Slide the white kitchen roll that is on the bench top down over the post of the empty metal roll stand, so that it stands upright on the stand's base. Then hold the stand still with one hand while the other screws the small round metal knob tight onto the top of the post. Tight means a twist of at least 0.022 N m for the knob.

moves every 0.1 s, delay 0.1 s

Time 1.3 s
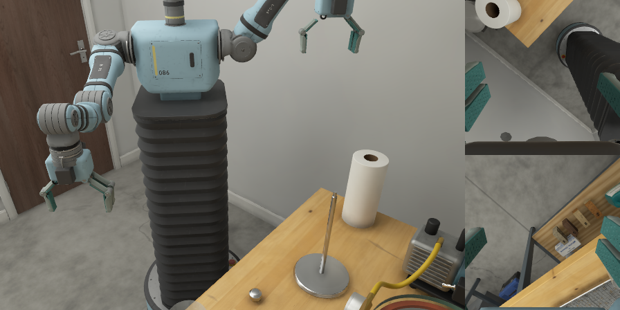C530 R412636422500600500600500508120e407597479 L563564493500600500400500492120e549515551

hold
L505504503499498500500
L514510506498496499500
L522518509496494499500
L529528511495492498500
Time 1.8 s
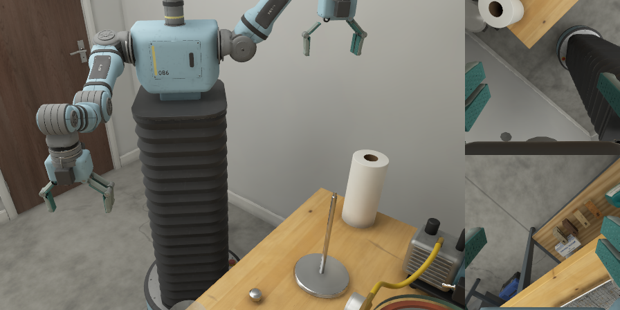C530 R412637422500600500600500508120e407596479 L567568495500600497401500487120e555520556

R501499501 L531537509495491496500
L528542504495492495500
L521545498494493493500
L515545492494495490500
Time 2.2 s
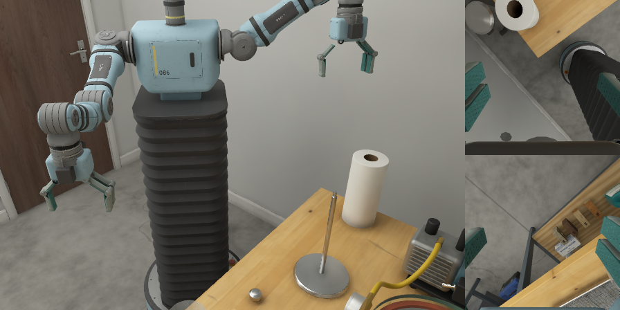C530 R412636422500600500600500508120e407596479 L579586497507599488403504475120e571539563

L509541487493496488500
L505537484493497488500
L502533483492497487500
L500529484491496486500
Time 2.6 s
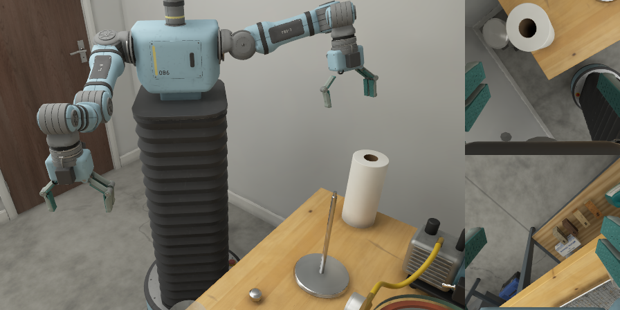C530 R412636422500600500600500508120e407597479 L582603490527594478407519468120e579559561

L499526483490496485500e507545488
L499523485489495486500e503536490
L498520487488494486500e501520495
L497519490487494487500e501525497
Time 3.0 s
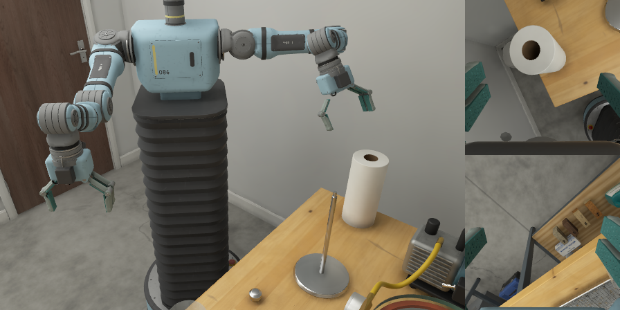C530 R412636422500600500600500508120e407597479 L582613484548581466415532457120e581574557

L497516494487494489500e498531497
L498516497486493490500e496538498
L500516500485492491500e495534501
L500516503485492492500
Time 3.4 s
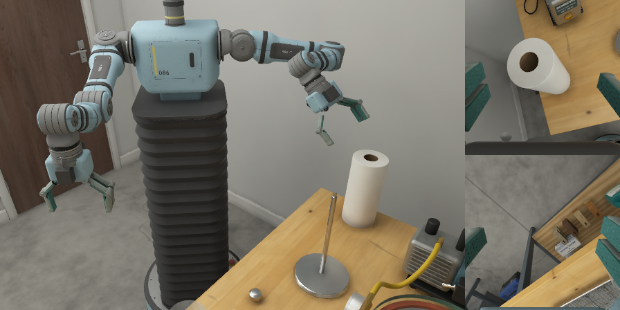C530 R412636422500600500600500508120e407597479 L582619483561567458424533443120e580588557

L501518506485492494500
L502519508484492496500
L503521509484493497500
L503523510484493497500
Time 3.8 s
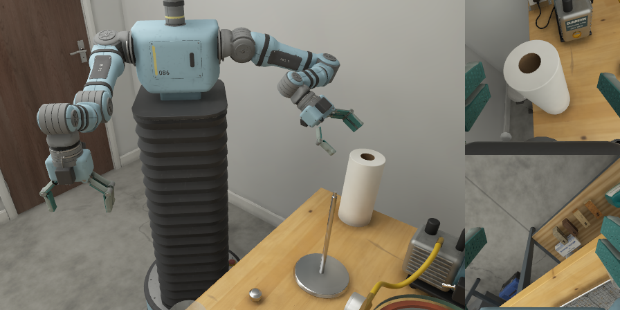C530 R412636422500600500600500508120e407596479 L582628486570552452434523429120e577598563

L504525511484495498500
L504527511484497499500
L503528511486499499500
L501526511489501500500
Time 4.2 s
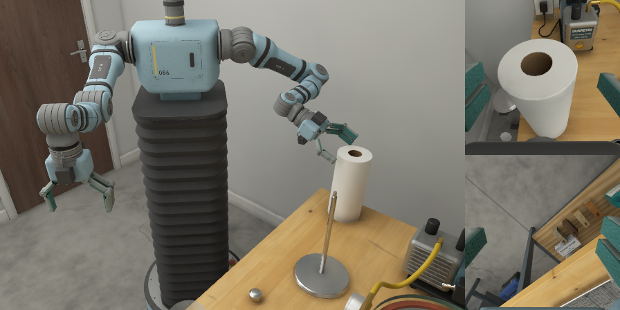C530 R412636422500600500600500508120e407596479 L584639491574539445438507422120e570610575

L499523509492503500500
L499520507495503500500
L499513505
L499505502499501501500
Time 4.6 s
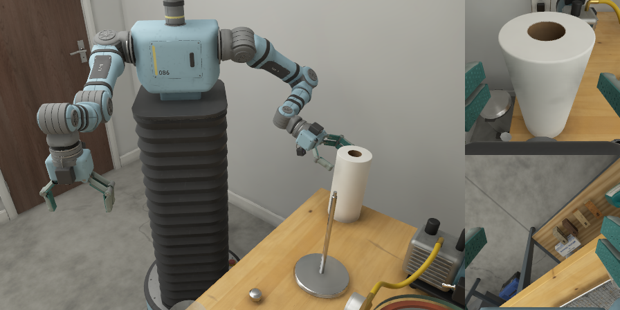C530 R412636422500600500600500508120e407596479 L584647494572534440436501423120e565614582

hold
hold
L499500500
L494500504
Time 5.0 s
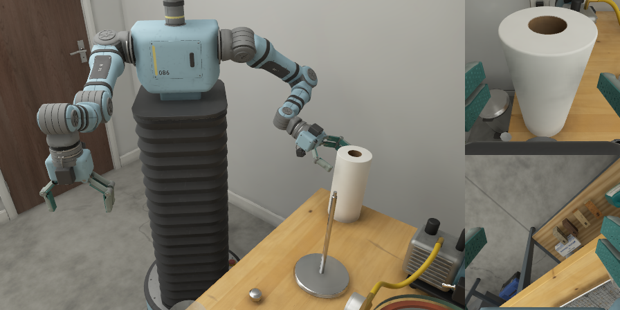C530 R412636422500600500600500508120e407597479 L584648494572534439435500424120e565614583

L488500509
L483500512
L482500512500501500500
L485500511
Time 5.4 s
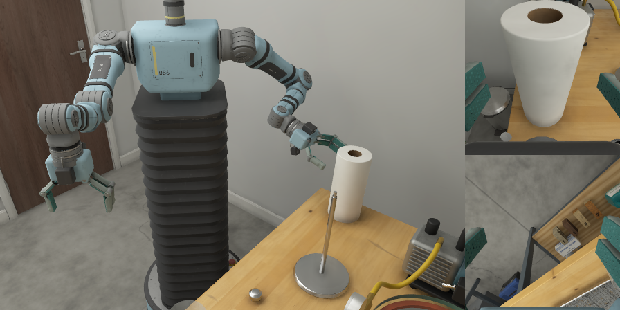C530 R412636422500600500600500508120e407596479 L576648499571534439435500424120e560618588

L489501508
L494501504
hold
hold
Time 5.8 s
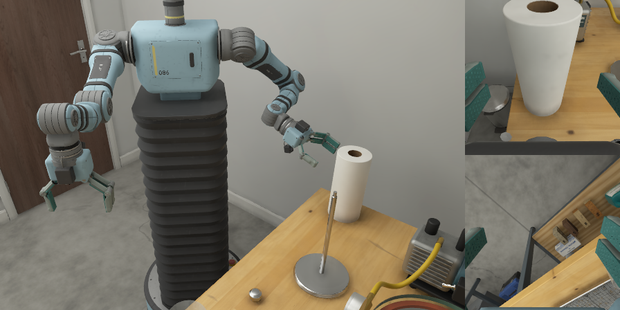C530 R412636422500600500600500508120e407596479 L574648500571534439435500424120e556620591

L506503495
L513506489
L519509484
L523511480
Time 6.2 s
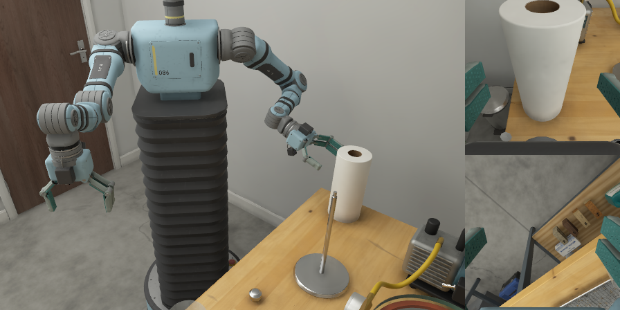C530 R412636422500600500600500508120e407597479 L579650496571534439435500424120e559620587

L524512479
L523512480501500500500
L519509484
L515506487
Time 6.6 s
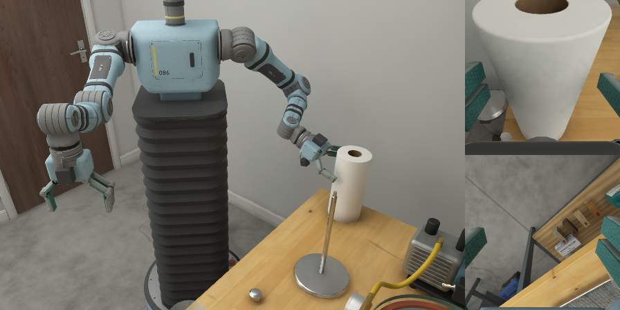C530 R412636422500600500600500508120e407597479 L590655487571534439435500424120e560622580

L510504491
L506503495
L503502498
hold
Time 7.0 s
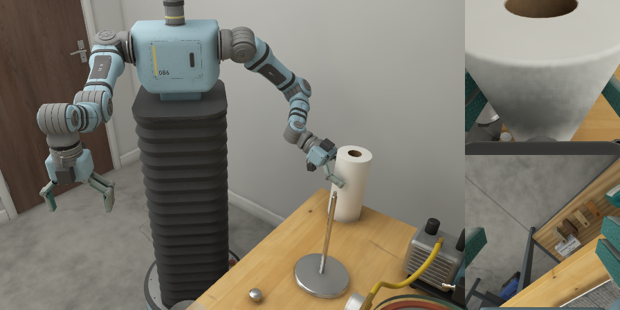C530 R412636422500600500600500508120e407597479 L592657485571534439435500424120e560623578

hold
L500499500500500500463
hold
L499499500
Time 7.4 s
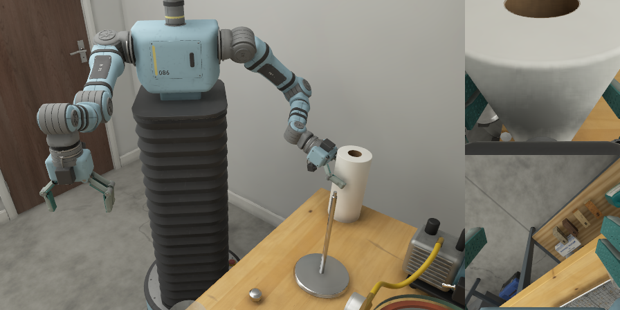C530 R412636422500600500600500508120e407597479 L592657485571535439435500424103e560623578

hold
hold
hold
hold
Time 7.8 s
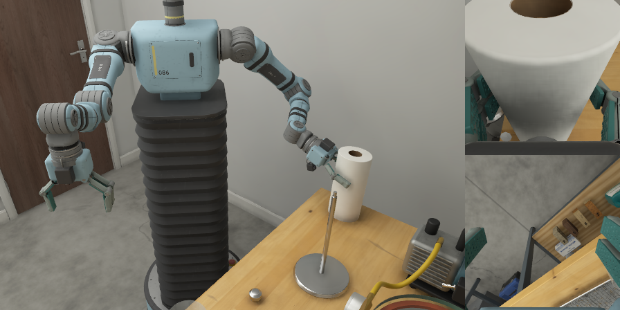C530 R412636422500600500600500508120e407597479 L592656485571534439435501424086e560623578

L501501500
L501501501
L500501501
hold
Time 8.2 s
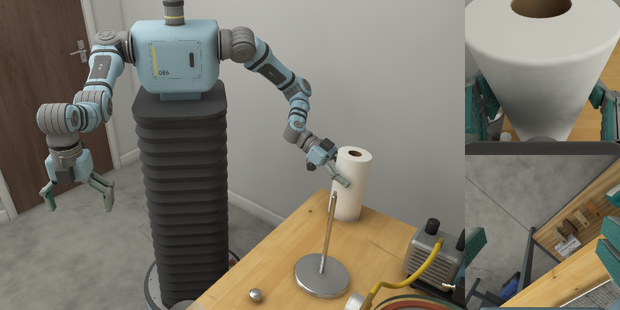C530 R412636422500600500600500508120e407597479 L591656485571534439435501424086e560623578

hold
hold
L500493500
L500483499
L498472495500502500500
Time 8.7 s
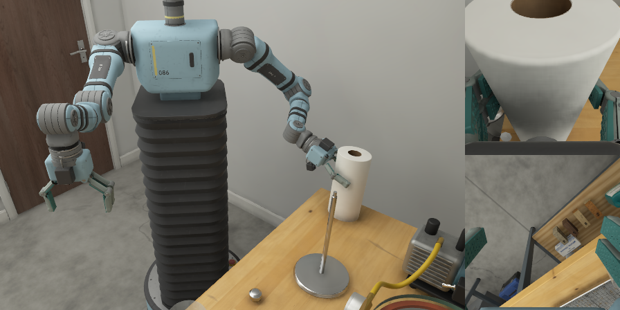C530 R412636422500600500600500508120e407597479 L591654485571535439435500424086e563620578

L495464489499503499500
L489459478499505499500
L485458469499506499500
L483459465500507500500
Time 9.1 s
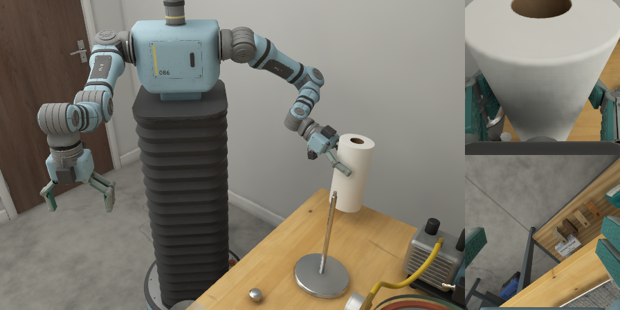C530 R412636422500600500600500508120e407597479 L588637477567535435430501428086e570611570

L482460465499508500500
L482458465499509500500
L483457467498509499500
L484456469498508499500
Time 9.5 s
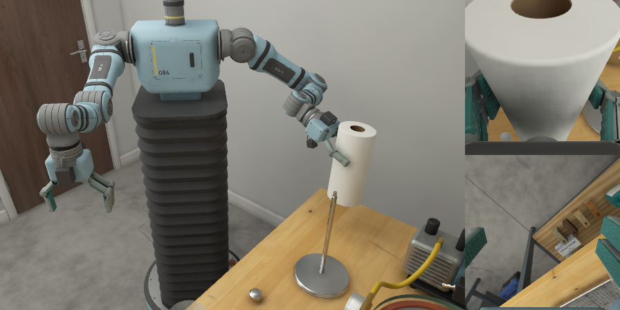C530 R412636422500600500600500508120e407597479 L582623464560536429424501436086e569615558

L484455470499507499500
L485453472499507500500
L486452473498506500500
L488452475498505499500
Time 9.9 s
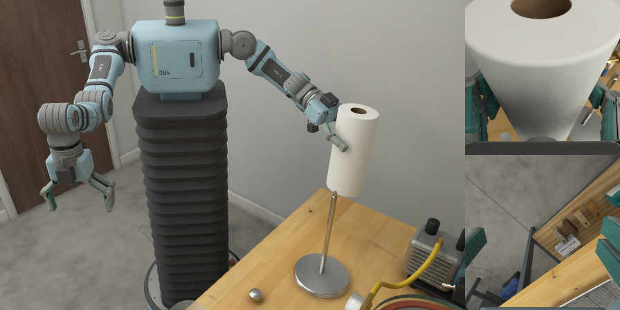C530 R412636422500600500600500508120e407597479 L575601450552536423417500444086e563619538

L488453478498505499500
L490458482499505500500
L491465485499504500500
L493473489
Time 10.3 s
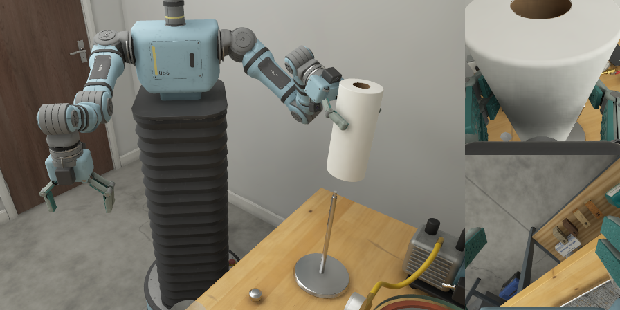C530 R412636422500600500600500508120e407597479 L571586443547536419414500450086e556614519

L496480492498502499500
L498489496
hold
hold
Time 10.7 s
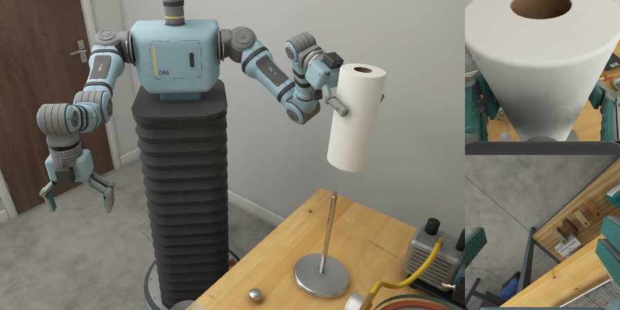C530 R412636422500600500600500508120e407597479 L570579439546534418412500452086e554612514

hold
hold
R502506495497498500500 L496500495500503500500
R505512490493495500500 L492501488500506500500
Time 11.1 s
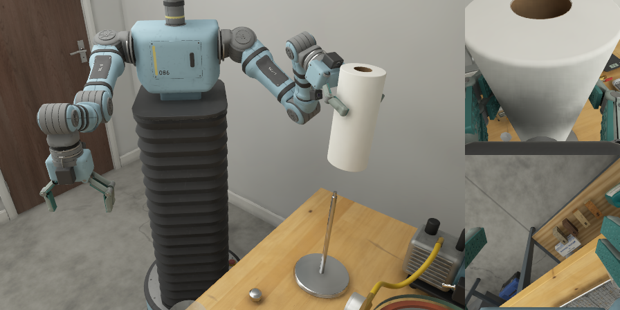C530 R412636422500600500600500508120e408597480 L570579439545534418412500452086e554612514

R508519485490492501500 L489501481500509500500
R510523481487490502460 L488501477500512500500
R511524478485489502460 L485501474500514500500
R512523479483489502460 L485502474500515500500
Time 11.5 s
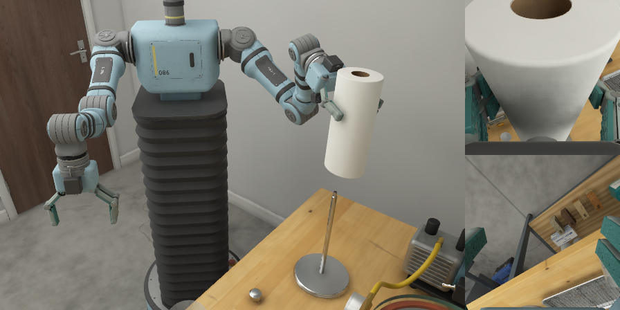C530 R416645415499599485598504520112e410604482 L565580431533535412406501465086e552611511

R511522480483489502460 L486501476500513500500
R511521481483489503460 L488502481499511500500
R511519483483489504477 L491506489499507500500
R511517485482489504500 L496511495500504500500
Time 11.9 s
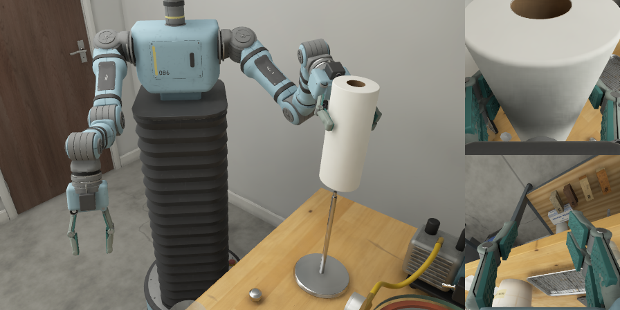C530 R421655406500592460592516535041e413613487 L560582420516535408402500483086e550610509

R510515486482490505500 L499515499
R510514487482491506500 L500520501
R508512490482491506500 L500528502
R507510491482491506500 L500537502
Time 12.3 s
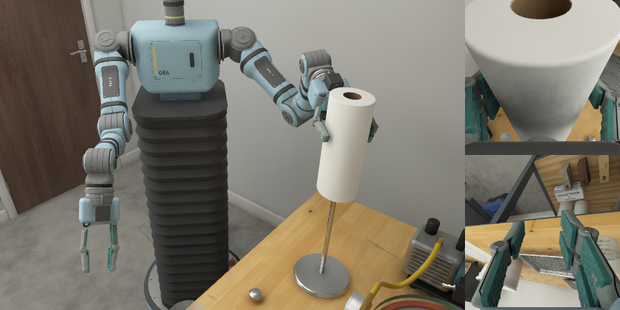C530 R425661400500581441586530541042e416622494 L559588420515535407401501484086e550615514

R507509493482492507500 L501545502
R506508495482493508500 L501549502
R504507498483493508500 L501550503
R504506500483493509500 L501551503
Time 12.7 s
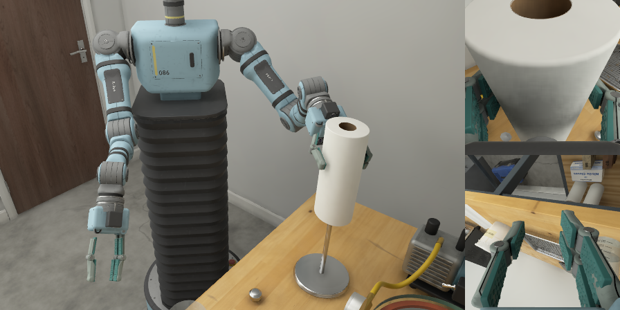C530 R428665398500564423577549541042e417629502 L560608420515534407401501484086e550625524

R504505501483493509500 L500551503
R503504502483493509500 L500550503
R503503504483493508500 L501550503
R503502506483492508500 L501551503
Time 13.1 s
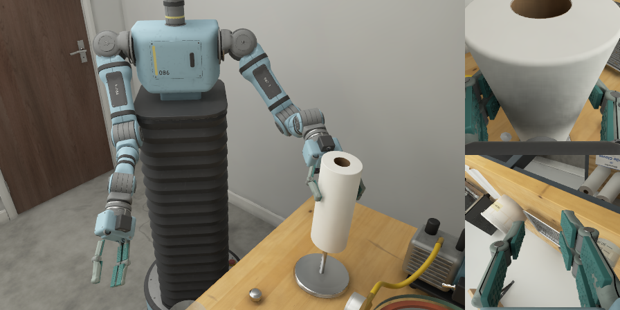C530 R429667398502544410566567534042e417635509 L560630421515534407401500484086e546632531

R504502507484491508500 L500545503
R505501507486490508500 L500538502
R505501506488490507500 L500529501
R504500506490491505500 L500523501
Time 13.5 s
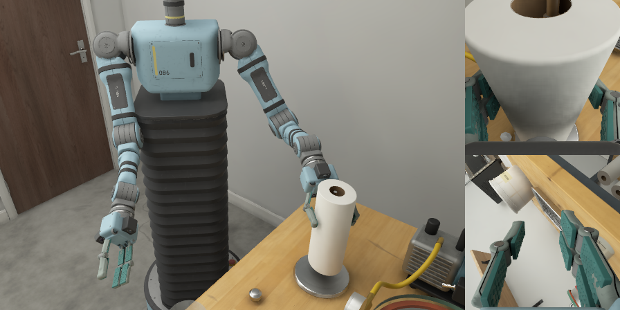C530 R431667400510524404553581526042e415638514 L561648422515534407401500484086e542636534

R503499504493493503500 L500514501
R503499503495495502500 L500507501500500500534
R502499502 L500502501
R501500501499498501500
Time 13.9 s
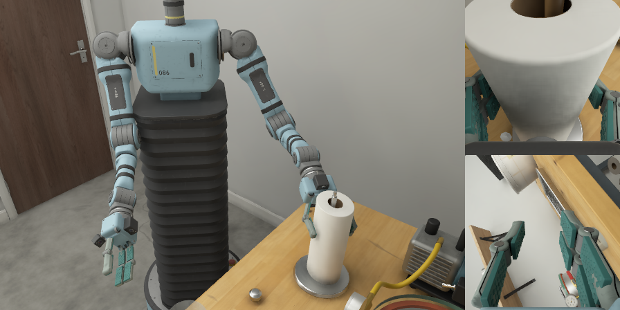C530 R433667402518516403547585522042e413639514 L561653422515534407401500484089e541637535

hold
hold
hold
hold
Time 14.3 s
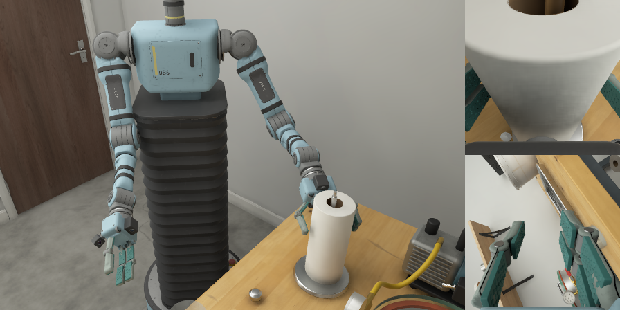C530 R433667402519515403547586522042e413639514 L561654422515535407401500484120e541637535

hold
L498496509
L497493519
L496489529
L495483534500501500500
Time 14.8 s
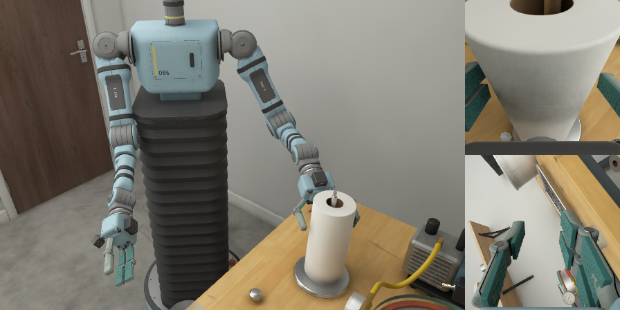C530 R433667402519515403547586523042e413639514 L560652428515535407401500484120e544637542

L496473531501503500500
L498465523501506500500
L500459512502508500500
L501455501502509500500
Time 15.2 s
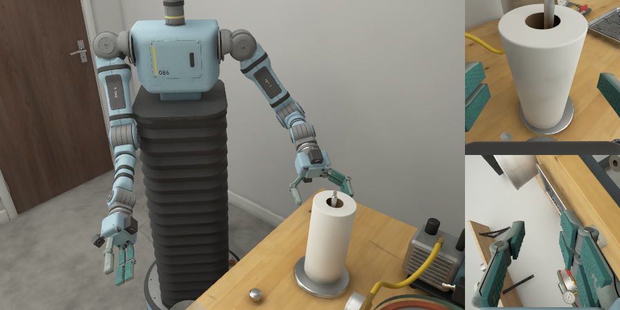C530 R433667402519515403547586522042e413639514 L559639440511536407401501489120e557629551

L503454495502510500500
L503452494502510500460
L503453495502510500460
L503455496502510500460
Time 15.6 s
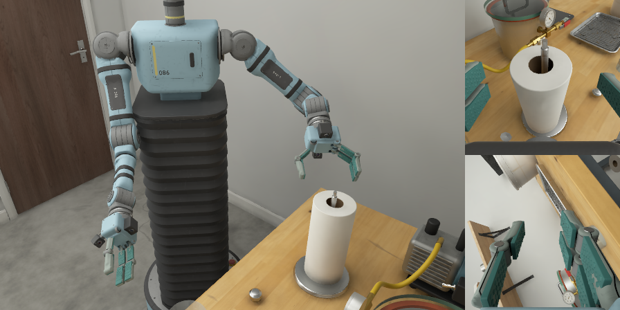C530 R433667402519515403547586523042e413639514 L560620438498539408400500502113e568615547

L503461497502508500460
L502468497501506500462
L502475497501505500500
L501482497500504500500
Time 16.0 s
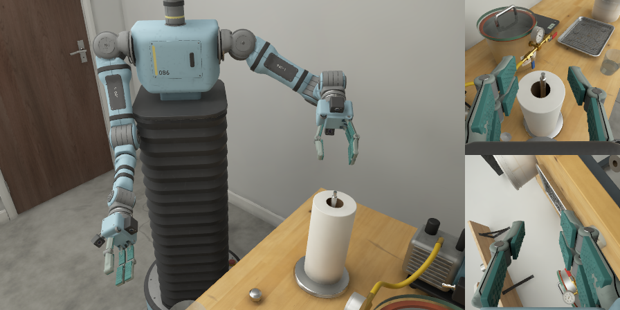C530 R433667402519515403547586523042e413639514 L561604436487543410401500514050e571608541

L500490499500502500500
hold
hold
L500500500
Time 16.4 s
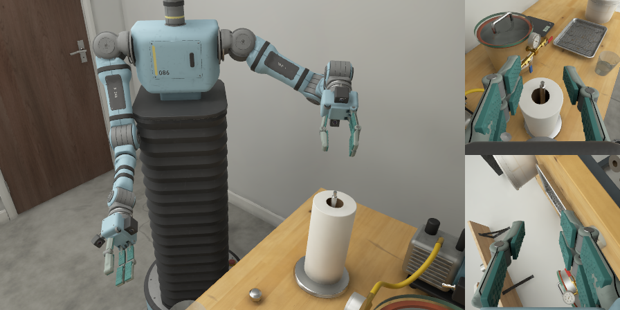C530 R433667402519515403547586523042e413639514 L561601436485543411401500516049e571607539

hold
R500504500e501504500 L500504500e500505500
R500512500e501512500 L500512500e500512500
R500521500e500519500 L500520500e500520500
R500526499e500522498 L500525500e500524501
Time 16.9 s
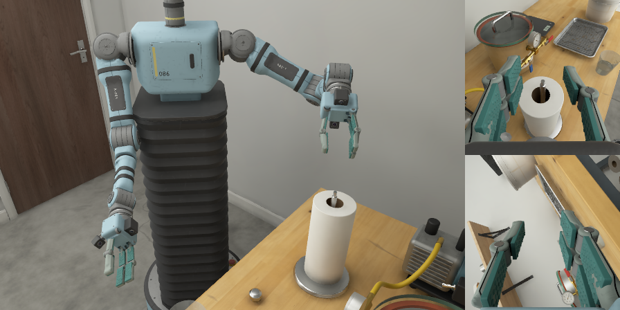C530 R433670402519515403547586523042e413643514 L561605436485543411401500516049e571611540

R501527499e500522498 L500526500e500524501
R501525499e500522499 L499524500e500524501
R500523499e500522499 L499522500e500523500
R500520500e500522500 L500519500e500521499
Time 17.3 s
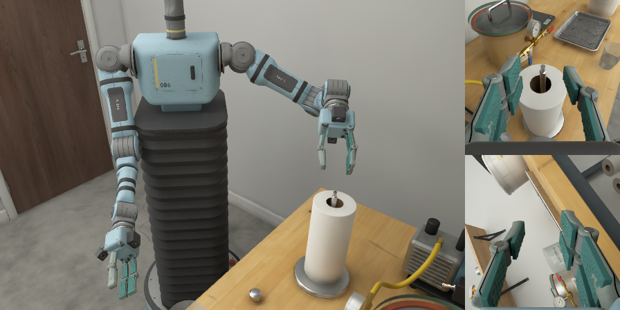C530 R433683402519515403547586523042e413653514 L561617436485542411401500516050e571622540

R500516500e501523503 L500515500e500519498
R500508500e501515503 Le501512498
hold
L500499501
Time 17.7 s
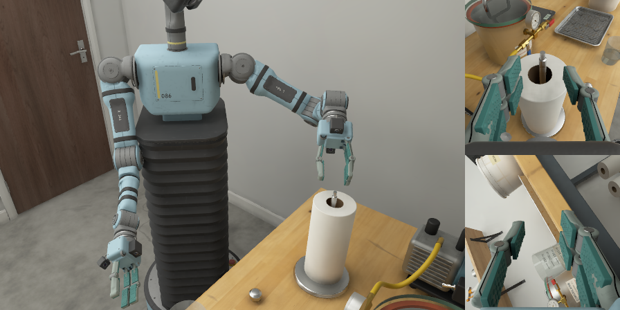C530 R433687402519515403547586523042e413659514 L561621436485542411401500516050e571627539

hold
hold
L498504494
L497507487
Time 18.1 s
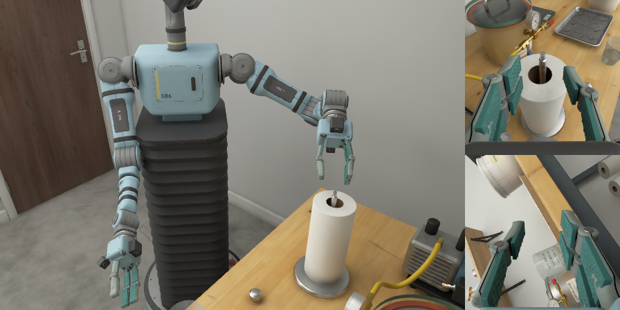C530 R433687402519515403547586523042e413659514 L561621436485542411401500516049e570628538

L497509482
L497510480
L496509481
L497507484
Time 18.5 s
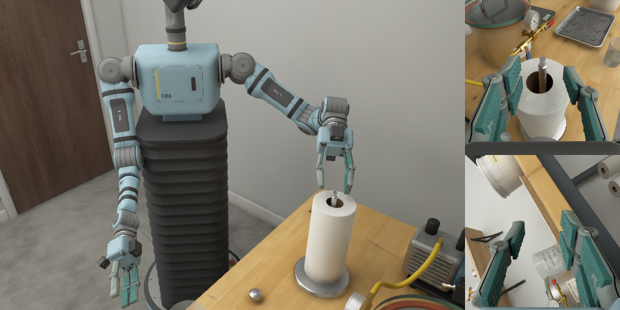C530 R433687402519515403547586523042e413659514 L560625427485543411401500517049e563633529

L498505489
L499503494
L499501497
hold
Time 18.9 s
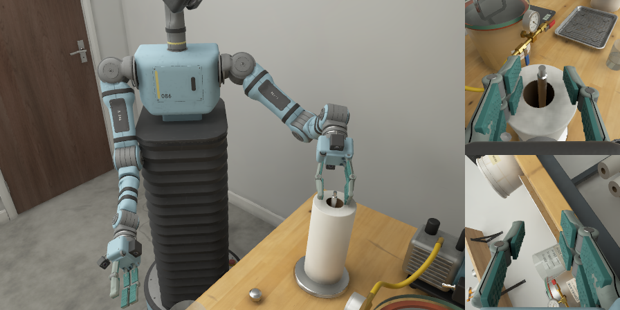C530 R433687402519515403547586523042e413659514 L559627424485543411401500516049e560634525

hold
L500500501500500500460
L500500501500500500460
L500500500500500500460
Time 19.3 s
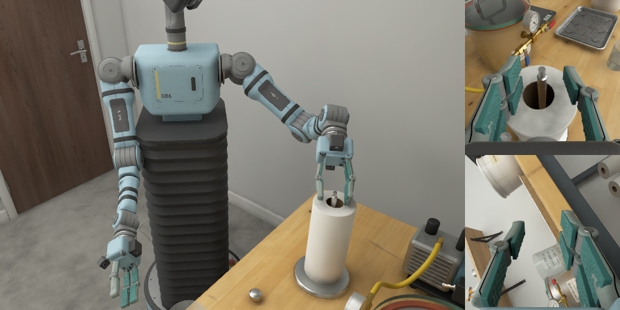C530 R433687402519515403547586523042e413659514 L559627424485543411401500516042e560634526

L500500500500500500466
hold
hold
hold
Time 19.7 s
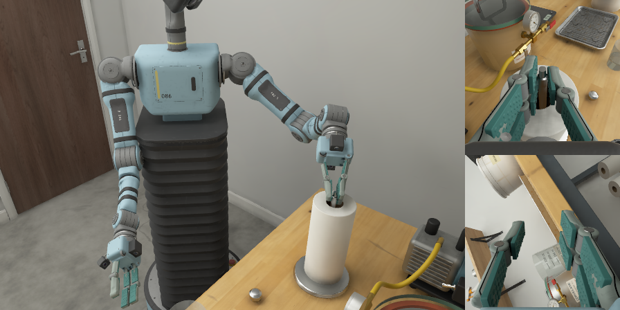C530 R433687402519515403547586523042e413659514 L559627424485543411401501516011e560634525

hold
R503497503498498501500 L500497500
R506496506497494503500 L500493500
R509495510495490504500 L500488500
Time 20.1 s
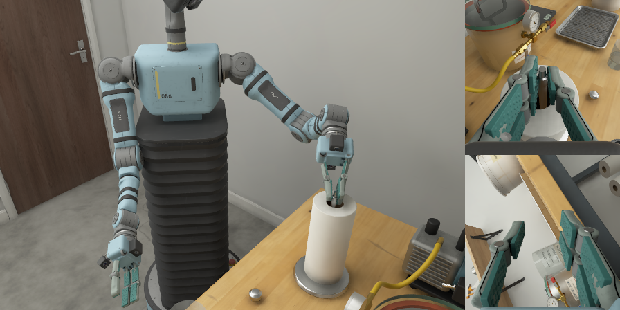C530 R434686403522513403544587522042e413659515 L559626424486544411401500516011e560634525

R511494513494488506500 L499482502
R512492516493487506500 L498479503
R513491517492485506500 L498477504
R514491516492485506500 L498479503
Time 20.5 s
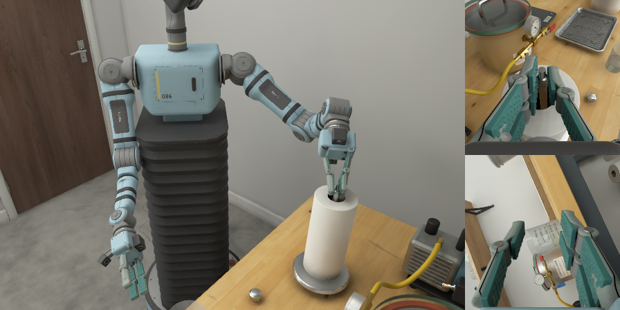C530 R440684408539507408532592521042e410661519 L560620424485544411401500516011e561631522

R514492516492485507500 L498482502498500500500
R514492516491485507500 L495489501
R514492516491484507500 L490493501498502500500
R513492516492484506500 L483495501499504500500
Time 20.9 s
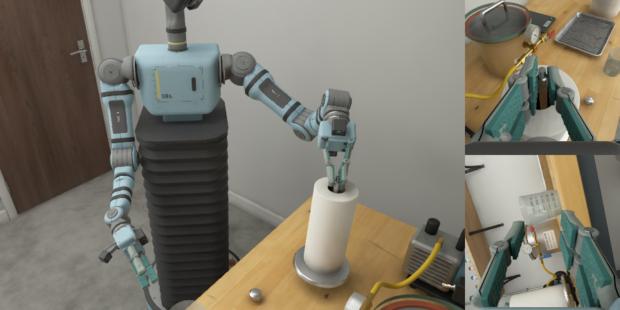C530 R447681415557502418518597516042e407662520 L558616423485543411401500517011e560630521

R512491516492485506500 L477495502499505501500
R512491516491486506500 L471495502499505501500
R513491516491486506500 L466495501499506501500
R511492513493487505500 L465494501499507500500
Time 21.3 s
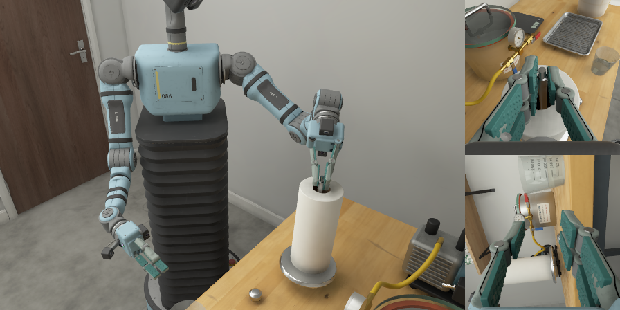C530 R452678421573500431507600507042e405662519 L547616423478543412403500524011e556632517

R509493511494489505500 L465494501499508500500
R506494509495491504500 L465494501499508501500
R504495507496494502500 L466494501499508501500
R502497505498496501500 L465494501499508501500
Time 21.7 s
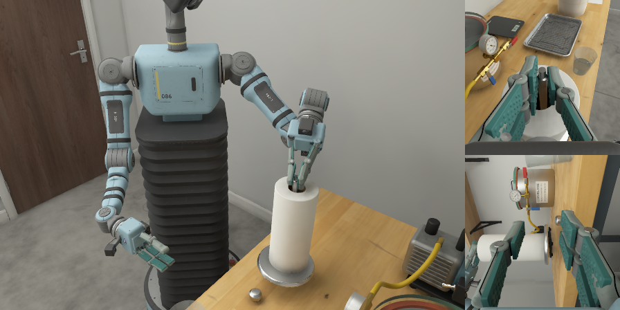C530 R455677424581500441500600501042e404661517 L532615422469543415406500534011e548634511

L466495502499507501500
L466495502499507501500
L465494501499508501500
L466494501499508501500
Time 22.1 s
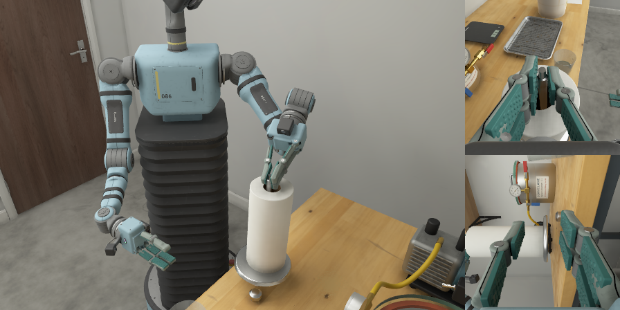C530 R456676425581500442500600500042e404661517 L516614422459543420411500545011e540636506

L466495502499507501500
L466494502499507501500
L466494502499507501500
L466494501499507501500
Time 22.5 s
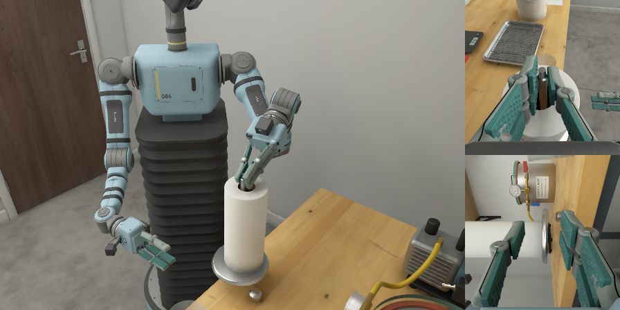C530 R456676425581500442500600501042e404661516 L504613421453543423415500553011e529636501

L467495501499507501500
L469494502499507501500
L473495503499506501500
L478496502500505501500
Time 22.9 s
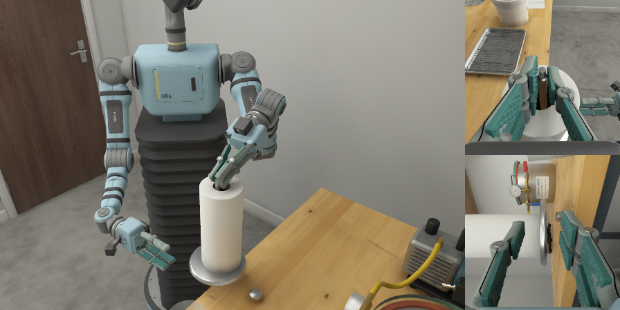C530 R456676425581500442500600501042e404661516 L489612421445543428421500561011e519636498

L482496502499504501500
L488496503499503501500
L492496503499502500500
L496496502500501500500
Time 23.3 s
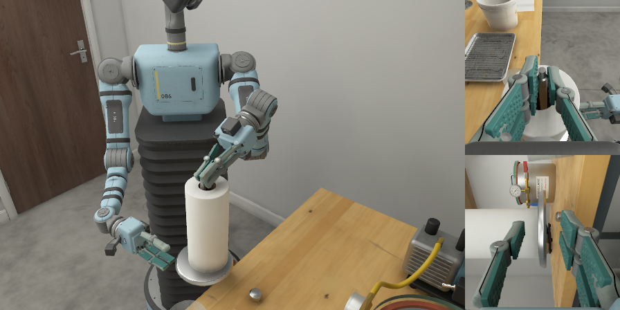C530 R456676425582500442500600501042e404661516 L484612421442543431423500564011e515635497

L499496502
L500497503499500501500
L501497503
hold
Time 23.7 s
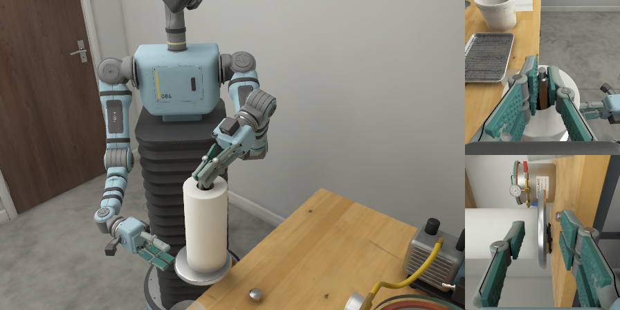C530 R456676425582500442500600501042e404661516 L484612421442543430423500564011e515635497

hold
R500498502 L499496503499500501500
R500498503 L499495504
R500498503
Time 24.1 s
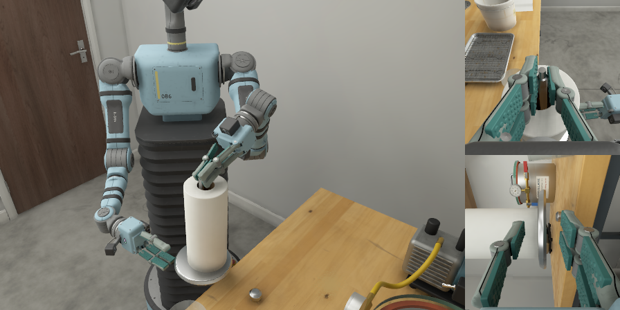C530 R456676425581501442500600501042e404661517 L484611421442542431423500564011e515635497

hold
hold
hold
R506498496500500501500
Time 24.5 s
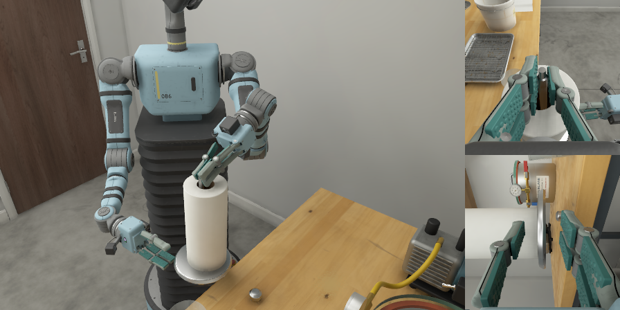C530 R456676425582500442500600501042e404661517 L484611421442542431423500564011e515635497

R513497491500500502500
R518497488
R519498487
R518499488500500501500
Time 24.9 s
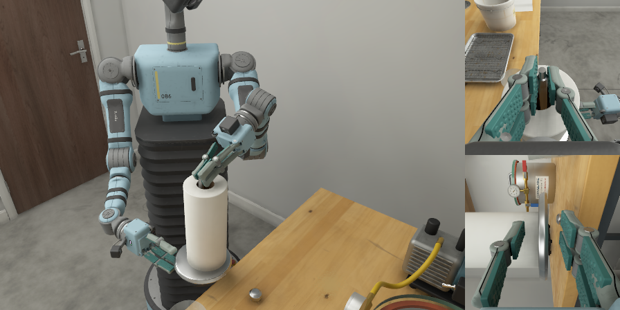C530 R463675420582501442499600500042e409657511 L484611421442542430423500564011e515635497

R514499490
R509499494
R505499497
R502500499
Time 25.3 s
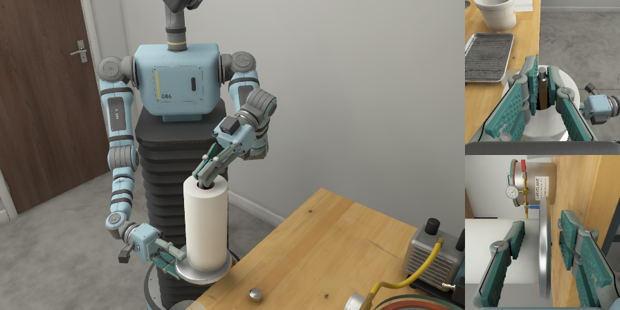C530 R467676417582502442498600501042e412654506 L484611421442542431423500564011e515635497

hold
R500499501
R500499502500500500460
R500499502500500500460
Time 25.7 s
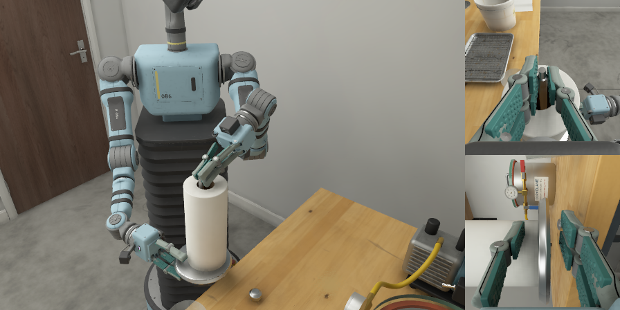C530 R468676416582502442498600501034e412653506 L484611421442542431423500564011e515635497

R500499502499500500460
hold
hold
hold
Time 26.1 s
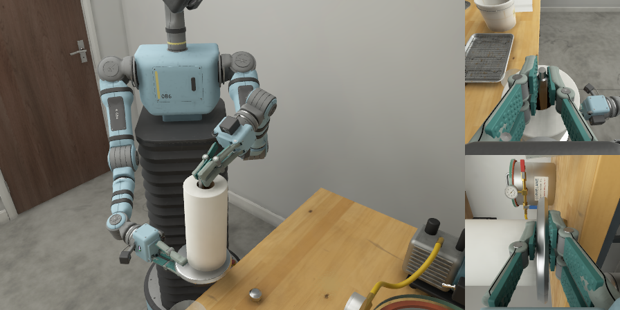C530 R468676416582502442497600500011e412653506 L484611421442542431423500564011e515635497

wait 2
L500499502500500500540
L500499502500500500540
L499500502500500500540
L499500502500500500531
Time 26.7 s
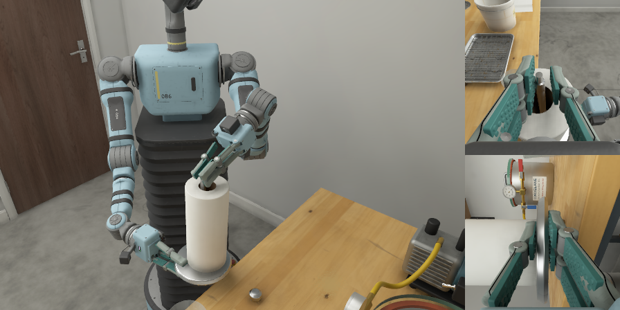C530 R467677416582504442495600500012e412653506 L484611421442542431423500564034e515635497

hold
hold
hold
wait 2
L506495509
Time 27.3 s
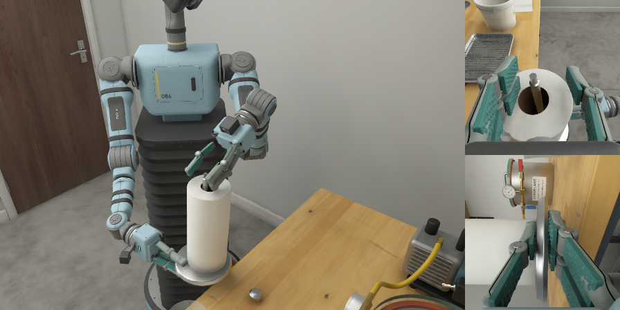C530 R468676416582504442495600500011e412653506 L484611421442543431423500564056e515635497

L513490518
L522489526
L528491532500499499500
R500496502 L532501536502499497500
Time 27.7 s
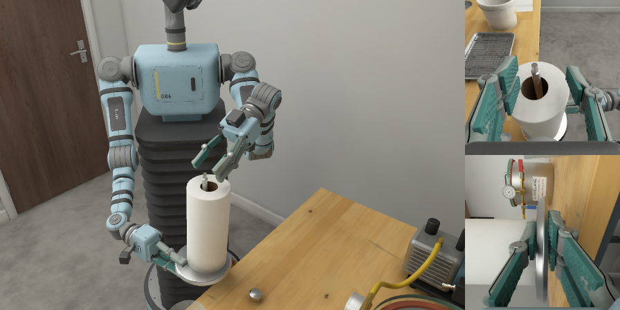C530 R467676416582503442496600500011e412653506 L491608429442542430423500564056e525636500

L532512535503499496500
R500495502 L532525527505500495500
R500494502501500497500 L531534514506501496500
R499493501500500495500 L529537498506501499500
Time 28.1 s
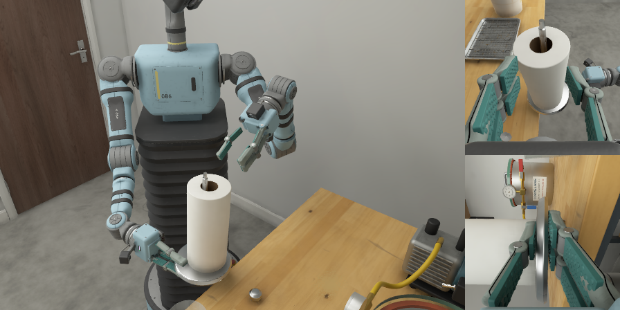C530 R468676416582504442495600500011e412654506 L504615441446549431422502562056e543639511

R499492501500500494500 L528538486505499501500
R500492501500501495500 L525537478504497501500
R500493502500500495500 L523538475503495500500
R500493502 L521539476502493500500
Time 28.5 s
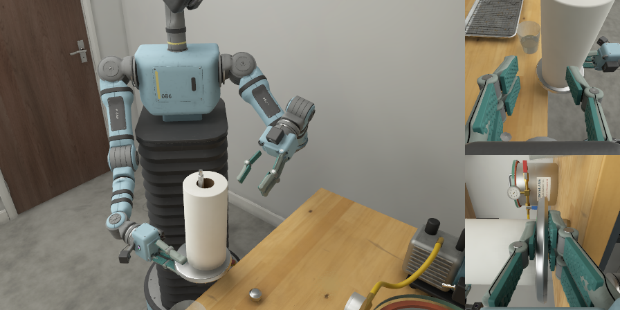C530 R468674416581501442499600500012e412654506 L516631434446553434421496561056e546642516

R499494502500500496500 L518541478502492499500
L515544479503492497500
L511545481504493495500
L506546483506493494500
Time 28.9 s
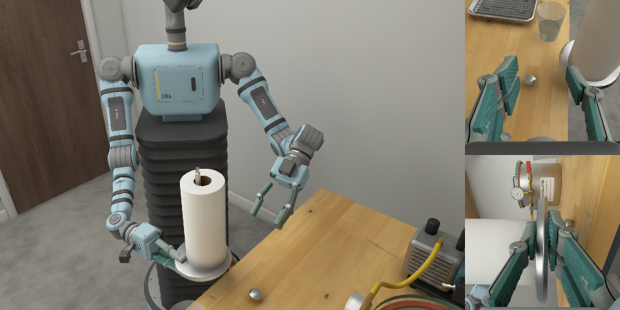C530 R467673416581499442502600500012e412654506 L523649424453556432416495554056e541645515

L500544486506494493500
L495539490506495493500
L492533493506496493500
R500495502 L491524495505497494500
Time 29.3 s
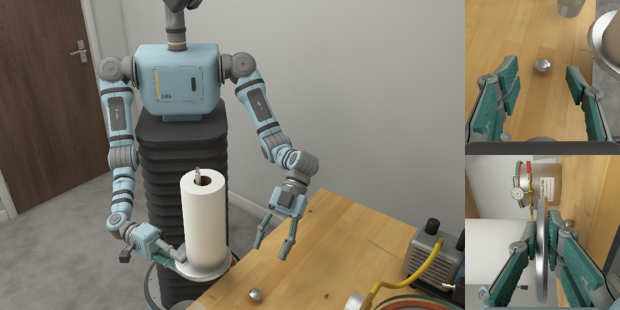C530 R467673416581499442502600500012e412654506 L523669417463567435412497547056e532646512

L492516497504498495500
L495508499502499496500
hold
hold
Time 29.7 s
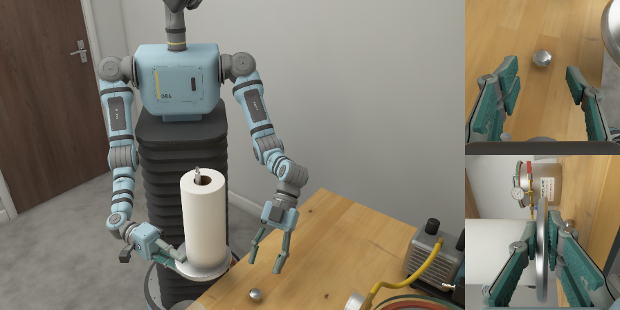C530 R468673416581499442502600500012e412654506 L520674416467571437411500546056e528647510

hold
L497503497
L495508492
R499497502 L492513488
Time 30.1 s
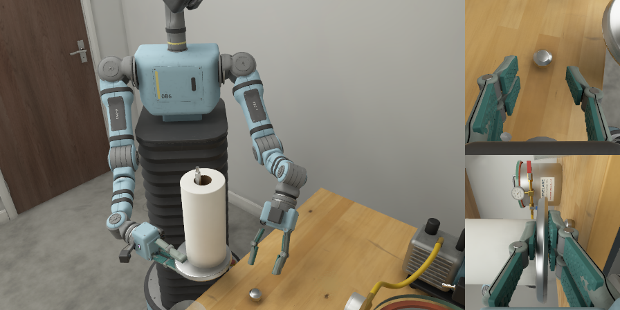C530 R468673416581499442502600500012e412654506 L520676414468571437411500546056e527646508

L491516486
L492514487
L493512489
L495509492
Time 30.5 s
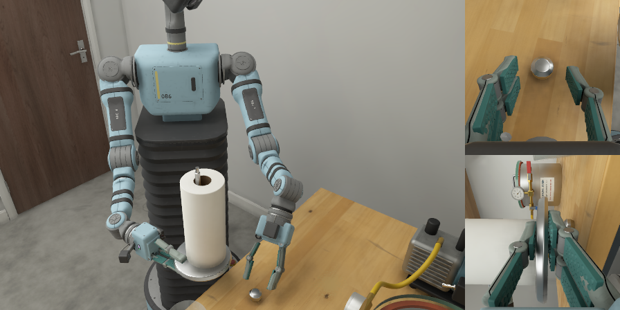C530 R467673416581499442502600500012e412654506 L517682408467571438411500546056e524641503

L496506494
L497504497
L498501499
L499500500
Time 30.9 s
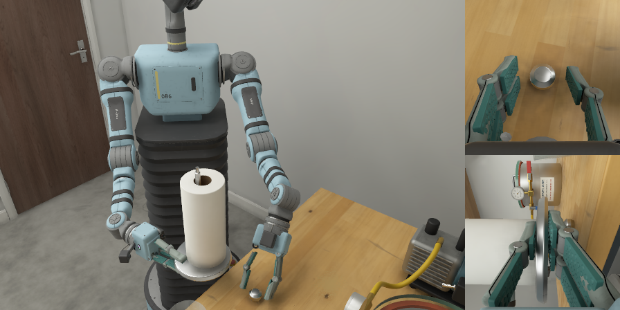C530 R467673416581499442502600500012e412654506 L515685406468571437411500546056e522639501

hold
hold
L500498502500500500464
hold
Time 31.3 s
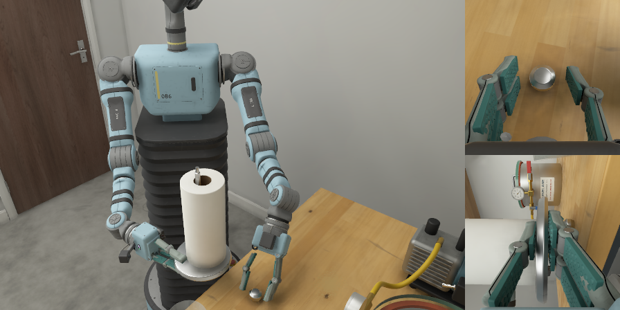C530 R467673416581499442502600500012e412654506 L515685406468571437411500546056e522639501

hold
hold
hold
hold
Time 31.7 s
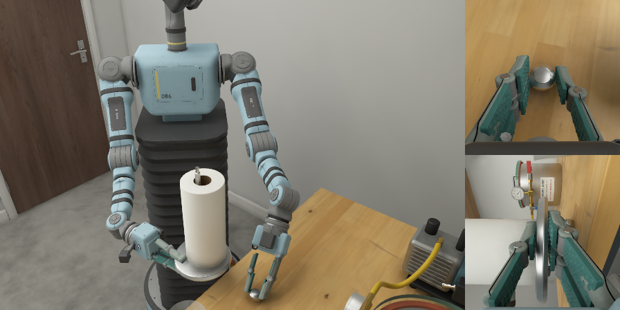C530 R467673416581499442502600500012e412654506 L515685406468571438411500546030e522639501

hold
hold
L500488501
L499476502499500500500
L498464505498503500500
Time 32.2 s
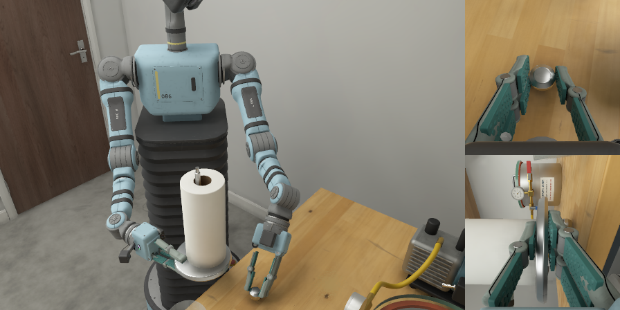C530 R467673416581499442502600500012e412654506 L515680406468571437411501546030e522639501

L498457510496507501500
L498451515495511500500
L498451519494513499500
L501449519493513499500
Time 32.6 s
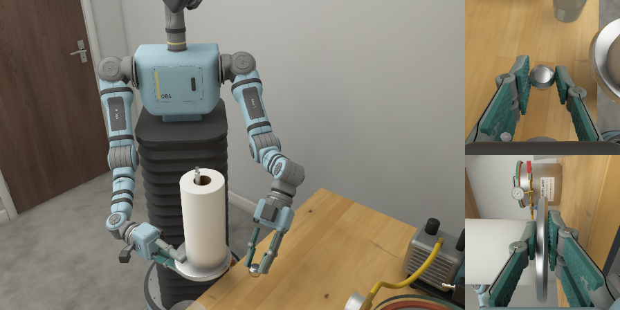C530 R467673416581498442502600500012e412654506 L515659412460566437419506558030e527641504

L505448516494512500500
L509448511495510501500
L511448507496507502500
L511446505497505503500
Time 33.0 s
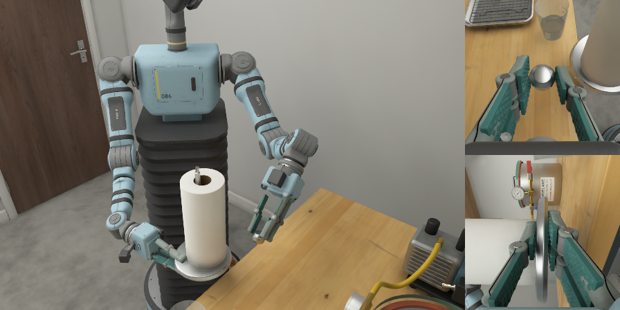C530 R467673416581499442502600500012e412654506 L518640415453562437426510566030e535635503

L510445503498504504500
L506444500498503505500
L500446499499502505500
L491446499501501505500
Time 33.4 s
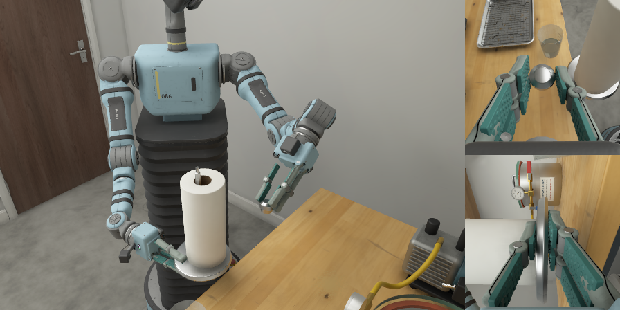C530 R468673416581499442502600500012e412654506 L521615415445557439428505569030e539620497

L481451500502502504500
L470458501504504502500
L461465503505505500500
L453473506505505497500
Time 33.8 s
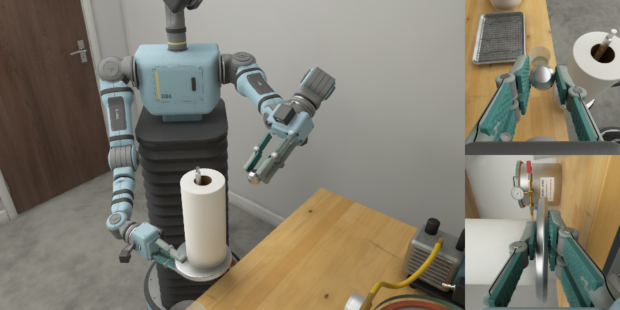C530 R468673416581499442502600500012e412654506 L510600415441559445432499573030e532606490

L450479508505505495500
L453485510504505495500
L458489512504505495500
R500496502 L466493511503504495500
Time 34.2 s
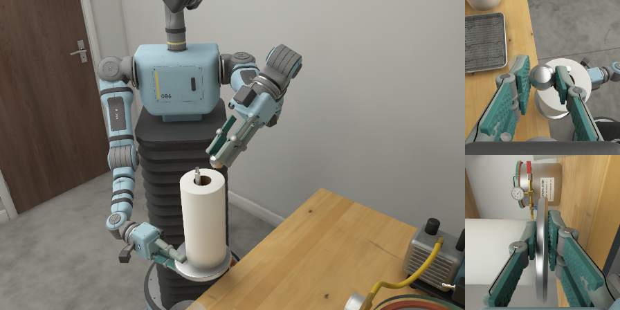C530 R467673416581499442502600500012e412654506 L490594418443567453437499577030e518599485

L474497510502504496500
L485503507501502498500
L495508504
L500507502
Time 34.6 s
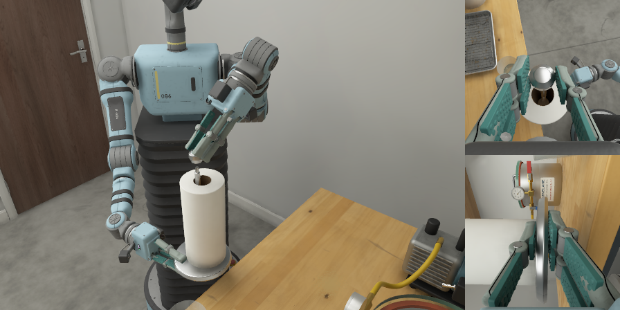C530 R467673416581498442502600500012e412654506 L483595420444571457439500579030e512599485

hold
hold
hold
L499501503
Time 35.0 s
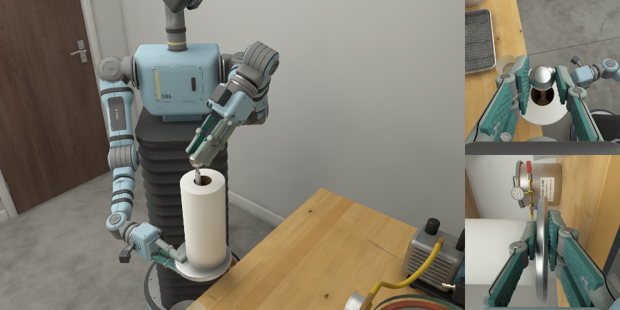C530 R468673416581499442502600500012e412654506 L483596420444570457439500579030e512600485

L499504503
L500504503
L500503502
L500502502
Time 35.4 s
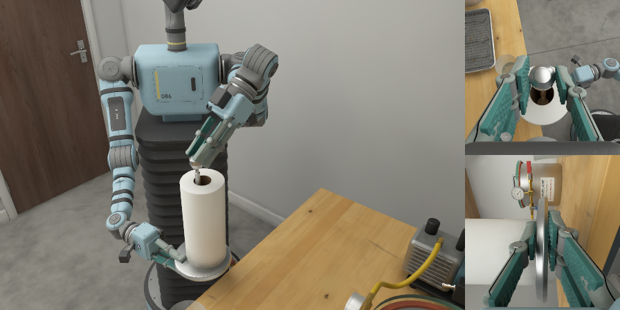C530 R467673416581499442502600500012e412654506 L483598420444570457439500579030e512602485

L500502502
hold
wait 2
L499500502
L499501502
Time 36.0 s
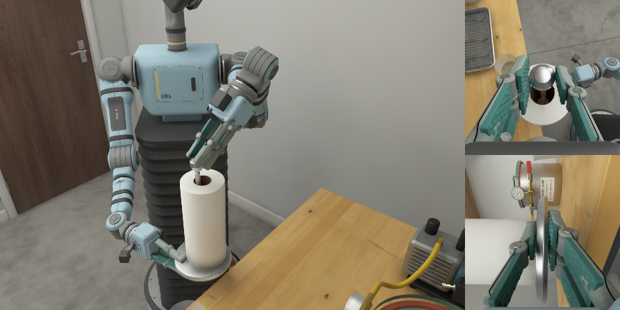C530 R467673416581499442502600500012e412654506 L483599420444571457439500579030e512603485

L499501502
L500501503
L500501503
L500500502
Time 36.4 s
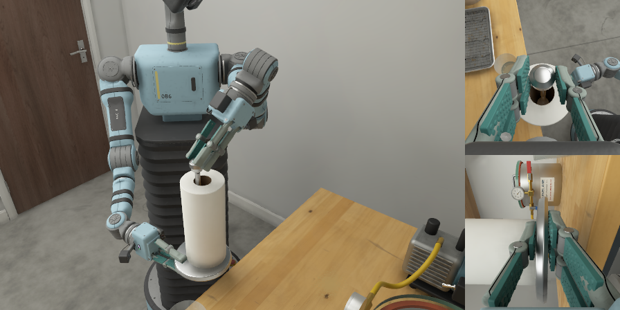C530 R467673416581499442502600500012e412654506 L483600420444570457439500579030e513604485

hold
hold
L500500502500506499500
L500500502500513499500
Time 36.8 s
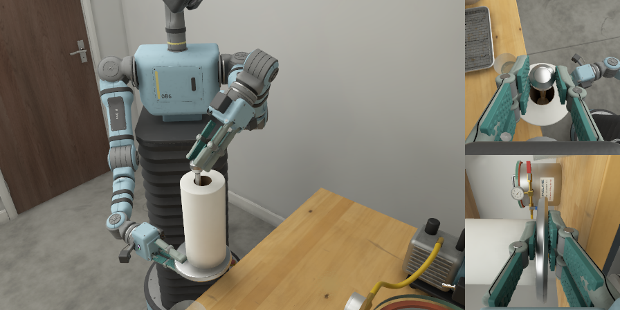C530 R467673416581499442501600500012e412654506 L483600420443571459441500581030e513603485

L500500501500518500500
L500499500500518500500
L500499501500516500500
L499499502499512500518
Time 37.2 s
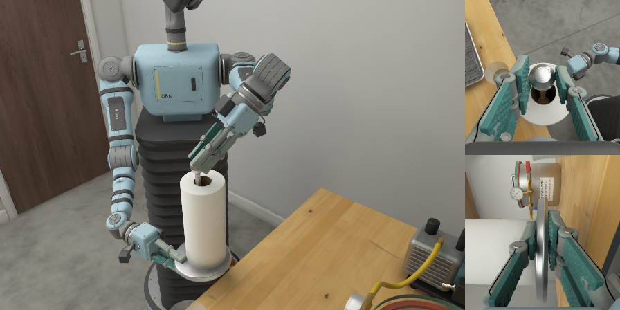C530 R467673416581499442501600500012e412654506 L483600419434571475464499593030e516590485

L499499502499507500500
hold
L500498502500500499500
L500499502500498499500
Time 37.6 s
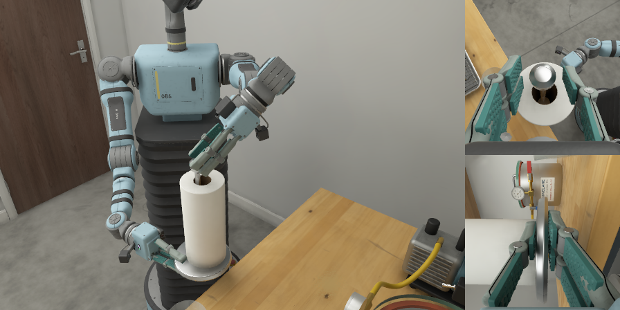C530 R467673416581499442502600500011e412654506 L483600419432571479470500596048e516585486

L499500501499491500500
L498502502499483501500
L497504503499478502500
L496505503499470502500
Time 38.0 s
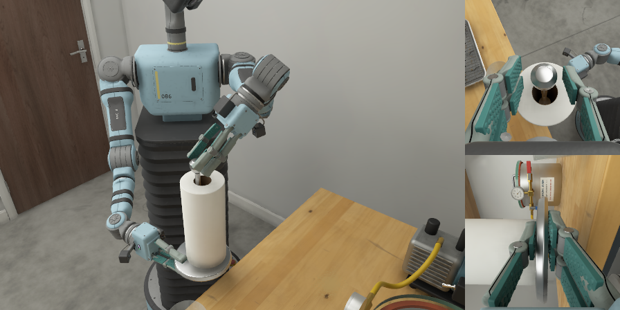C530 R468673416581499442502600500011e412654506 L483601419438570464451501587048e514600485

L496506503498461503500
L496503504497459503500
L496500504497461503500
L497499503498467502500
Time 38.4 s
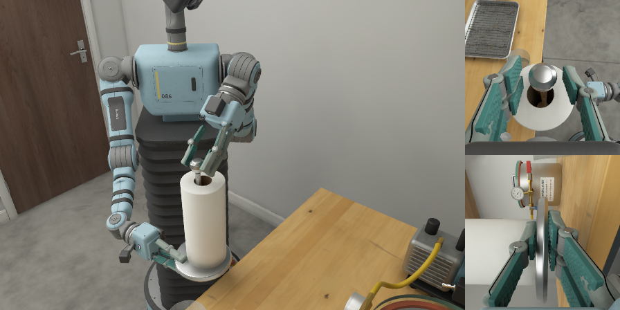C530 R468673416581499442502600500011e412653506 L482603420465566433412501547048e501617488

L498499502499473501500
L499499502499483500500
hold
hold
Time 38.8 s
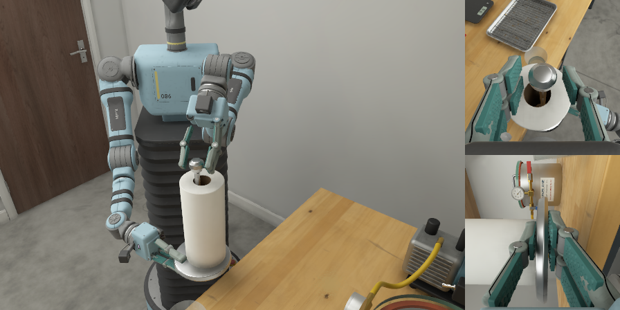C530 R467673416581499442502600500011e412654506 L481603420483564425402500522048e490619491

hold
L500498502500500500479
L499498502500501500500
L499498502500507500500
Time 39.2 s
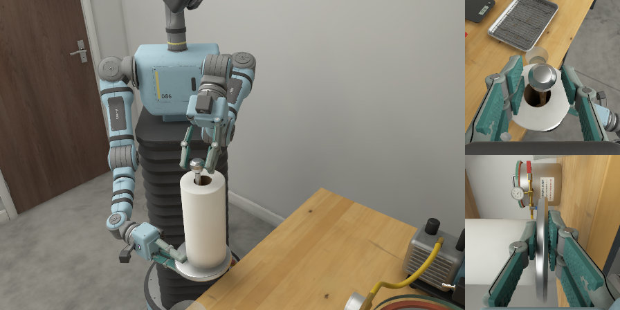C530 R467673416581499442502600500011e412654506 L482603420482564426403500523032e490619491

L499499502500515500500
L501499502500523500500
L502499502500528500495
L502499502500531500500
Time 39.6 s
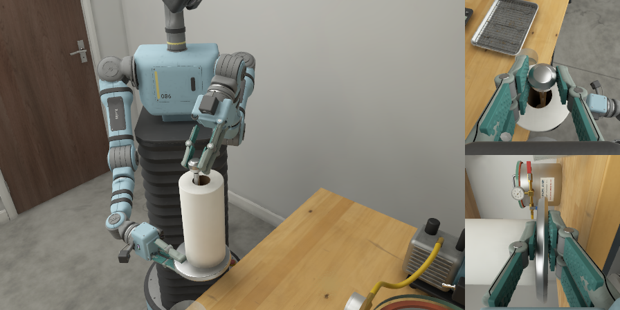C530 R467673416581499442502600500012e412654506 L482603420458565437417500556031e502617488

L502499502499532500500
L501499502499532501500
L500499501500531501500
L500499501500529500500
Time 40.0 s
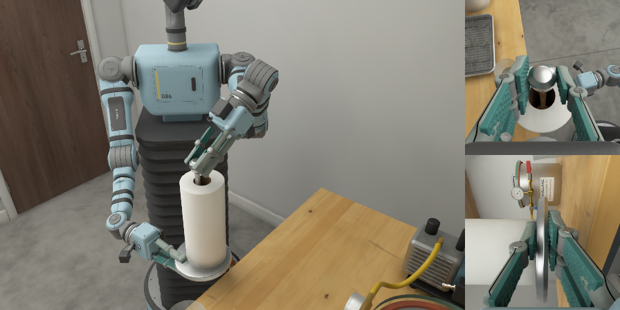C530 R467673416581499442502600500012e412654506 L482603419435565459447500585031e515607486

L500499501499524500500
L500498501499520500500
L500498502499515499516
L500498503499508499500
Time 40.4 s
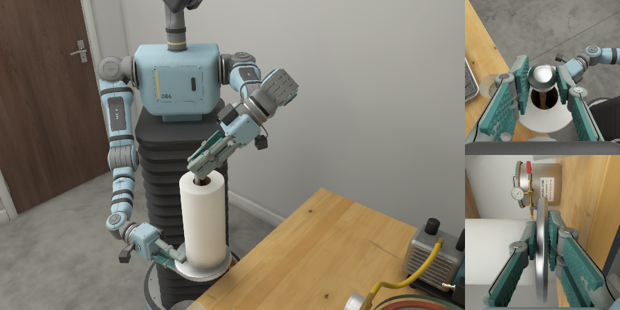C530 R467673416581498442502600500011e412654506 L482603419426564481475500597032e517589486

hold
hold
L500499500500498500500
L500500500500492500500
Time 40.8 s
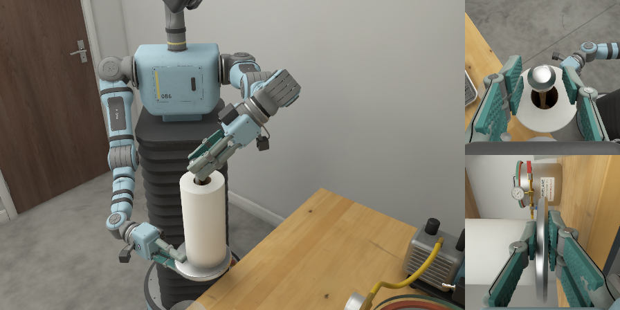C530 R468673416581499442502600500011e412654506 L482603419426564482477500597047e517586486

L499499502500485500500
L498500504500482500500
L498500504500479500500
L498500504500469500500
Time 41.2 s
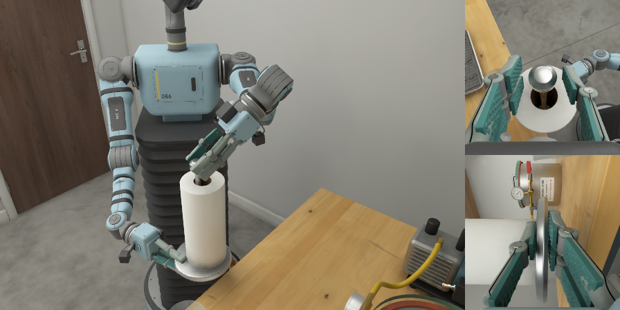C530 R468673416581499442502600500011e412653506 L482603419433565463452501588047e516605486

L497499504500459500500
L497499504500457501500
L497499503500460501500
L497499502500465501500
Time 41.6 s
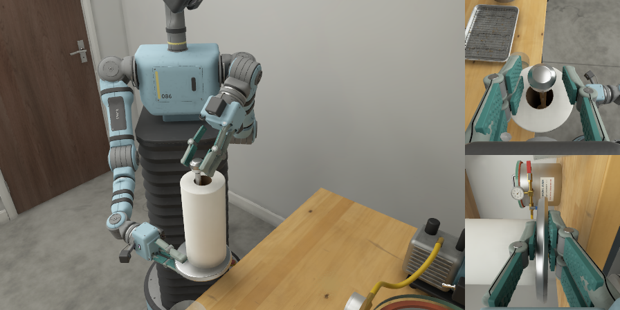C530 R468673416581499442502600500011e412653506 L482603420464564432412500547047e501618489

L498498502500472500500
L499499503501485499500
L500499503501494499500
hold
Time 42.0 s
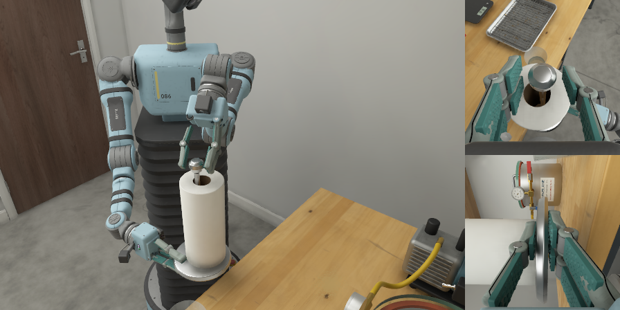C530 R467673416581498442502600500011e412654506 L481603420483565425402500522047e489619491

hold
L500499502500500500480
L499499502
hold
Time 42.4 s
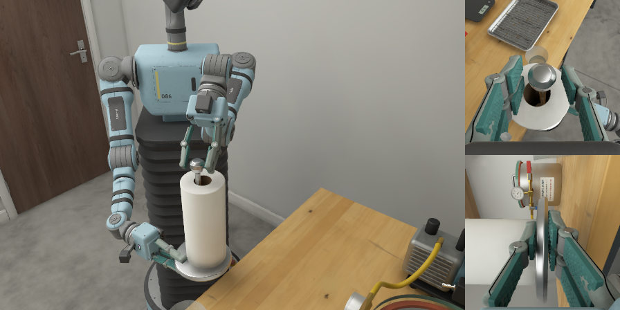C530 R468673416581499442502600500011e412654506 L482603420484565426402500522032e489619491

hold
L500499502499502500500
L500499502499508500495
L500499501500516500500
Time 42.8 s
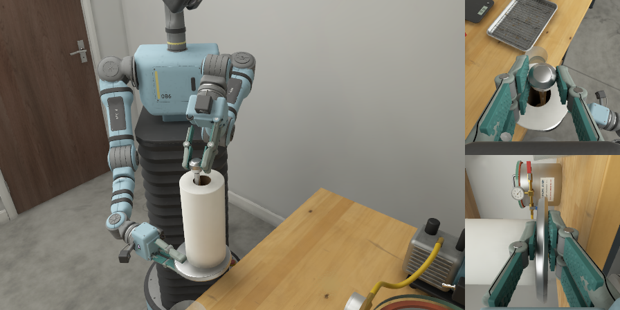C530 R467673416581499442502600500011e412654506 L481603420478564427404501529031e491619490

L501499501500523500500
L502499502500528500500
L502499502500532500500
L501499501500533500500
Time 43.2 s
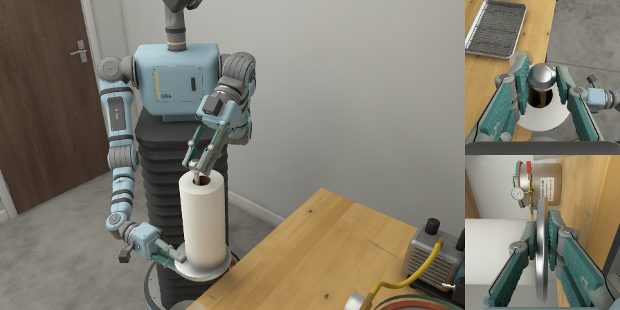C530 R467673416581499442502600500012e412654506 L482603420454565440421500561031e507615487

L501499501499532501500
L501499501499531501500
L500499501499528500500
L500499501499524500500
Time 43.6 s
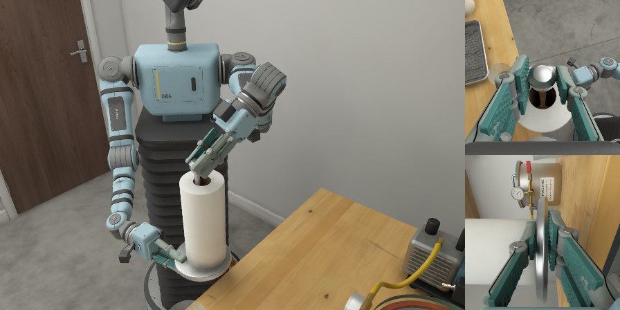C530 R467673416581499442502600500012e412654506 L482603419429564470461500592031e516603486

L500498501499519500500
L500498502499514499516
hold
hold
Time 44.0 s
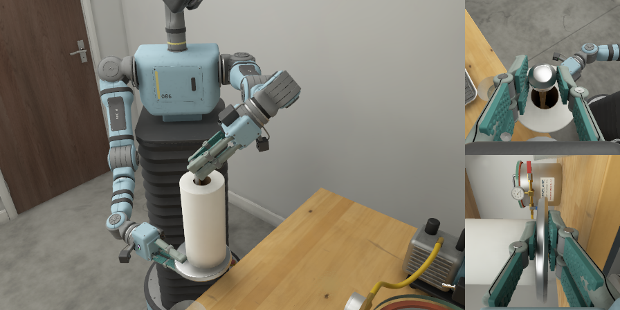C530 R468673416581499442502600500011e412653506 L482603419425564483477500597046e518586486

L500499501500500499500
L499499501500498500500
L499499501500491500500
L499500502500485500500
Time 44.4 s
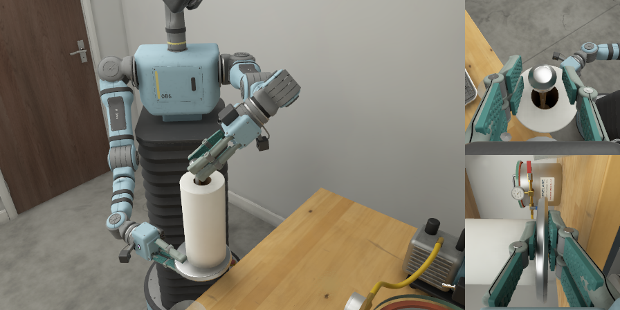C530 R467673416581499442502600500011e412654506 L482603419427565479472500596047e517591485

L499500504500482500500
L499499504500478500500
L498499504500467500500
L497500504500459501500
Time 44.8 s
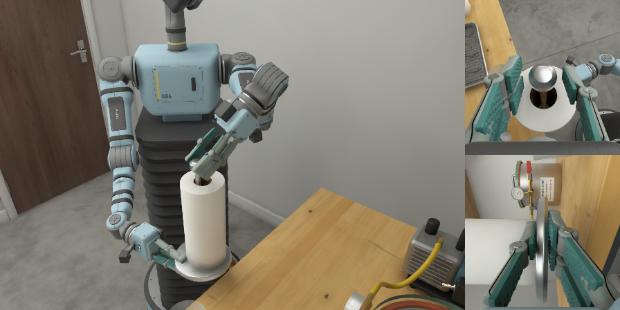C530 R468673416581499442502600500011e412653506 L483603419440565454440501580047e514610486

L496500503499457501500
L496499502500459501500
L497499503501466500500
L498499503500474500500
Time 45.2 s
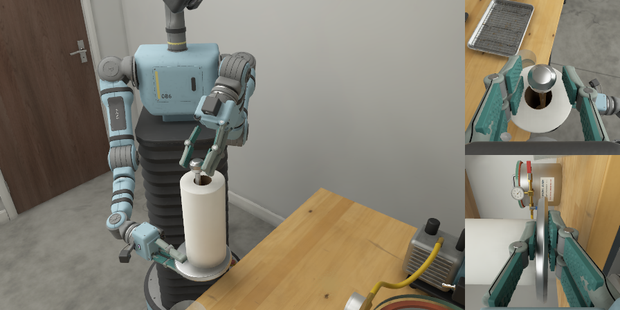C530 R467673416581499442502600500011e412653506 L481603420477564427405500530047e495619490

L500499503500486500500
hold
hold
hold
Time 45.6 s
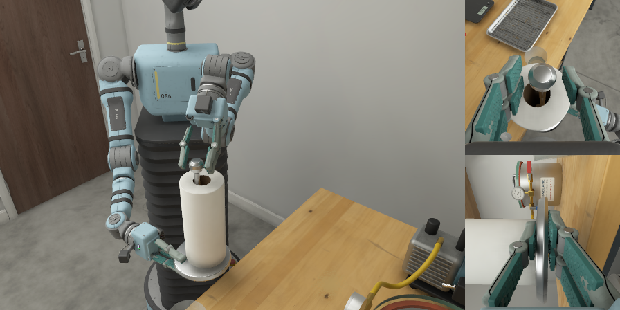C530 R467673416581499442502600500011e412654506 L482603420483564425402500522047e490619491

L499499502500500500480
hold
hold
hold
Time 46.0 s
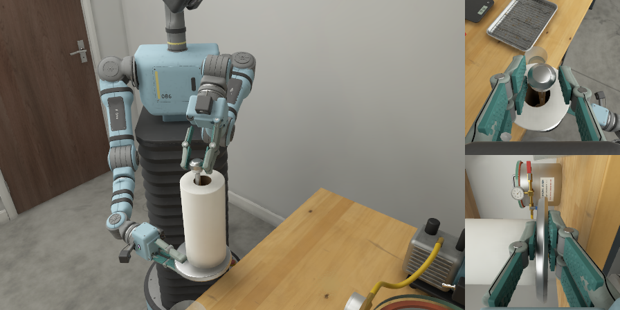C530 R467673416581498442502600500011e412654506 L481603420483564425402500522030e490619491

hold
hold
L500499502500502500496
L500499502500508500500
L500499502500516500500
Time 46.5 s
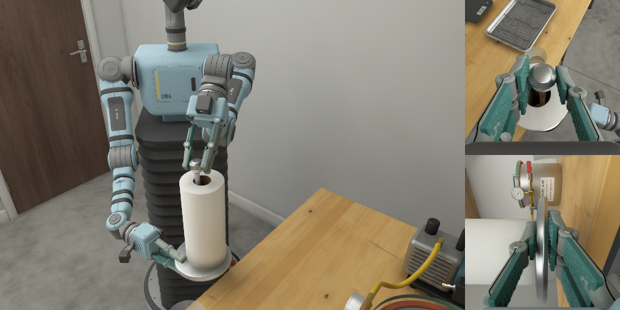C530 R467673416581499442502600500011e412654506 L481603420479564426404500527030e492619490

L501499502500524500500
L502499502499529500500
L502499501499532500500
L502499501499532500500
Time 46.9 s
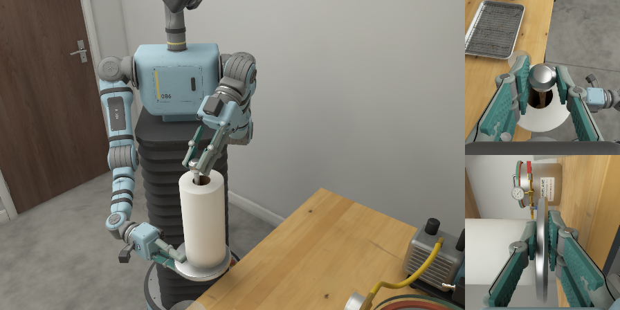C530 R467673416581499442502600500012e412654506 L482603420453565440421500562030e507616488

L501499502500533500500
L500499502499530500500
L500499501499527500500
L500499501499523500500
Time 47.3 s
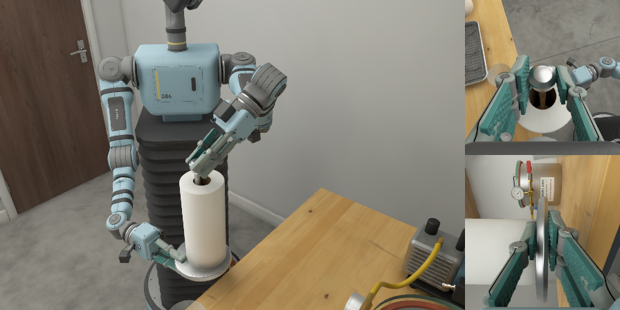C530 R467673416581499442502600500012e412654506 L482603419431564467456499590030e517603486

L500498501499519499500
L500498502499513499517
L500498502499507499500
hold
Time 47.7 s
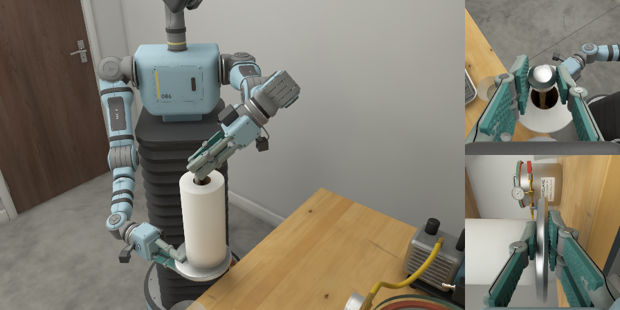C530 R468673416581499442502600500011e412654506 L482603419425564483477500597044e518587486

hold
L500499501500497500500
L500499501500490500500
L499499502500484500500
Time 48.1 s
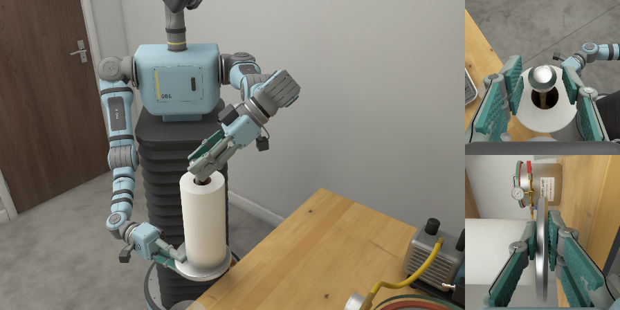C530 R467673416581499442502600500011e412654506 L483603419427564478471500596047e517592485

L498500504500482500500
L498500504500476500500
L498500504500465500500
L497499504500457501500
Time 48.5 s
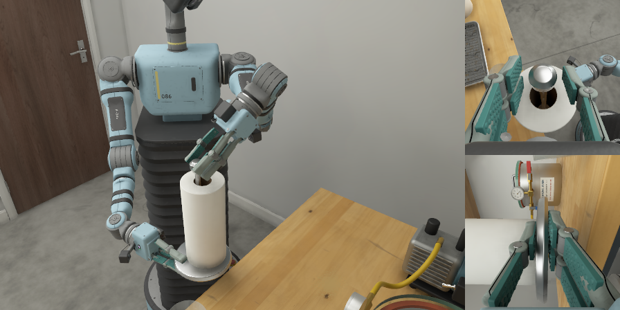C530 R468673416581499442502600500011e412653506 L483603420445565447431501572047e513611487

L496499503500457501500
L496499502500461500500
L497499502500467500500
L499499503500476500500
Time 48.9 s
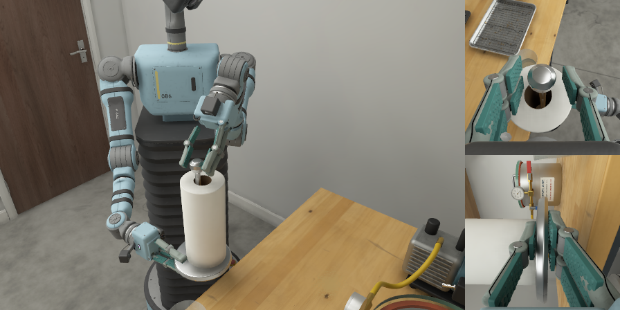C530 R467673416581499442502600500011e412653506 L481603420475564427405500532047e494619490

L500499503500488500500
hold
hold
hold
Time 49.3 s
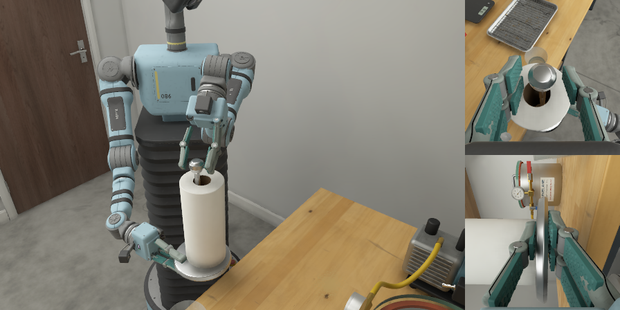C530 R468673416581499442502600500011e412654506 L482603420483564425402500522047e489619491

L499499502500500500480
hold
hold
hold
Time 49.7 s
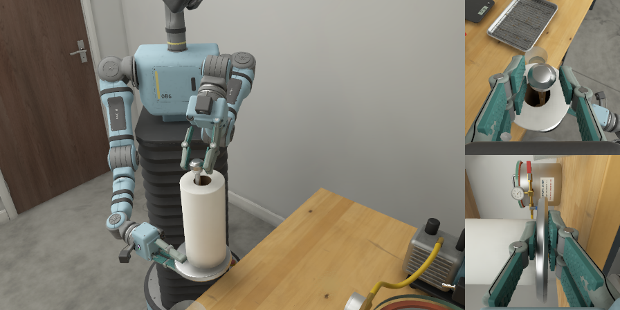C530 R467673416581498442502600500011e412654506 L481603420483564425402500522031e489619491

hold
hold
L500499502500503500495
L500499501500510499500
L500499501500518499500
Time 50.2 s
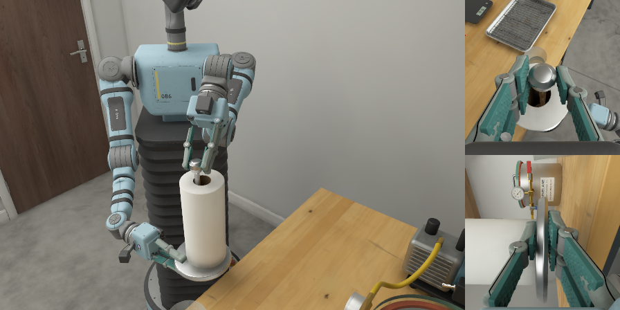C530 R467673416581499442502600500011e412654506 L481603420479564426404500528031e492619490

L501499502500525500500
L502499502500529501500
L502499502500531501500
L502499502500532500500
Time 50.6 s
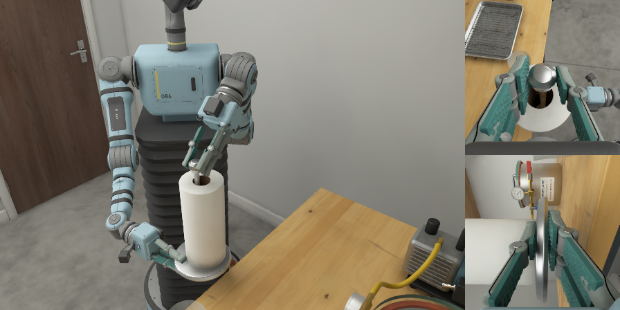C530 R467673416581499442502600500012e412654506 L482603419451565441423500564031e508615487

L501498502499532500500
L500498501499531501500
L500499501500528500500
L501498501500522500500
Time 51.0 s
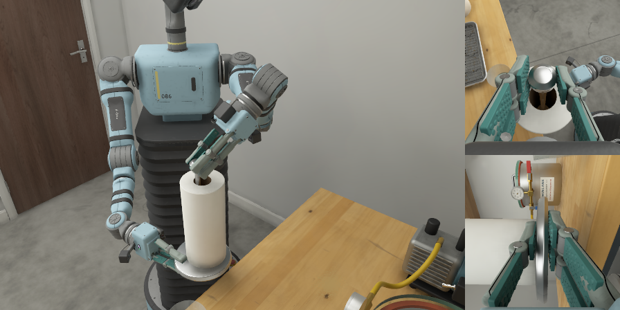C530 R467673416581499442502600500012e412654506 L482603419430564469459499591030e517602486

L501498501499517500500
L500498502499512500517
L500498503499506499500
hold
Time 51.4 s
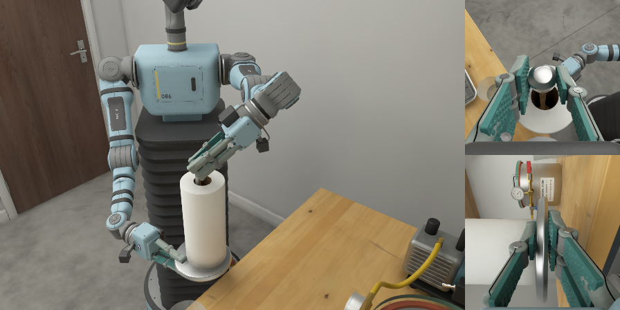C530 R467673416581499442502600500011e412654506 L482603419425564483477499597041e518586486

hold
L499499500500496500500
L499499501500489500500
L499500503500484500500
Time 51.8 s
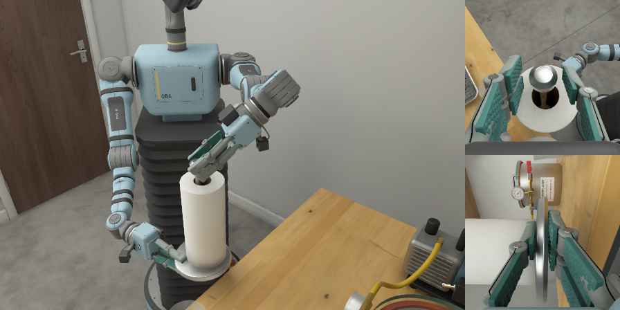C530 R467673416581499442502600500011e412654506 L483603419427565477470500595048e517594485

L499500504500482500500
L498500504500475500500
L497499504500464500500
L497499504500458501500
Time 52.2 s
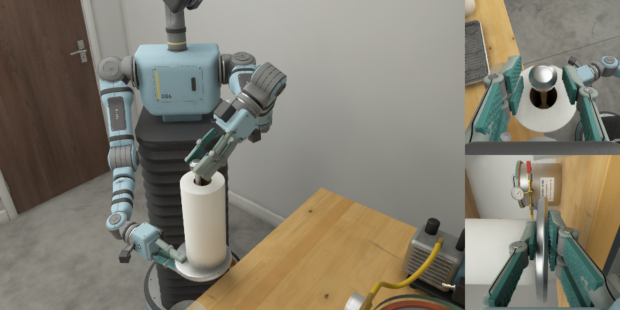C530 R468673416581499442502600500011e412653506 L482603419442565451436501577048e513611487

L497499503500456501500
L497499502500461500500
L497499502500467500500
L498499502501478500500
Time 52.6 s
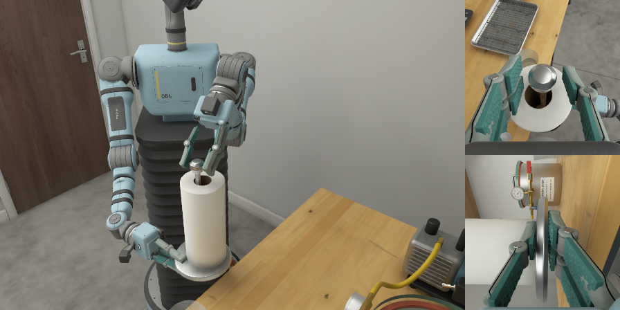C530 R467673416581499442502600500011e412653506 L482603420476564427405500531047e494619490

L499499503501489500500
hold
L501499502
hold
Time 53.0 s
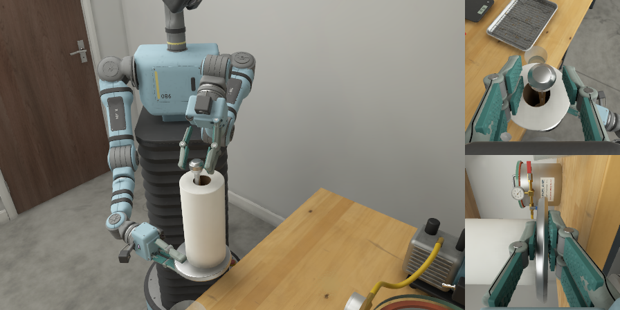C530 R468673416581499442502600500011e412654506 L482603420483565426402500522048e490619491

L500499502499500500479
L499499502
hold
hold
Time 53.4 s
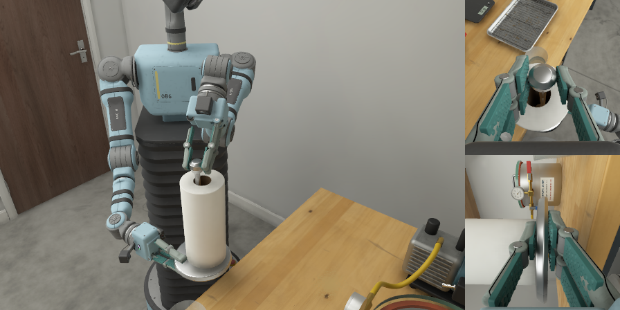C530 R467673416581499442502600500011e412654506 L482603420483564425402500522031e490619491

hold
hold
L500499502500504500500
L500499502500511499500
L500499502500518500500
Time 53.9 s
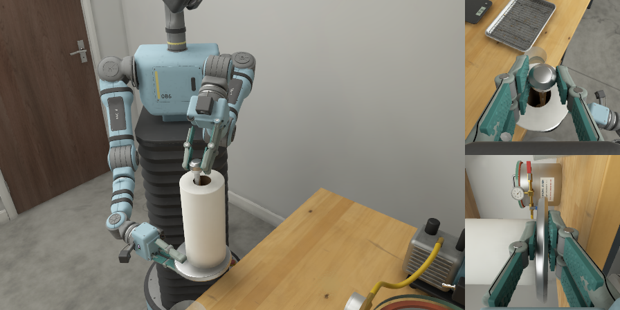C530 R467673416581499442502600500011e412654506 L481603420476565428405500532031e493619490

L501499502500525500500
L502499502500530500500
L502499502500532500500
L501499501500532501500
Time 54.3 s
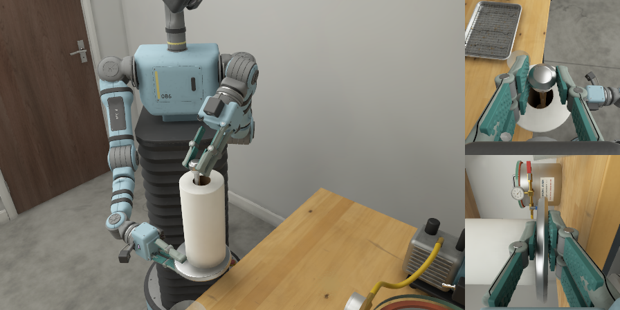C530 R468673416581499442502600500012e412654506 L482603419448565445428500569031e508615487

L501499501500532501500
L500499501499530500500
L500499502499527500500
L500498502499522500500
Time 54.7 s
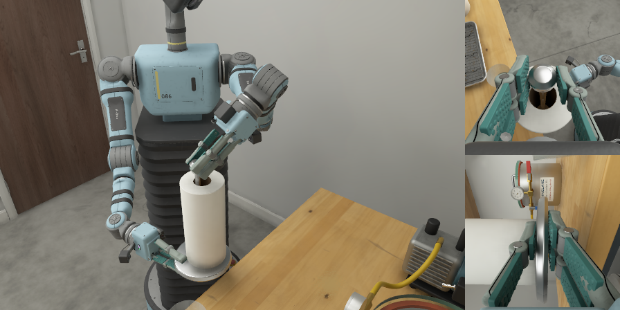C530 R467673416581499442502600500012e412654506 L482603419430565470460500592031e517601485

L500498501499517500500
L500498502500512499516
hold
hold
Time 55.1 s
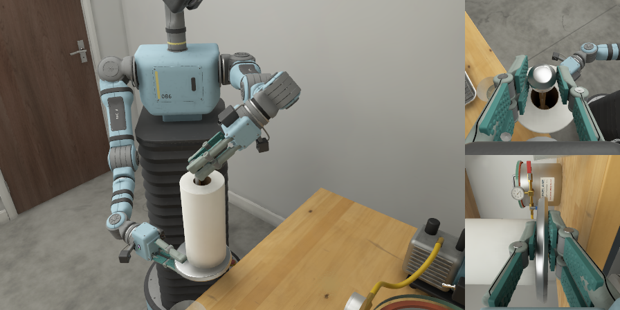C530 R467673416581499442502600500011e412653506 L482603419425564483477499597046e517585486

hold
L500499501499495500500
L500499501499488500500
L499500503500483500500
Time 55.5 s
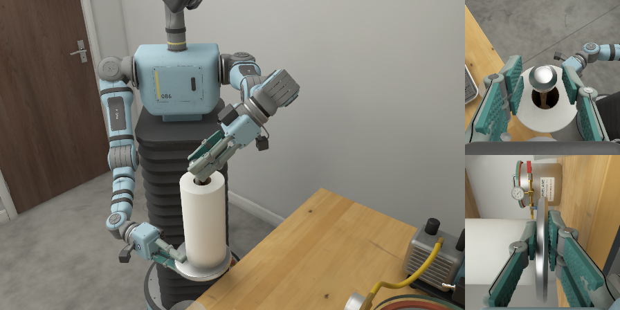C530 R467673416581499442502600500011e412654506 L483603419428565476469501595047e517595485

L498500504500482500500
L498500504500473500500
L498500504500462501500
L497500504500457501500
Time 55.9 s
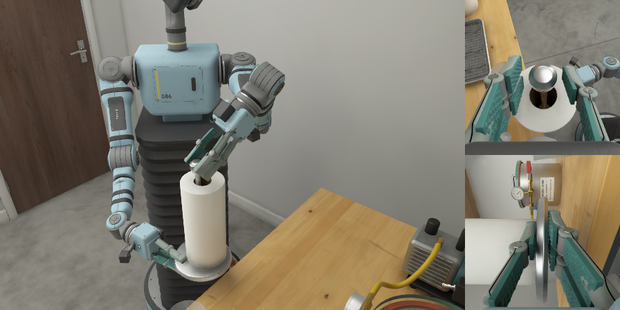C530 R468673416581499442502600500011e412653506 L483603419444565449433501575047e512613487

L496499503500458501500
L497498502500462500500
L497499502500469500500
L498499503500479500500
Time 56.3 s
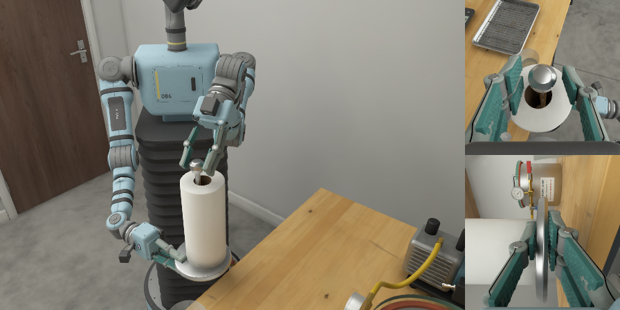C530 R467673416581499442502600500011e412653506 L481603420477564427405500530047e493620490

hold
L501499502
hold
hold
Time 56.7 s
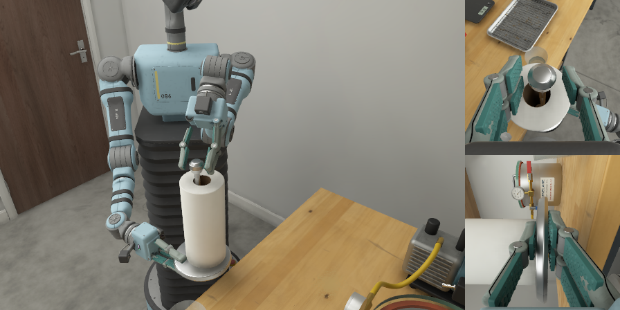C530 R468673416581499442502600500011e412654506 L482603420483564425402500522047e489620491

hold
hold
L498499503
hold
hold
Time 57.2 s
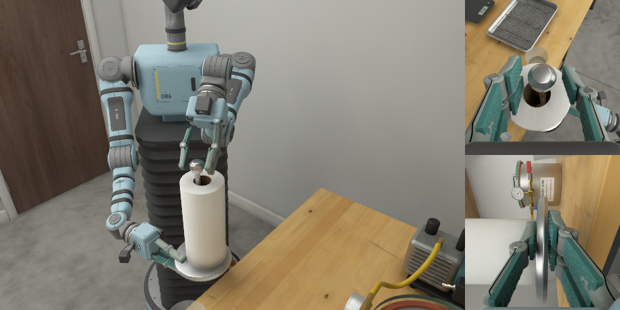C530 R467673416581499442502600500011e412654506 L481603420483564425402500522047e489620491

L500499502500499500480
hold
L500498502500500500500
hold
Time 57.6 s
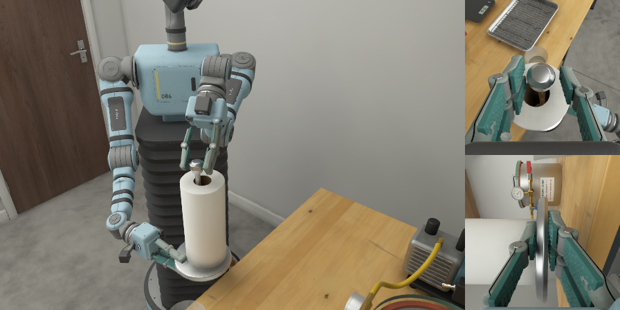C530 R467673416581498442502600500012e412654506 L481603420484564425402500522031e489619491

hold
L500499502500505500500
L501499502500512500495
L501499502500521500500
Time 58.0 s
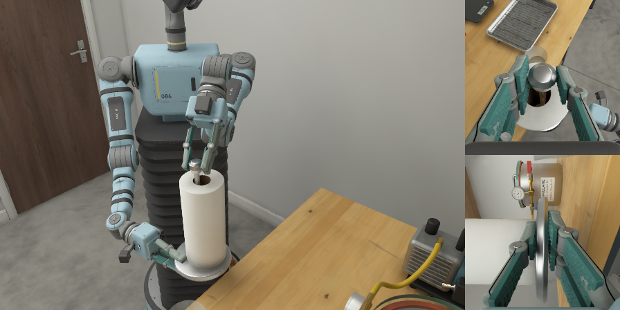C530 R467673416581498442502600500011e412654506 L481603420480564426404500527031e493619490

L502499502500527500500
L502499502500530500500
L502499501499532500500
L501498501499533500500
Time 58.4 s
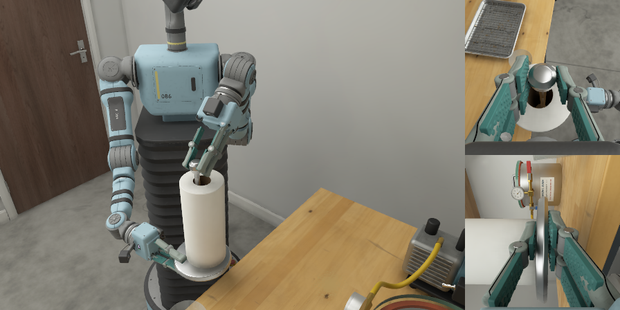C530 R467673416581499442502600500012e412654506 L482604420450565443425500566031e509615487

L500498502499533500500
L500498502499530500500
L500499501500525500500
L500498501499521500500
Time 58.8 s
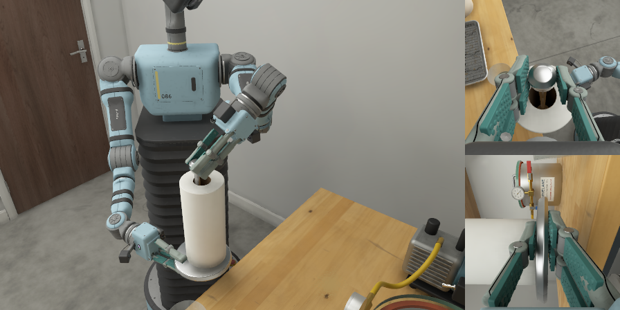C530 R467673416581499442502600500012e412654506 L482604419431564468457499590031e517601485

L500498501499516500516
L500498502499510499500
L500498503
hold
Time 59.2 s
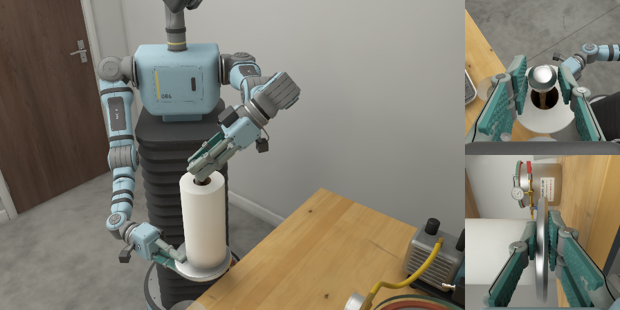C530 R467673416581499442502600500011e412654506 L482603419425564483477500597048e517587486

hold
L500499501500494500500
L499499501500486500500
L499500503500481500500
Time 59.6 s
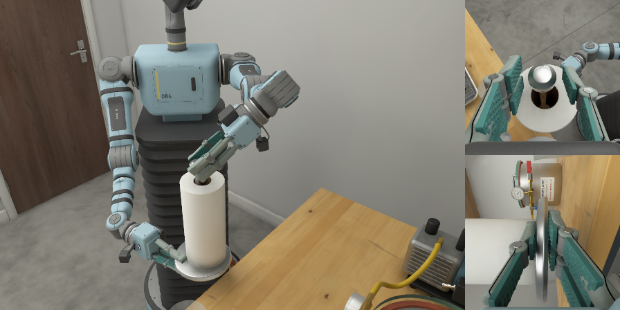C530 R467673416581499442502600500011e412654506 L483603419427565478471500596047e517596485

L498500504500478501500
L498500504500467501500
L497499504500459500500
L497499503500456500500
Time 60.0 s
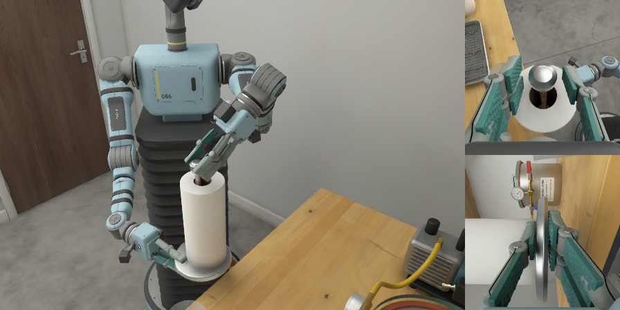C530 R468673416581499442502600500011e412653506 L483604419442565450435501576047e511614487

L496498503500459501500
L497499503500465501500
L498499502500472500500
L499499502501484499500
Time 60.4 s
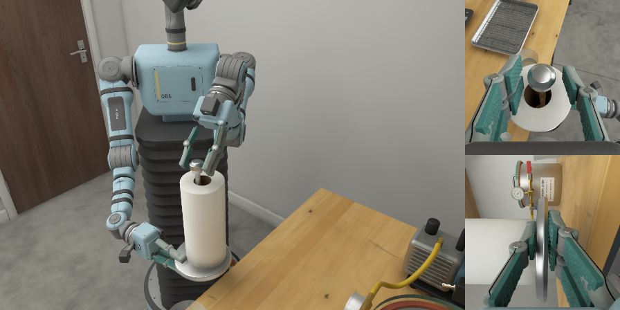C530 R467673416581499442502600500011e412654506 L482604420477564427405500530047e492620491

hold
L501499502500499500500
hold
hold
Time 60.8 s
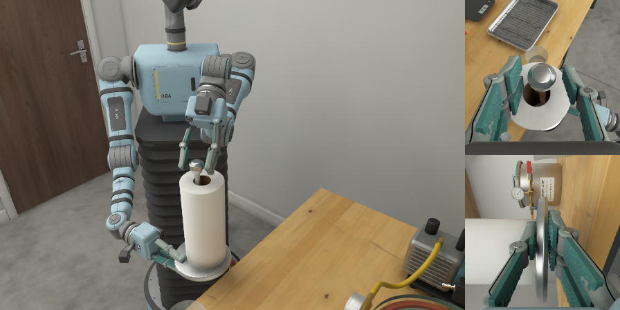C530 R468673416581499442502600500011e412654506 L482604420484564425402500521047e489620491

L499498502500500500480
hold
hold
hold
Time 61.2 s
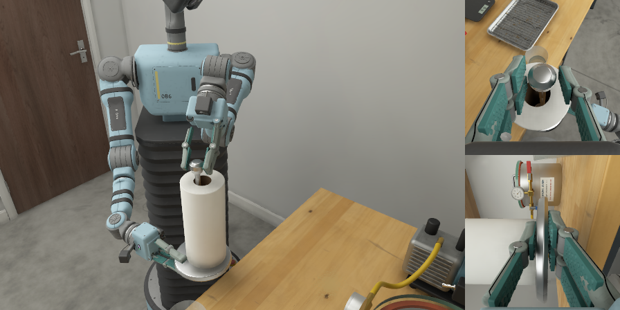C530 R467673416581499442502600500011e412654506 L481603420484565425402500521031e489619491

L500499502500502500500
L500499502500508500495
L501499502499516500500
L501499502499523500500
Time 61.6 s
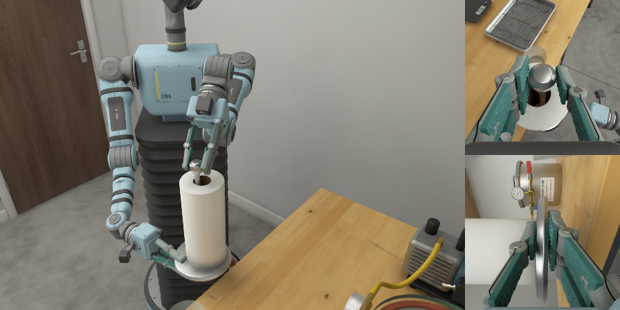C530 R467673416581499442502600500011e412654506 L481603420478565427404500529031e494619490

L502499502500529500500
L502499501500531500500
L502499501499532500500
L501499502499532500500
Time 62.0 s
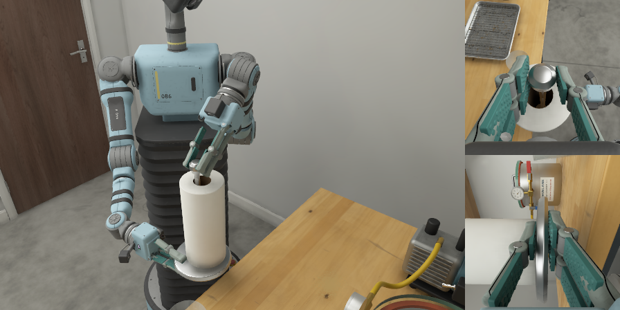C530 R467673416581499442502600500012e412654506 L482604419450565443424499566031e510614487

L500499502499532500500
L500499501499528499500
L500499501499524500500
L500498501499519500500
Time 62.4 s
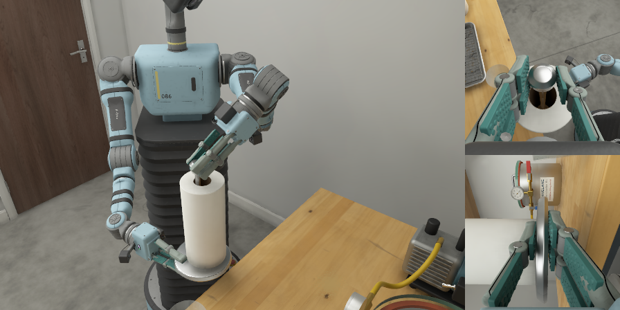C530 R467673416581499442502600500012e412654506 L482604419430565470460499592031e517599485

L500498502499514499517
L500499503499508499500
hold
L500499501
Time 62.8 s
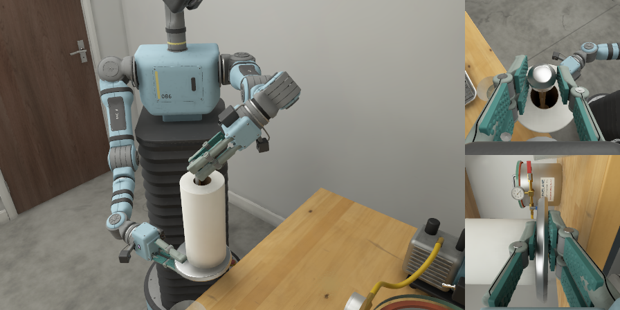C530 R467673416581499442502600500011e412654506 L483604419425564483477500597048e518587486

L500499500500497499500
L499499501500491499500
L499499502500484500500
L499499504500481501500
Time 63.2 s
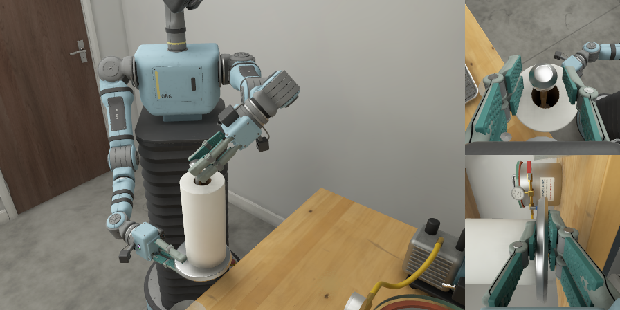C530 R467673416581499442502600500011e412654506 L483603419429565473465501594048e517598485

L498499504500476501500
L498500504500464500500
L497500504500457500500
L496499503500457501500
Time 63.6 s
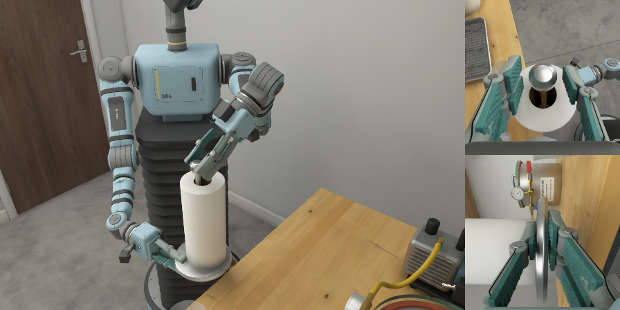C530 R468673416581499442502600500011e412653506 L483604420450565443425501566048e509616488

L496498502500461501500
L497499502500467500500
L499499502500476500500
L500499503500488500500
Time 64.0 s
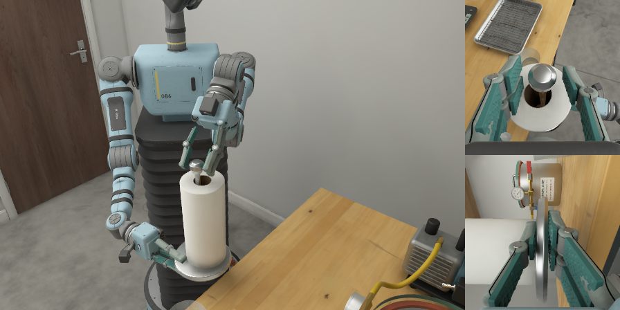C530 R467673416581499442502600500011e412654506 L481604420478564426404500528048e491620491

hold
hold
hold
hold
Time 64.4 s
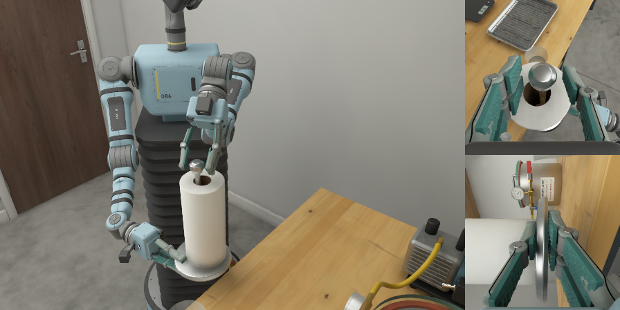C530 R468673416581499442502600500011e412654506 L482604420483564425402500522048e489620491

L499498502500500499479
hold
L499499502500500500500
hold
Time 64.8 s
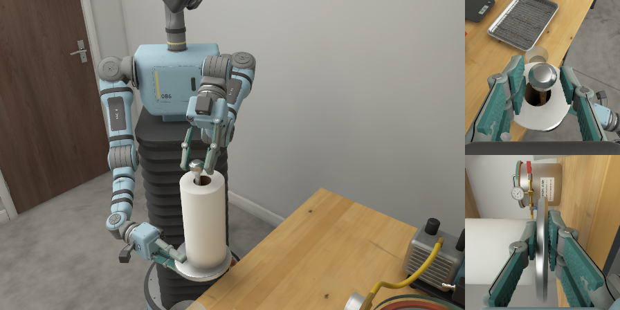C530 R467673416581499442502600500011e412654506 L482604420484564425402500522030e489620491

hold
L500499502500506500500
L500499502500514500500
L501499501500522500500
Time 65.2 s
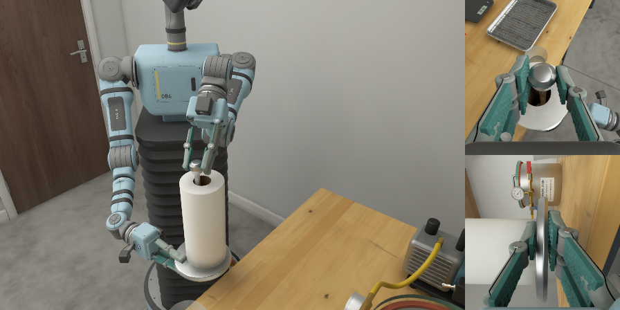C530 R467673416581499442502600500012e412654506 L481604420479565427404500528030e493619490

L502499501500528500500
L502499502500531500500
L502499502499532501500
L501499502499532501500
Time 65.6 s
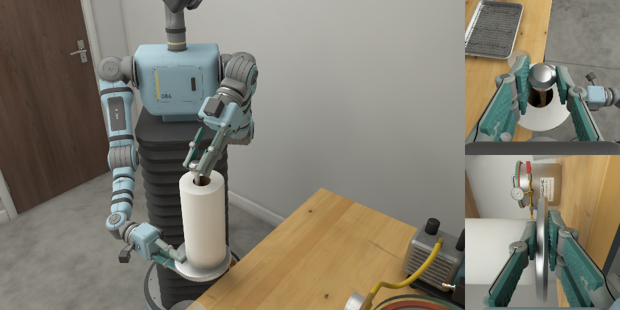C530 R468673416581499442502600500012e412654506 L482604420448565444427500568030e510615487

L500499501499532500500
L500499501500529500500
L501499501500525500500
L500499501499520500500
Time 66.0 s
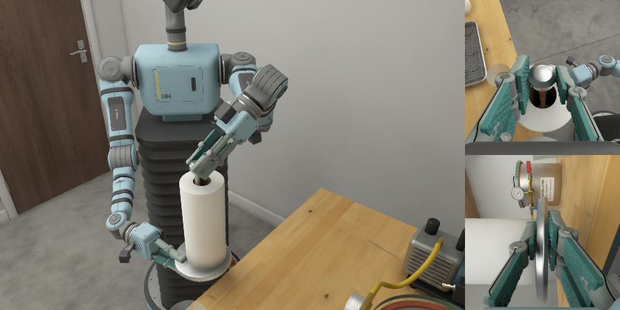C530 R467673416581499442502600500011e412654506 L483604419429564472463499593030e517600485

L500498501499515499517
L500498503499509499500
hold
hold
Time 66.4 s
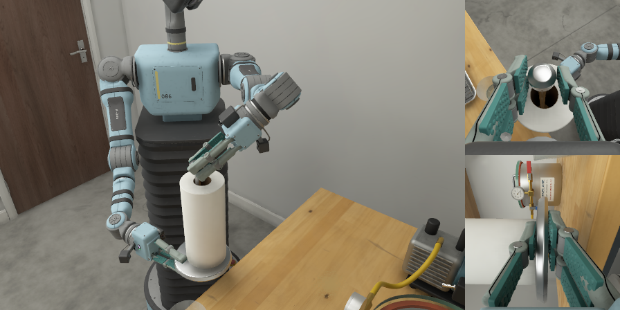C530 R468673416581499442502600500011e412653506 L483604419425564483477500597047e518587486

L499499500500499499500
L499499500500492499500
L499499502500485500500
L499500504500481500500
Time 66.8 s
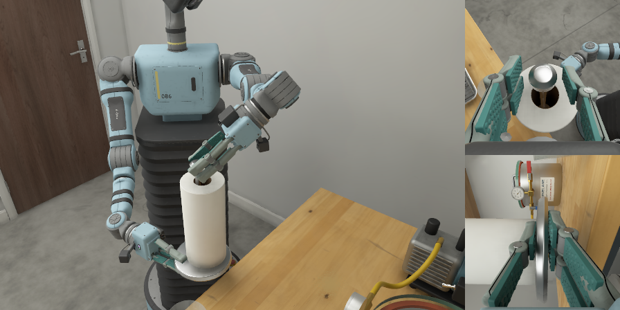C530 R467673416581499442502600500011e412654506 L483603419428565477470500595047e517597485

L499500504500477500500
L498499504499467500500
L497500504499458501500
L496499503500457501500
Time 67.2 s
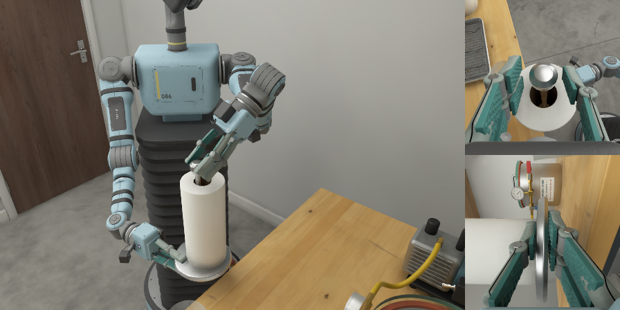C530 R468673416581499442502600500011e412653506 L483604419444565448433501574047e510615487

L496498502500460501500
L497499503500466500500
L498499503500474500500
L500499502501486500500
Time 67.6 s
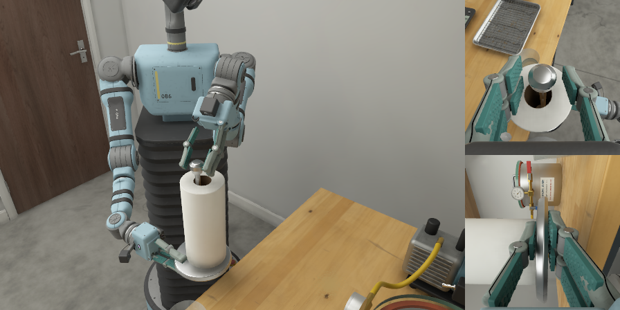C530 R467673416581499442502600500011e412654506 L481604420480564426404500527047e491620491

L501499502
L501499502500499500500
hold
L499499502500500500480
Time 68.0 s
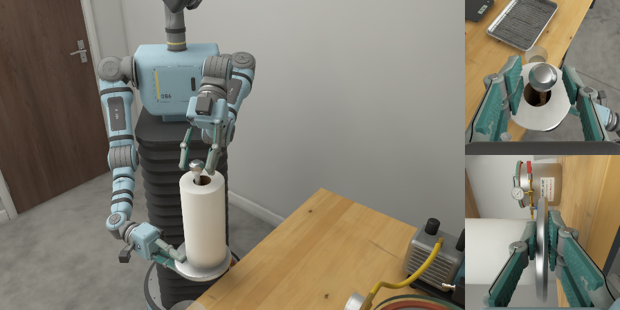C530 R468673416581499442502600500011e412654506 L482604420483564425402500522047e490620491

hold
L498498502500502500500
L499498502499508500500
L500499502499516500500
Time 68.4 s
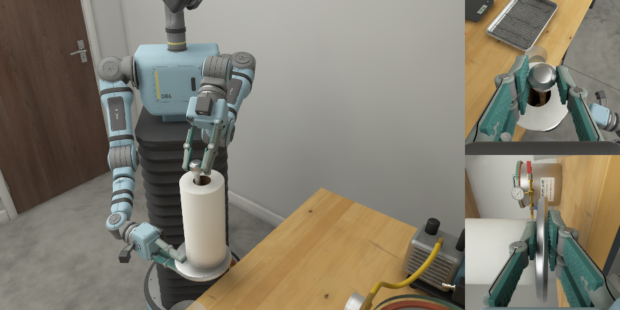C530 R467673416581498442502600500011e412654506 L481604420481565426403500524031e491620491

L502499502500524500500
L502499502500529500495
L502499502500531500500
L501499502500532500500
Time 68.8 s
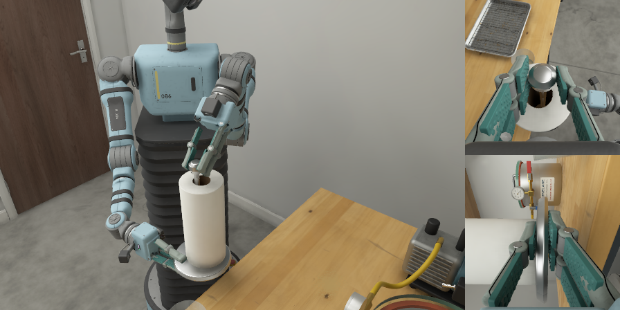C530 R467673416581498442502600500012e412654506 L482604420457565437418500557031e507616488

L501499502500532500500
L500498501499532500500
L500498501499528500500
L501499501499523500500
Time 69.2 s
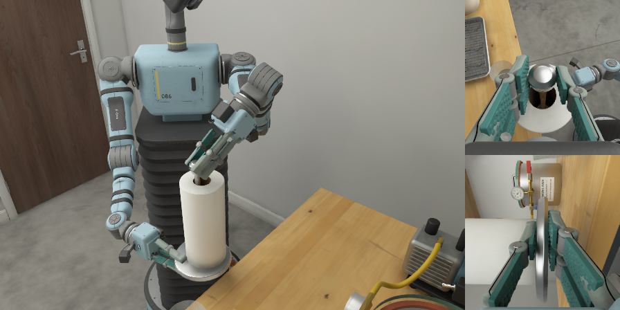C530 R467673416581498442502600500012e412654506 L482604419431565468457500590031e516603486

L500498501499518500500
L500498502500513500516
L500498503500507499500
hold
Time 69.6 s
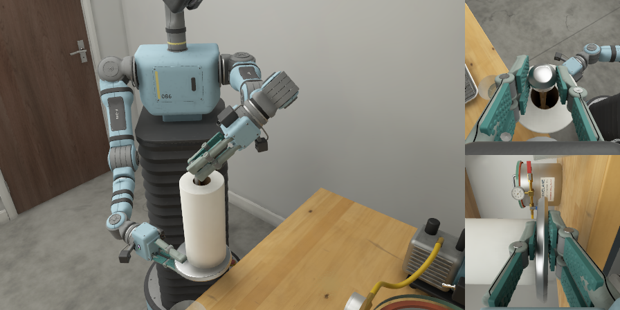C530 R468673416581498442502600500011e412654506 L482604419425564482476499597034e517587486

hold
L500499500499497500500
L500499501500490500500
L499500502500483500500
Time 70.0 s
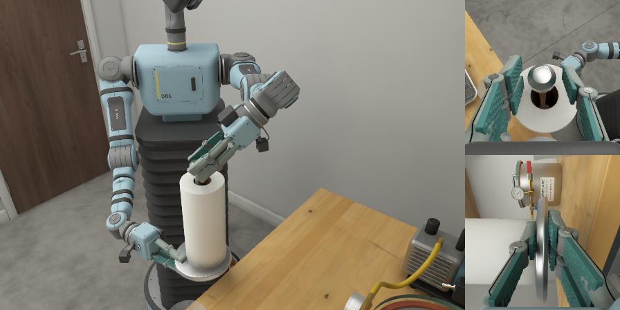C530 R467673416581499442502600500011e412654506 L482604419426565480474500596047e517593485

L498500504500480500500
L498500504500473500500
L497499504500463501500
L497499504500457501500
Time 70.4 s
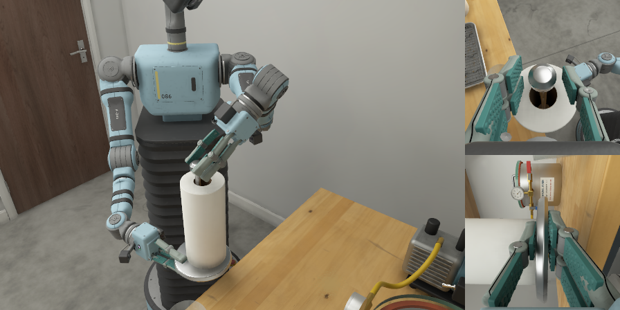C530 R468673416581499442502600500011e412653506 L482604419439565455441501581047e512612487

L496499503500457501500
L497499502500463500500
L497499502500468500500
L499499502500478500500
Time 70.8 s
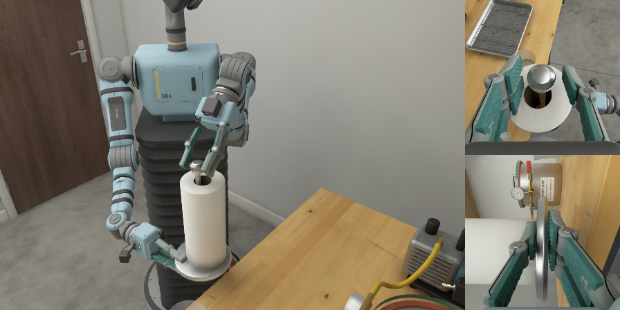C530 R467673416581499442502600500011e412653506 L482604420473564428406500535047e493620490

L500499503500490500500
hold
hold
hold
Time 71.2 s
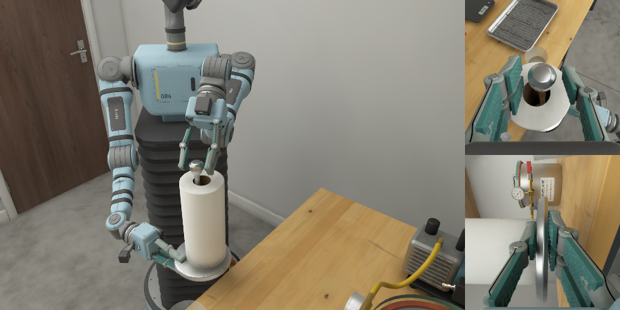C530 R468673416581499442502600500011e412654506 L482604420484564425402500521047e489620491

hold
L499499502500500499480
L500499501500501500500
L500499501500507500500
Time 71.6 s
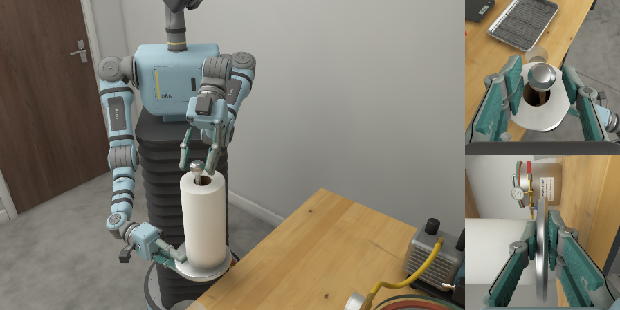C530 R467673416581499442502600500011e412654506 L481604420484564425402500522038e489620491

L501499502500515500500
L502499502500523500500
L502499502500528500495
L502499502500531500500
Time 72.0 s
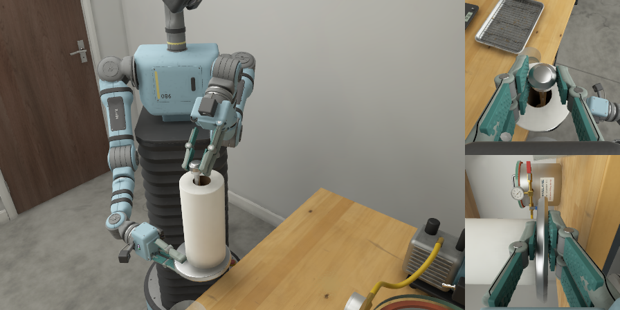C530 R467673416581499442502600500012e412654506 L482604420466565432411500545031e502618489

L501499502499533500500
L501499501499533500500
L500498501500532500500
L500499501500529500500
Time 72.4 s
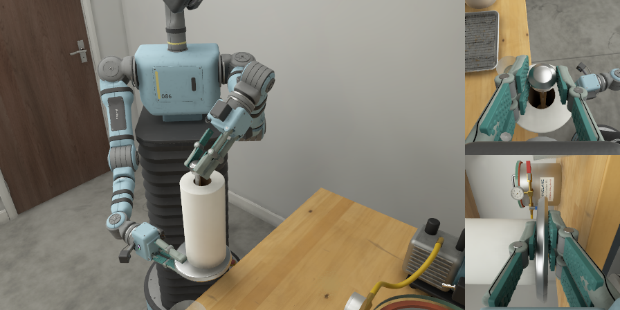C530 R467673416581499442502600500012e412654506 L482604419436565459446500584031e515608486

L500499501499525500500
L500498501499520500500
L500498502499515500516
L500498503499508499500
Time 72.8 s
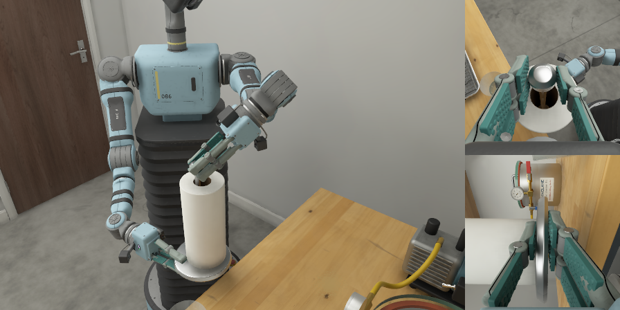C530 R467673416581499442502600500011e412654506 L482604419426564480473499596031e518590486

hold
hold
hold
hold
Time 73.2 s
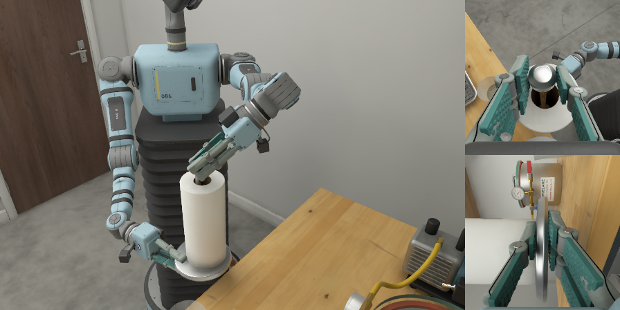C530 R467673416581499442502600500011e412654506 L483604419426564482477500597036e518587486

hold
hold
L499499502500498500500
L499499502500492500500
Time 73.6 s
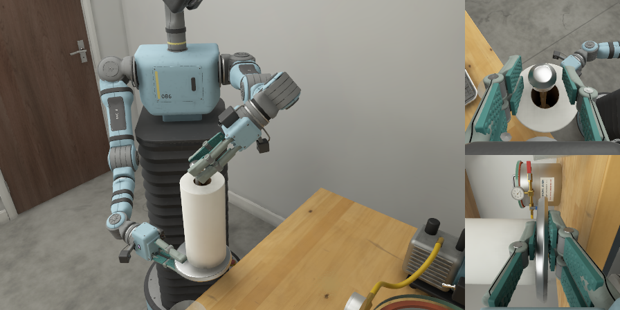C530 R467673416581499442502600500011e412654506 L483604419426565482477500597047e517588486

L500499502500485500500
L499500503500482500500
L498500504500477501500
L498500504500465501500
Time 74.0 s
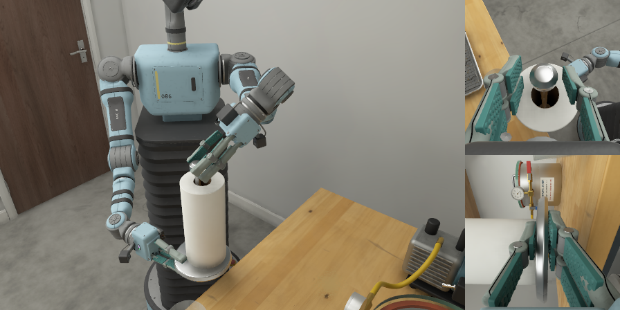C530 R468673416581499442502600500011e412653506 L483604419434565462451501587047e516606486

L497499504500457501500
L497499503500456501500
L496498503500460500500
L497499503500467500500
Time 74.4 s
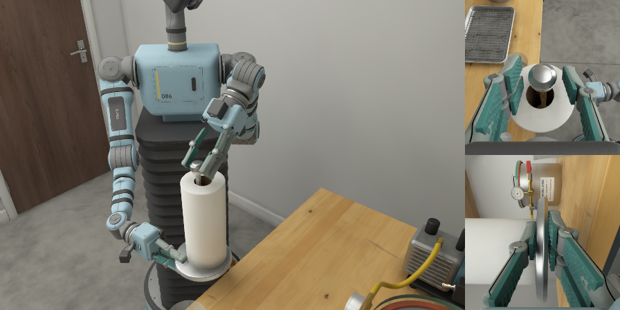C530 R468673416581499442502600500012e412653506 L482604420467564431410500543047e499619489

L498499502500475500500
L500499502501487500500
hold
L501499502500499499500
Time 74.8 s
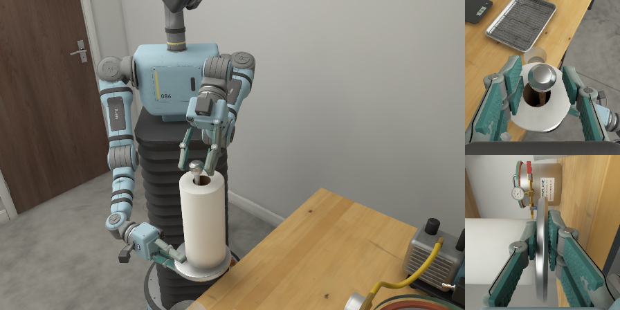C530 R467673416581498442502600500012e412654506 L481604420483564425402500522047e490620491

hold
hold
L499499502500500500460
L499499502500500500460
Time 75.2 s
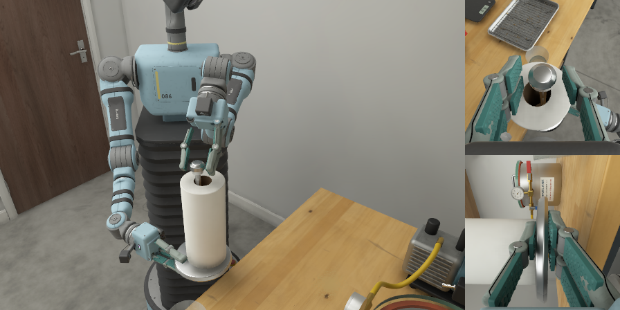C530 R468673416581499442502600500012e412654506 L482604420484564425402500522047e489620491

L500499502500500500460
L500499502500500500466
hold
hold
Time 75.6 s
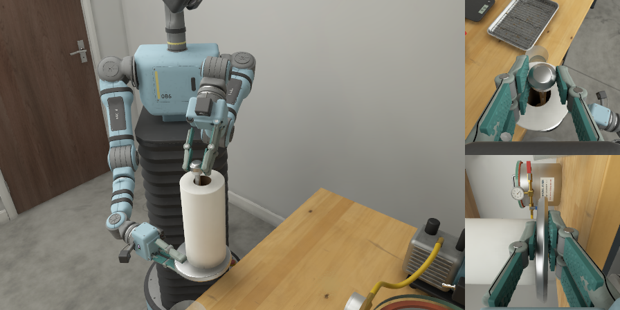C530 R467673416581499442502600500012e412654506 L482604420484565425402500522031e489620491

hold
hold
L500499502500507500500
L500499502500515500500
L501499501500521500500
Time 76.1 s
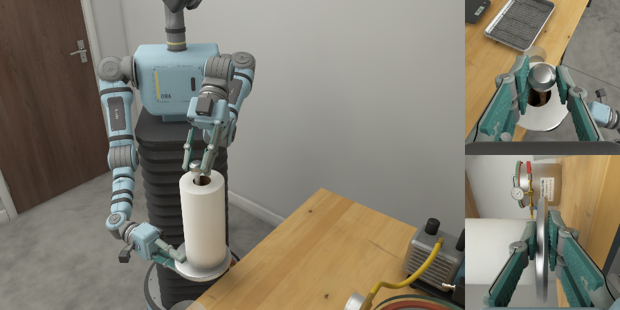C530 R467673416581499442502600500012e412654506 L481604420476565428405500531031e494620490

L502499501500526500500
L502499502499528500500
L502499502499528500500
L501499502500527500500
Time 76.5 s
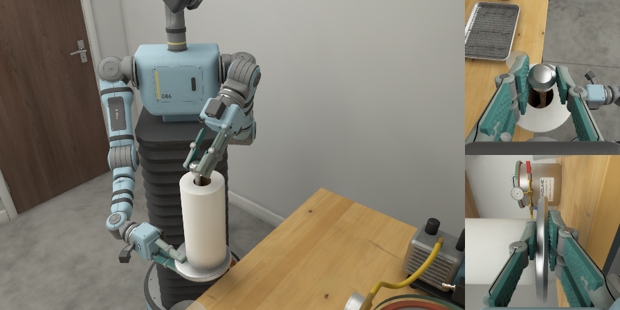C530 R468673416581499442502600500012e412654506 L482604419450565442424500565031e509616488

L501498502499525500500
L500498502499522500500
L500498501499518500500
L500499501499513500500
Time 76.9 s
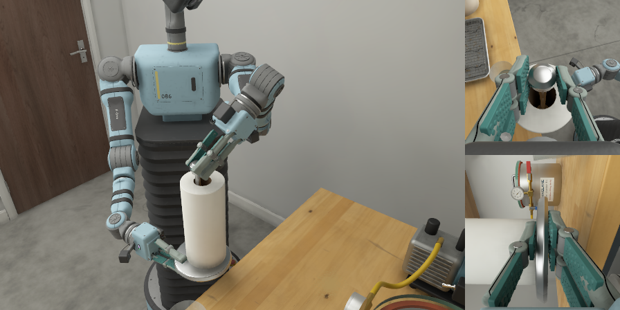C530 R467673416581499442501600500012e412654506 L483604419433564463452500588031e516607486

L500498502499510500500
L500498502500509499500
L500498502500509499500
L500499501499508500500
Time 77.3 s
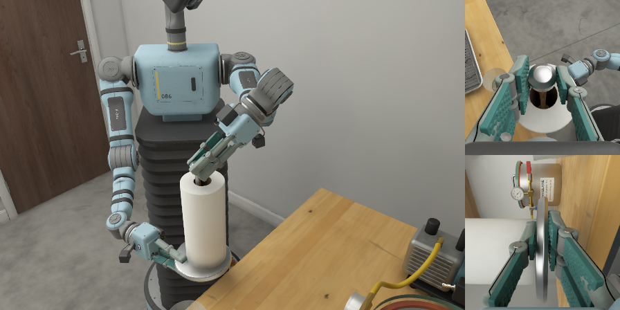C530 R468673416581499442502600500011e412654506 L483604419429565472463500593031e517600485

L500499501499508500500
L500498501500508500500
L500498502499507499500
hold
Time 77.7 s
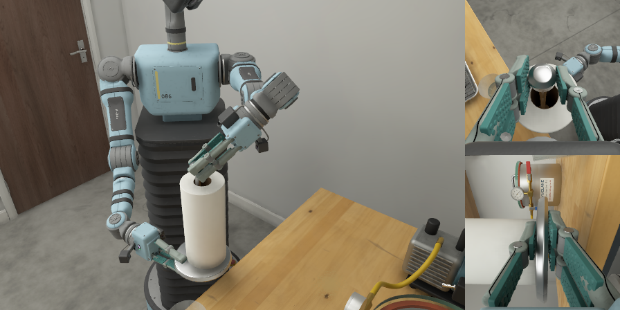C530 R468673416581499442502600500012e412654506 L483604419426564481475500597031e518590486

hold
L500499502500500500500
hold
hold
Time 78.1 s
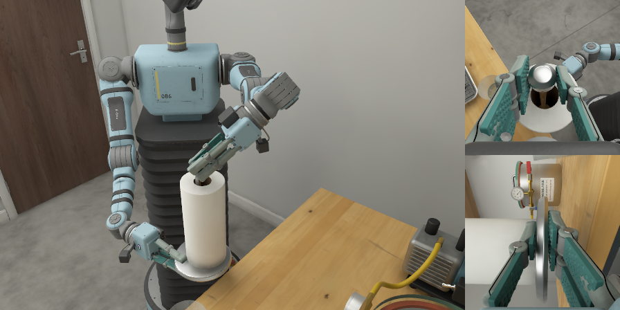C530 R468673416581499442501600500012e412654506 L483604419426564481475500597031e518589486

hold
hold
L500498502499500500517
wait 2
L499499503
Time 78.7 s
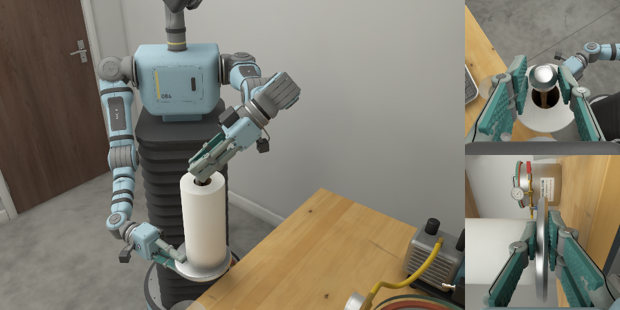C530 R467673416581499442502600500012e412654506 L483604419426564480475500597048e518590486

L499499502500495500500
L499499502500487500500
L499499503500481500500
L498500504500475500500
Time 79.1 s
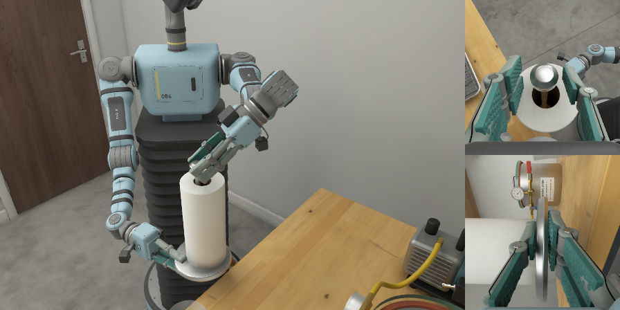C530 R467673416581499442502600500012e412654506 L483604419431565468459501591048e517602486

L497500503500465500500
L497500503500458501500
L497499503500457501500
L497498503500461501500
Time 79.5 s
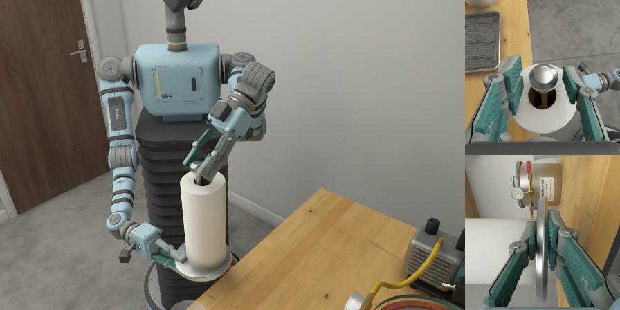C530 R468673416581499442502600500012e412653506 L483604419453564439421501561048e505618488

L497498502500467500500
L498499502500476500500
L499499502500487500500
hold
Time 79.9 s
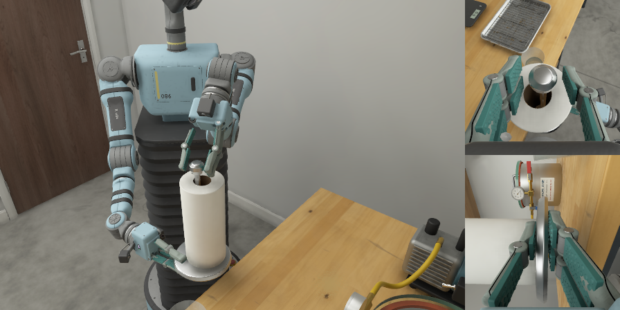C530 R467673416581499442502600500012e412654506 L481604419483564425403500522048e490620491

L501499502
hold
hold
L499499503500500499460
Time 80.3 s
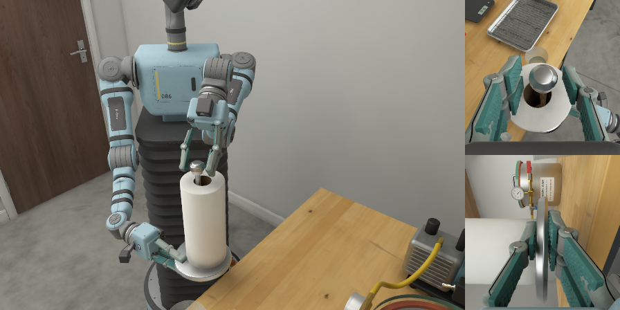C530 R468673416581499442502600500012e412654506 L482604419483564425402500522048e490620491

L499499504500500499460
L499498503500500500460
L499498502500500500463
hold
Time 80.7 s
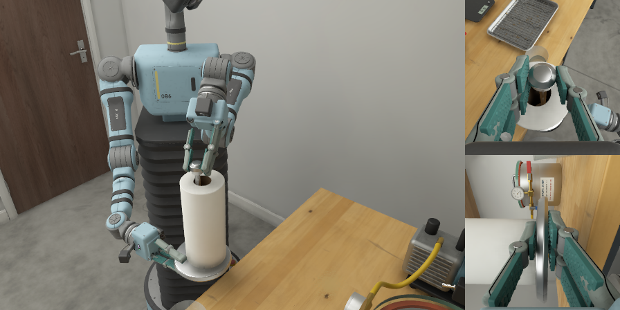C530 R467673416581499442502600500012e412653506 L482604420483564425402500522030e489620491

hold
hold
hold
L500499503500504500500
L501499503500508500500
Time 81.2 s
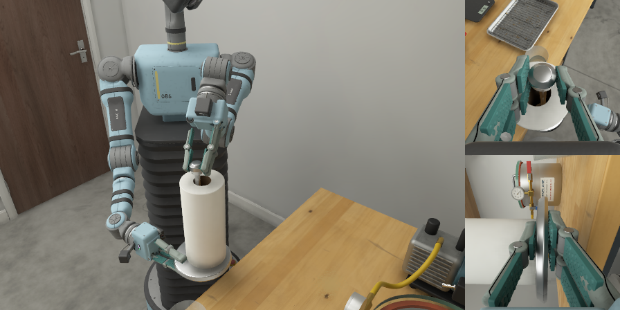C530 R467673416581499441502600500012e412654506 L482604420482564426403501523030e490620491

R500499502500500500500 L500499502500499500500
hold
hold
hold
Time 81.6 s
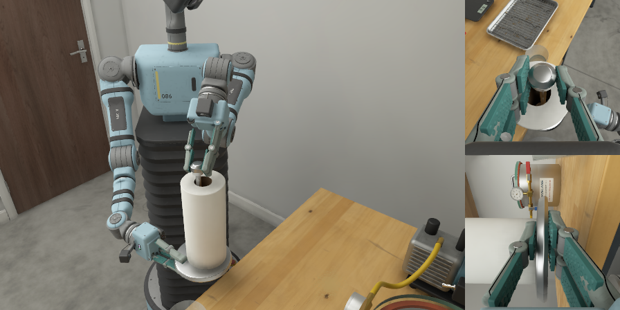C530 R467673416581499441501600500011e412654506 L482605420483565426403500523030e490620491

hold
L500498502499502500500
hold
L500497502499503500500
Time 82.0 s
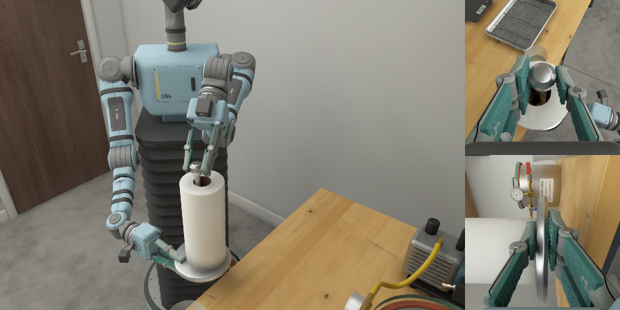C530 R467673416581499441501600500011e412654506 L482605420482565426403500524030e490620491

L499497503499503500500
hold
hold
L500498502
hold
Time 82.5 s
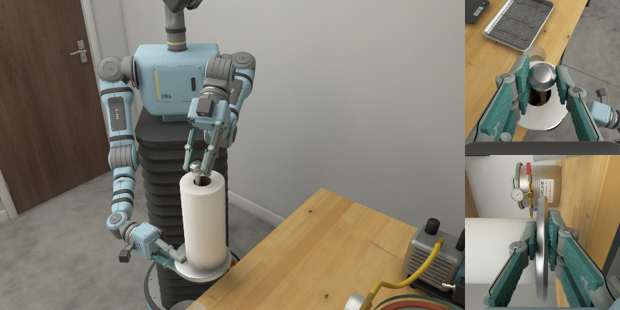C530 R467673416581499441501600500011e412654507 L482604420480565426403501526030e491620491

R500499502500500500500
hold
hold
hold
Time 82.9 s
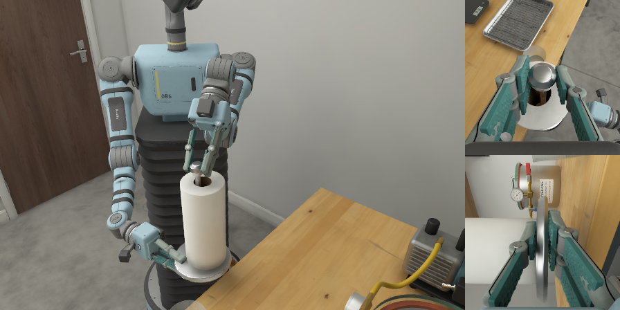C530 R467674416580499441501600500011e412654507 L482605420480565426404500526030e491620491

R500498501500500500538
hold
hold
hold
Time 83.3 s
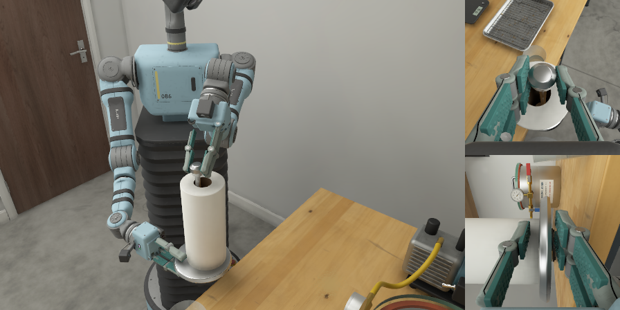C530 R467673416580499441501600500048e412654507 L482605420480565426404501527030e491620491

hold
hold
R499499503
R490499509500499499500
R479498517
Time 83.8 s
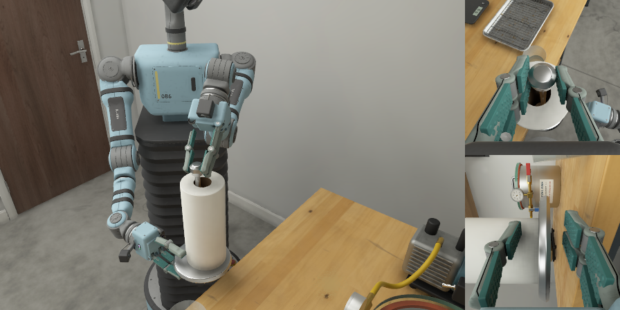C530 R467673416581499441501600500050e411655508 L482605420480565426404500527030e491620491

R471498522
R469499524
R472499523 L502496504
R477499519 L508497503500498500500
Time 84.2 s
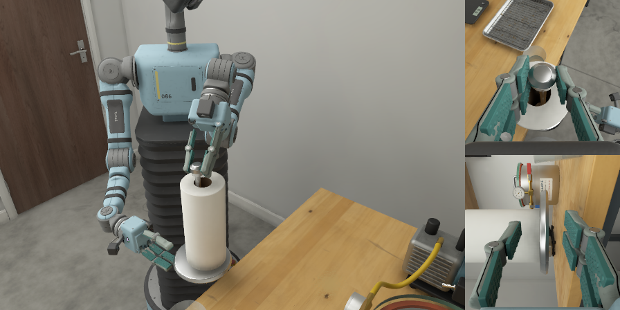C530 R455673425581500441501600501050e403662519 L482605420480565426404500527030e492621491

R486499512 L515499503500496500500
L522501503499495500500
L528502503499494500500
L533503502500493499500
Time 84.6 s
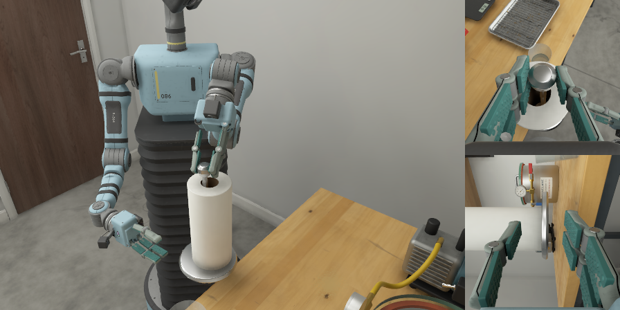C530 R450673428581499441502600500050e400663522 L489606420483564425402500522030e497623491

L535503503500492499500
R499499502 L535503504499492499500
L534502504499492500500
L534502504500492500500
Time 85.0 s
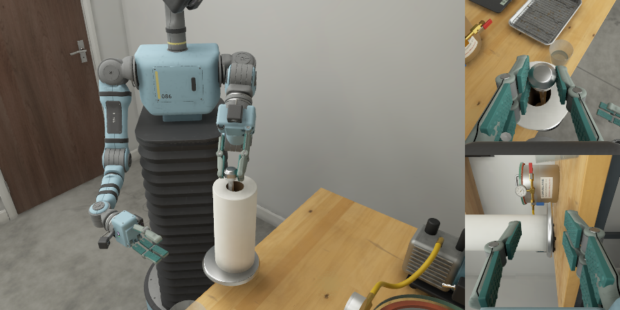C530 R450673428581499441502600500050e400663522 L505609420493564424400500509030e507626491

L533503503500492499500
L534504503500492499500
L534503504499492500500
L533502504499492500500
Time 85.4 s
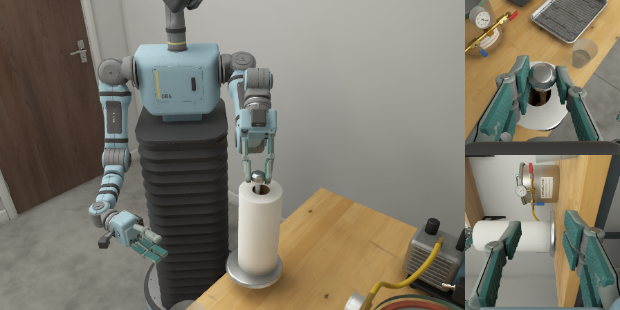C530 R450673428581499441502600500050e400663522 L520612421501565424400500498030e517628493

L534502504499492500500
L534503504500492499500
L533502504500492499500
L533502504499492499500
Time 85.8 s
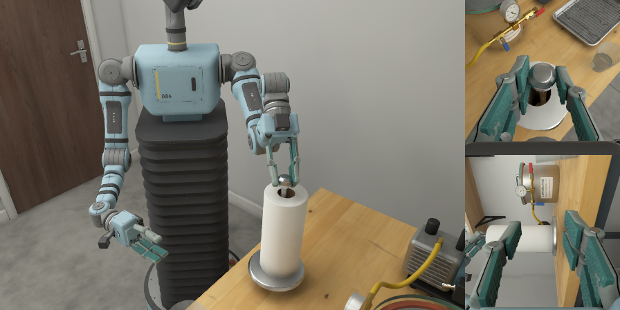C530 R450673428581499441502600500050e400663522 L533615421509565425401500489030e527629496

L534502504499491499500
L533503504499492499500
L531502504499492500500
L527501504499493500500
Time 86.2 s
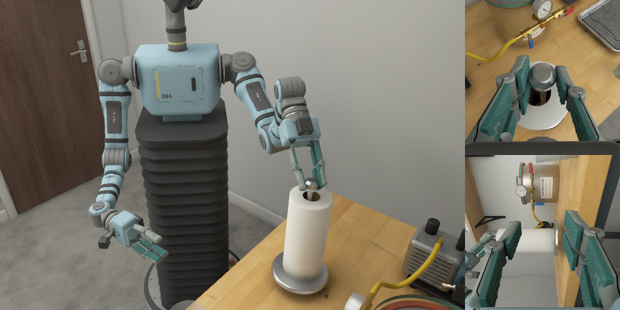C530 R450673428581499441502600500050e400663522 L548617422517565426403500477030e535629499

L522500503500494500500
L518499503500495499500
L512498503
L507498503499498499500
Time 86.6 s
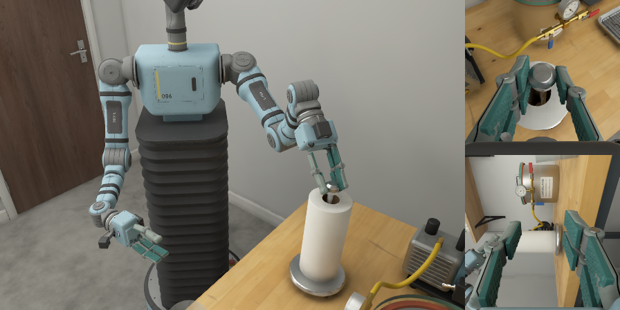C530 R450673428581499441502600500050e400663522 L557619422523565428405500469030e540629501

L503499503
L500501503
L498503503
L498503503
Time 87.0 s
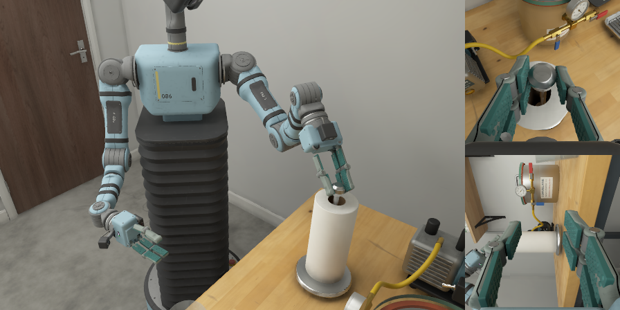C530 R450673428581499441502600500050e400663522 L559621422524565428405501468030e540630502

L498502502
L498501502
L498500503
L499501503
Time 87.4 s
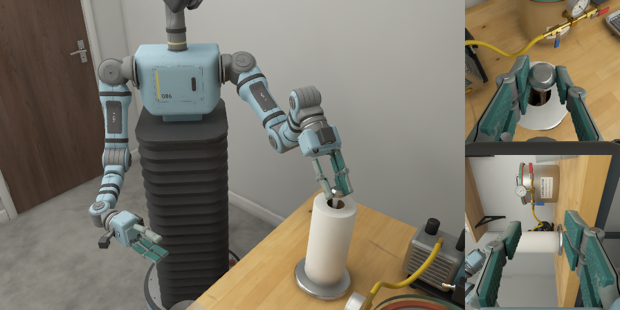C530 R450673429581499441502600500050e400663522 L559623422525564428405501468030e540631503

R500499501 L500501502500501501500
L500502501500502501500
L500502501500503500500
L500501502500504500500
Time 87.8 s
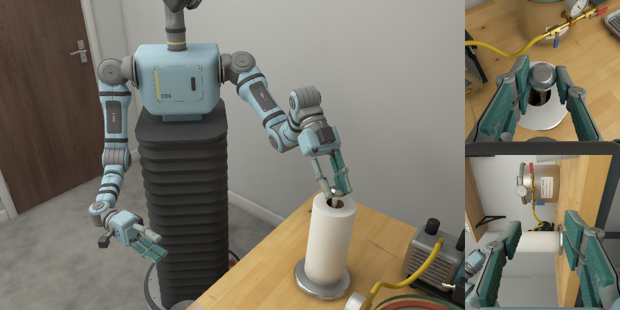C530 R450673429581499441502600500050e400663522 L559623422523564427405500470030e541631504

hold
L502501501500502500500
hold
hold
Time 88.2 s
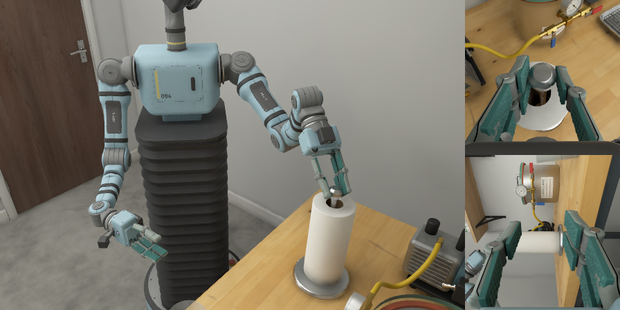C530 R450673429581498441502600500050e400663522 L558623423520564426403500474030e543631505

hold
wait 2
R501501498
hold
hold
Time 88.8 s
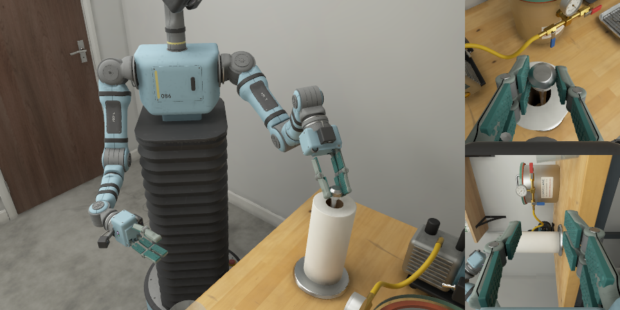C530 R450674428581498441502600500050e400663521 L558623423520564426403500474030e543631505

hold
L501501501500500500535
hold
hold
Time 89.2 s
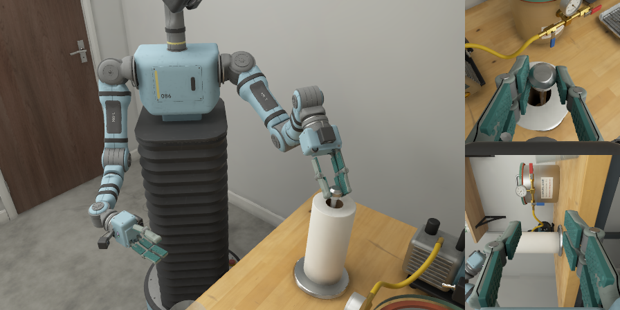C530 R450673428581499441502600500050e400663521 L559623423520564426403500474041e543631505

hold
hold
L499500500
L499499502
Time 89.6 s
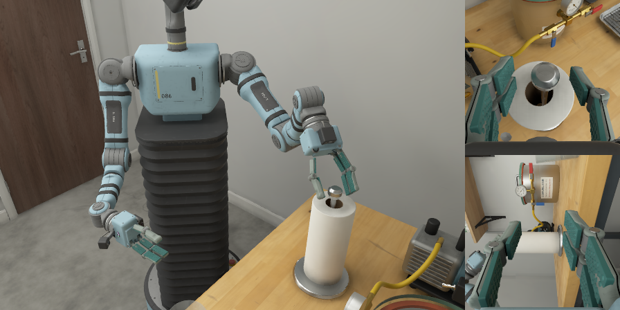C530 R450673428581499441502600500050e400663521 L559623423520564426403500474065e543631505

L498494507
L497488514
L495482521
L494480524
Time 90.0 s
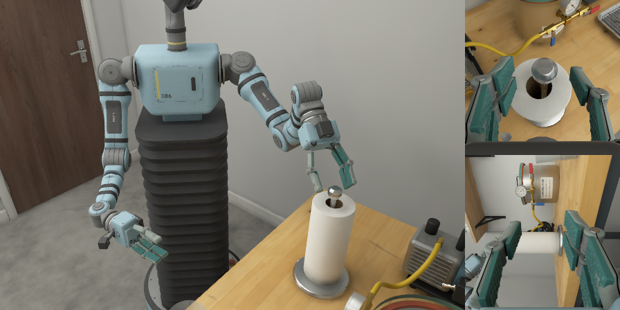C530 R450673428581499441502600500050e400663521 L557618428520564426403500474065e545631506

L494480522
L495484518
L496487514
L497492510
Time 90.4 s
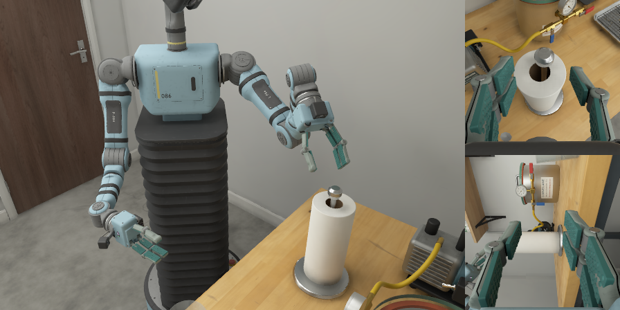C530 R450673428581498441502600500050e400663521 L555611437520564425403500474065e547628506

L499496505
hold
hold
hold
hold
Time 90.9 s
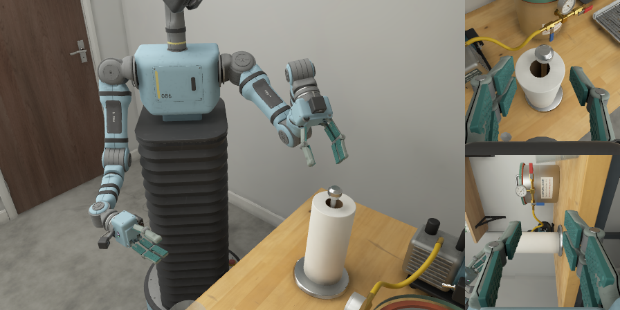C530 R450673428581499441502600500050e400663521 L555610437520564426403500474065e548627506

hold
L500500499
L500500498
hold
L500500500
hold
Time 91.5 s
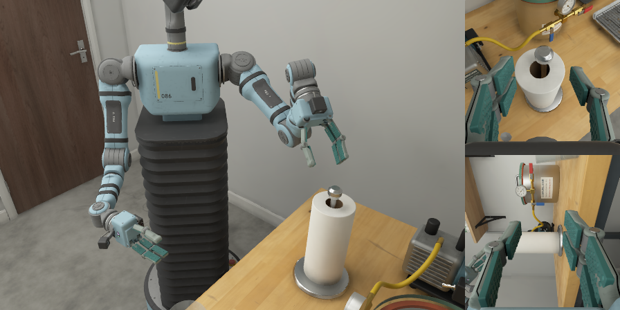C530 R450673428581499441502600500050e400663521 L555610437520564426403500474065e548627506

hold
hold
hold
hold
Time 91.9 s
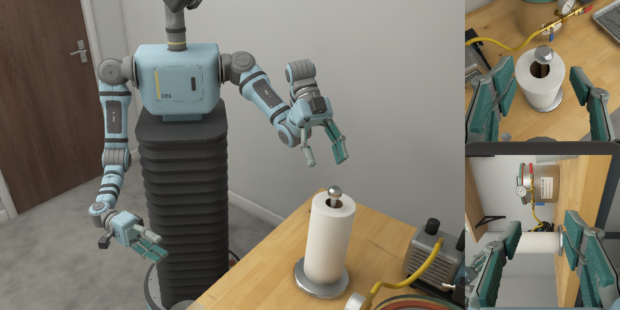C530 R450673428581499441502600500050e400663521 L555610437520564426403500474065e548627506

hold
hold
hold
hold
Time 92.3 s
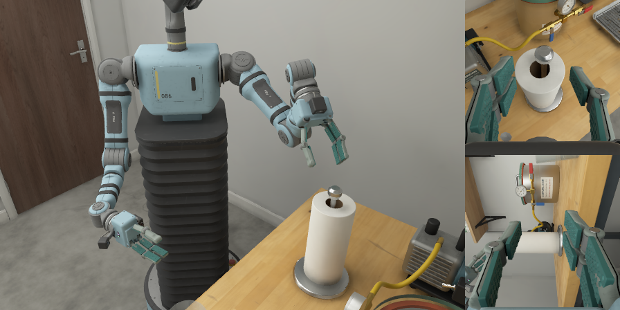C530 R450673428581499441502600500050e400663521 L555610437520564426403500474065e548627506

done
